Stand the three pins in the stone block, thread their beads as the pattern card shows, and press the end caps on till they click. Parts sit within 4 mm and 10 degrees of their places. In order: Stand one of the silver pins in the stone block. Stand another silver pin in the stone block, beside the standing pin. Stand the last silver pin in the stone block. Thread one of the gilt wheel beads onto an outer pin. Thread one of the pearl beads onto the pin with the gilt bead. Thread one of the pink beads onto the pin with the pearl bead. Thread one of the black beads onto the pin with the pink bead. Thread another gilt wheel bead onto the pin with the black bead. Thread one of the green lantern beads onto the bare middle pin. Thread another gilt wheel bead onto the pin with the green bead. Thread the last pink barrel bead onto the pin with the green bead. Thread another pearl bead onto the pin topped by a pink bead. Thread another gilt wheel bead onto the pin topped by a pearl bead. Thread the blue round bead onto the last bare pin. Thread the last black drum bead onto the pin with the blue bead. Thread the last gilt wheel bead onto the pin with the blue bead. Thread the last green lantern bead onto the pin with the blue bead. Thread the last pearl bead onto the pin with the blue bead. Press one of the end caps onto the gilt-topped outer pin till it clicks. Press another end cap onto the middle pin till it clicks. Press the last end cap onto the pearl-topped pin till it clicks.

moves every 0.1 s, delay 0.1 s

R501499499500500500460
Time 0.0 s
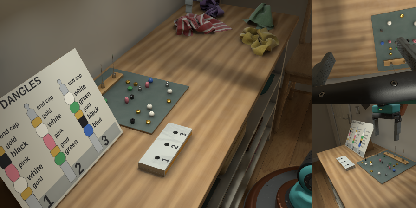C533 R534622592500600500462500407110

R491497495500502500460
R475495490500505500460
R461496485500511500466
R453501482500517500500
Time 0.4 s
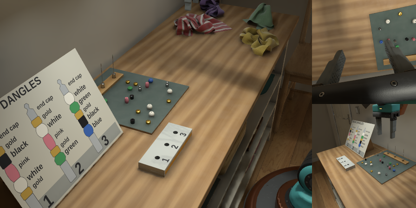C533 R530621591500600500460500409060

R453504481500522500500
R453507481500525500500
R454509481500526501500
R454512482500526501500
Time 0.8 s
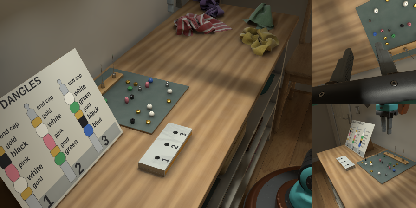C533 R515622586501600500440500420040

R454513482500526501500
R454514482500525500500
R454515482500525500500
R455516482500526500500
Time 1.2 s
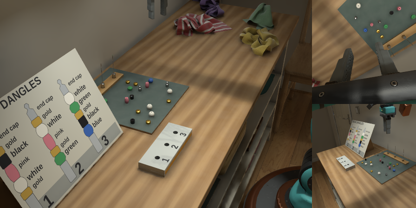C533 R501627580500600500420500440040

R455516482500526501500
R456518482500526501500
R456519482500526501500
R457520483500526500500
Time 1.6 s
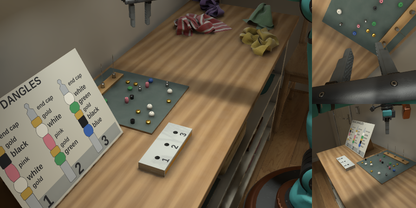C533 R487632575500600500407500464040

R457521483500526500500
R458522484500525500500
R459523484500525501500
R459525484500525501500
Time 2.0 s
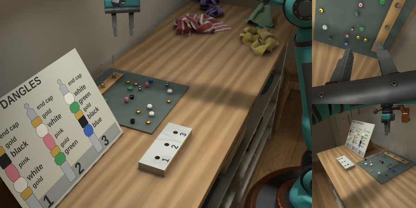C533 R472640569500600500400500494040

R460527485500526501500
R461528485500526500500
R463531485499526500500
R464532486499526500500
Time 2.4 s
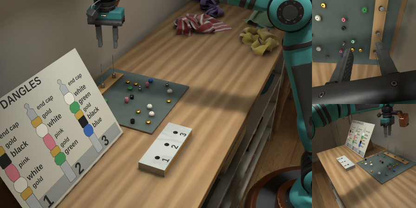C533 R459649565500600500403500522040

R466535487500526501500
R469537488500526500500
R472542489500523500500
R475547490500519500500
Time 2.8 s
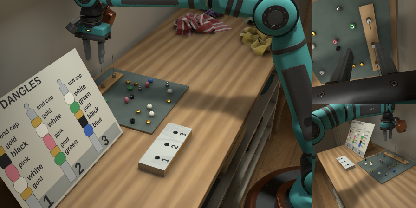C533 R449660561500600500412500548040

R480549492500513501500
R487545494
R493534497
R497520499
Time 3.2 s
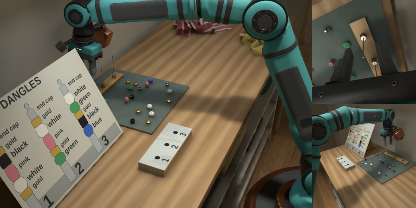C533 R444674559500600500418500557040

hold
hold
hold
hold
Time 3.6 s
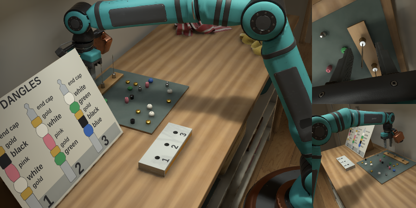C533 R443677558500600500418500558040

hold
hold
R502497500
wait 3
R502499501
R504504502
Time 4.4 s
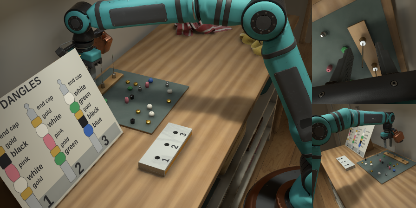C533 R443677558500600500418500558040

R507510502
R507516502
R505521501
R503520501
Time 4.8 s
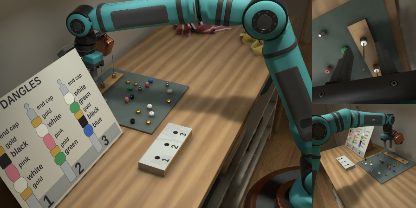C533 R445681559500600500418500558040

R502518500
R501511500
hold
R501501500
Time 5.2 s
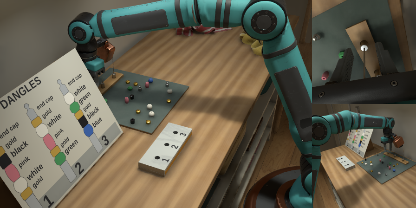C533 R445686559500600500418500558040

hold
hold
hold
R501499500500500500460
hold
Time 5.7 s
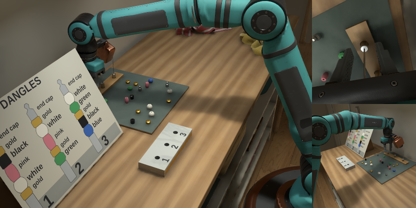C533 R445686559500600500418500558039

hold
hold
hold
hold
R501491500
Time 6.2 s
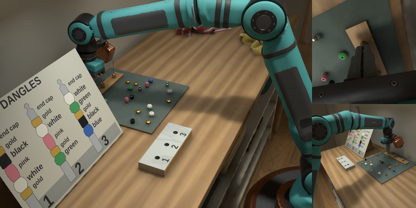C533 R445687559500600500418500558002

R501479500
R501462500
R501445500
R503435498500499500500
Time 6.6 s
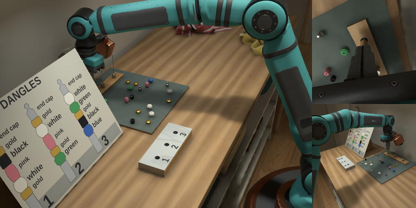C533 R445678559500600500418500558002

R506431493500497500500
R511438486500492500500
R517450477500485500500
R522463470500479500500
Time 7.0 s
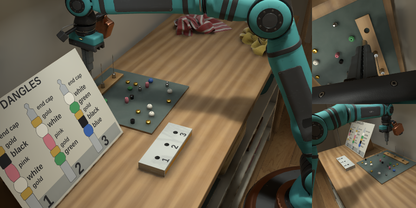C533 R447661556500600500416500554002

R526473464500476500500
R529480461500475500500
R530486460499474500500
R531490459499474500500
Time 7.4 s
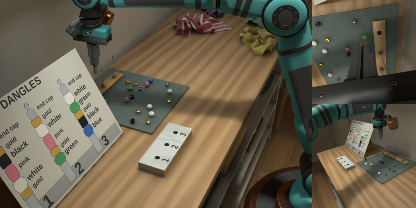C533 R454652546500600501405499532002

R531493459500474500500
R531496458500474500500
R531497458500474500500
R531499458500474499500
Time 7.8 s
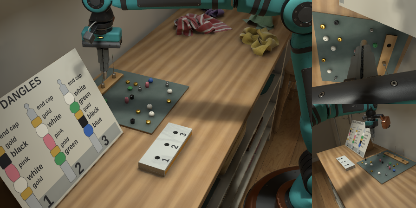C533 R463651533500600501400500504002

R531501459499474500500
R531502458499475500500
R531504459499475500500
R530505459500474500500
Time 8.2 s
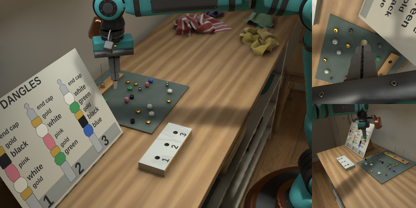C533 R472651520500600500403500476002

R530507459500474500500
R530508459500474500500
R530510459499474500500
R530511460499474500500
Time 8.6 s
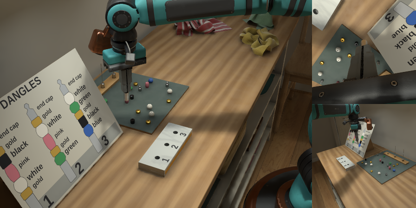C533 R482654505500600501415500447002

R530513460499474500500
R530515461500475500500
R529516462500475500500
R528519462500475500500
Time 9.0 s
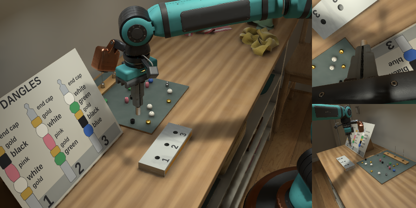C533 R490658494500600501430500428002

R528522463499474500500
R526527465499477500500
R525533467499483500500
R521535473499490500500
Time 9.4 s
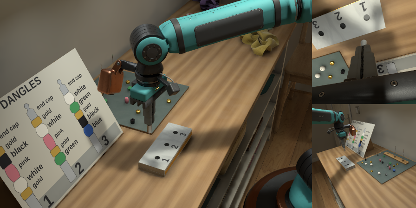C533 R498666483500600501451500413002

R516534481
R510526489
R505516495500499500500
hold
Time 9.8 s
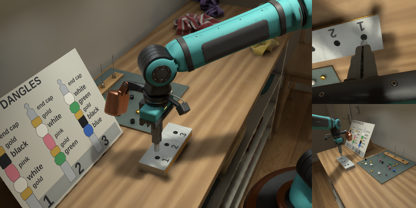C533 R503677477500600500457500410002

hold
hold
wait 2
R501501501
R501503501
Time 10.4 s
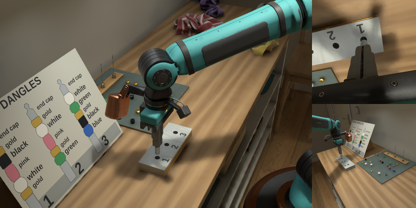C533 R503678477500600500457500410002

R502505501
R502506501
R502506501
R501506500
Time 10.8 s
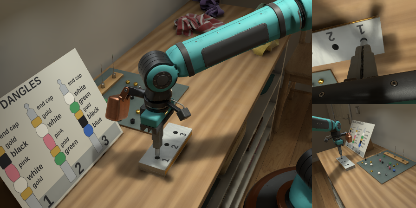C533 R503679477500600500457500410002

R501506500
R501507500
R501507501
R501507501
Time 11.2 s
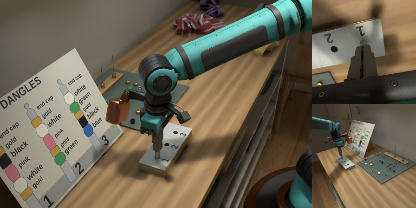C533 R503682477500600500457500410002

R501507500
R501506500
R502506500
R502505500
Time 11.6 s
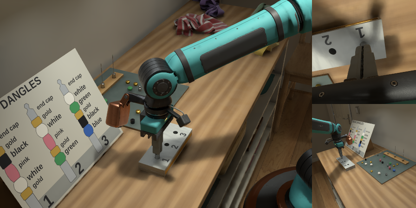C533 R503685477500600500457500410002

hold
hold
hold
R501499501500500500522
hold
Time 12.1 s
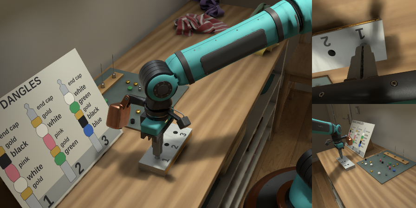C533 R503686477500600501457500410002

hold
hold
R501494501
R500481502
R497466505
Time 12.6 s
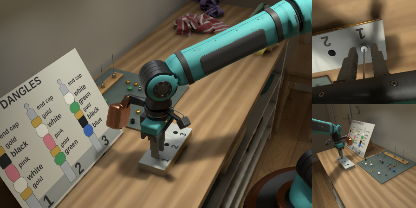C533 R503686477500600501457500410024

R491451513
R483443522
R476442532500498500500
R471446540500494500500
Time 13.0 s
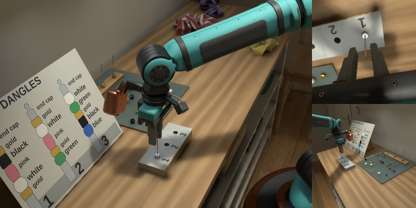C533 R500673480500600500457500410024

R468451546500487501500
R466456551501482502500
R466460554501478503500
R465464557501477503500
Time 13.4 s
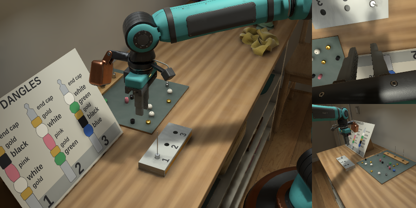C533 R491658492499600500467500406024

R466468560501476503500
R466472562501476503500
R468475564501475503500
R469479566500475503500
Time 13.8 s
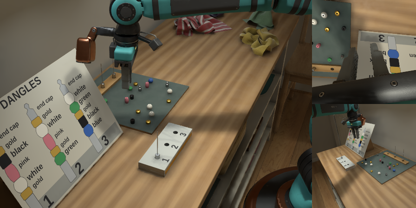C533 R479648510496600500492500400024

R470483567500476503500
R471488569500476503500
R472493570500476503500
R473498570500476503500
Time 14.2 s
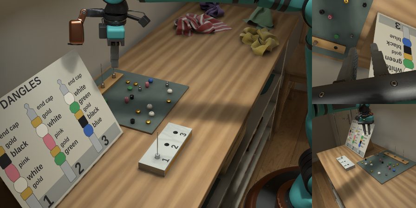C533 R468642533493600498521500402024

R475506570500476503500
R476514568499476503500
R479523566499476503500
R481532562499475503500
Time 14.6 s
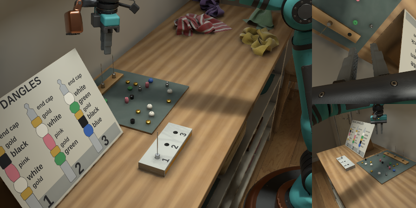C533 R461643552491600496543500410024

R484543555499475503500
R487551547499478502500
R490559537499485501500
R493560527500492501500
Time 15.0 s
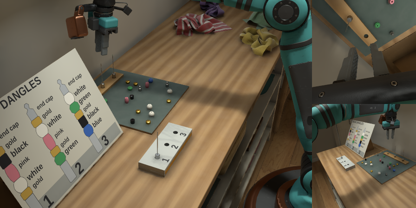C533 R455658571490599491567500426024

R496554516
R499542509
R500525504
hold
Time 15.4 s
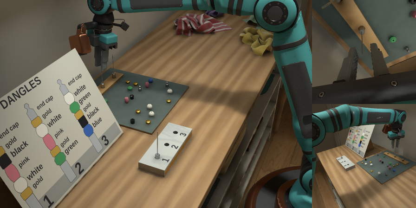C533 R453674577490599490570500429024

R501504500
R501501500
hold
hold
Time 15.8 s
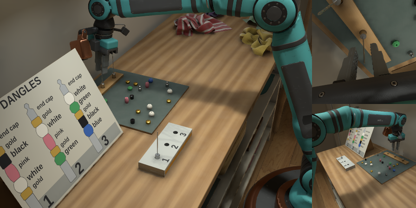C533 R453676577490599490570500429024

R501513500
R502525501
R502530501
R502525501
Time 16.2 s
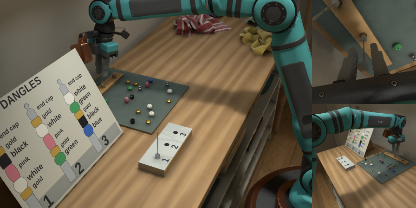C533 R453682577490599490570500429024

R501516500
hold
hold
hold
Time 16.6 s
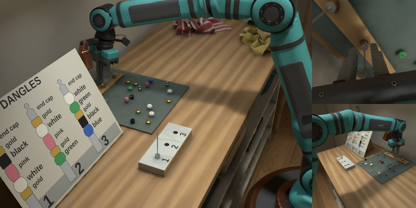C533 R453686577490599490570500429024

hold
R501498500500500500476
hold
hold
hold
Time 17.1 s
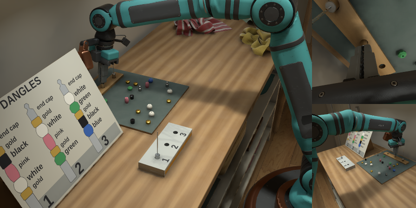C533 R453686577490599490570500429002

R501497500
R501486499
R501472499
R501452499
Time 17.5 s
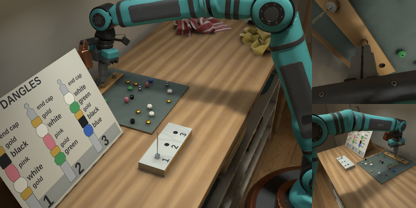C533 R453685577490599490570500429001

R502438498
R507431491500505500500
R513430481500511500500
R522437467500517500500
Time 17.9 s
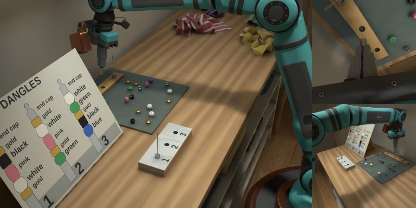C533 R454667576490599491569500427001

R530447455500521500500
R536461446500524500500
R540471441500525500500
R542480438500525500500
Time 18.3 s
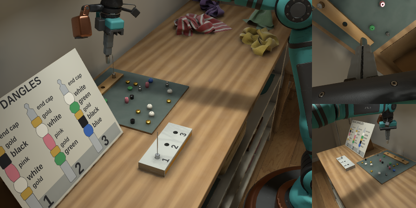C533 R463651563488599493551500414001

R543487436500525500500
R543493435500525500500
R544498435499526500500
R544503435499526500500
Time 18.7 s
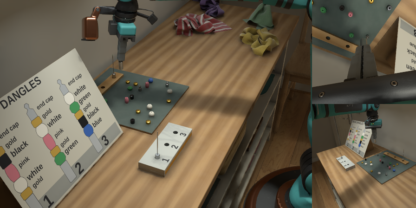C533 R475648543487599497526501403001

R544507436499526500500
R543511436500525500500
R543515437500525500500
R542520438500525500500
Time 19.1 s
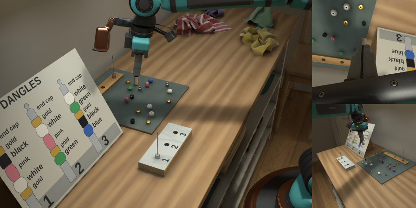C533 R490651521486599501495501400001

R542525440499525500500
R541532442499526500500
R538537446499525501500
R533544453500519500500
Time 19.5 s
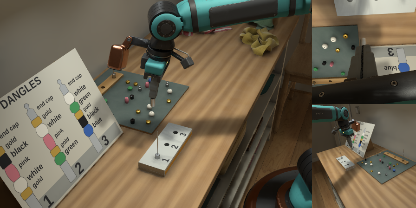C533 R501659504487599504471500404001

R527547462500513500500
R519544474
R512536485
R506522493
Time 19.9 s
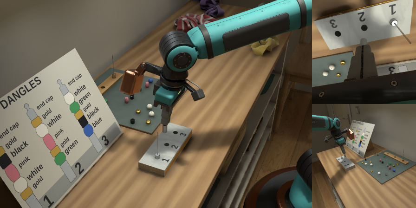C533 R509674492488599507457501410001

R503511497
hold
hold
hold
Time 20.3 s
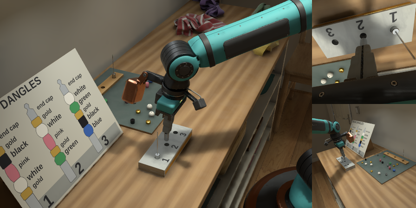C533 R509677492488599506457501410001

hold
R502500500
R502502500
R502504500
R502506500
R501506500
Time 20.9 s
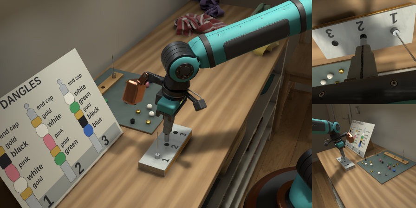C533 R510678491488599506457501410001

R501507500
R501507500
R501507500
R502507500
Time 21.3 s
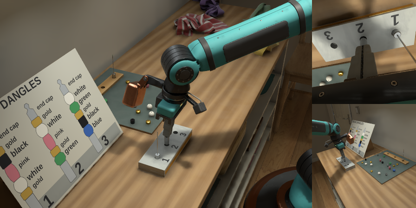C533 R510681491488599506457501410001

R502507500
R501507500
R501507500
R501506500
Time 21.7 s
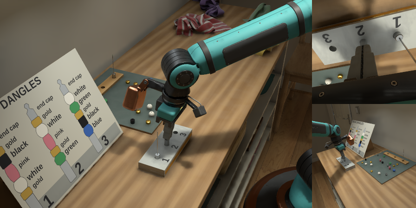C533 R510683491488599506457501410001

R501506500
hold
hold
hold
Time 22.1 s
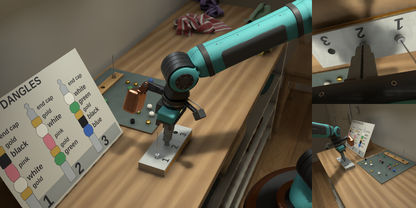C533 R510685491488599507457501410001

R501500500499500500523
hold
hold
hold
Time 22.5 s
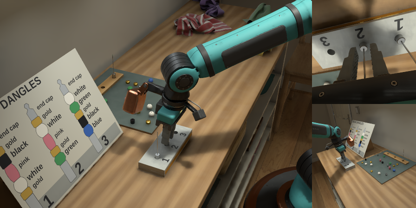C533 R510686491488599506457500410024

R501495501
R500482502
R496466505500499501500
R488451512500494501500
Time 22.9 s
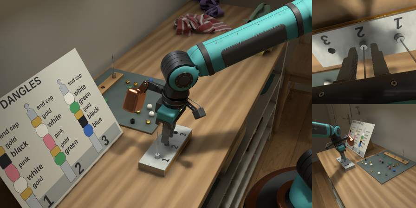C533 R509682492488599506457500410024

R478444520500489501500
R469444529500485500500
R463447537501482500500
R460452543501481500500
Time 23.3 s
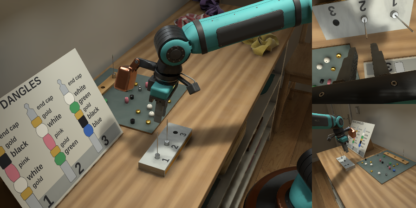C533 R503667497487599504468500405024

R459457548500481500500
R458462552500481500500
R459466555500481500500
R460470558500481500500
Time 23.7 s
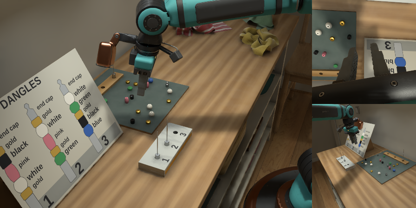C533 R490654512487599501488500401024

R462473561501481501500
R464477563500481501500
R466480566501481501500
R469484568500481500500
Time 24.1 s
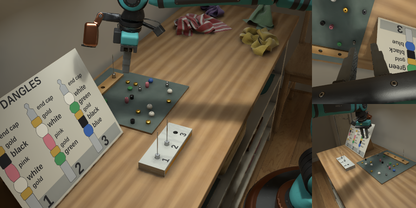C533 R477646530486599499508500400024

R472488570500481500500
R475493571500481500500
R479498573501481500500
R482504573501481500500
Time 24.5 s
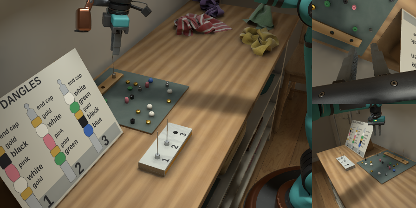C533 R468643552487599495529499404024

R486511573501481500500
R489520572500481500500
R492528569500481501500
R494538563500481501500
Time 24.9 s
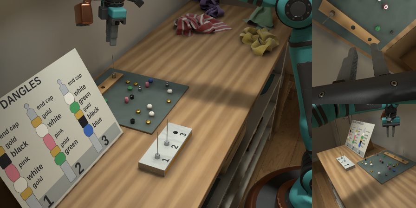C533 R463647574488599493548499412024

R497547555501481500500
R499556544501482500500
R499560533501484500500
R500555521500489500500
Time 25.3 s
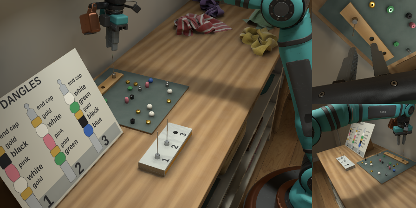C533 R462664592490599491566500425024

R501545512
R501528505
hold
hold
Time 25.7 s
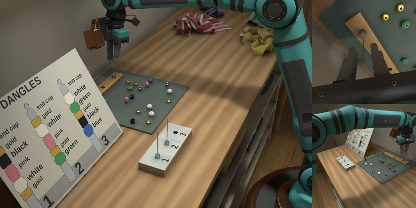C533 R462676595490599490570500428024

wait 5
R501499499
hold
hold
R500501499
R501512499
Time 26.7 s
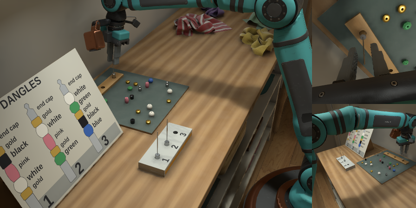C533 R462676595490599490570500428024

R501524499
R501529499
R501525500
R501516499
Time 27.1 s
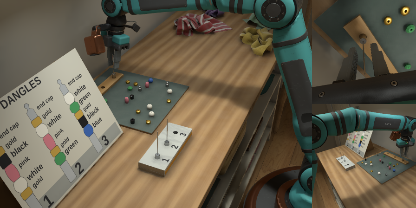C533 R462682595490599490570500428024

hold
hold
hold
hold
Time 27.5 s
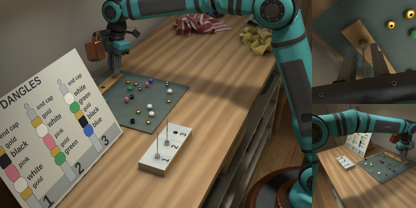C533 R462686595490599490570500428024

R501499500500499500476
hold
hold
hold
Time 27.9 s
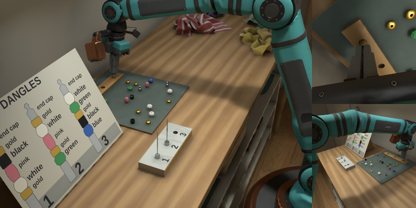C533 R462686595490599490570500429002

R501497499
R501486499
R502475497501501500500
R510468484501505500500
R519468468500509500500
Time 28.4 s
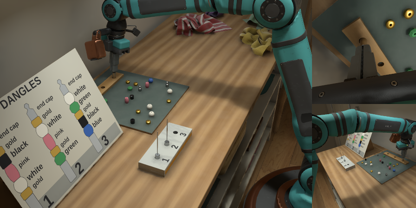C533 R462684595490599490570500429001

R527474455500515500500
R532480448500520501500
R534486445500523500500
R535490443500525500500
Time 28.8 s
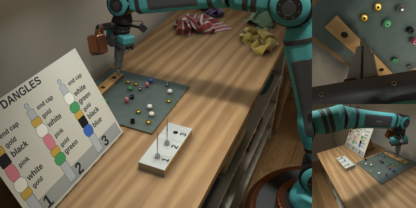C533 R469675584489599492560500420001

R536492443500525500500
R536494443500526500500
R536494443500526501500
R536496444499526500500
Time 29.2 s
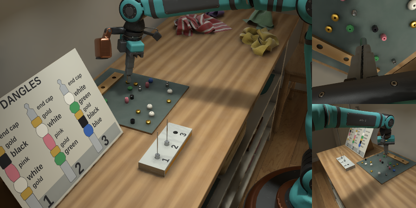C533 R479673566487599495537500407001

R536496444500525500500
R536498444499525500500
R536498443500525500500
R536499443500525500500
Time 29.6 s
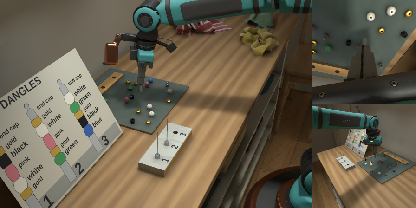C533 R490672549487599499510500401001

R536499443500526500500
R536501444500526500500
R536502444499526501500
R536503444499525500500
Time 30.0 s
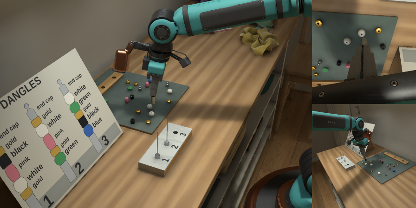C533 R501672531487599503482501402001

R535505445499520500500
R533507448500514500500
R528509458500508500500
R521510468
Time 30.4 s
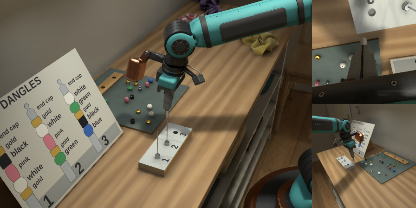C533 R511674514487599506460500408001

R513508481
hold
hold
R502500499499500500500
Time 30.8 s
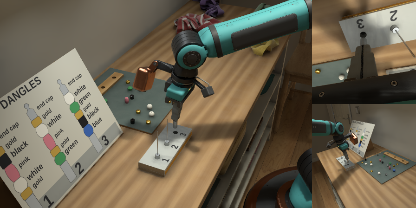C533 R516677506487599507457501410001

hold
hold
hold
R501501500
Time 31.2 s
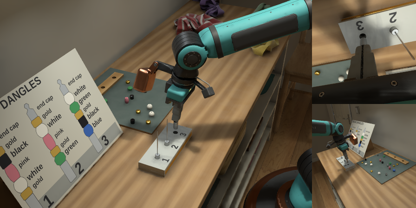C533 R516677506488599506457500410001

R501503500
R502505500
R502506500
R502507500
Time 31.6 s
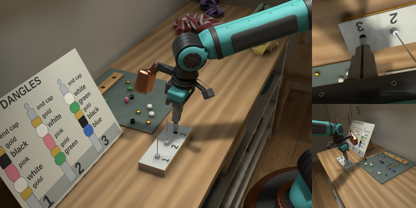C533 R517679506488599506457500410001

R501507500
R501507500
R501507500
R501507500
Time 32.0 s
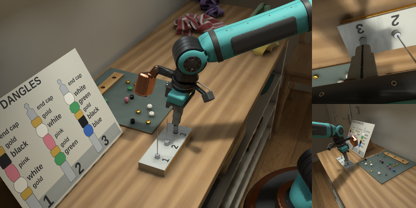C533 R517681506488599506457500410001

R501507500
R501508500
R501510499
R501507499
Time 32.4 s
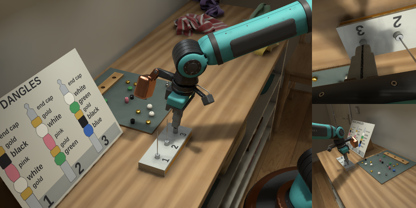C533 R516683506487599506457500410001

R501505499
hold
hold
hold
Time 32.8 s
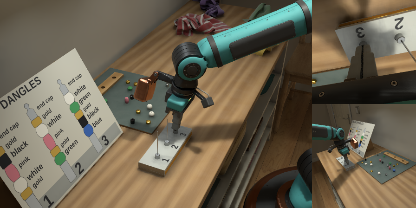C533 R516685506487599506457500410001

R502500499500500500526
hold
R501499500
hold
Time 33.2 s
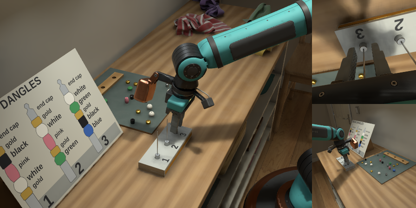C533 R517686506488599506457500410027

hold
R501488500
R501473500
R501454500
R501439501
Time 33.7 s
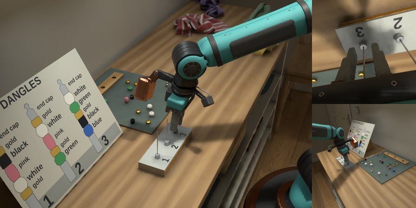C533 R517681506488599506457500410027

R496435512
R490439526499500499500
R483453543499500498500
R478469556498500497500
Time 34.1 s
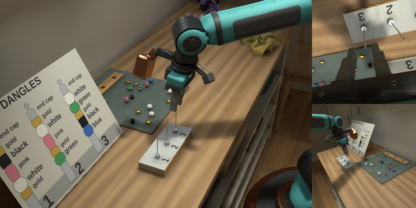C533 R515665509487599506457500410027

R474484564499500497500
R472496568499500497500
R472504569499500497500
R472510570499500497500
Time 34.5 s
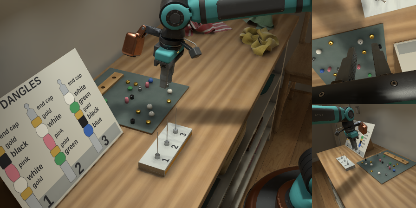C533 R508657526491599504457500410027

R473515569499500497500
R473518569499500497500
R473522568499500497500
R473525567499500497500
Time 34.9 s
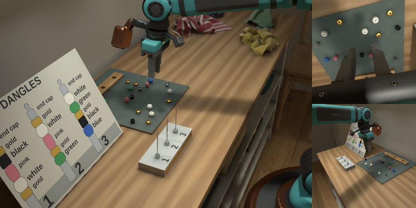C533 R499661547494600502457499410027

R474529565499500497500
R475533564500500497500
R476537560500500497500
R478542556
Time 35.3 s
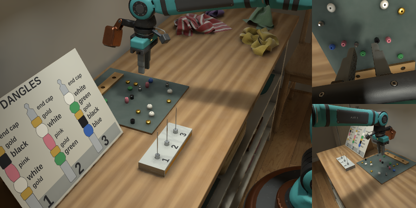C533 R490670568498600500457499410027

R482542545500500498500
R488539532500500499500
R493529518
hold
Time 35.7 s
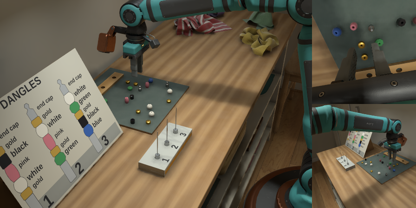C533 R484684584500600500457500410027

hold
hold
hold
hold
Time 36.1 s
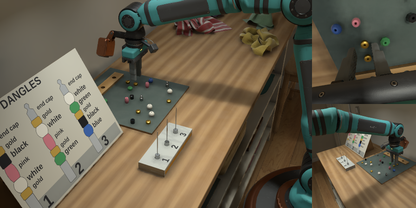C533 R483687585500600500457500410027

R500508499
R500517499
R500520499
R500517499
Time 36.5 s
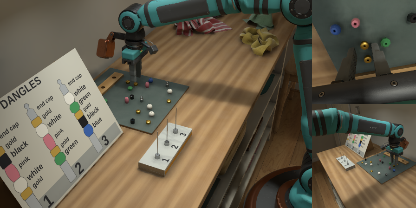C533 R483689585500600500457500410027

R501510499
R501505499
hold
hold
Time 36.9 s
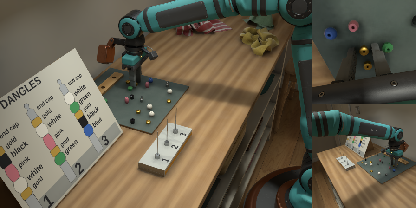C533 R483694585500600500457500410027

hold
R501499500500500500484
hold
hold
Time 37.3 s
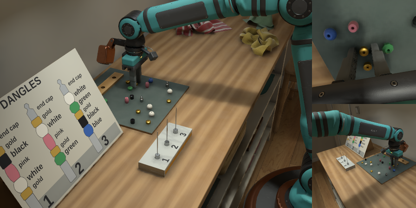C533 R483694585500600500457500410015

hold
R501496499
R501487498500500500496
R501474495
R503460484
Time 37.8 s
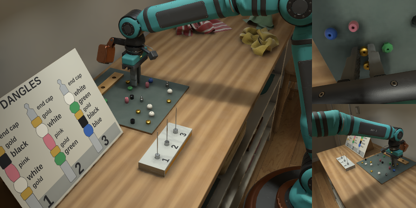C533 R483691585500600500457500410015

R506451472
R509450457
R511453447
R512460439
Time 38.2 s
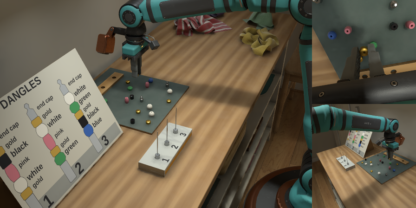C533 R485679576500600500457500410015

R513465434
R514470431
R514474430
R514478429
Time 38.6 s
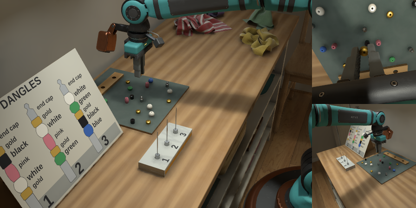C533 R488668556500600501457501410015

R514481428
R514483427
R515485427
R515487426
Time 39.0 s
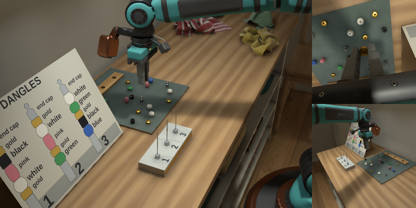C533 R493662531500600501457501410015

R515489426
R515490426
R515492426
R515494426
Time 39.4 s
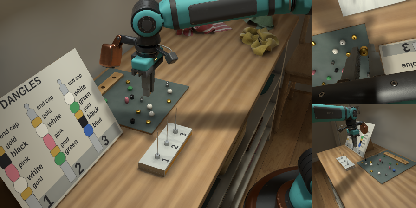C533 R497659511500600501457501410015

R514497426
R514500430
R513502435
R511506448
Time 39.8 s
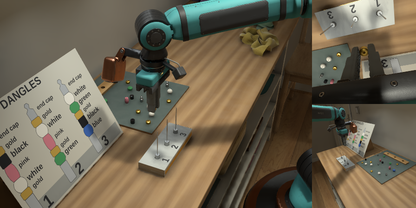C533 R501659486500600501457501410015

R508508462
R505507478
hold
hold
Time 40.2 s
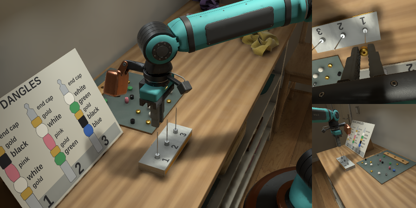C533 R503661477500600500457501410015

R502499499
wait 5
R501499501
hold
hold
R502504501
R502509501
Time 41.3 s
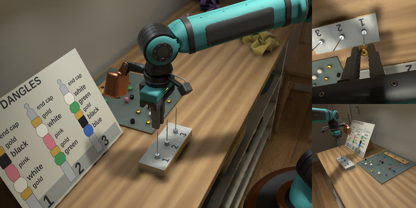C533 R503661477500600500457500410015

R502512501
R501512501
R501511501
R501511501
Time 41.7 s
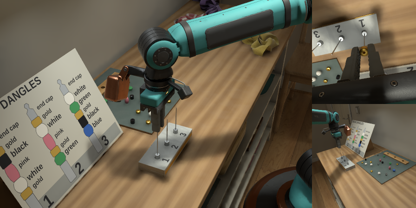C533 R503664477500600500457500410015

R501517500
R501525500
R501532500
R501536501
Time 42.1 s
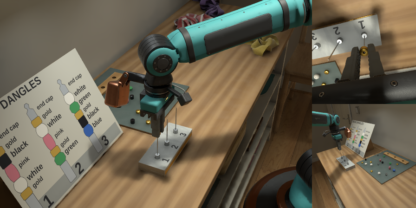C533 R503670477500600500457500410015

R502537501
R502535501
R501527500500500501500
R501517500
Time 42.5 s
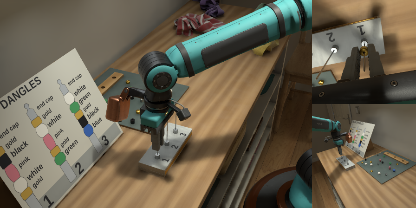C533 R503681477501600500457500410015

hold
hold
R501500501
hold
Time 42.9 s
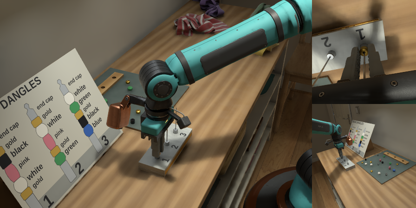C533 R503686477500600500457500410015

hold
R501499500500500500515
hold
hold
hold
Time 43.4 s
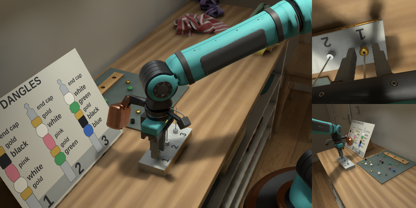C533 R503686477500600500457500410030

R501490501
R501476501
R501458501
R502443501
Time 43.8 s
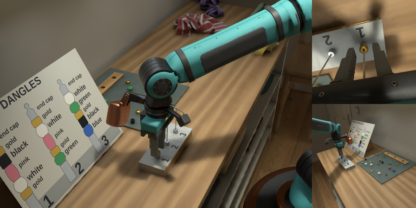C533 R503681477500600500457500410030

R501435508
R500435521
R498446538
R496461555
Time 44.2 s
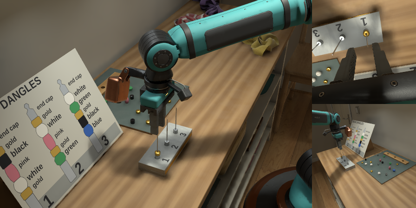C533 R503662482500600500457500410030

R495478566
R494492572
R495503574
R495512574
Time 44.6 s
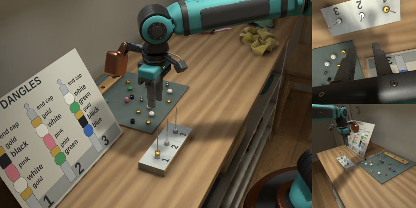C533 R501657499500600500457500410030

R495519573
R495525571
R495530569
R495535567
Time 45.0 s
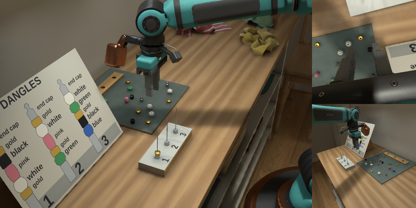C533 R499663521500600499457500410030

R496541562
R496548556
R497550544
R498546531
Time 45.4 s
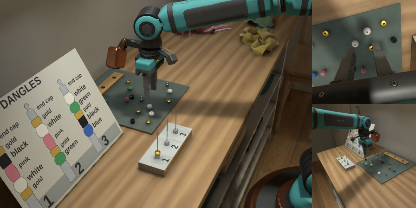C533 R497675540500600499457500410030

R500535518
R501522509
R501510503
R501503501
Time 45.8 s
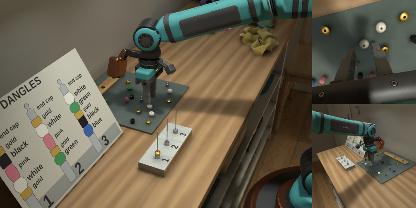C533 R497686546500600500457500410030

hold
hold
R501508500
R501516500
R500520500
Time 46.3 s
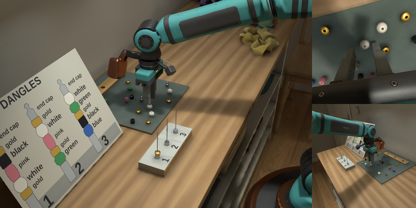C533 R497687546500600500457500410030

R500517500
R501511500
hold
hold
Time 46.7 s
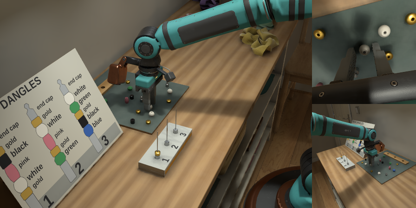C533 R496693546500600500457500410030

hold
hold
R501499500500500500484
hold
hold
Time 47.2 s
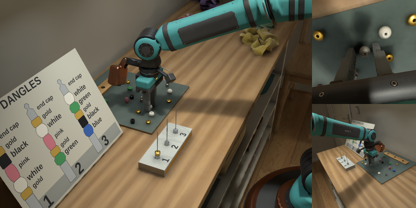C533 R497693546500600500457500410022

hold
R500493499
R501482498
R501467493
R503453485
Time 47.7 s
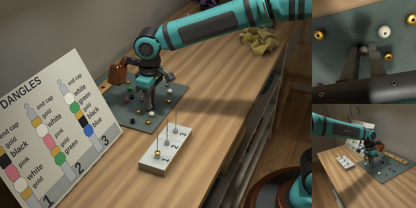C533 R496692546500600500457500410018

R503446473
R504445461
R506449451
R507456443
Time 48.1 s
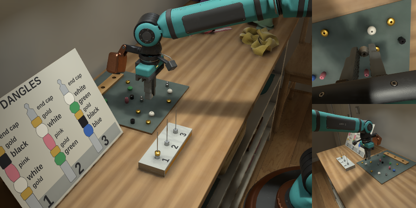C533 R497677540500600501457500410018

R507462437
R508468434
R507474431
R508478430
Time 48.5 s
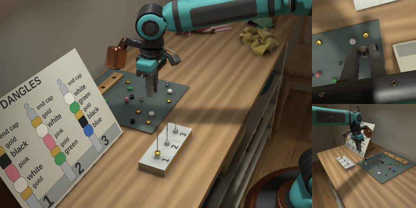C533 R499665521500600501457501410018

R508482428
R508487427
R508491429
R508496433
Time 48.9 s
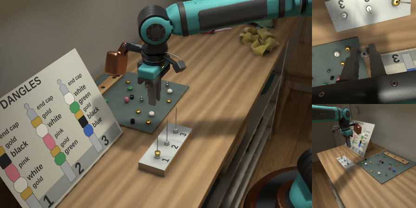C533 R501659499500600501457501410018

R507502443
R506507456
R504509471
hold
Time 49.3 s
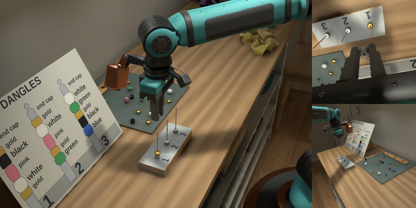C533 R503659481500600501457501410018

hold
R501500498
hold
hold
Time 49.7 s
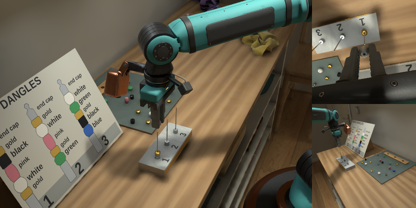C533 R503661477500600500457500410018

hold
R501504500
R501509500
R501512500
R501512500
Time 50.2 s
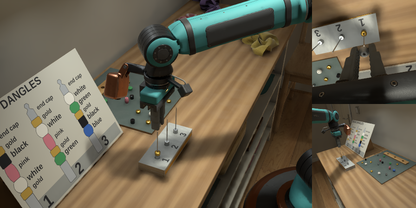C533 R503663477500600500457500410018

R501510500
R501510500
R501515501
R502522501
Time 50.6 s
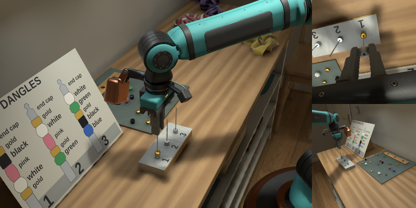C533 R503666476500600500457500410018

R502528501
R501531500
R501531500
R501530500
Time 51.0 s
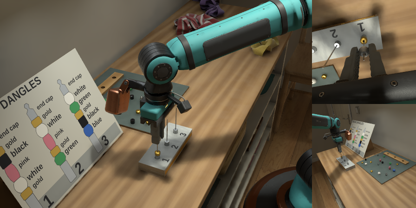C533 R503675476500600500457500410018

R501523501
R501515501
R501507501
hold
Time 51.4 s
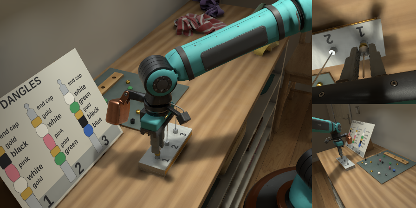C533 R503682477500600500457500410018

hold
hold
hold
R502499500500500500510
R502499500500500500508
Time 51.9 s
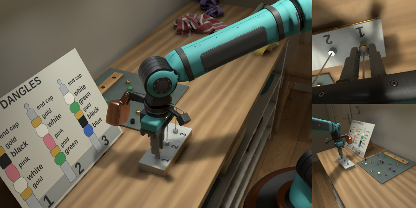C533 R503683477500600500457500410018

hold
hold
R501490501
R501476501
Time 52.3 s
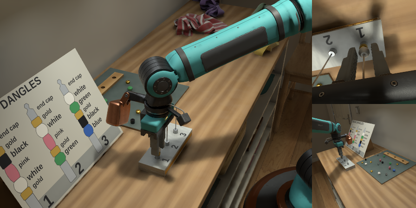C533 R503683476500600500457500410026

R501457502
R501441503
R500438515
R498447534
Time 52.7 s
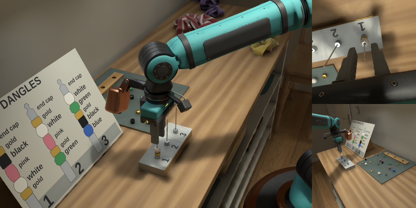C533 R503671477500600500457500410026

R496463554
R495477568
R495489575
R495496577
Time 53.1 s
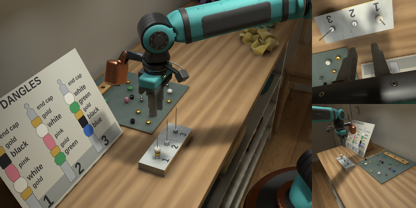C533 R501659493500600500457500410026

R495502578
R495506578
R495509578
R495512578
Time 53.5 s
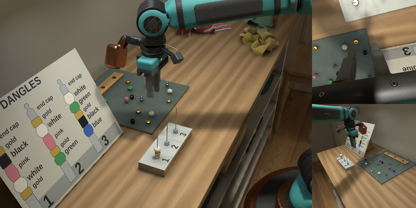C533 R499660519500600499457500410026

R495514577
R494516577
R494518576
R494520576
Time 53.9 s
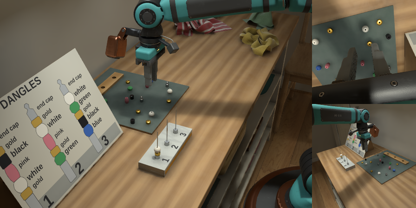C533 R497664540500600499457500410026

R495523575
R495526574
R495531571
R495536567
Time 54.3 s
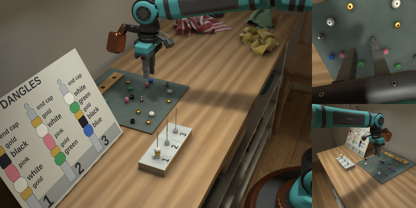C533 R495671562500600499457500410026

R496539557
R498538542
R499531526
R500520513
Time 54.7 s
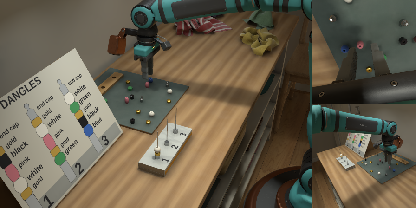C533 R494683579500600500457500410026

hold
hold
hold
hold
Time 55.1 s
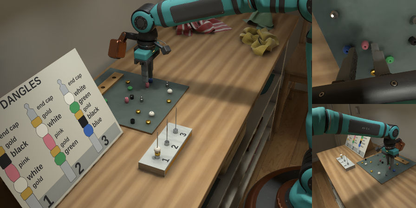C533 R494687582500600500457500410026

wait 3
R500499499
hold
hold
R500508498
R500516498
R501520498
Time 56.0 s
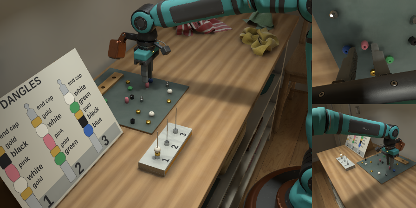C533 R494688581500600500457500410026

R501517499
R501510500
hold
hold
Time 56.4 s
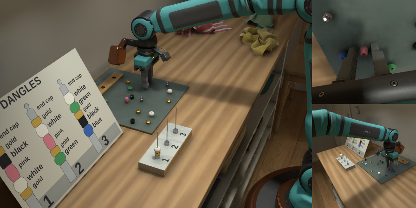C533 R494693581500600500457500410026

hold
hold
R501499499500500500485
hold
hold
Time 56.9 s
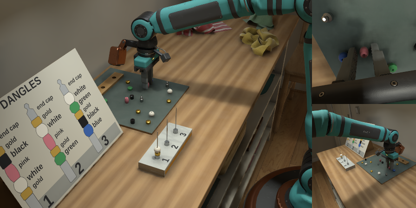C533 R494693581500600500457500410015

hold
R500497500
R500486498500500500496
R501473494
R502458482
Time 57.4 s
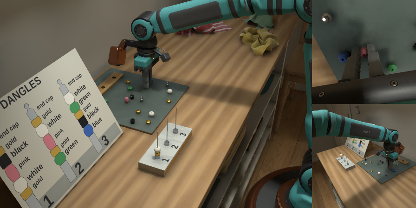C533 R493692581500600500457500410013

R504449469
R505447454
R506452442
R507459434
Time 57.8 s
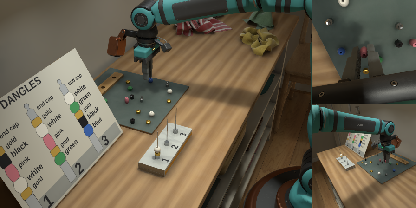C533 R494679574500600500457501410013

R507465429
R508470426
R508475424
R508478423
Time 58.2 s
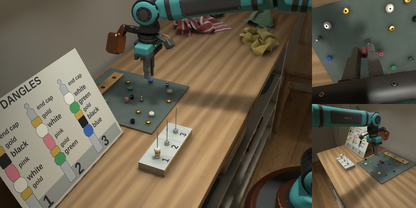C533 R496668553500600501457501410013

R508481423
R508484422
R508486422
R508489421
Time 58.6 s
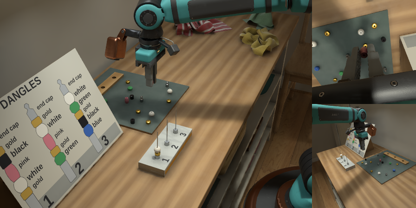C533 R498661526500600501457501410013

R508490421
R508493421
R508495421
R508499424
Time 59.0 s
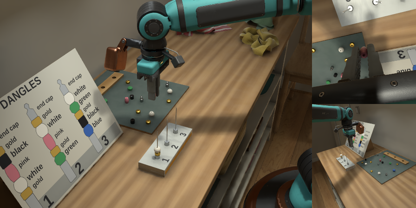C533 R500659505500600501457501410013

R507502429
R506506443
R505508458
R503507475
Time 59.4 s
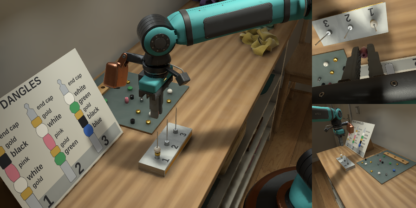C533 R502659481500600501457501410013

hold
hold
hold
hold
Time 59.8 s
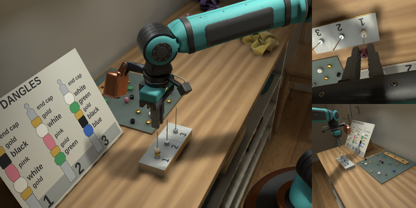C533 R503661476501600500457500410013

hold
hold
hold
R502499501
R502499502
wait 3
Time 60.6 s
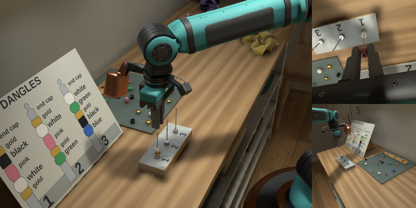C533 R503661477500600500457500410013

hold
R501503500
R502507501
R502511501
R502511501
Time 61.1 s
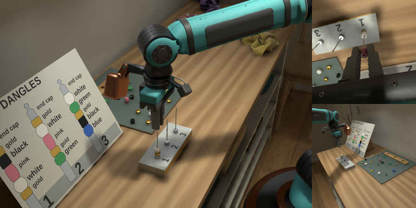C533 R503663477500600500457500410013

R501510501
R501511500
R501517500
R501524500
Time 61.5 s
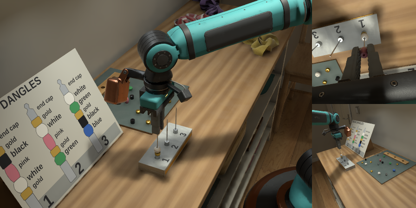C533 R503666477501600500457500410013

R501530501
R501532501
R501525501
R502517500500500501500
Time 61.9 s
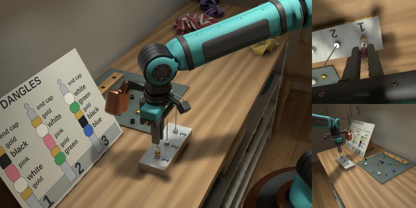C533 R503677477501600500457501410013

hold
hold
hold
hold
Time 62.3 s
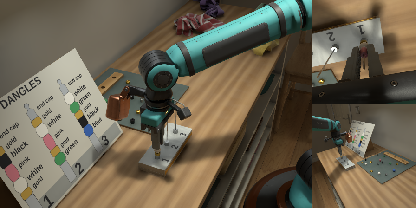C533 R503679477500600500457500410013

R501499501
hold
R501499501500500500513
hold
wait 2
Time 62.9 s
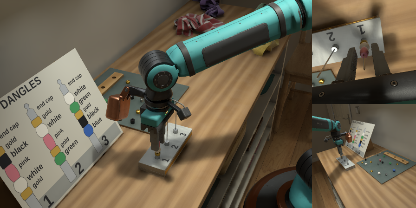C533 R503679477500600500457500410026

R501496500
R501483500
R501467501500501500500
R499451506500505500500
R496445514500511500500
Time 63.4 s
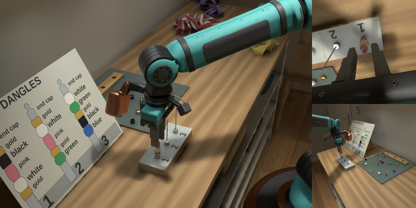C533 R503674477500600500457500410026

R489454529500518500500
R484470543500522500500
R479488553500525500500
R477501558500526500500
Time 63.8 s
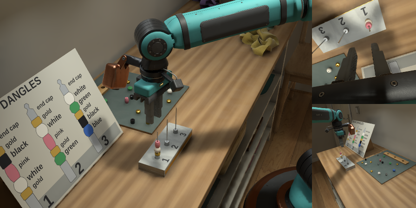C533 R499661486500600500441500419026

R477511559500526500500
R477518559500525500500
R477526560501518500500
R477534560
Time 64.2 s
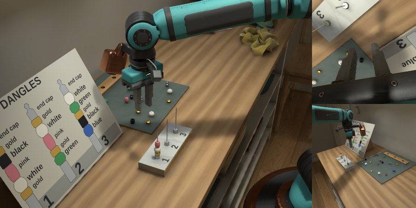C533 R492664503500600499421500438026

R478543558
R481549552
R486549540500501501500
R491544526
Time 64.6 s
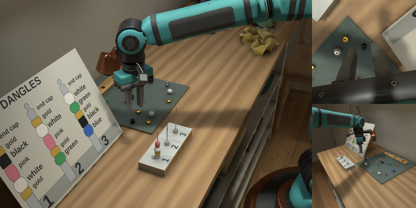C533 R485677520501600500418501443026

R496530514
hold
hold
hold
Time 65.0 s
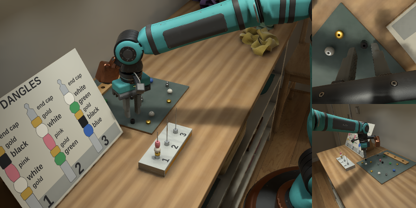C533 R483686525500600499417500444026

hold
hold
R501508500
R501517500
R501520500
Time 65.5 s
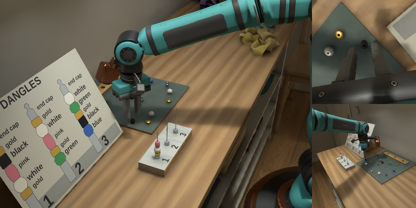C533 R483687525500600500417500444026

R501518500
R501510500
hold
hold
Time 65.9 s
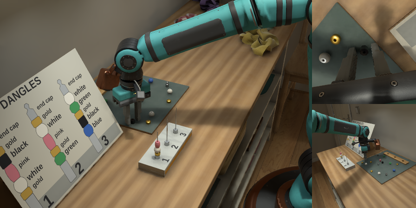C533 R483693525500600500417500443026

hold
hold
R501499501500500500483
hold
hold
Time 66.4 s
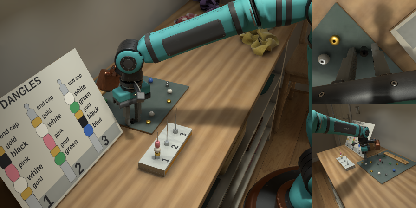C533 R483694525500600500417500443020

hold
R501493500
R501482499
R503467495
R505453489
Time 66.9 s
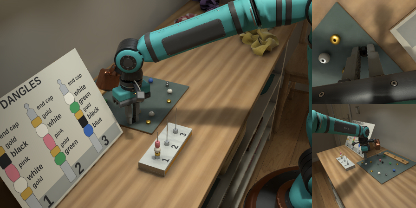C533 R483691525500600500417500444013

R509444480
R514442470
R518445461500496500500
R521453454500491500500
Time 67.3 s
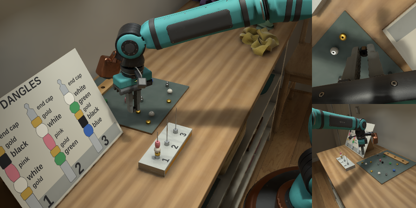C533 R485677520500600500417500444013

R522460449500485500500
R524467445500481500500
R525473443499478500500
R526478441499476500500
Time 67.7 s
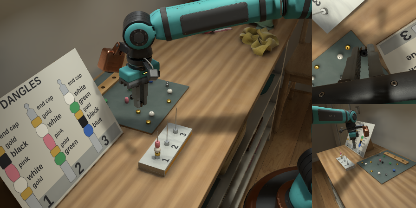C533 R491664505500600501425500434013

R526485441499476499500
R525491443499477499500
R522498451499480500500
R517505462499484500500
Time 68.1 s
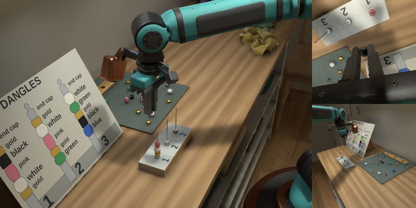C533 R499659485500600501447501416013

R512508475499489500500
hold
hold
hold
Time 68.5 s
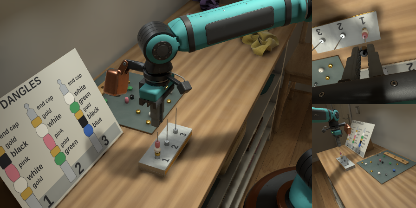C533 R503661477500600500457500410013

hold
hold
R501504500
R501509500
R501512500
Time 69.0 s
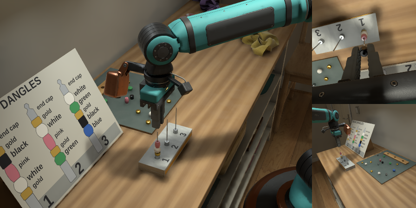C533 R503661477500600500457500410013

R501512501
R501511501
R501511501
R501518500
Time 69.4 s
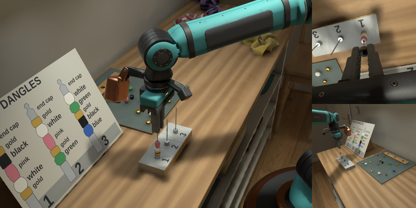C533 R503666477500600500457500410013

R501525500
R502524500
R501517501
hold
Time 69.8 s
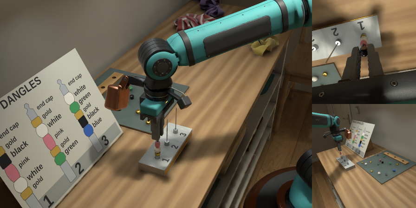C533 R503672477500600500457500410013

R501503501
hold
hold
hold
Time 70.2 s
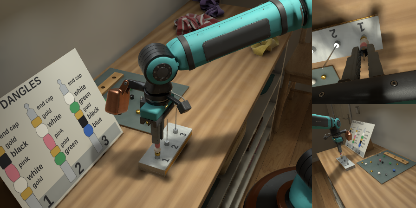C533 R503674477500600500457500410013

R501499500500500500514
hold
hold
hold
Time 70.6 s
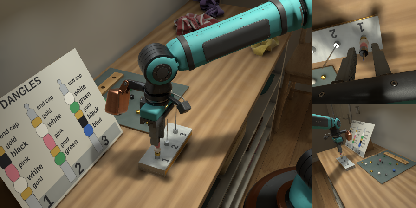C533 R503674477500600500457500410027

R502490501
R502476501
R501459504
R499444509
R496440521
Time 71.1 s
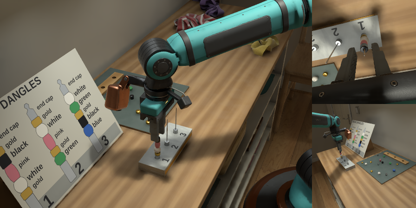C533 R503669477500600500457500410027

R492445537
R488456553
R485469564
R484481570
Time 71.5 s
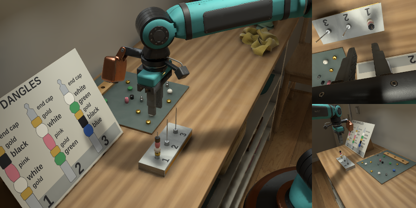C533 R500651488500600499457500410027

R483492572
R483502573
R483513573
R484524570
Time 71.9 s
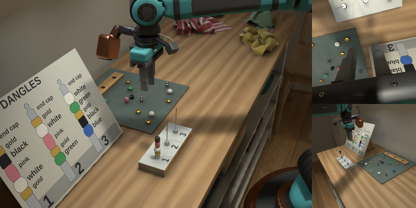C533 R495648507500600499457499410027

R485534565
R487544558
R489554550
R492561540
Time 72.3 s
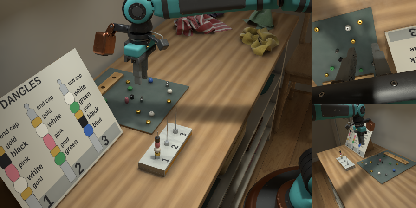C533 R489659529500600499457499410027

R494566530
R496564520
R498555512
R500540506
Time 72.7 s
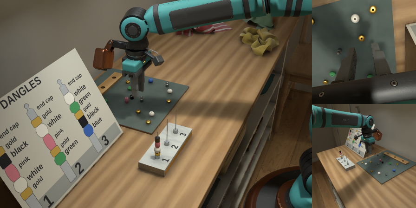C533 R487677538501600499457500410027

R501523503
hold
hold
R501500500
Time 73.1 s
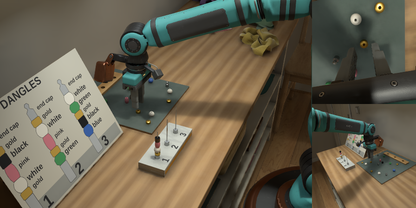C533 R487687540500600500457500410027

hold
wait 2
R501508500
R501516500
R501520500
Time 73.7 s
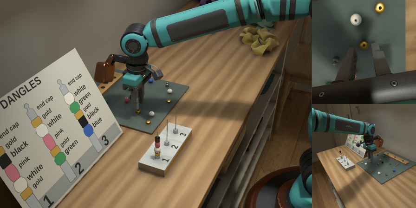C533 R487687540500600500457500410027

R501517500
hold
R501505500
hold
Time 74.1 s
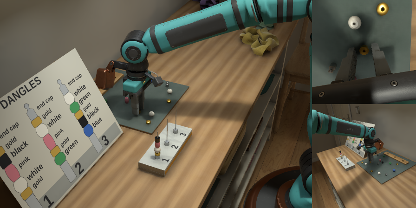C533 R487693540500600500457500410027

hold
hold
hold
R501499500500500500484
hold
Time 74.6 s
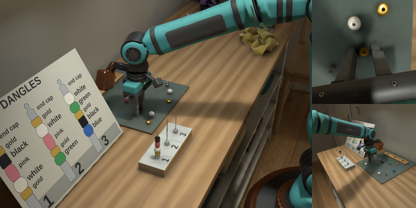C533 R487694540500600500457500410027

hold
hold
R501492500
R501482500500500500496
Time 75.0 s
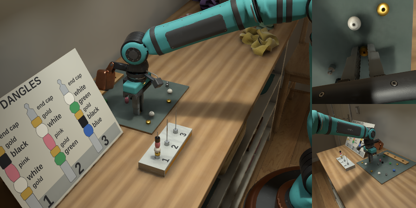C533 R487694540500600500457500410014

R501466500
R501450500
R502438499
R502430497
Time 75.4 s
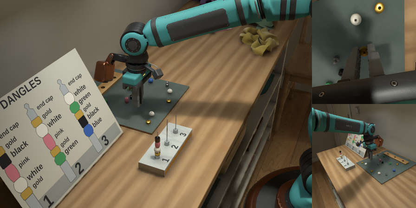C533 R487684540500600500457500410014

R504432488
R508437474500500500500
R512447459
R515458446
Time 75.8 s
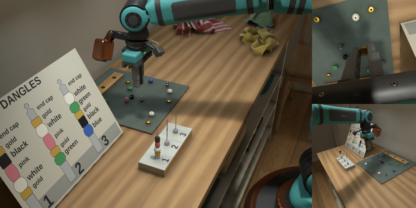C533 R488664535500600500457500410014

R517470438
R518480433
R519488431
R519494430
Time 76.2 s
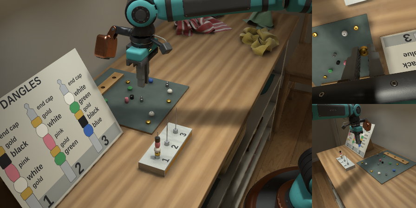C533 R493654516500600501457501410014

R519500430
R519504430
R519509432
R518512437
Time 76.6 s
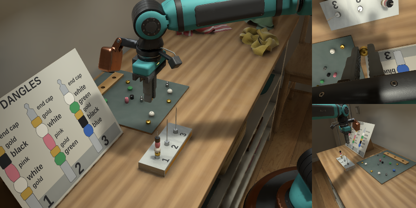C533 R498654495500600501457501410014

R515515447
R511517461
R507515475
R505510487
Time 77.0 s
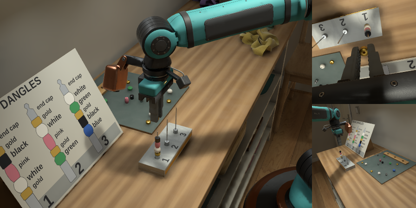C533 R502659479500600500457500410014

R503504494
hold
hold
hold
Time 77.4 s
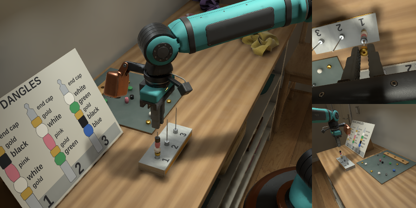C533 R503661477500600500457500410014

hold
R501504501
R501510501
R501513501
R501513501
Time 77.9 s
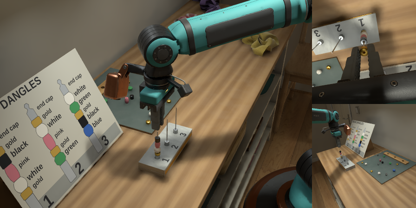C533 R503663477500600500457500410014

R501511500
R501510500
R501511500
R502512501
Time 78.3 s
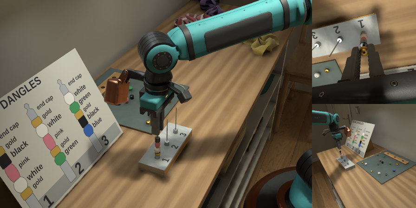C533 R503667477500600500457500410014

R502511501
R501509501
R501505500
hold
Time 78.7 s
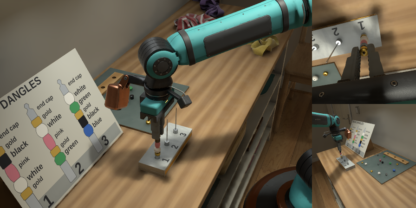C533 R503671477500600500457500410014

hold
hold
R501499501500500500516
hold
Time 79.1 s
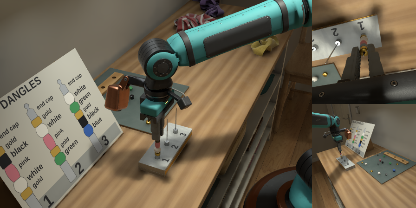C533 R503671477500600500457500410014

hold
hold
R501496501
R501484504
R499470510
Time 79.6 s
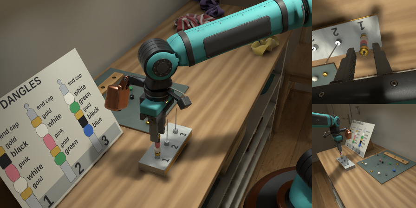C533 R503671477500600500457500410030

R495461525
R491461543
R487469559
R485478568
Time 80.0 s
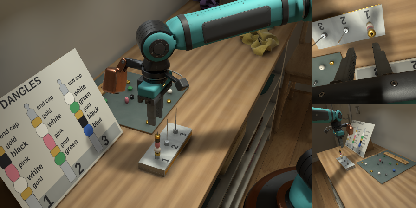C533 R501660485500600500457500410030

R484488573
R483495575
R483501576
R483506576
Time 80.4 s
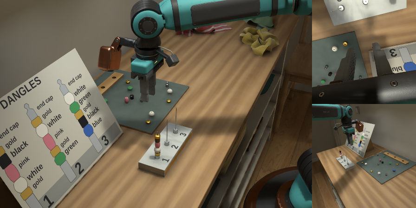C533 R495656506500600499457499410030

R483510576
R483513575
R483516574
R483519574
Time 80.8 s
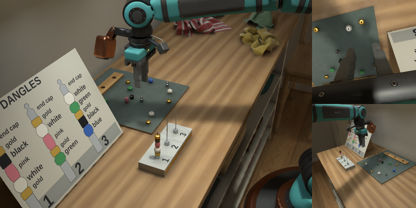C533 R489660532500600499457499410030

R484522573
R484525572
R484528571
R484532568
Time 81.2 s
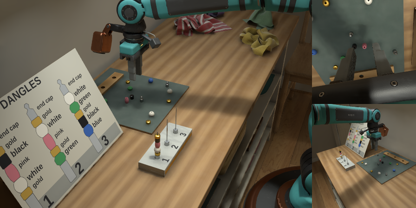C533 R484668554500600499457499410030

R485538564
R487543557
R491544544
R494539529
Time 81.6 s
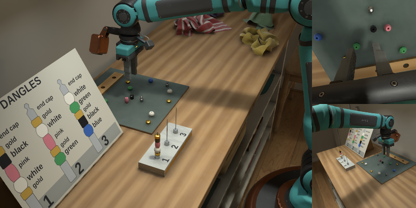C533 R479680573500600499457500410030

R497527515
R499514507
hold
hold
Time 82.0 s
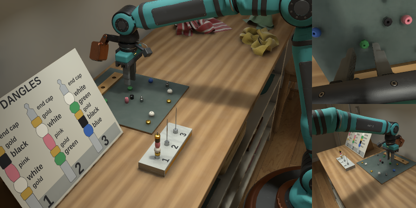C533 R478687577500600500457500410030

R501500500
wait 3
R500499499
hold
hold
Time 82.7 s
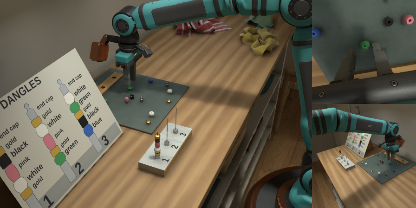C533 R478687577500600500457500410030

R501499499
R501499499
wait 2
R501508499
R501516499
R501520499
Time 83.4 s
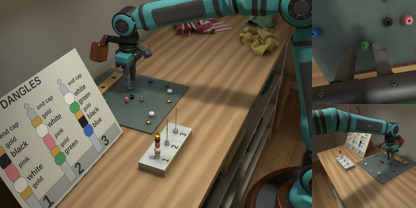C533 R478687576500600500457500410030

R501517499
R501510499
hold
hold
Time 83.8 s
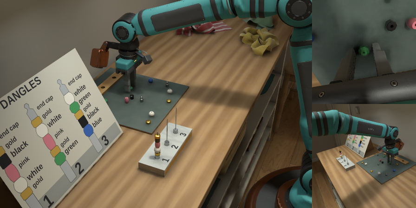C533 R478693576500600500457500410030

hold
hold
R501499500500500500483
hold
hold
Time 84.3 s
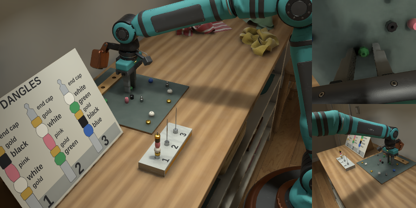C533 R478694576500600500457500410030

hold
R501496500
R501486498500500500495
R502473495
R506457485
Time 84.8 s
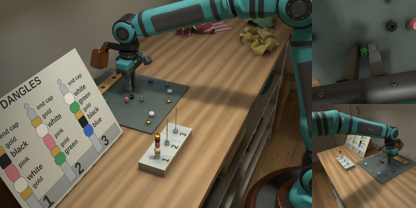C533 R478693576500600500457500410017

R510447474
R516445460
R520449449
R523456440
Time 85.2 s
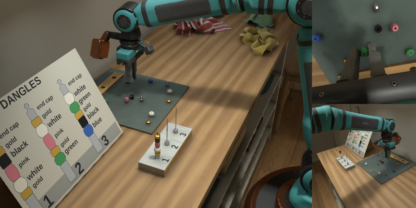C533 R481679570500600500457500410017

R525462436
R526468432
R527473430
R527477429
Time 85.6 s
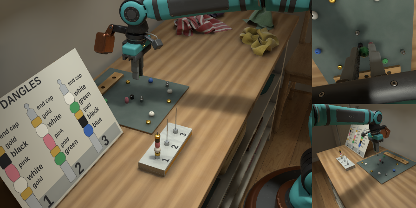C533 R488667551500600501457501410017

R528480428
R529484427
R529487427
R529490427
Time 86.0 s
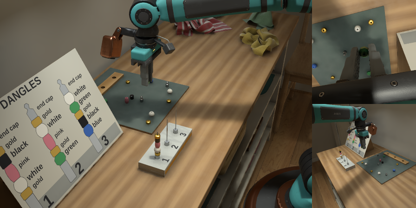C533 R496660529500600501457501410017

R528493427
R527497429
R525501434
R521505447
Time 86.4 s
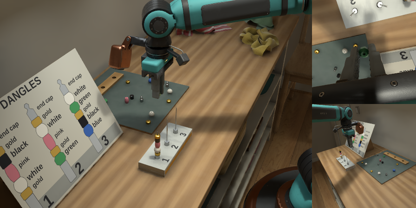C533 R505658504500600501457501410017

R516508462
R510507477
hold
hold
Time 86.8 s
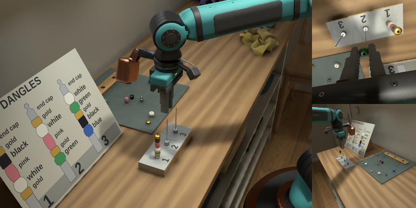C533 R509660492500600500457501410017

hold
hold
hold
R501506500
R501511500
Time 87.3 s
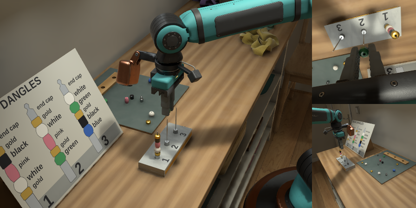C533 R510661491500600500457500410017

R501514500
R502513500
R502511500
R502511500500500501500
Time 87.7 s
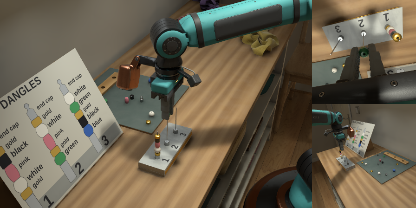C533 R510664491501600500457500410017

R501517501
R501526501
R501533501
R501536500
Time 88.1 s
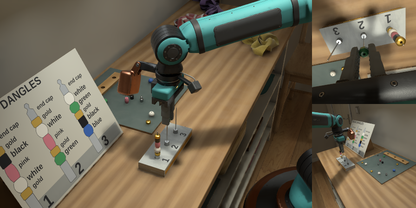C533 R510670491500600500457500410017

R501536500
R501535500
R501527500
R501518500
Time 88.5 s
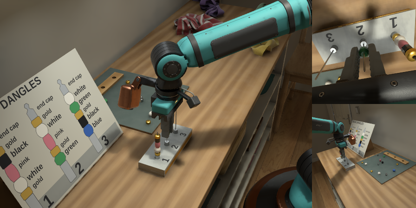C533 R510681491500600500457500410017

hold
hold
hold
hold
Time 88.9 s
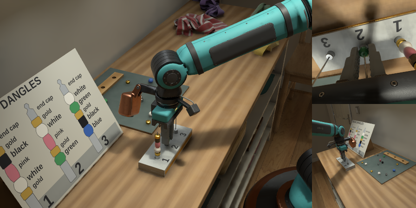C533 R510686491500600500457500410017

R501499501500500500510
hold
hold
hold
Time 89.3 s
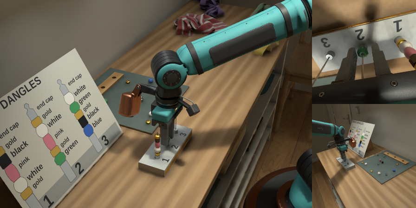C533 R510686491500600500457500410027

R501491500
R501478500
R501460500
R502445500
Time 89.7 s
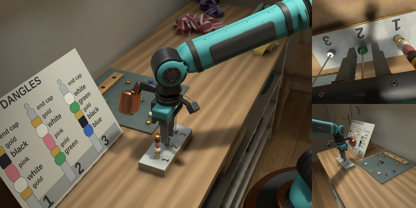C533 R510683491500600500457500410027

R502436505
R502434513
R502444528
R503461545
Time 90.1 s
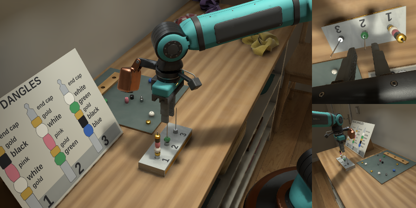C533 R510662494500600500457500410027

R504480560
R504495568
R505506571
R505514571
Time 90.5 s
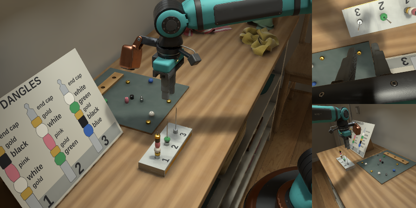C533 R511658510500600499457499410027

R505521570
R505526569
R504531567
R504535565
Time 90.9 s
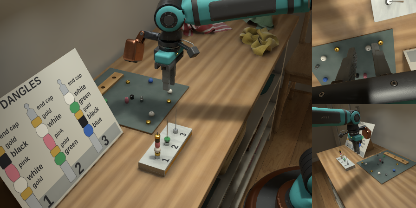C533 R512664532500600499457499410027

R504541560
R504546554
R504547543
R503544530
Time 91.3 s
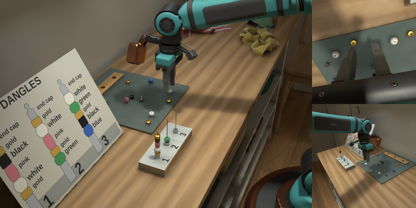C533 R513678551500600499457499410027

R502534518
R501520508
hold
R501503501
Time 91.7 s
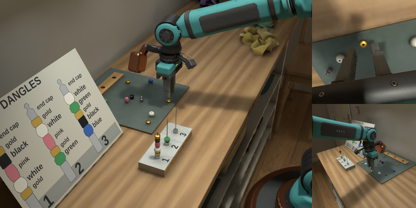C533 R513687556500600500457500410027

hold
hold
hold
R501508500
R501516500
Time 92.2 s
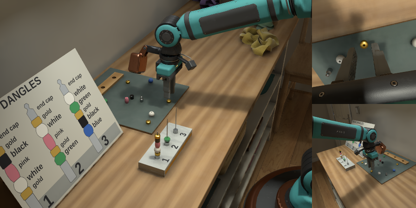C533 R513687556500600500457500410027

R501520500
R501517500
R501511500
hold
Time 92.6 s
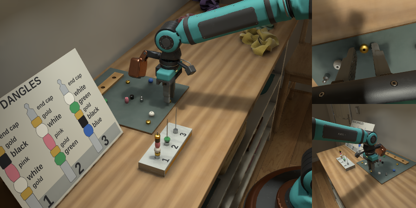C533 R513692556500600500457500410027

hold
hold
hold
R501499499500500500484
hold
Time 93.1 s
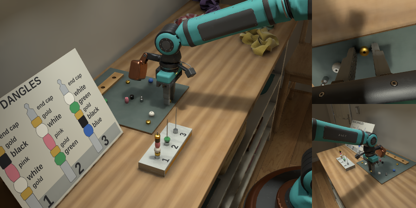C533 R513694556500600500457500410027

hold
hold
R501492500
R501480499500500500496
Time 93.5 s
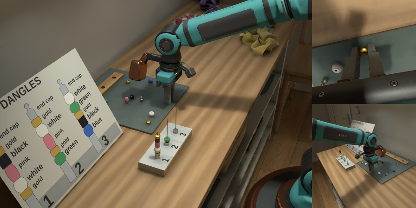C533 R513694556500600500457500410015

R500463492
R500448482
R499442469
R499442456
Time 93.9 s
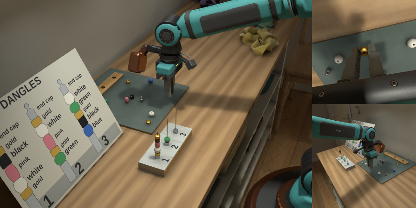C533 R513683553500600500457500410015

R498447445
R498454437
R497461431
R498468427
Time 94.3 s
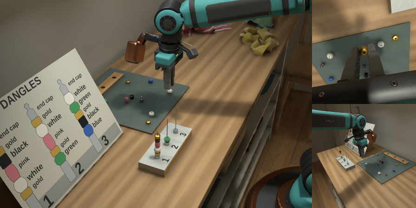C533 R512667537500600501457501410015

R497475424
R497481422
R497487423
R498493426
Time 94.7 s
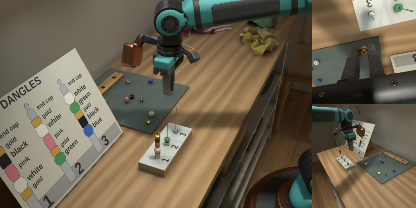C533 R511659513500600501457501410015

R498500436
R499506450
R499509467
R500507482
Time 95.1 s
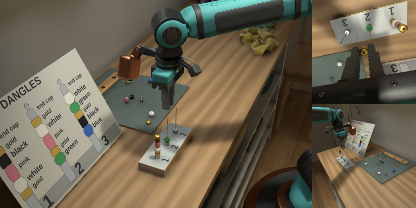C533 R510659494500600501457501410015

hold
hold
hold
hold
R502505500
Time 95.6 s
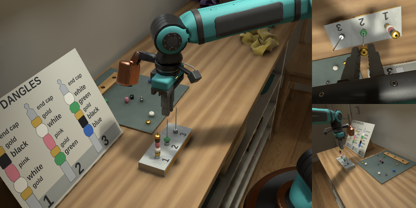C533 R510661491500600500457500410015

R502510500
R502513500
R501512501
R501511501
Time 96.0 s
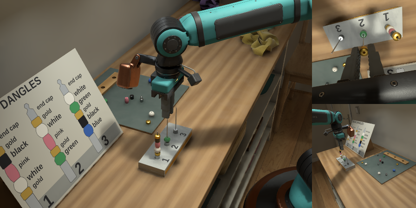C533 R510664491500600500457500410015

R501510501
R501515500
R501521500
R501526500
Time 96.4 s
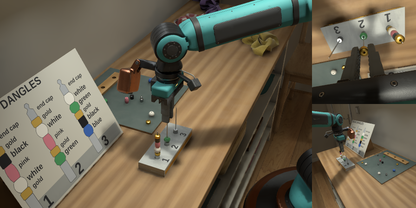C533 R510667491500600500457500410015

R501528500
R501529500
R501528500
R501522501
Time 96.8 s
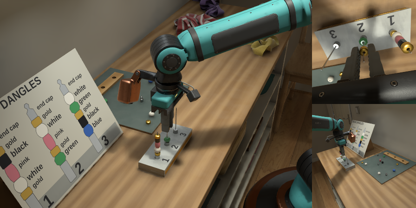C533 R510676491500600500457500410015

R502515501
hold
hold
R501500500
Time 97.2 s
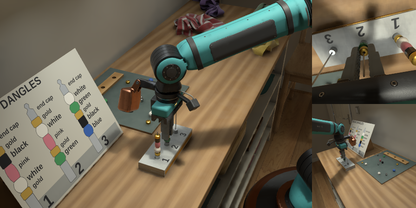C533 R510682491500600500457500410015

hold
hold
R501499500500500500511
hold
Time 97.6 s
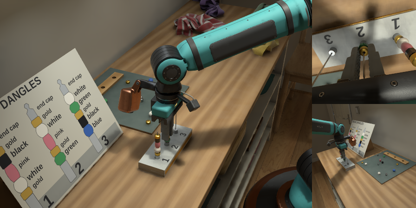C533 R510682491500600500457500410015

hold
hold
R501491501
R501476500
R499458502
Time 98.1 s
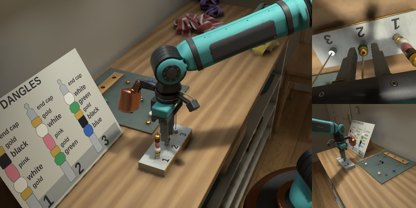C533 R510682491500600500457500410026

R497442505
R495439517
R492445534
R491459552500499500500
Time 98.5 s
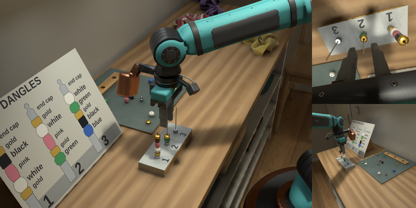C533 R508666493500600500457500410026

R489475565500496500500
R488488571500491500500
R486499574500486500500
R483506574501482500500
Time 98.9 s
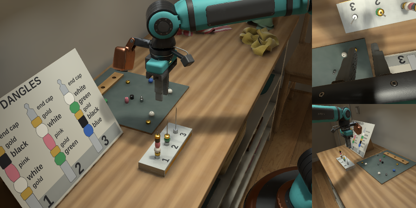C533 R505658510500600499460500408026

R480512574501479500500
R476517571501478500500
R471522568501477500500
R466527562501478501500
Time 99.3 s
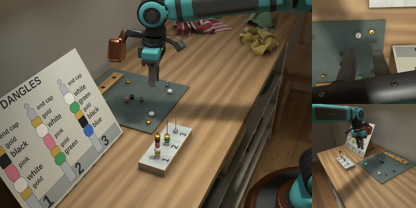C533 R499661532500600499480500402026

R461533555501478501500
R457539545500478501500
R456545534500478500500
R461548522500480500500
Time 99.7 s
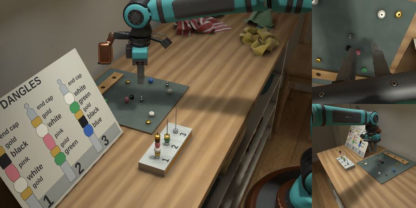C533 R486672551500600499506499400026

R472545512501483500500
R483534505501488501500
R493520502
hold
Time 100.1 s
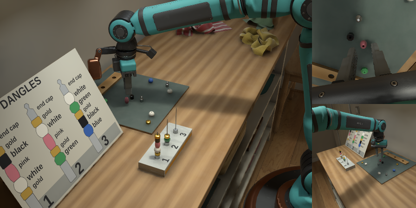C533 R477684555501600500522500403026

R500503500
hold
hold
hold
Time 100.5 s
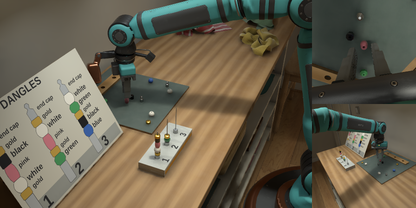C533 R476687555500600500525500403026

R501508500
R501516500
R501520500
R501517500
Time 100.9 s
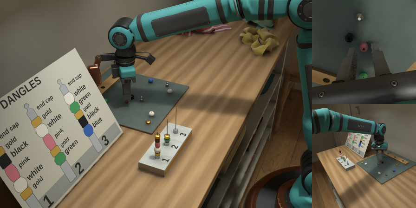C533 R476690555500600500525500403026

R501510500
hold
hold
hold
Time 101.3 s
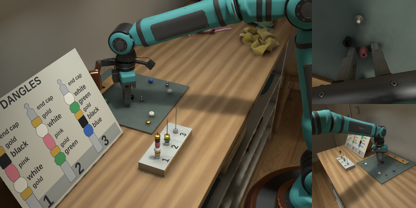C533 R476693555500600500525500403026

hold
R501499500500500500484
hold
hold
hold
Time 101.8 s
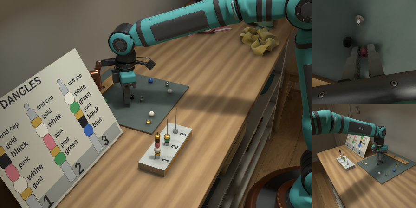C533 R476693555500600500525500403014

R503493499500501500500
R506482497500504500500
R514470492500509500500
R526462484500515500500
R537459475500520500500
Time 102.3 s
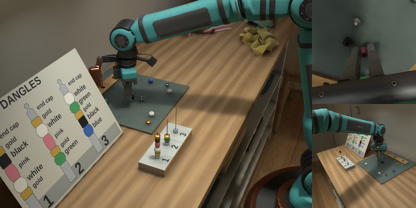C533 R479688554500600500520500402014

R545458468500523500500
R548460463500525500500
R547462458500525500500
R544465452499525500500
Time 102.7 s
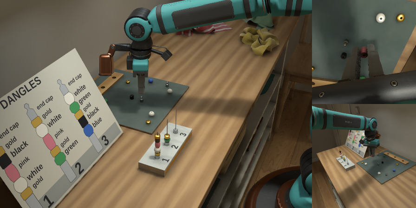C533 R493675543500600501492500400014

R539467447499525500500
R534470442499524500500
R528474438500523499500
R522477434500518500500
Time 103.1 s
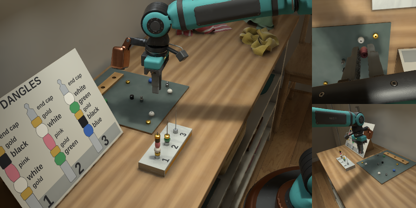C533 R503666528499600500469500405014

R518482430
R513486430499505500500
R510491432
R507495441
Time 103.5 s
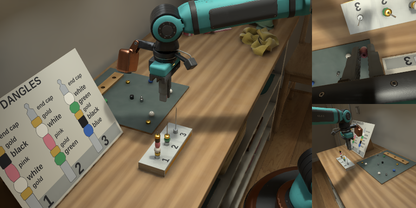C533 R509661504500600501457501410014

R505500453
R503502467
hold
hold
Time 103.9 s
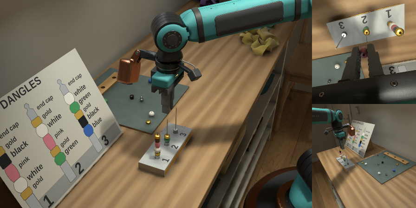C533 R510661492500600500457500410014

hold
hold
hold
R501503500
R501508500
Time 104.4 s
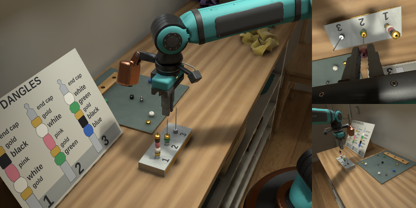C533 R510661491500600500457500410014

R501511500
R501512500
R501510500
R501511500
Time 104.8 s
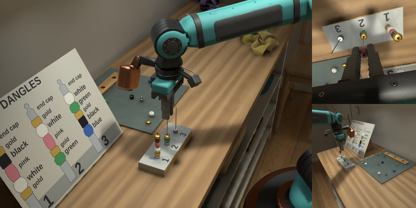C533 R510665491500600500457500410014

R501517500
R502525500
R502532501
R501533501
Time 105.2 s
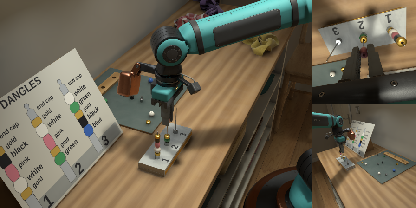C533 R510671491500600500457500410014

R501527501
R501518500
hold
hold
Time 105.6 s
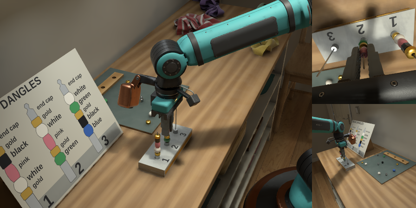C533 R510679491500600500457500410014

hold
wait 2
R501499501500500500516
hold
hold
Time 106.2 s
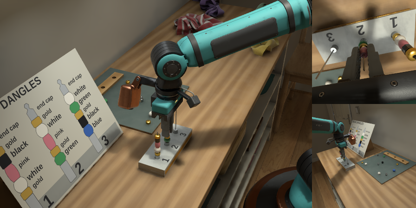C533 R510679491500600500457500410015

hold
R501496500
R501483500
R501468501
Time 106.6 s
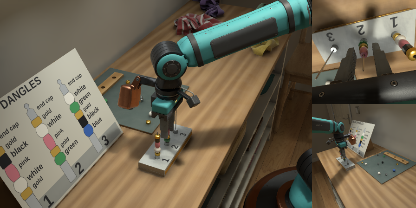C533 R510679491500600500457500410030

R502450505
R502440513
R503444530
R504455549
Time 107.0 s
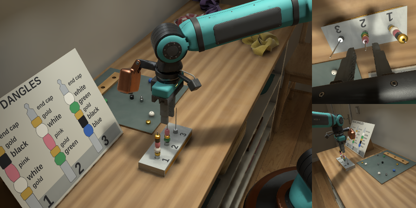C533 R510665493500600500457500410030

R505473564
R505487572
R505500575
R505508576
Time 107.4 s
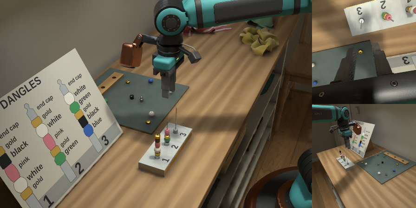C533 R511657512500600499457499410030

R506515576
R506519575
R506524574
R505528573
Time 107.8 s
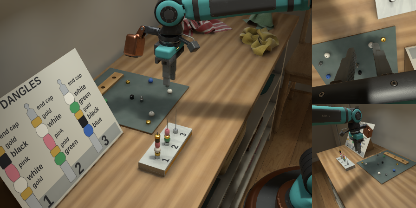C533 R512662538500600499457499410030

R505532571
R505536569
R505541564
R505546557
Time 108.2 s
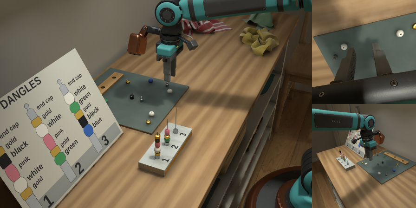C533 R513672559500600499457499410030

R504545544
R503540530
R502528516
hold
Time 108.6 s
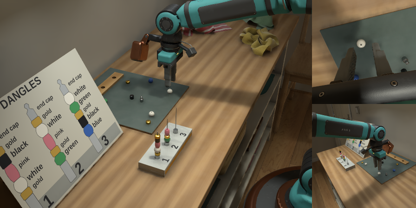C533 R514684570500600499457499410030

hold
hold
hold
hold
R500508500
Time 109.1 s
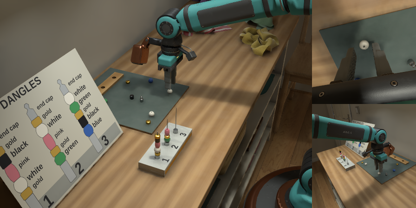C533 R514687571500600500457500410030

R500516500
R501520500
R501518500
hold
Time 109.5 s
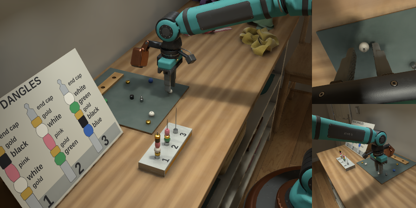C533 R514690571500600500457500410030

hold
hold
hold
R501499499500500500485
hold
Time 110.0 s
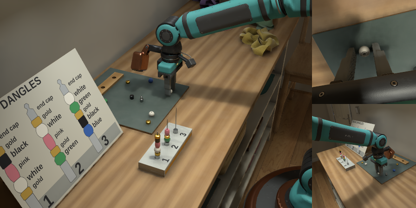C533 R514693571500600500457500410030

hold
R500499500
R500497500
R500488499500500500496
R501476496
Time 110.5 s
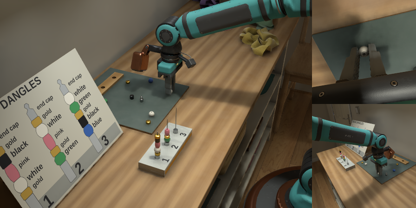C533 R514693571500600500457500410017

R500461488
R500451478
R499448466
R499449455
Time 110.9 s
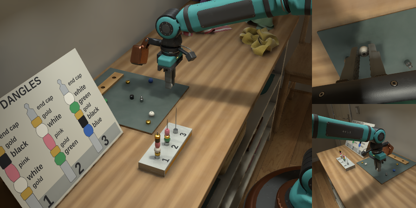C533 R514684568500600500457500410017

R498455446
R497461440
R497467436
R497472433
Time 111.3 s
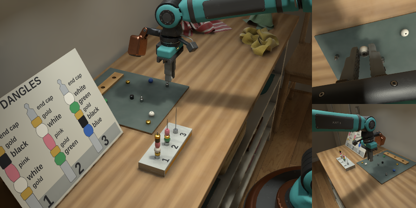C533 R513669551500600501457501410017

R498476431
R498480430
R498483429
R497486428
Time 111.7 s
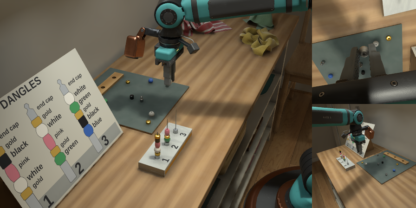C533 R512662533500600501457501410017

R497489428
R497493428
R497497432
R498501438
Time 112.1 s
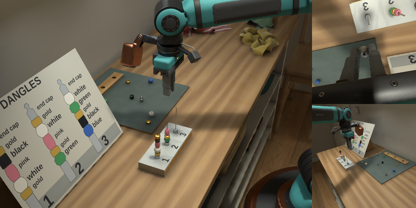C533 R511658511500600501457501410017

R498506451
R499509464
R500508479
hold
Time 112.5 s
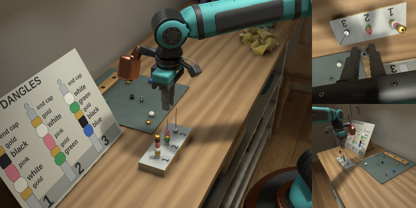C533 R510659494500600500457501409017

R501501496
hold
hold
hold
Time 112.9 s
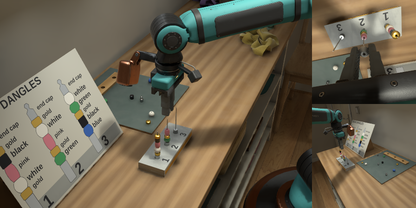C533 R510661491500600500457500410017

R501504500
R501509500
R501512500
R502512501
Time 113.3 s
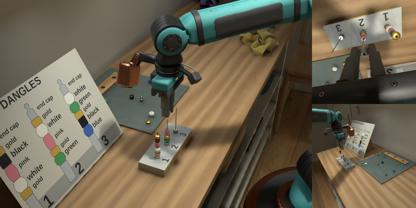C533 R510663491500600500457500410017

R502511501
R501511501
R501519500
R501526500
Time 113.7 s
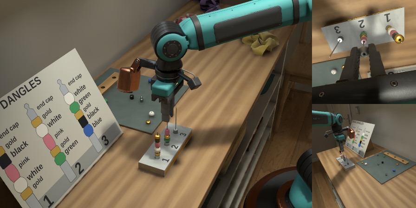C533 R510667491500600500457500410017

R501525500
R501518500
hold
hold
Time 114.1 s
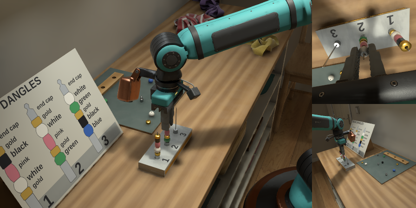C533 R510674491500600500457500410017

hold
hold
R501499501
hold
hold
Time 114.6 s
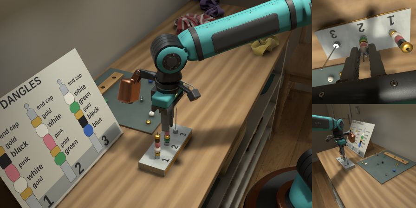C533 R510675491500600500457500410017

R501499502
hold
hold
hold
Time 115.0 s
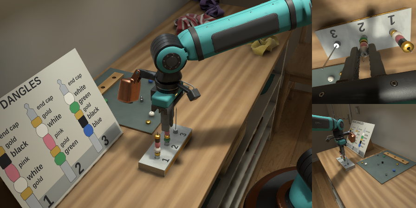C533 R510675492500600500457500410017

hold
R502499500500500500510
hold
hold
hold
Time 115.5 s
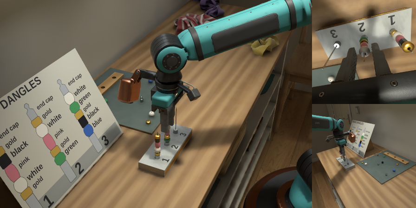C533 R510675492500600500457500410027

R500490501500501501500
R500476503
R496462512500503501500
R490455527500504500500
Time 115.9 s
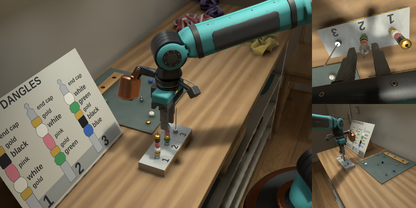C533 R510671492500600500457500410027

R483463543500506500500
R477482556500507500500
R475506561500508500500
R475526561501508500500
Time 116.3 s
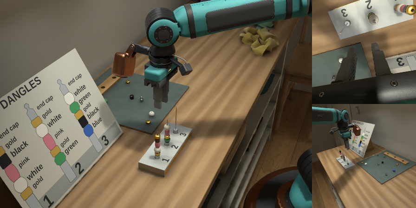C533 R504661504500600499451499413027

R479543555501507500500
R482555546501507500500
R488558534501506500500
R492553522
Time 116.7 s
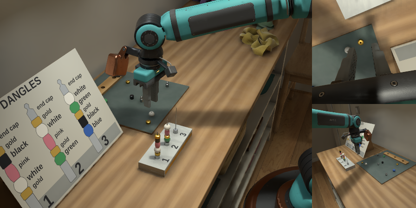C533 R497674521500600500444500417027

R497541512
hold
R501511502
hold
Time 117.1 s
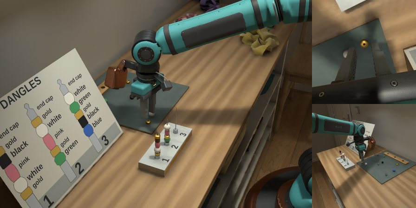C533 R496687525500600500442500418027

hold
hold
hold
R501508500
R501517500
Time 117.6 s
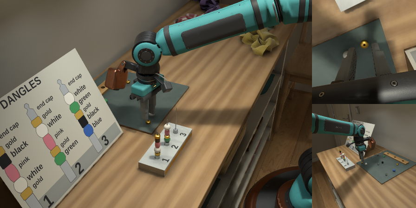C533 R496687525500600500442500418027

R501520500
R501517500
R501510500
hold
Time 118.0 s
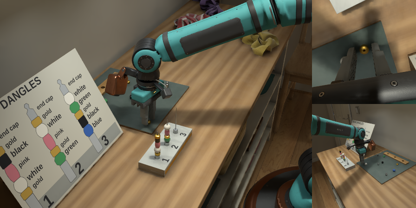C533 R496693525500600500442500418027

hold
hold
hold
R501499501500500500484
hold
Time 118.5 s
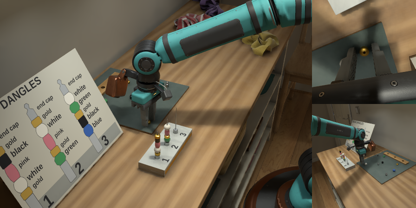C533 R496694525500600500442500418027

hold
hold
R501497500
R501486499499500500496
R502473498499499500500
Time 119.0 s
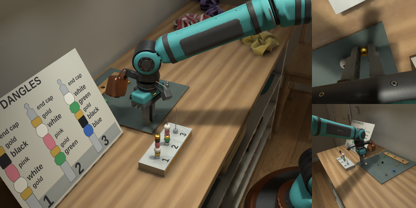C533 R496694525500600500442501418015

R504455492500497500500
R507442485500495500500
R512436474500493500500
R517437464500492500500
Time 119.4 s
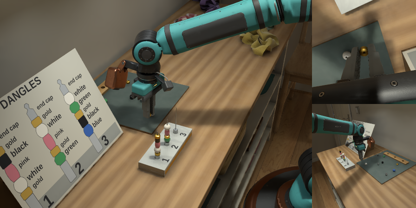C533 R496683523500600500444500417015

R522444453500492500500
R525453446500492500500
R526465442499492500500
R526475442499493500500
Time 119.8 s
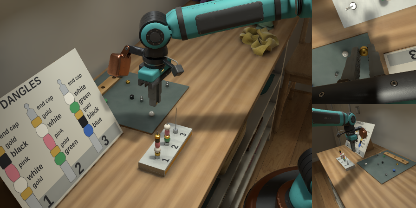C533 R502666510500600501451501413015

R522488451
R518498463
R511503478
R506503489
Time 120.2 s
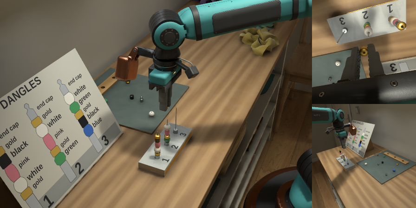C533 R509660494500600501457500410015

hold
hold
hold
hold
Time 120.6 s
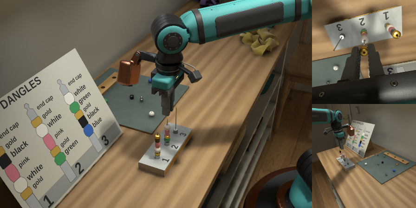C533 R510661492500600500457500410015

hold
R501504500
R501510501
R501513501
R501513501
R501511500
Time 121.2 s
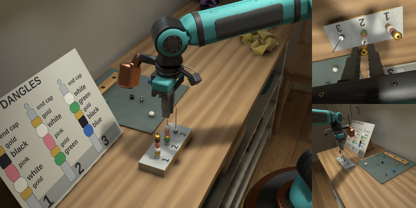C533 R510664492500600500457500410015

R501510500
R502511500
R502512500
R501511500
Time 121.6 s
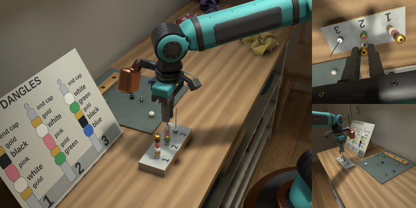C533 R510667492500600500457500410015

R501509500
hold
R501502501
hold
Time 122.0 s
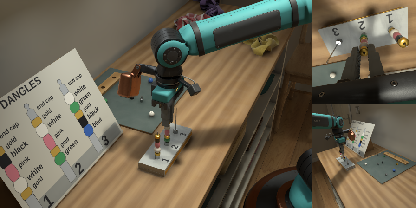C533 R510671492500600500457500410015

hold
hold
R501499500500500500515
hold
hold
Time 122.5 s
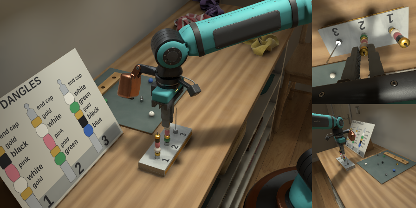C533 R510671492500600500457500410027

hold
R501496501
R501484501
R501472504
R499469521
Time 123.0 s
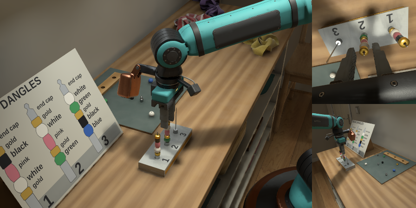C533 R510670492500600500457500410030

R496474542
R494484560
R492492569
R492499572
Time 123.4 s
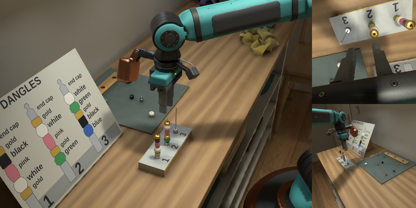C533 R508662504500600500457500410030

R492502573
R492505574
R492507574
R492509574
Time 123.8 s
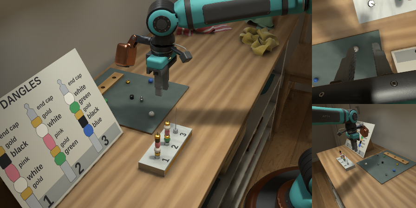C533 R505663526500600499457499410030

R492510573
R492511573
R492514573
R492516572
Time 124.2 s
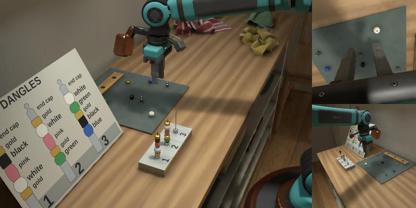C533 R503665545500600499457499410030

R492518572
R492521571
R492524569
R492530565
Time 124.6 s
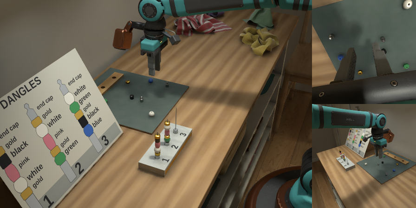C533 R500672570500600499457499410030

R493534559
R495536545
R497534531
R499524516
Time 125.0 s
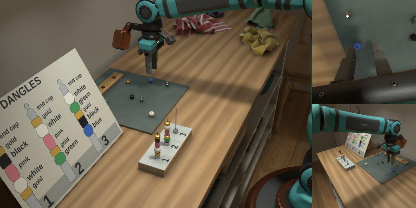C533 R497681586500600499457499410030

hold
hold
hold
hold
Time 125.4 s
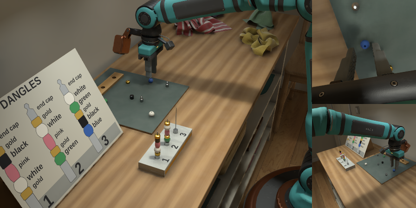C533 R497687590500600500457500410030

hold
hold
hold
R500499499
R500499498
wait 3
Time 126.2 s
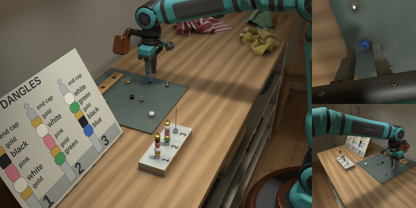C533 R497687590500600500457500410030

hold
R500507499
R500516499
R500520499
R500517499
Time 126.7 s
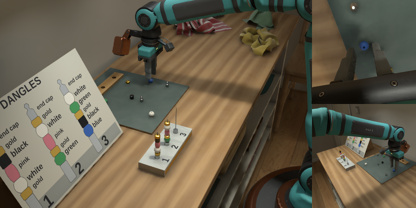C533 R497689590500600500457500410030

R501510499
hold
hold
hold
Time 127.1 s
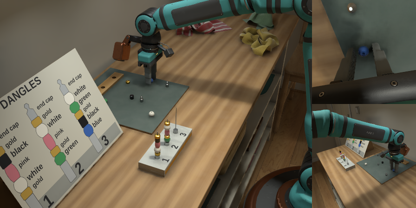C533 R497693590500600500457500410030

hold
R501499500500500500485
hold
hold
hold
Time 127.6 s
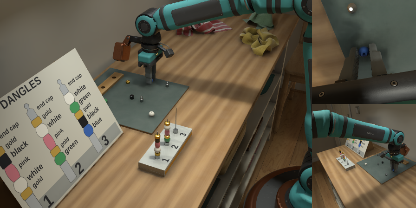C533 R497693590500600500457500410018

R500497499
R501487498500500500496
R501474495
R504459486
R507448475
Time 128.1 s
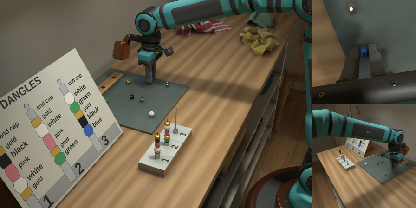C533 R497689589500600500457500410018

R510446461
R513449450
R514456441
R516462436
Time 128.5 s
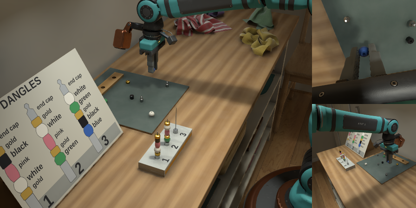C533 R499676580500600500457500410018

R517468433
R518472431
R518477429
R518480428
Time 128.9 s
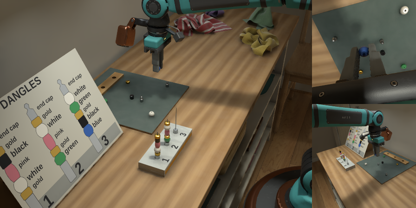C533 R504665560500600501457500410018

R518484427
R519487426
R519490426
R519493426
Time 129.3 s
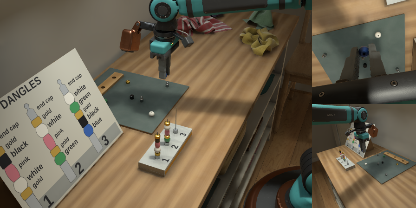C533 R509659538500600501457501410018

R518497429
R517501435
R514506448
R510508462
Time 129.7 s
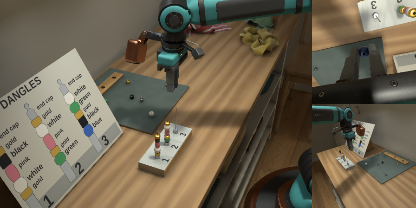C533 R515658513500600501457501410018

R506508478
R503505489
hold
hold
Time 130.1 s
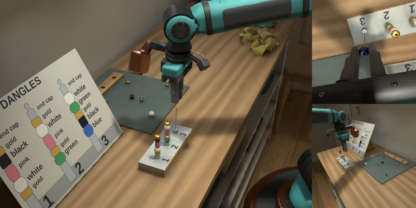C533 R517661506500600500457500410018

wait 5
R502498501
hold
hold
R501499500
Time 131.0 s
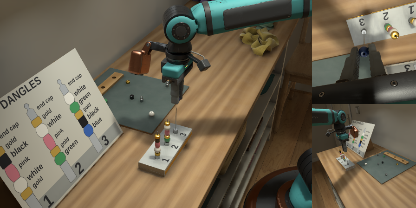C533 R517661506500600500457500410018

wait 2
R501504500
R501509500
R501512500
R501512501
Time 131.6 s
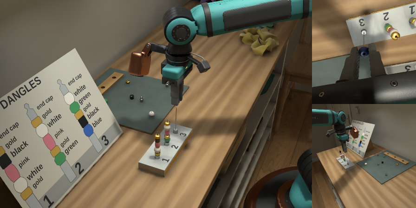C533 R517662506500600500457500410018

R501511501
R501511501
R501518500
R501525500
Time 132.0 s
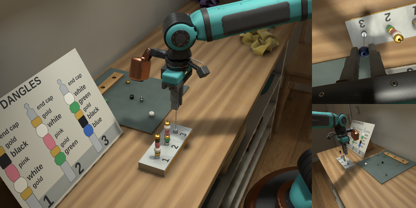C533 R517667506500600500457500410018

R502532500
R501536500
R501537500
R501536500
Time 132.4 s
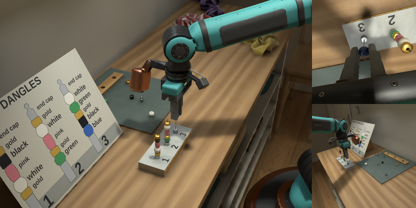C533 R517676506500600500457500410018

R501527500
R502517500
R502508500
hold
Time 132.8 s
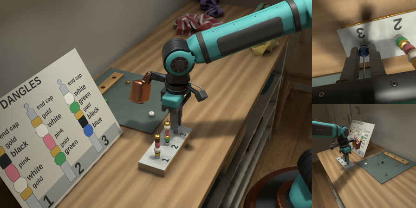C533 R517685506500600500457500410018

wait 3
R500499500500500500510
R500499500500500500508
hold
hold
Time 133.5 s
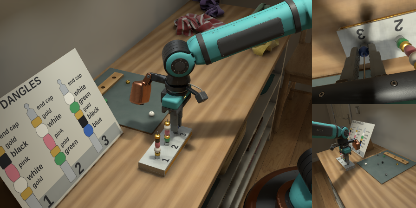C533 R517685506500600500457500410018

hold
hold
R501491501
R501478501
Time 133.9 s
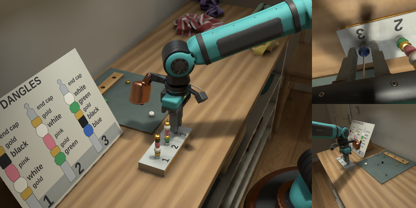C533 R517686506500600500457500410026

R496468509
R486466525
R474471541
R467480553
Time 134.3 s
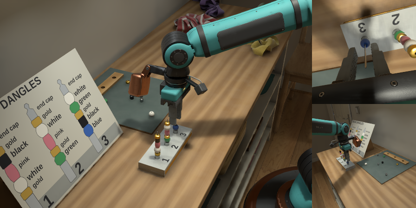C533 R515678508500600500457500410026

R463488558
R462494561
R461498562
R461502562
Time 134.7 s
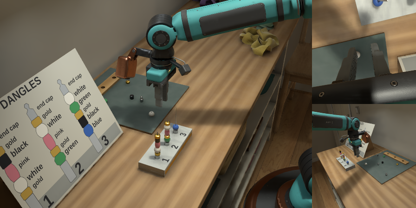C533 R504673525500600499457500410026

R462506562
R462510562
R463515560
R464522557
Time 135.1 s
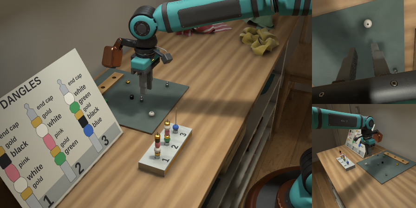C533 R491675546500600499457500410026

R470527547
R479531534
R488526521
R495517510
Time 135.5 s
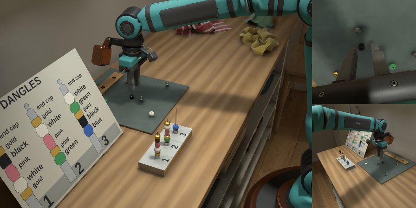C533 R482682559501600499457500410026

hold
hold
hold
hold
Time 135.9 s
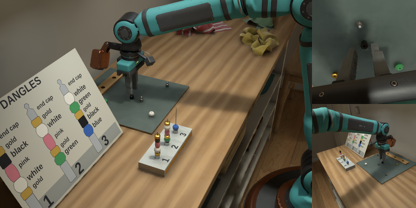C533 R481687562500600500457500410026

R500508500
R500516500
R501520500
R501517500
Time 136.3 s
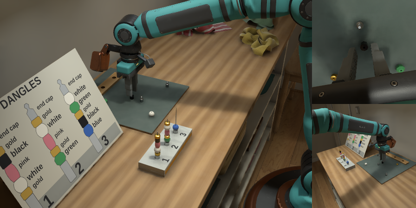C533 R480690562500600500457500410026

R501511500
hold
hold
hold
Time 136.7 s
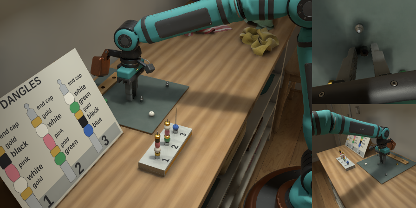C533 R480694562500600500457500410026

hold
R501499500500500500484
hold
hold
hold
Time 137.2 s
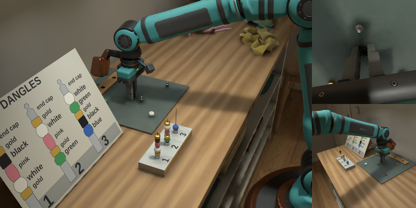C533 R480694562500600500457500410014

R501497499
R501487499500500501495
R502475497
R506460492
R511450485
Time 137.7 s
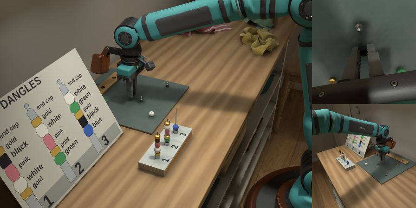C533 R481690562500600500457500410014

R518446474
R524446465
R529452457
R532458452
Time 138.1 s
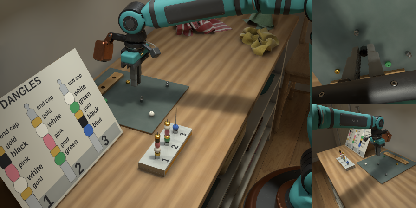C533 R486674554499600500457500410014

R534465448
R536470446
R538475443
R539479442
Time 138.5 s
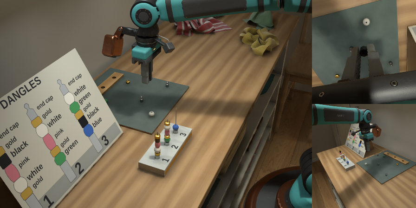C533 R496663538499600500457500410014

R539484441
R540488441
R538494444
R535499449
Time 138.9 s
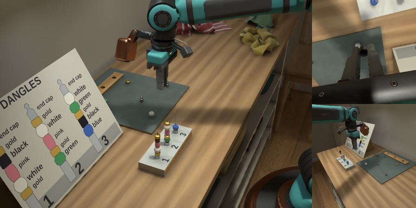C533 R509658518499600501457500410014

R527504460
R520508471
R512507483
hold
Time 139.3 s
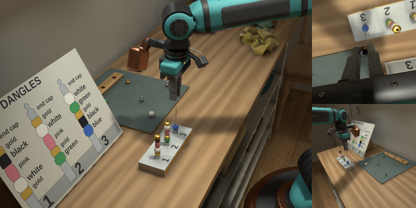C533 R516660507499600500457500410014

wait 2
R501499500
hold
R501500500
R501505500
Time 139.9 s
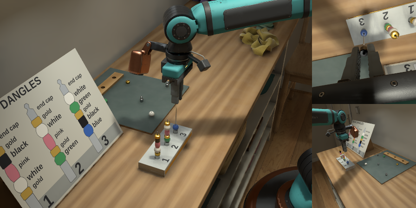C533 R517661506500600500457500410014

R501510500
R501513501
R501512501
R501511500
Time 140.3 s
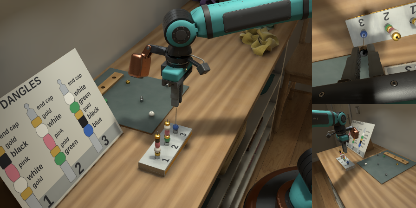C533 R517664506500600500457500410014

R501511500
R501519500
R501529500
R501538500
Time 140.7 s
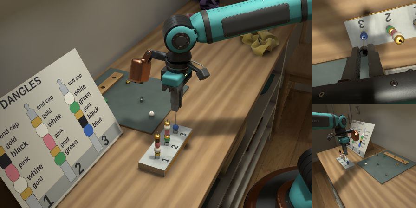C533 R517669506500600500457500410014

R501540500
R501531500
R502520500
hold
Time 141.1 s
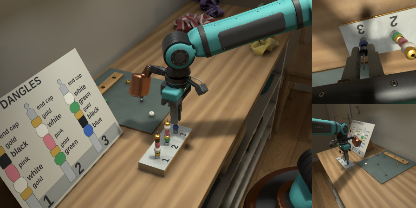C533 R517681506500600500457500410014

hold
hold
hold
R501499501500500500513
hold
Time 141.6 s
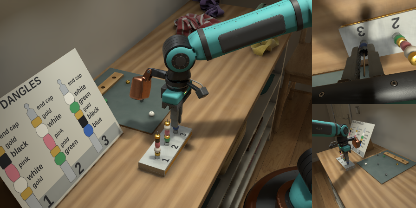C533 R517682506500600500457500410014

hold
hold
hold
hold
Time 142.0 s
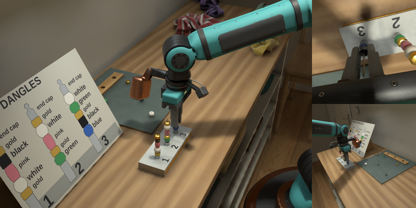C533 R517682506500600500457500410014

hold
hold
R501496500
R501484500
R500468500
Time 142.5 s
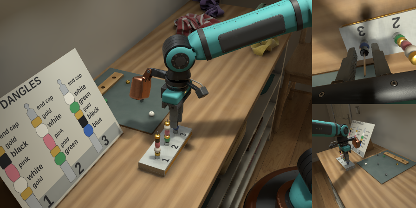C533 R517681506500600500457500410027

R500450502
R498441507
R489447523501500501500
R480462542501500502500
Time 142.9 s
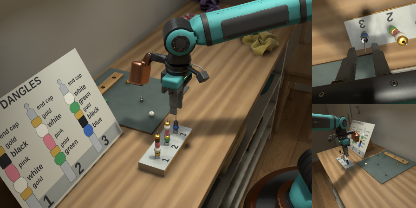C533 R516667507499600500457500410027

R472479557502500503500
R468491565503500505500
R467499568503500505500
R467503569503500506500
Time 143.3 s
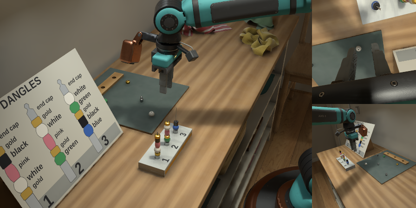C533 R508660524496600501457500410027

R467508570503500506500
R467510570504500506500
R467513570504500506500
R467515569504500506500
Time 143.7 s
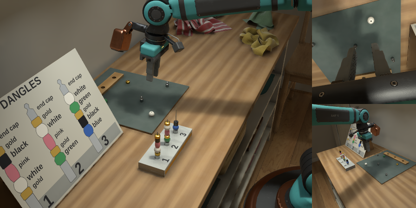C533 R497663545490599504457499410027

R467517568504500506500
R467520567504500506500
R468523566504500506500
R469528565503500506500
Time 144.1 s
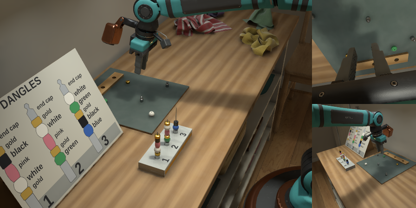C533 R487668565485599507457500410027

R471534561503500506500
R473537556
R480538542502500503500
R487536529
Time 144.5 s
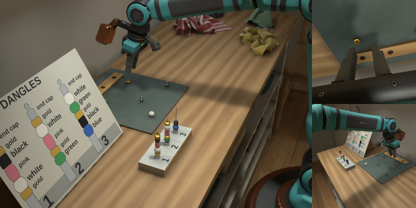C533 R477680585479597509457500410027

R494526515
hold
hold
hold
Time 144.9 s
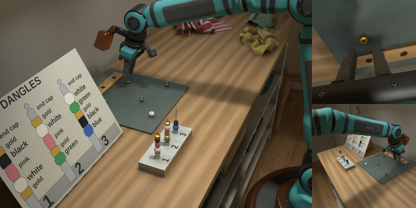C533 R475686589479597510457500410027

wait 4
R500499499
hold
hold
R500508499
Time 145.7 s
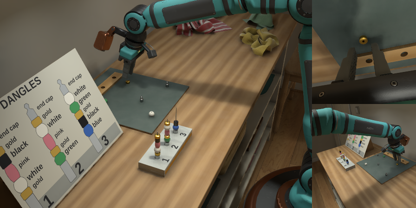C533 R475687589478597510457500410027

R501516499
R501520499
R501517499
R501510499
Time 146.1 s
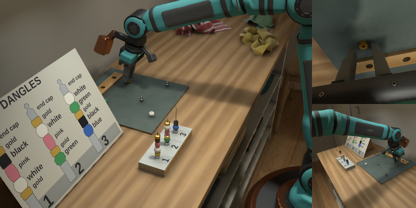C533 R475691589479597510457500410027

hold
hold
hold
hold
R501499500500500500485
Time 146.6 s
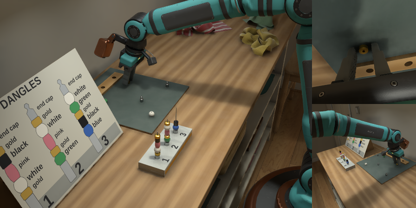C533 R475693589478597510457500410027

hold
hold
hold
R501492499
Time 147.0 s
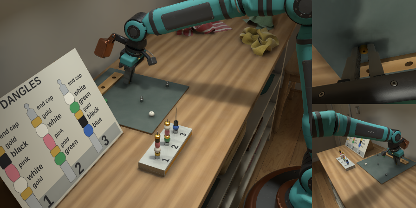C533 R475693589479597510457500410014

R501480497500500501496
R505464490
R511451479
R518445466
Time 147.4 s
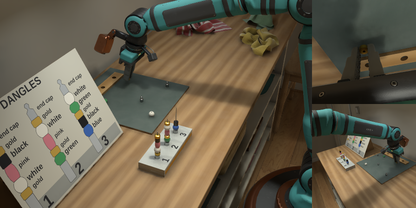C533 R475687588478597510457500410014

R524447454
R528453445
R531460439
R533467435
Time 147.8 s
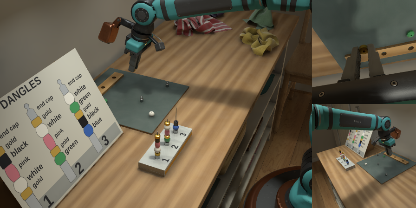C533 R482672574478597511457500410014

R534471433
R535476432
R536479431
R536483430
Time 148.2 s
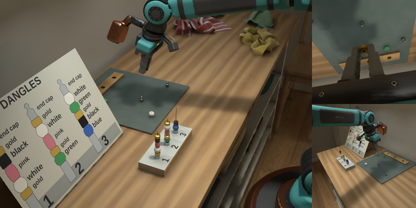C533 R492663553478597511457500410014

R536486429
R536489429
R536492429
R536495430
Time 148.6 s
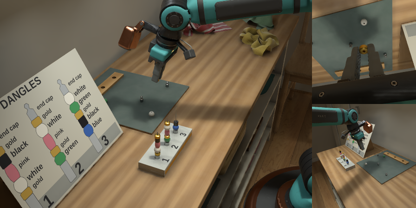C533 R505659529477597511457500410014

R535499433
R530503443
R523507455
R516509470
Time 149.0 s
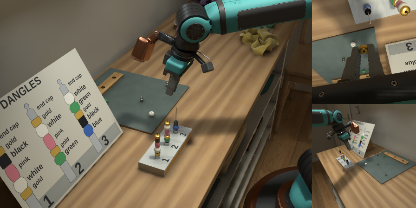C533 R514659510477597511457500410014

hold
hold
hold
hold
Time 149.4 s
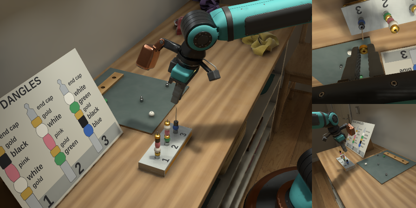C533 R516661506478597510457500410014

hold
R502504499
R502508499
R502511499
R501511500
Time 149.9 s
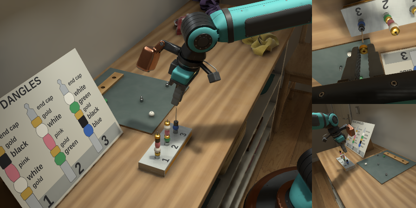C533 R516663506478597510457500410014

R501510500
R501511500
R501516500
R501523500
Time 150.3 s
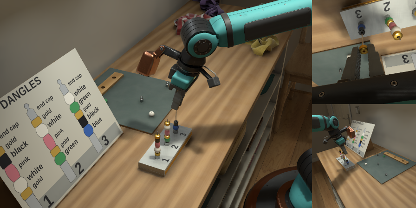C533 R516666506478597510457500410014

R501528500
R502529500
R502523500
R501515500
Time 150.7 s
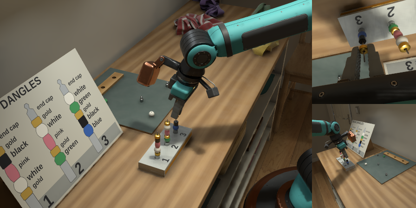C533 R516676506478597510457500410014

R501508500
hold
hold
hold
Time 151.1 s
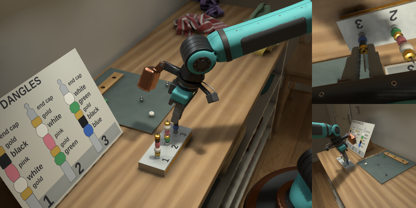C533 R516678506478597510457500410014

R501499500500500500516
hold
hold
hold
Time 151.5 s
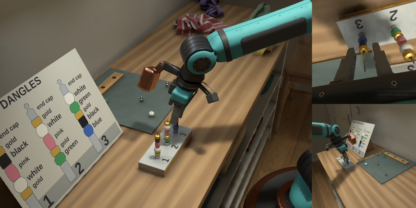C533 R516678506478597510457500410030

R500497501
R494490506
R485482513
R470481525501500501500
R458485536501500502500
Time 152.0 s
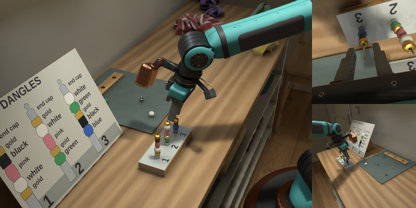C533 R514675508478597510457500410030

R448491544502500503500
R444496548
R442500549502500503500
R442503550502500503500
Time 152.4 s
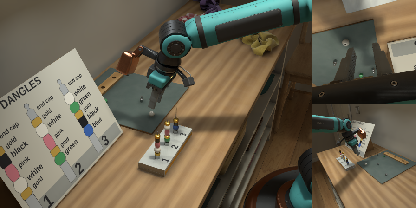C533 R498672521476596511457500410030

R442505550502500504500
R442507550502500504500
R442510549502500504500
R442513548502500504500
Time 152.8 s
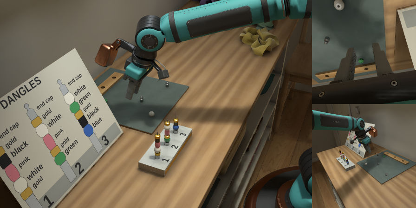C533 R478674538473595513457500410030

R444518547
R448522544502500503500
R458525536
R471526526
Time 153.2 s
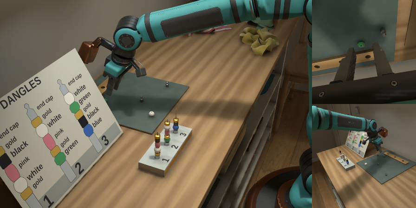C533 R462680550470594514457500410030

R484519514
R493511507
hold
hold
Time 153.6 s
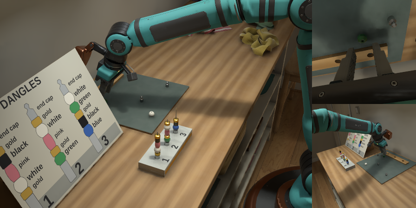C533 R457686555470594515457500410030

hold
hold
R501507500
R501516499
R501519499
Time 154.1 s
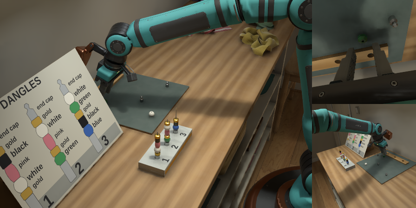C533 R457687555469594515457500410030

R501517499
R502510500
hold
hold
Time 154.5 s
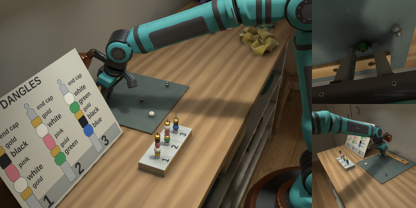C533 R457692555469594515457500410030

hold
hold
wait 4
R501499501500500500483
hold
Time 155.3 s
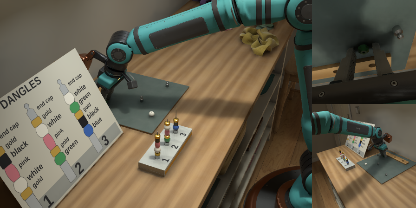C533 R457693555469594515457500410020

hold
hold
R501492500
R502480499500500501494
R508464494
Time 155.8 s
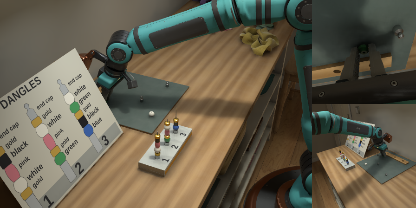C533 R457691555469594515457500410018

R516450487
R527444479500500500500
R537445471
R545450464
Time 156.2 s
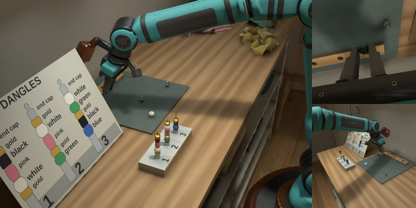C533 R462678551469594515457500410018

R550457459
R554464456
R557470454
R559475453
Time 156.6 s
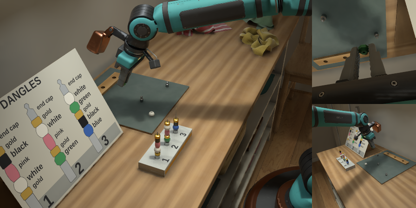C533 R477665539469594515457500410018

R560479452
R560484451
R561488451
R559492452
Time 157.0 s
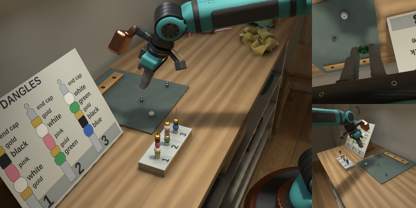C533 R495659524469594515457500410018

R557496454
R549502460
R539507470
R526509480
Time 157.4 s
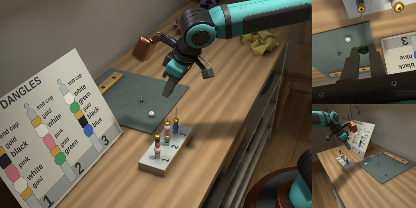C533 R513658509468594515457500410018

hold
hold
hold
hold
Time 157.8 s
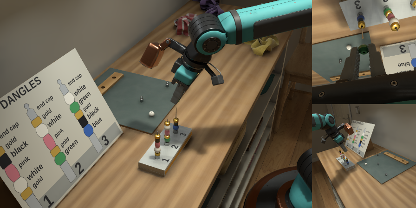C533 R516660507469594515457500410018

hold
R502503499
R503507499
R503510499
R502511499
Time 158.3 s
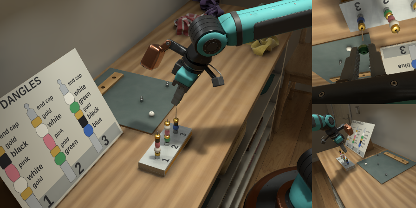C533 R516662506469594515457500410018

R501510500
R501510500
R501514500
R501518500
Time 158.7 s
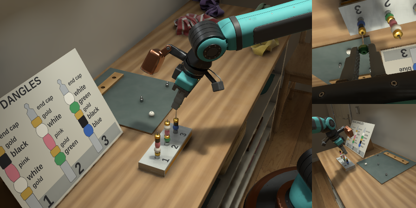C533 R516665506469594515457500410018

R501521500
R501522500
R501518500
R501512500
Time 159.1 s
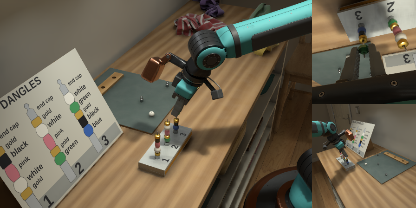C533 R516673506469594515457500410018

R501506500
hold
hold
hold
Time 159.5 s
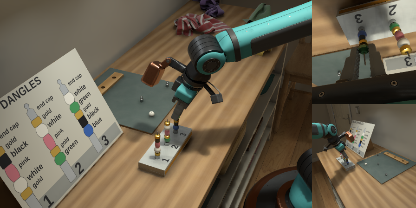C533 R516675506469594515457500410018

hold
R501499500500500500513
hold
hold
hold
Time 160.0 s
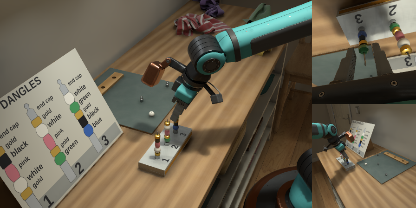C533 R516675506469594515457500410031

R500493502
R498482505499500499500
R492475514498500496500
R483474528496500492500
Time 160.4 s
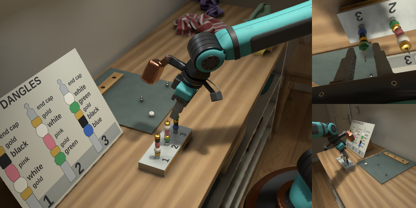C533 R516672507470594515457500410031

R475481540495500489500
R469492548494500487500
R468505550493500487500
R469518550493500486500
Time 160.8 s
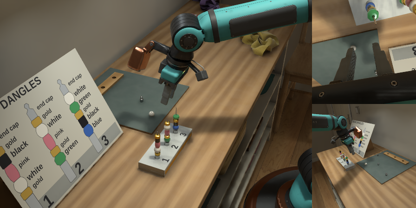C533 R508667519481598509457500410031

R473530545494500486500
R478541537494500486500
R485544526495500489500
R492541516
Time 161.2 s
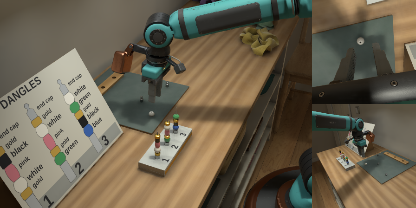C533 R500677532496600502457500410031

R497531509
hold
hold
R500503500
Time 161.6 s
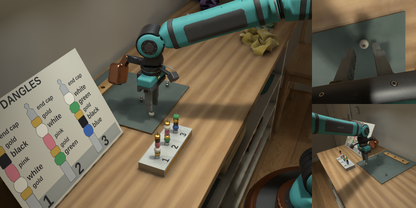C533 R498686535500600500457500410031

hold
hold
R501499500
R501503500
R501512500
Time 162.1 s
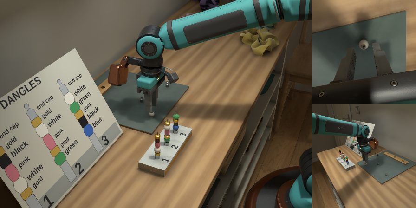C533 R498687535500600500457500410031

R501518500
R501519500
R501514500
hold
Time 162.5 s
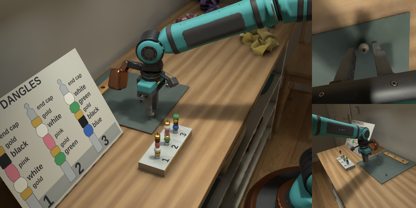C533 R498692535500600500457500410031

hold
R501500500500500500500
hold
hold
R501498500500500500484
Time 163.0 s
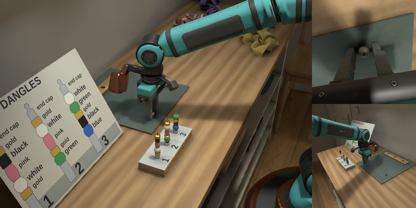C533 R498694535500600500457500410031

hold
hold
hold
R501493500500500500497
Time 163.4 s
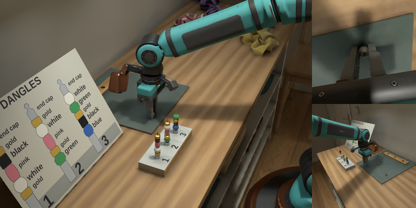C533 R498693535500600500457500410017

R501481500
R503465496
R507449491
R512440482
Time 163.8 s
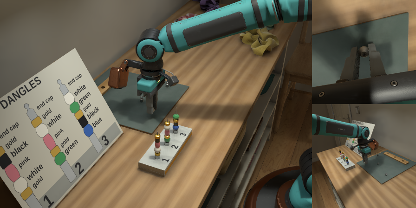C533 R498688534500600500457500410017

R518437473
R525441464
R530449456
R534458450
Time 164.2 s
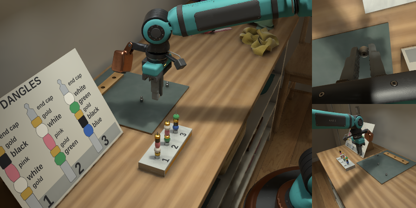C533 R505667524500600500457500410017

R535469448
R532482453
R526494462
R518501474
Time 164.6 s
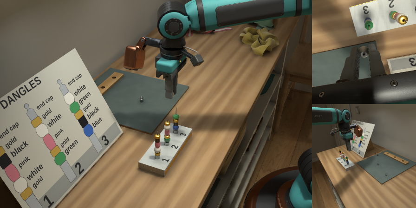C533 R514660511500600501457500410017

hold
hold
R503500498
hold
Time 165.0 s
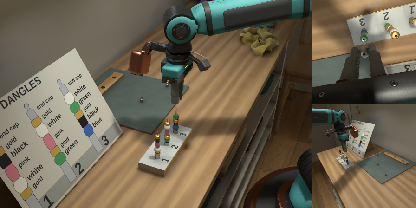C533 R517661506500600500457500410017

hold
hold
R501504500
R501509501
R500512501
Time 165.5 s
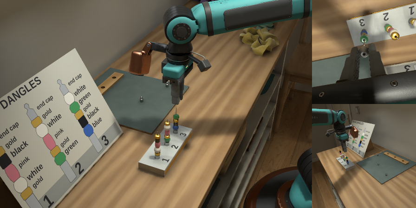C533 R517661506500600500457500410017

R501512501
R501511500
R501511500
R501514500
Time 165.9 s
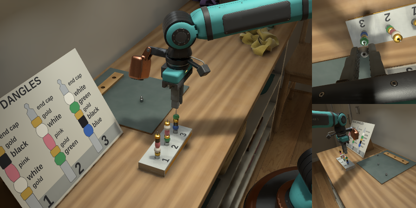C533 R517665506500600500457500410017

R501518500
R501517500
R501513500
hold
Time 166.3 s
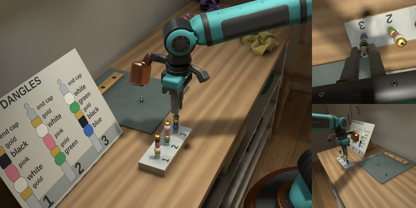C533 R517670506500600500457500410017

hold
hold
hold
R501499500500500500506
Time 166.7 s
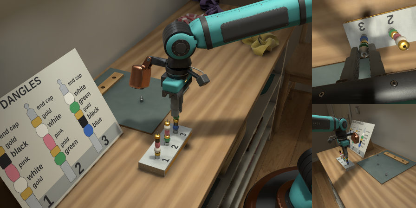C533 R517672506500600500457500410017

hold
hold
hold
R501497500
R501485500
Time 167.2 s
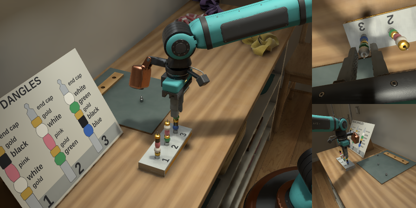C533 R517672506500600500457500410023

R501471502
R501456509
R500450520
R499458538
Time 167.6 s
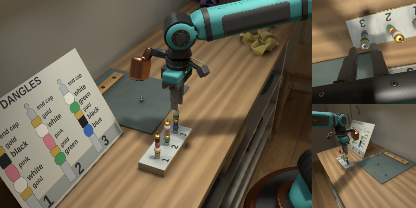C533 R517664507500600500457500410023

R498472553
R497487565
R497496570
R497503572
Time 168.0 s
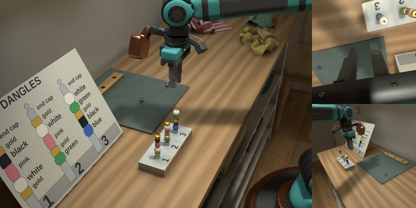C533 R516655523500600499457500410023

R497508573
R497512573
R496516572
R497519571
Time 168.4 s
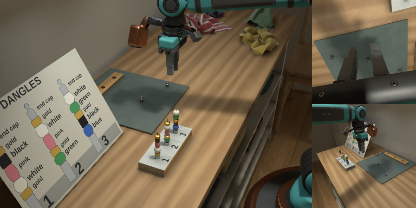C533 R514658548500600499457499410023

R497524570
R497529568
R497534564
R497541558
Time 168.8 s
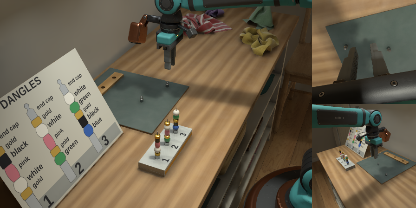C533 R513665566500600499457499410023

R498545549
R499545535
R500540522
R501527511
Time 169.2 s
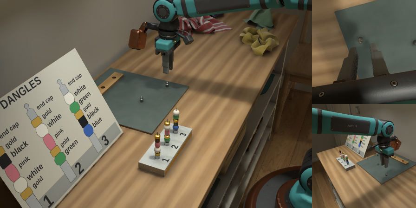C533 R512680581500600499457500410023

hold
R501506501
hold
hold
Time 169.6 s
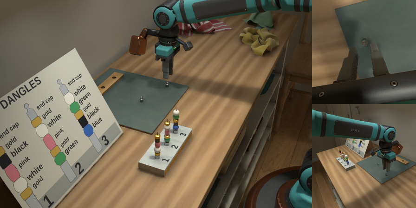C533 R512684583500600500457500410023

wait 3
R500499499
hold
hold
R500508499
R500516499
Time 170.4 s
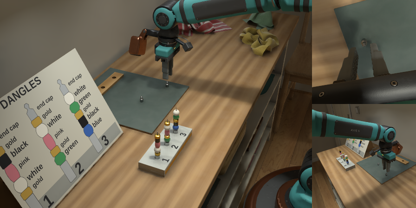C533 R512684583500600500457500410023

R500520499
R501517499
R501510499
hold
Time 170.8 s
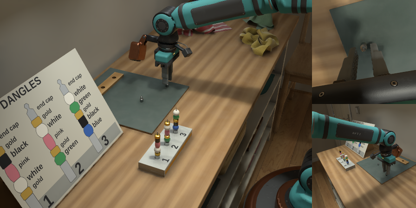C533 R512690582500600500457500410023

R501501500
hold
hold
hold
R500499499500500500477
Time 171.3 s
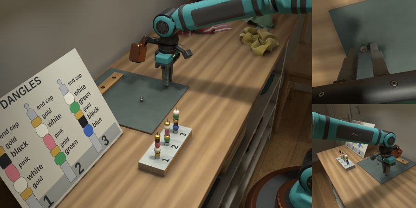C533 R512691583500600500457500410023

hold
hold
hold
R501497500
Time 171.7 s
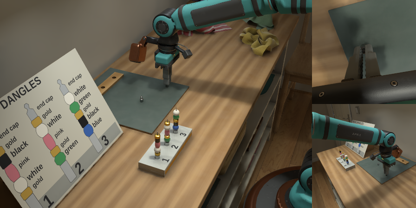C533 R512691582500600500457500410007

R501487499
R501475496
R500461485
R499453473
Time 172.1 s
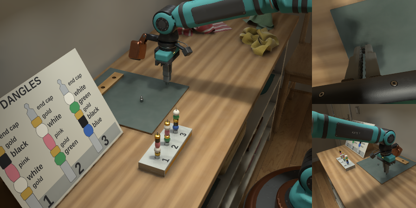C533 R512685581500600500457500410007

R497451459
R496454448
R496460440
R495466436
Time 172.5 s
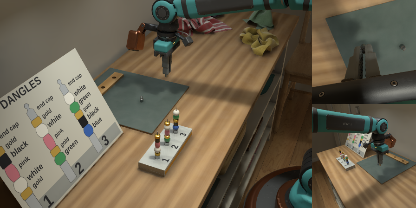C533 R511673570500600501457501410007

R495471433
R495475431
R495478429
R495480428
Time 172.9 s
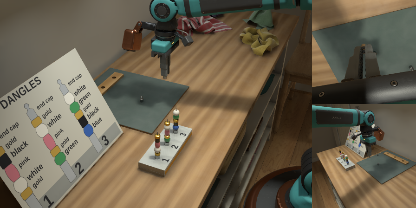C533 R509664549500600501457501410007

R495483428
R495485427
R495488427
R495489427
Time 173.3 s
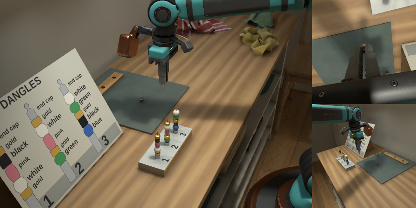C533 R507658527500600501457501410007

R495491427
R494493427
R494495426
R494498427
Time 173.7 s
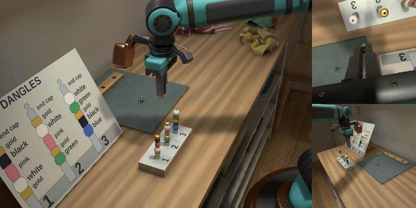C533 R505656502500600501457501410007

R495500430
R496503437
R497506450
R498509463
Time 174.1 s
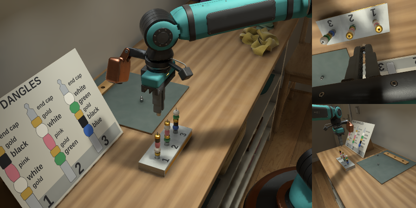C533 R503656482500600501457501410007

R499507478
R500504489
hold
hold
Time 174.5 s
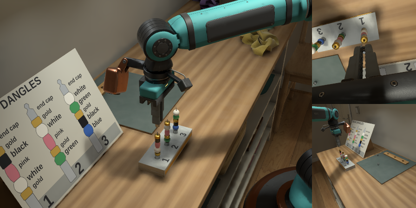C533 R503658477500600500457500410007

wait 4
R502499501
hold
R502498502
hold
hold
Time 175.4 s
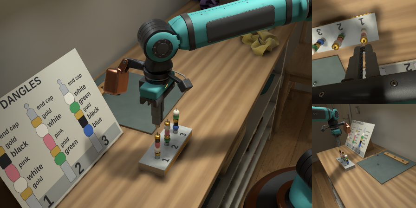C533 R503659477500600500457500410007

hold
R501499500
R501500500
R501504500
R501509501
R501511501
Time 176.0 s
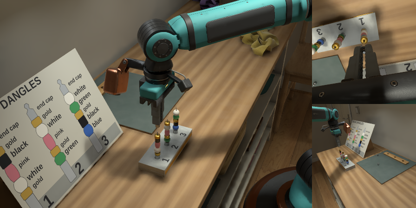C533 R503659477500600500457500410007

R501511501
R501509500
R501508500
R501509500
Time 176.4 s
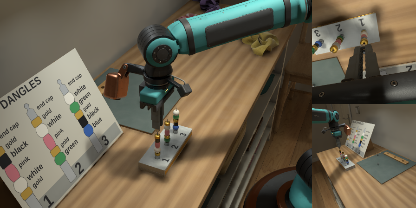C533 R503663477500600500457500410007

R501510501
R501510501
R501510501
R501511500
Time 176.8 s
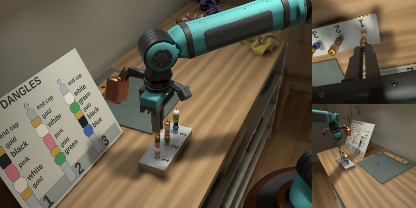C533 R503665477500600500457500410007

R501509500
R501505500
R501501500
R501498500
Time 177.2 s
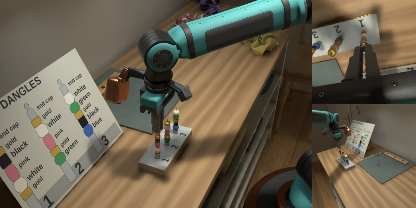C533 R503665477500600500457500410007

R501496500
hold
hold
R501496501
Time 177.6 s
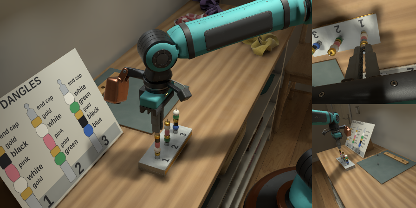C533 R503665477500600500457500410007

hold
hold
hold
R501500500
R502501500
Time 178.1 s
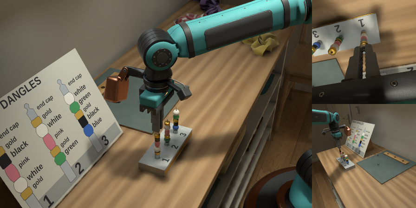C533 R503665477500600500457500410007

hold
hold
R501499501
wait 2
R501499500500500501516
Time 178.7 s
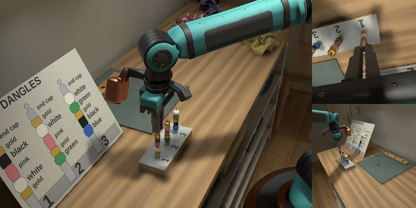C533 R503665477500600500457500410007

hold
hold
R501499501500500500500
R501491504
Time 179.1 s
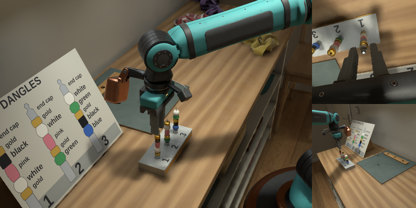C533 R503665477500600500457500410023

R500479508
R498470522
R495471541
R492478559
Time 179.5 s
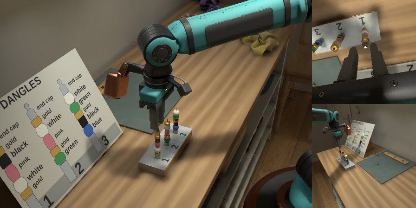C533 R502660480500600500457500410023

R490489569
R489498574
R489505575
R489510576
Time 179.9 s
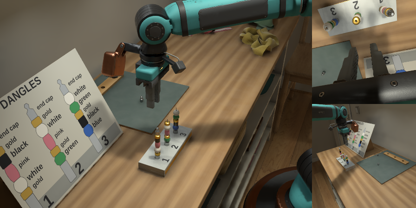C533 R499656497500600499457500410023

R489514576
R489518575
R489521574
R489525573
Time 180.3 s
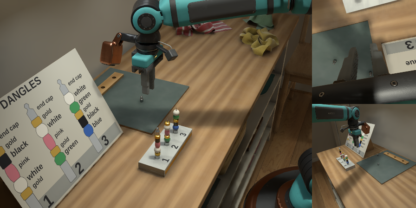C533 R495660520500600499457499410023

R490529571
R490535568
R491540563
R493542552
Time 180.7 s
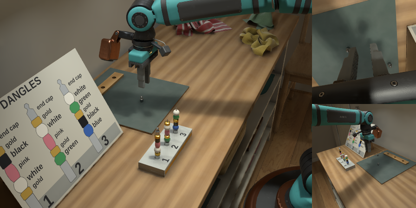C533 R492669542500600499457499410023

R495541538
R497533523
R499521512
hold
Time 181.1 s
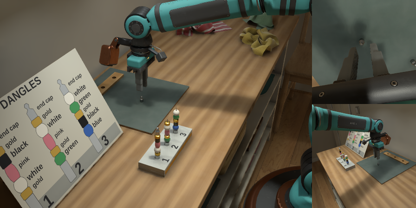C533 R489681556500600499457500410023

hold
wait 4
R500499499
hold
hold
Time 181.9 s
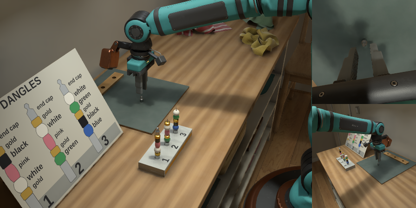C533 R489684557500600500457500410023

hold
hold
R501508500
R501516500
R501520500
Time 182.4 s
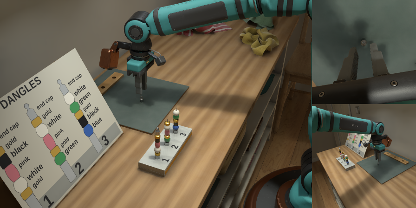C533 R489684557500600500457500410023

R501517500
R501511500
hold
hold
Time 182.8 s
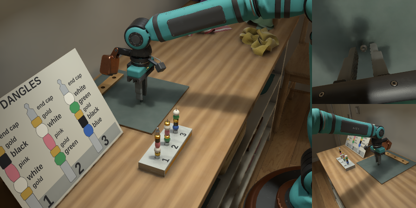C533 R489690557500600500457500410023

hold
hold
R501499500500500500477
hold
hold
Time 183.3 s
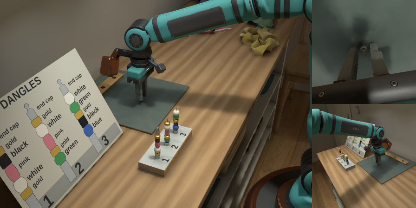C533 R489691557500600500457500410019

hold
R501497500
R501487499
R502475497
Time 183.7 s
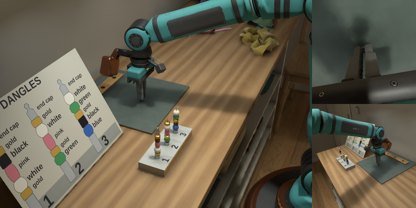C533 R489690557500600500457500410006

R504460490
R507449481
R511445468
R514446458
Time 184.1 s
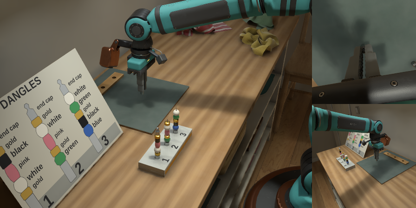C533 R491677552500600500457500410006

R517453449
R518459443
R520466439
R521471436
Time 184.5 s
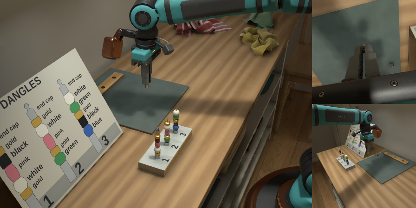C533 R495665538500600501457500410006

R522476434
R523480433
R523485432
R523489432
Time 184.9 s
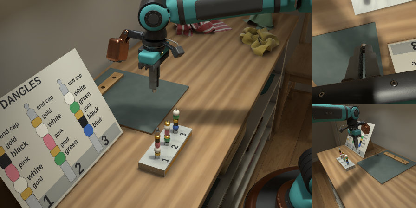C533 R501657518500600501457501410006

R522494434
R520499440
R516505452
R512509466
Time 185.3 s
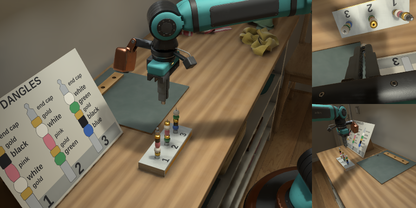C533 R508656498500600501457501410006

R507507480
hold
hold
R502500499
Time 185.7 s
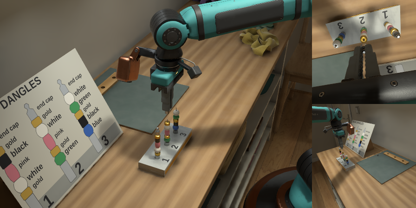C533 R509658492500600500457500410006

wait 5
R502499501
hold
hold
R501504501
R501509501
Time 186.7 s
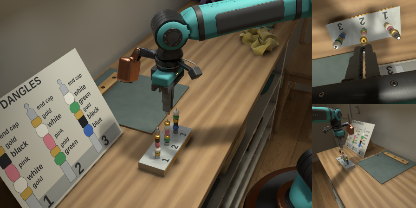C533 R510659491500600500457500410006

R501511500
R501510500
R501509500
R501509501
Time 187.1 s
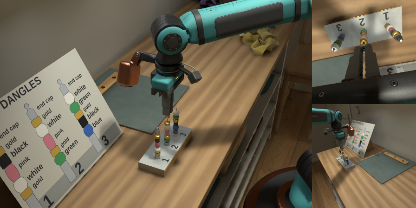C533 R510662491500600500457500410006

R501509501
R501510500
R501510500
R501510500
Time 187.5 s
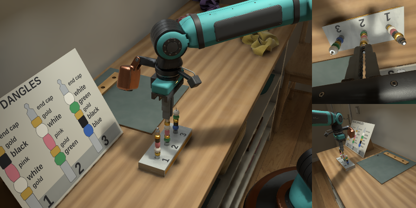C533 R510665492500600500457500410006

R501510500
hold
R501505500
R501501500
R501498500
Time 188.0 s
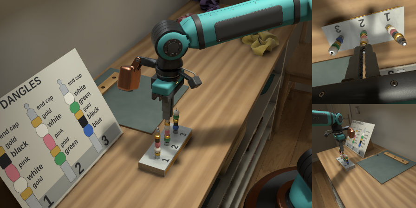C533 R510665492500600500457500410006

R501496500
hold
hold
hold
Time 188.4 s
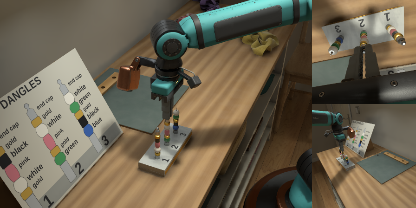C533 R510665491500600500457500410006

hold
hold
R501500501
R501502501
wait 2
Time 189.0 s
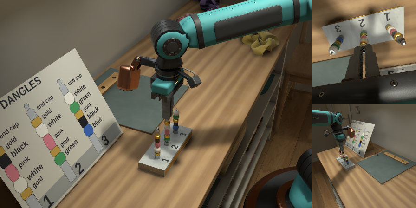C533 R510665492500600500457500410006

hold
R502500500500500500517
hold
hold
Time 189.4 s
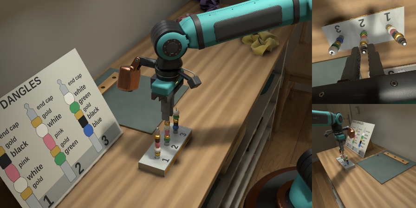C533 R510665492500600500457500410023

hold
R499492504
R496480511
R489472524
R480470541500500501500
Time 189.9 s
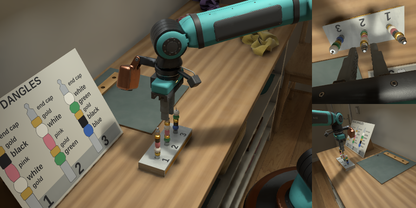C533 R509664492500600500457500410023

R473476556
R467483565501500502500
R465489569502500502500
R463494571502500503500
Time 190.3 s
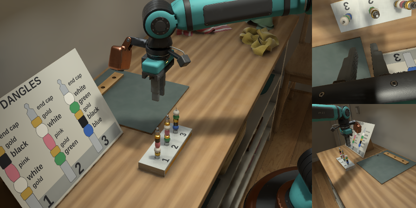C533 R500656509499600500457499410023

R461500570502500503500
R458505568502500503500
R454512563502500503500
R450518557502500503500
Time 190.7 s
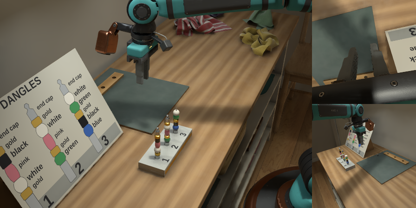C533 R490655528497600501457499410023

R445527545502500503500
R442535530502500503500
R443544513502500503500
R447551497
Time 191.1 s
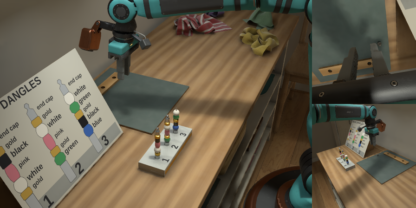C533 R473662543494600502457500410023

R458552489
R471549487
R484537490
R493522494
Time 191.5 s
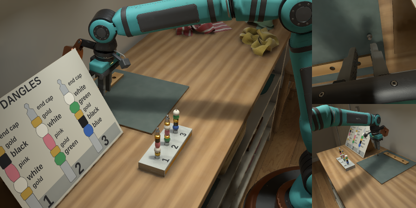C533 R459678542493600504457500410023

hold
hold
hold
hold
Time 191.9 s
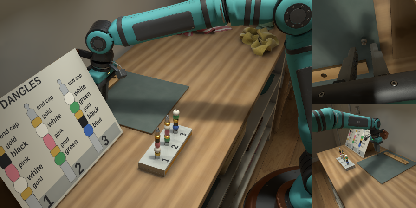C533 R457684540492600504457500410023

R501508500
R502516500
R502520500
R501517500
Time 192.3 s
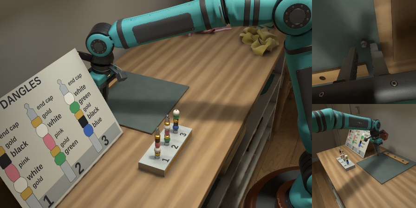C533 R457687540492600504457500410023

R501510500
hold
hold
hold
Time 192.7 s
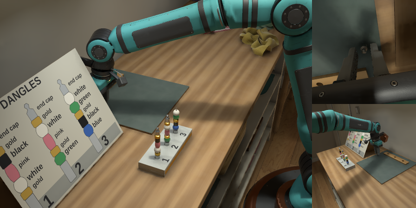C533 R457691540492600504457500410023

hold
R501499500500500500477
hold
hold
hold
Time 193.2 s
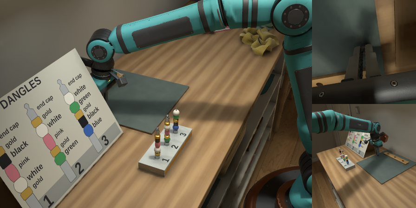C533 R457691540492600504457500410007

R503493502
R505482505
R514470512
R526460520
R540456522
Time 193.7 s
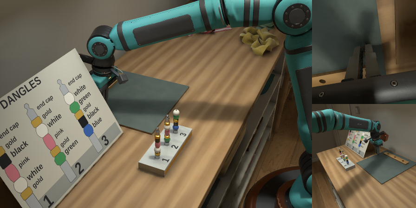C533 R458687541492600504457500410007

R550454517
R556456503
R558459486
R557464470
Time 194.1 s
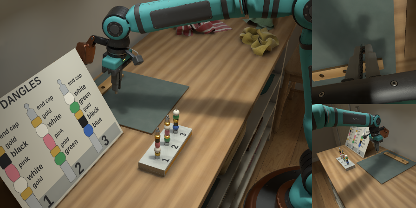C533 R471674546492600503457500410007

R555468459
R552473451
R550477447
R549481444
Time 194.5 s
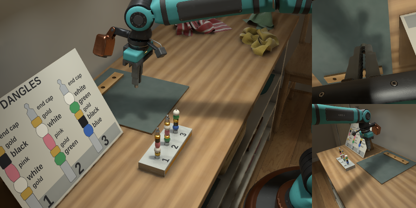C533 R488664536492600504457500410007

R550484443
R550487445
R550491449
R545495458
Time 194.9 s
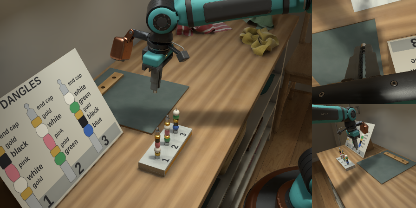C533 R503658518492600504457500410007

R537500469
R527502480
hold
hold
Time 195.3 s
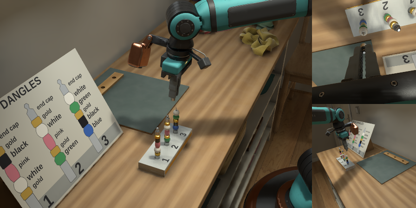C533 R515658507492600504457500410007

hold
hold
hold
R501504500
R501509500
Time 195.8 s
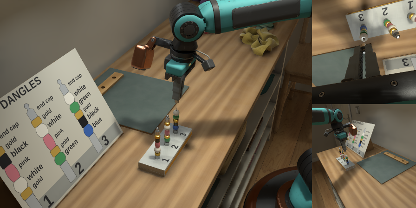C533 R517658506492600504457500410007

R501512499
R501511500
R501510500
R501509500
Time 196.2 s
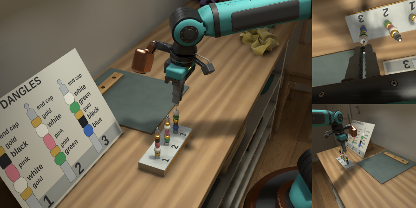C533 R517661506492600504457500410007

R501509500
R501510500
R501510500
R502510500
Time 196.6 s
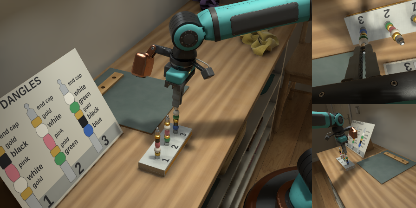C533 R517665506492600504457500410007

R501510500
hold
R501505500
R501501500
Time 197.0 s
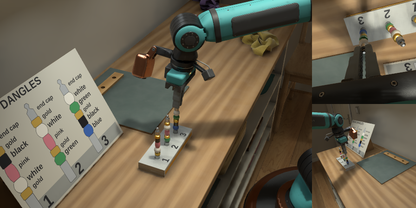C533 R517665506492600504457500410007

R501498500
R501496500
hold
hold
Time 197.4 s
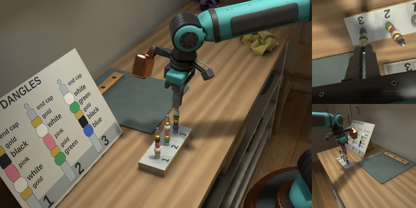C533 R517665506492600504457500410007

hold
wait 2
R501499500
R501500500
R501501500
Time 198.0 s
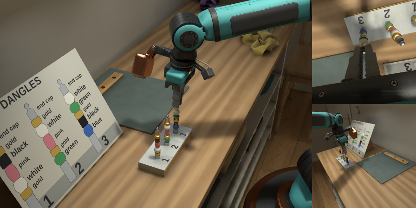C533 R517664506492600504457500410007

hold
hold
hold
hold
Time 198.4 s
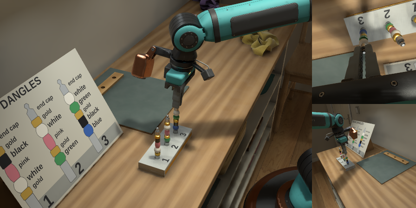C533 R517665506492600504457500410007

R501499500500500500528
hold
hold
hold
R501494501
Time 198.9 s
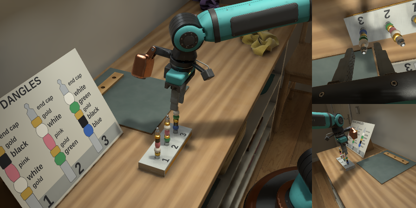C533 R517665506492600504457500410035

R501487501
R503475500
R506463498
R514455493
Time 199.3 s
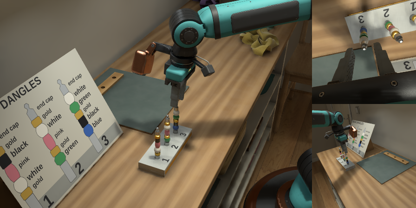C533 R517659506492600504457500410035

R527453488
R537460483
R544471480
R539483482
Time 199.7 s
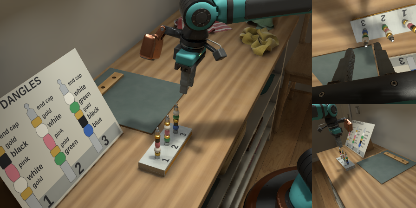C533 R525648502492600504457500410035

R526492489
hold
hold
hold
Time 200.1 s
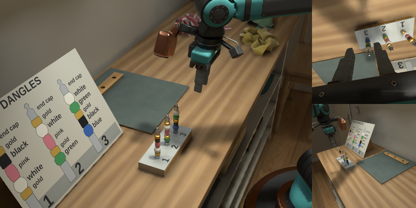C533 R532645499492600504457500410035

R502498499
hold
hold
hold
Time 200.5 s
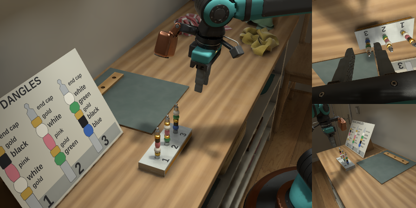C533 R533645499492600504457500410035

R501499499
hold
hold
hold
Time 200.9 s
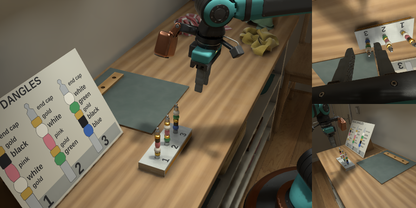C533 R533645498492600504457500410035

done
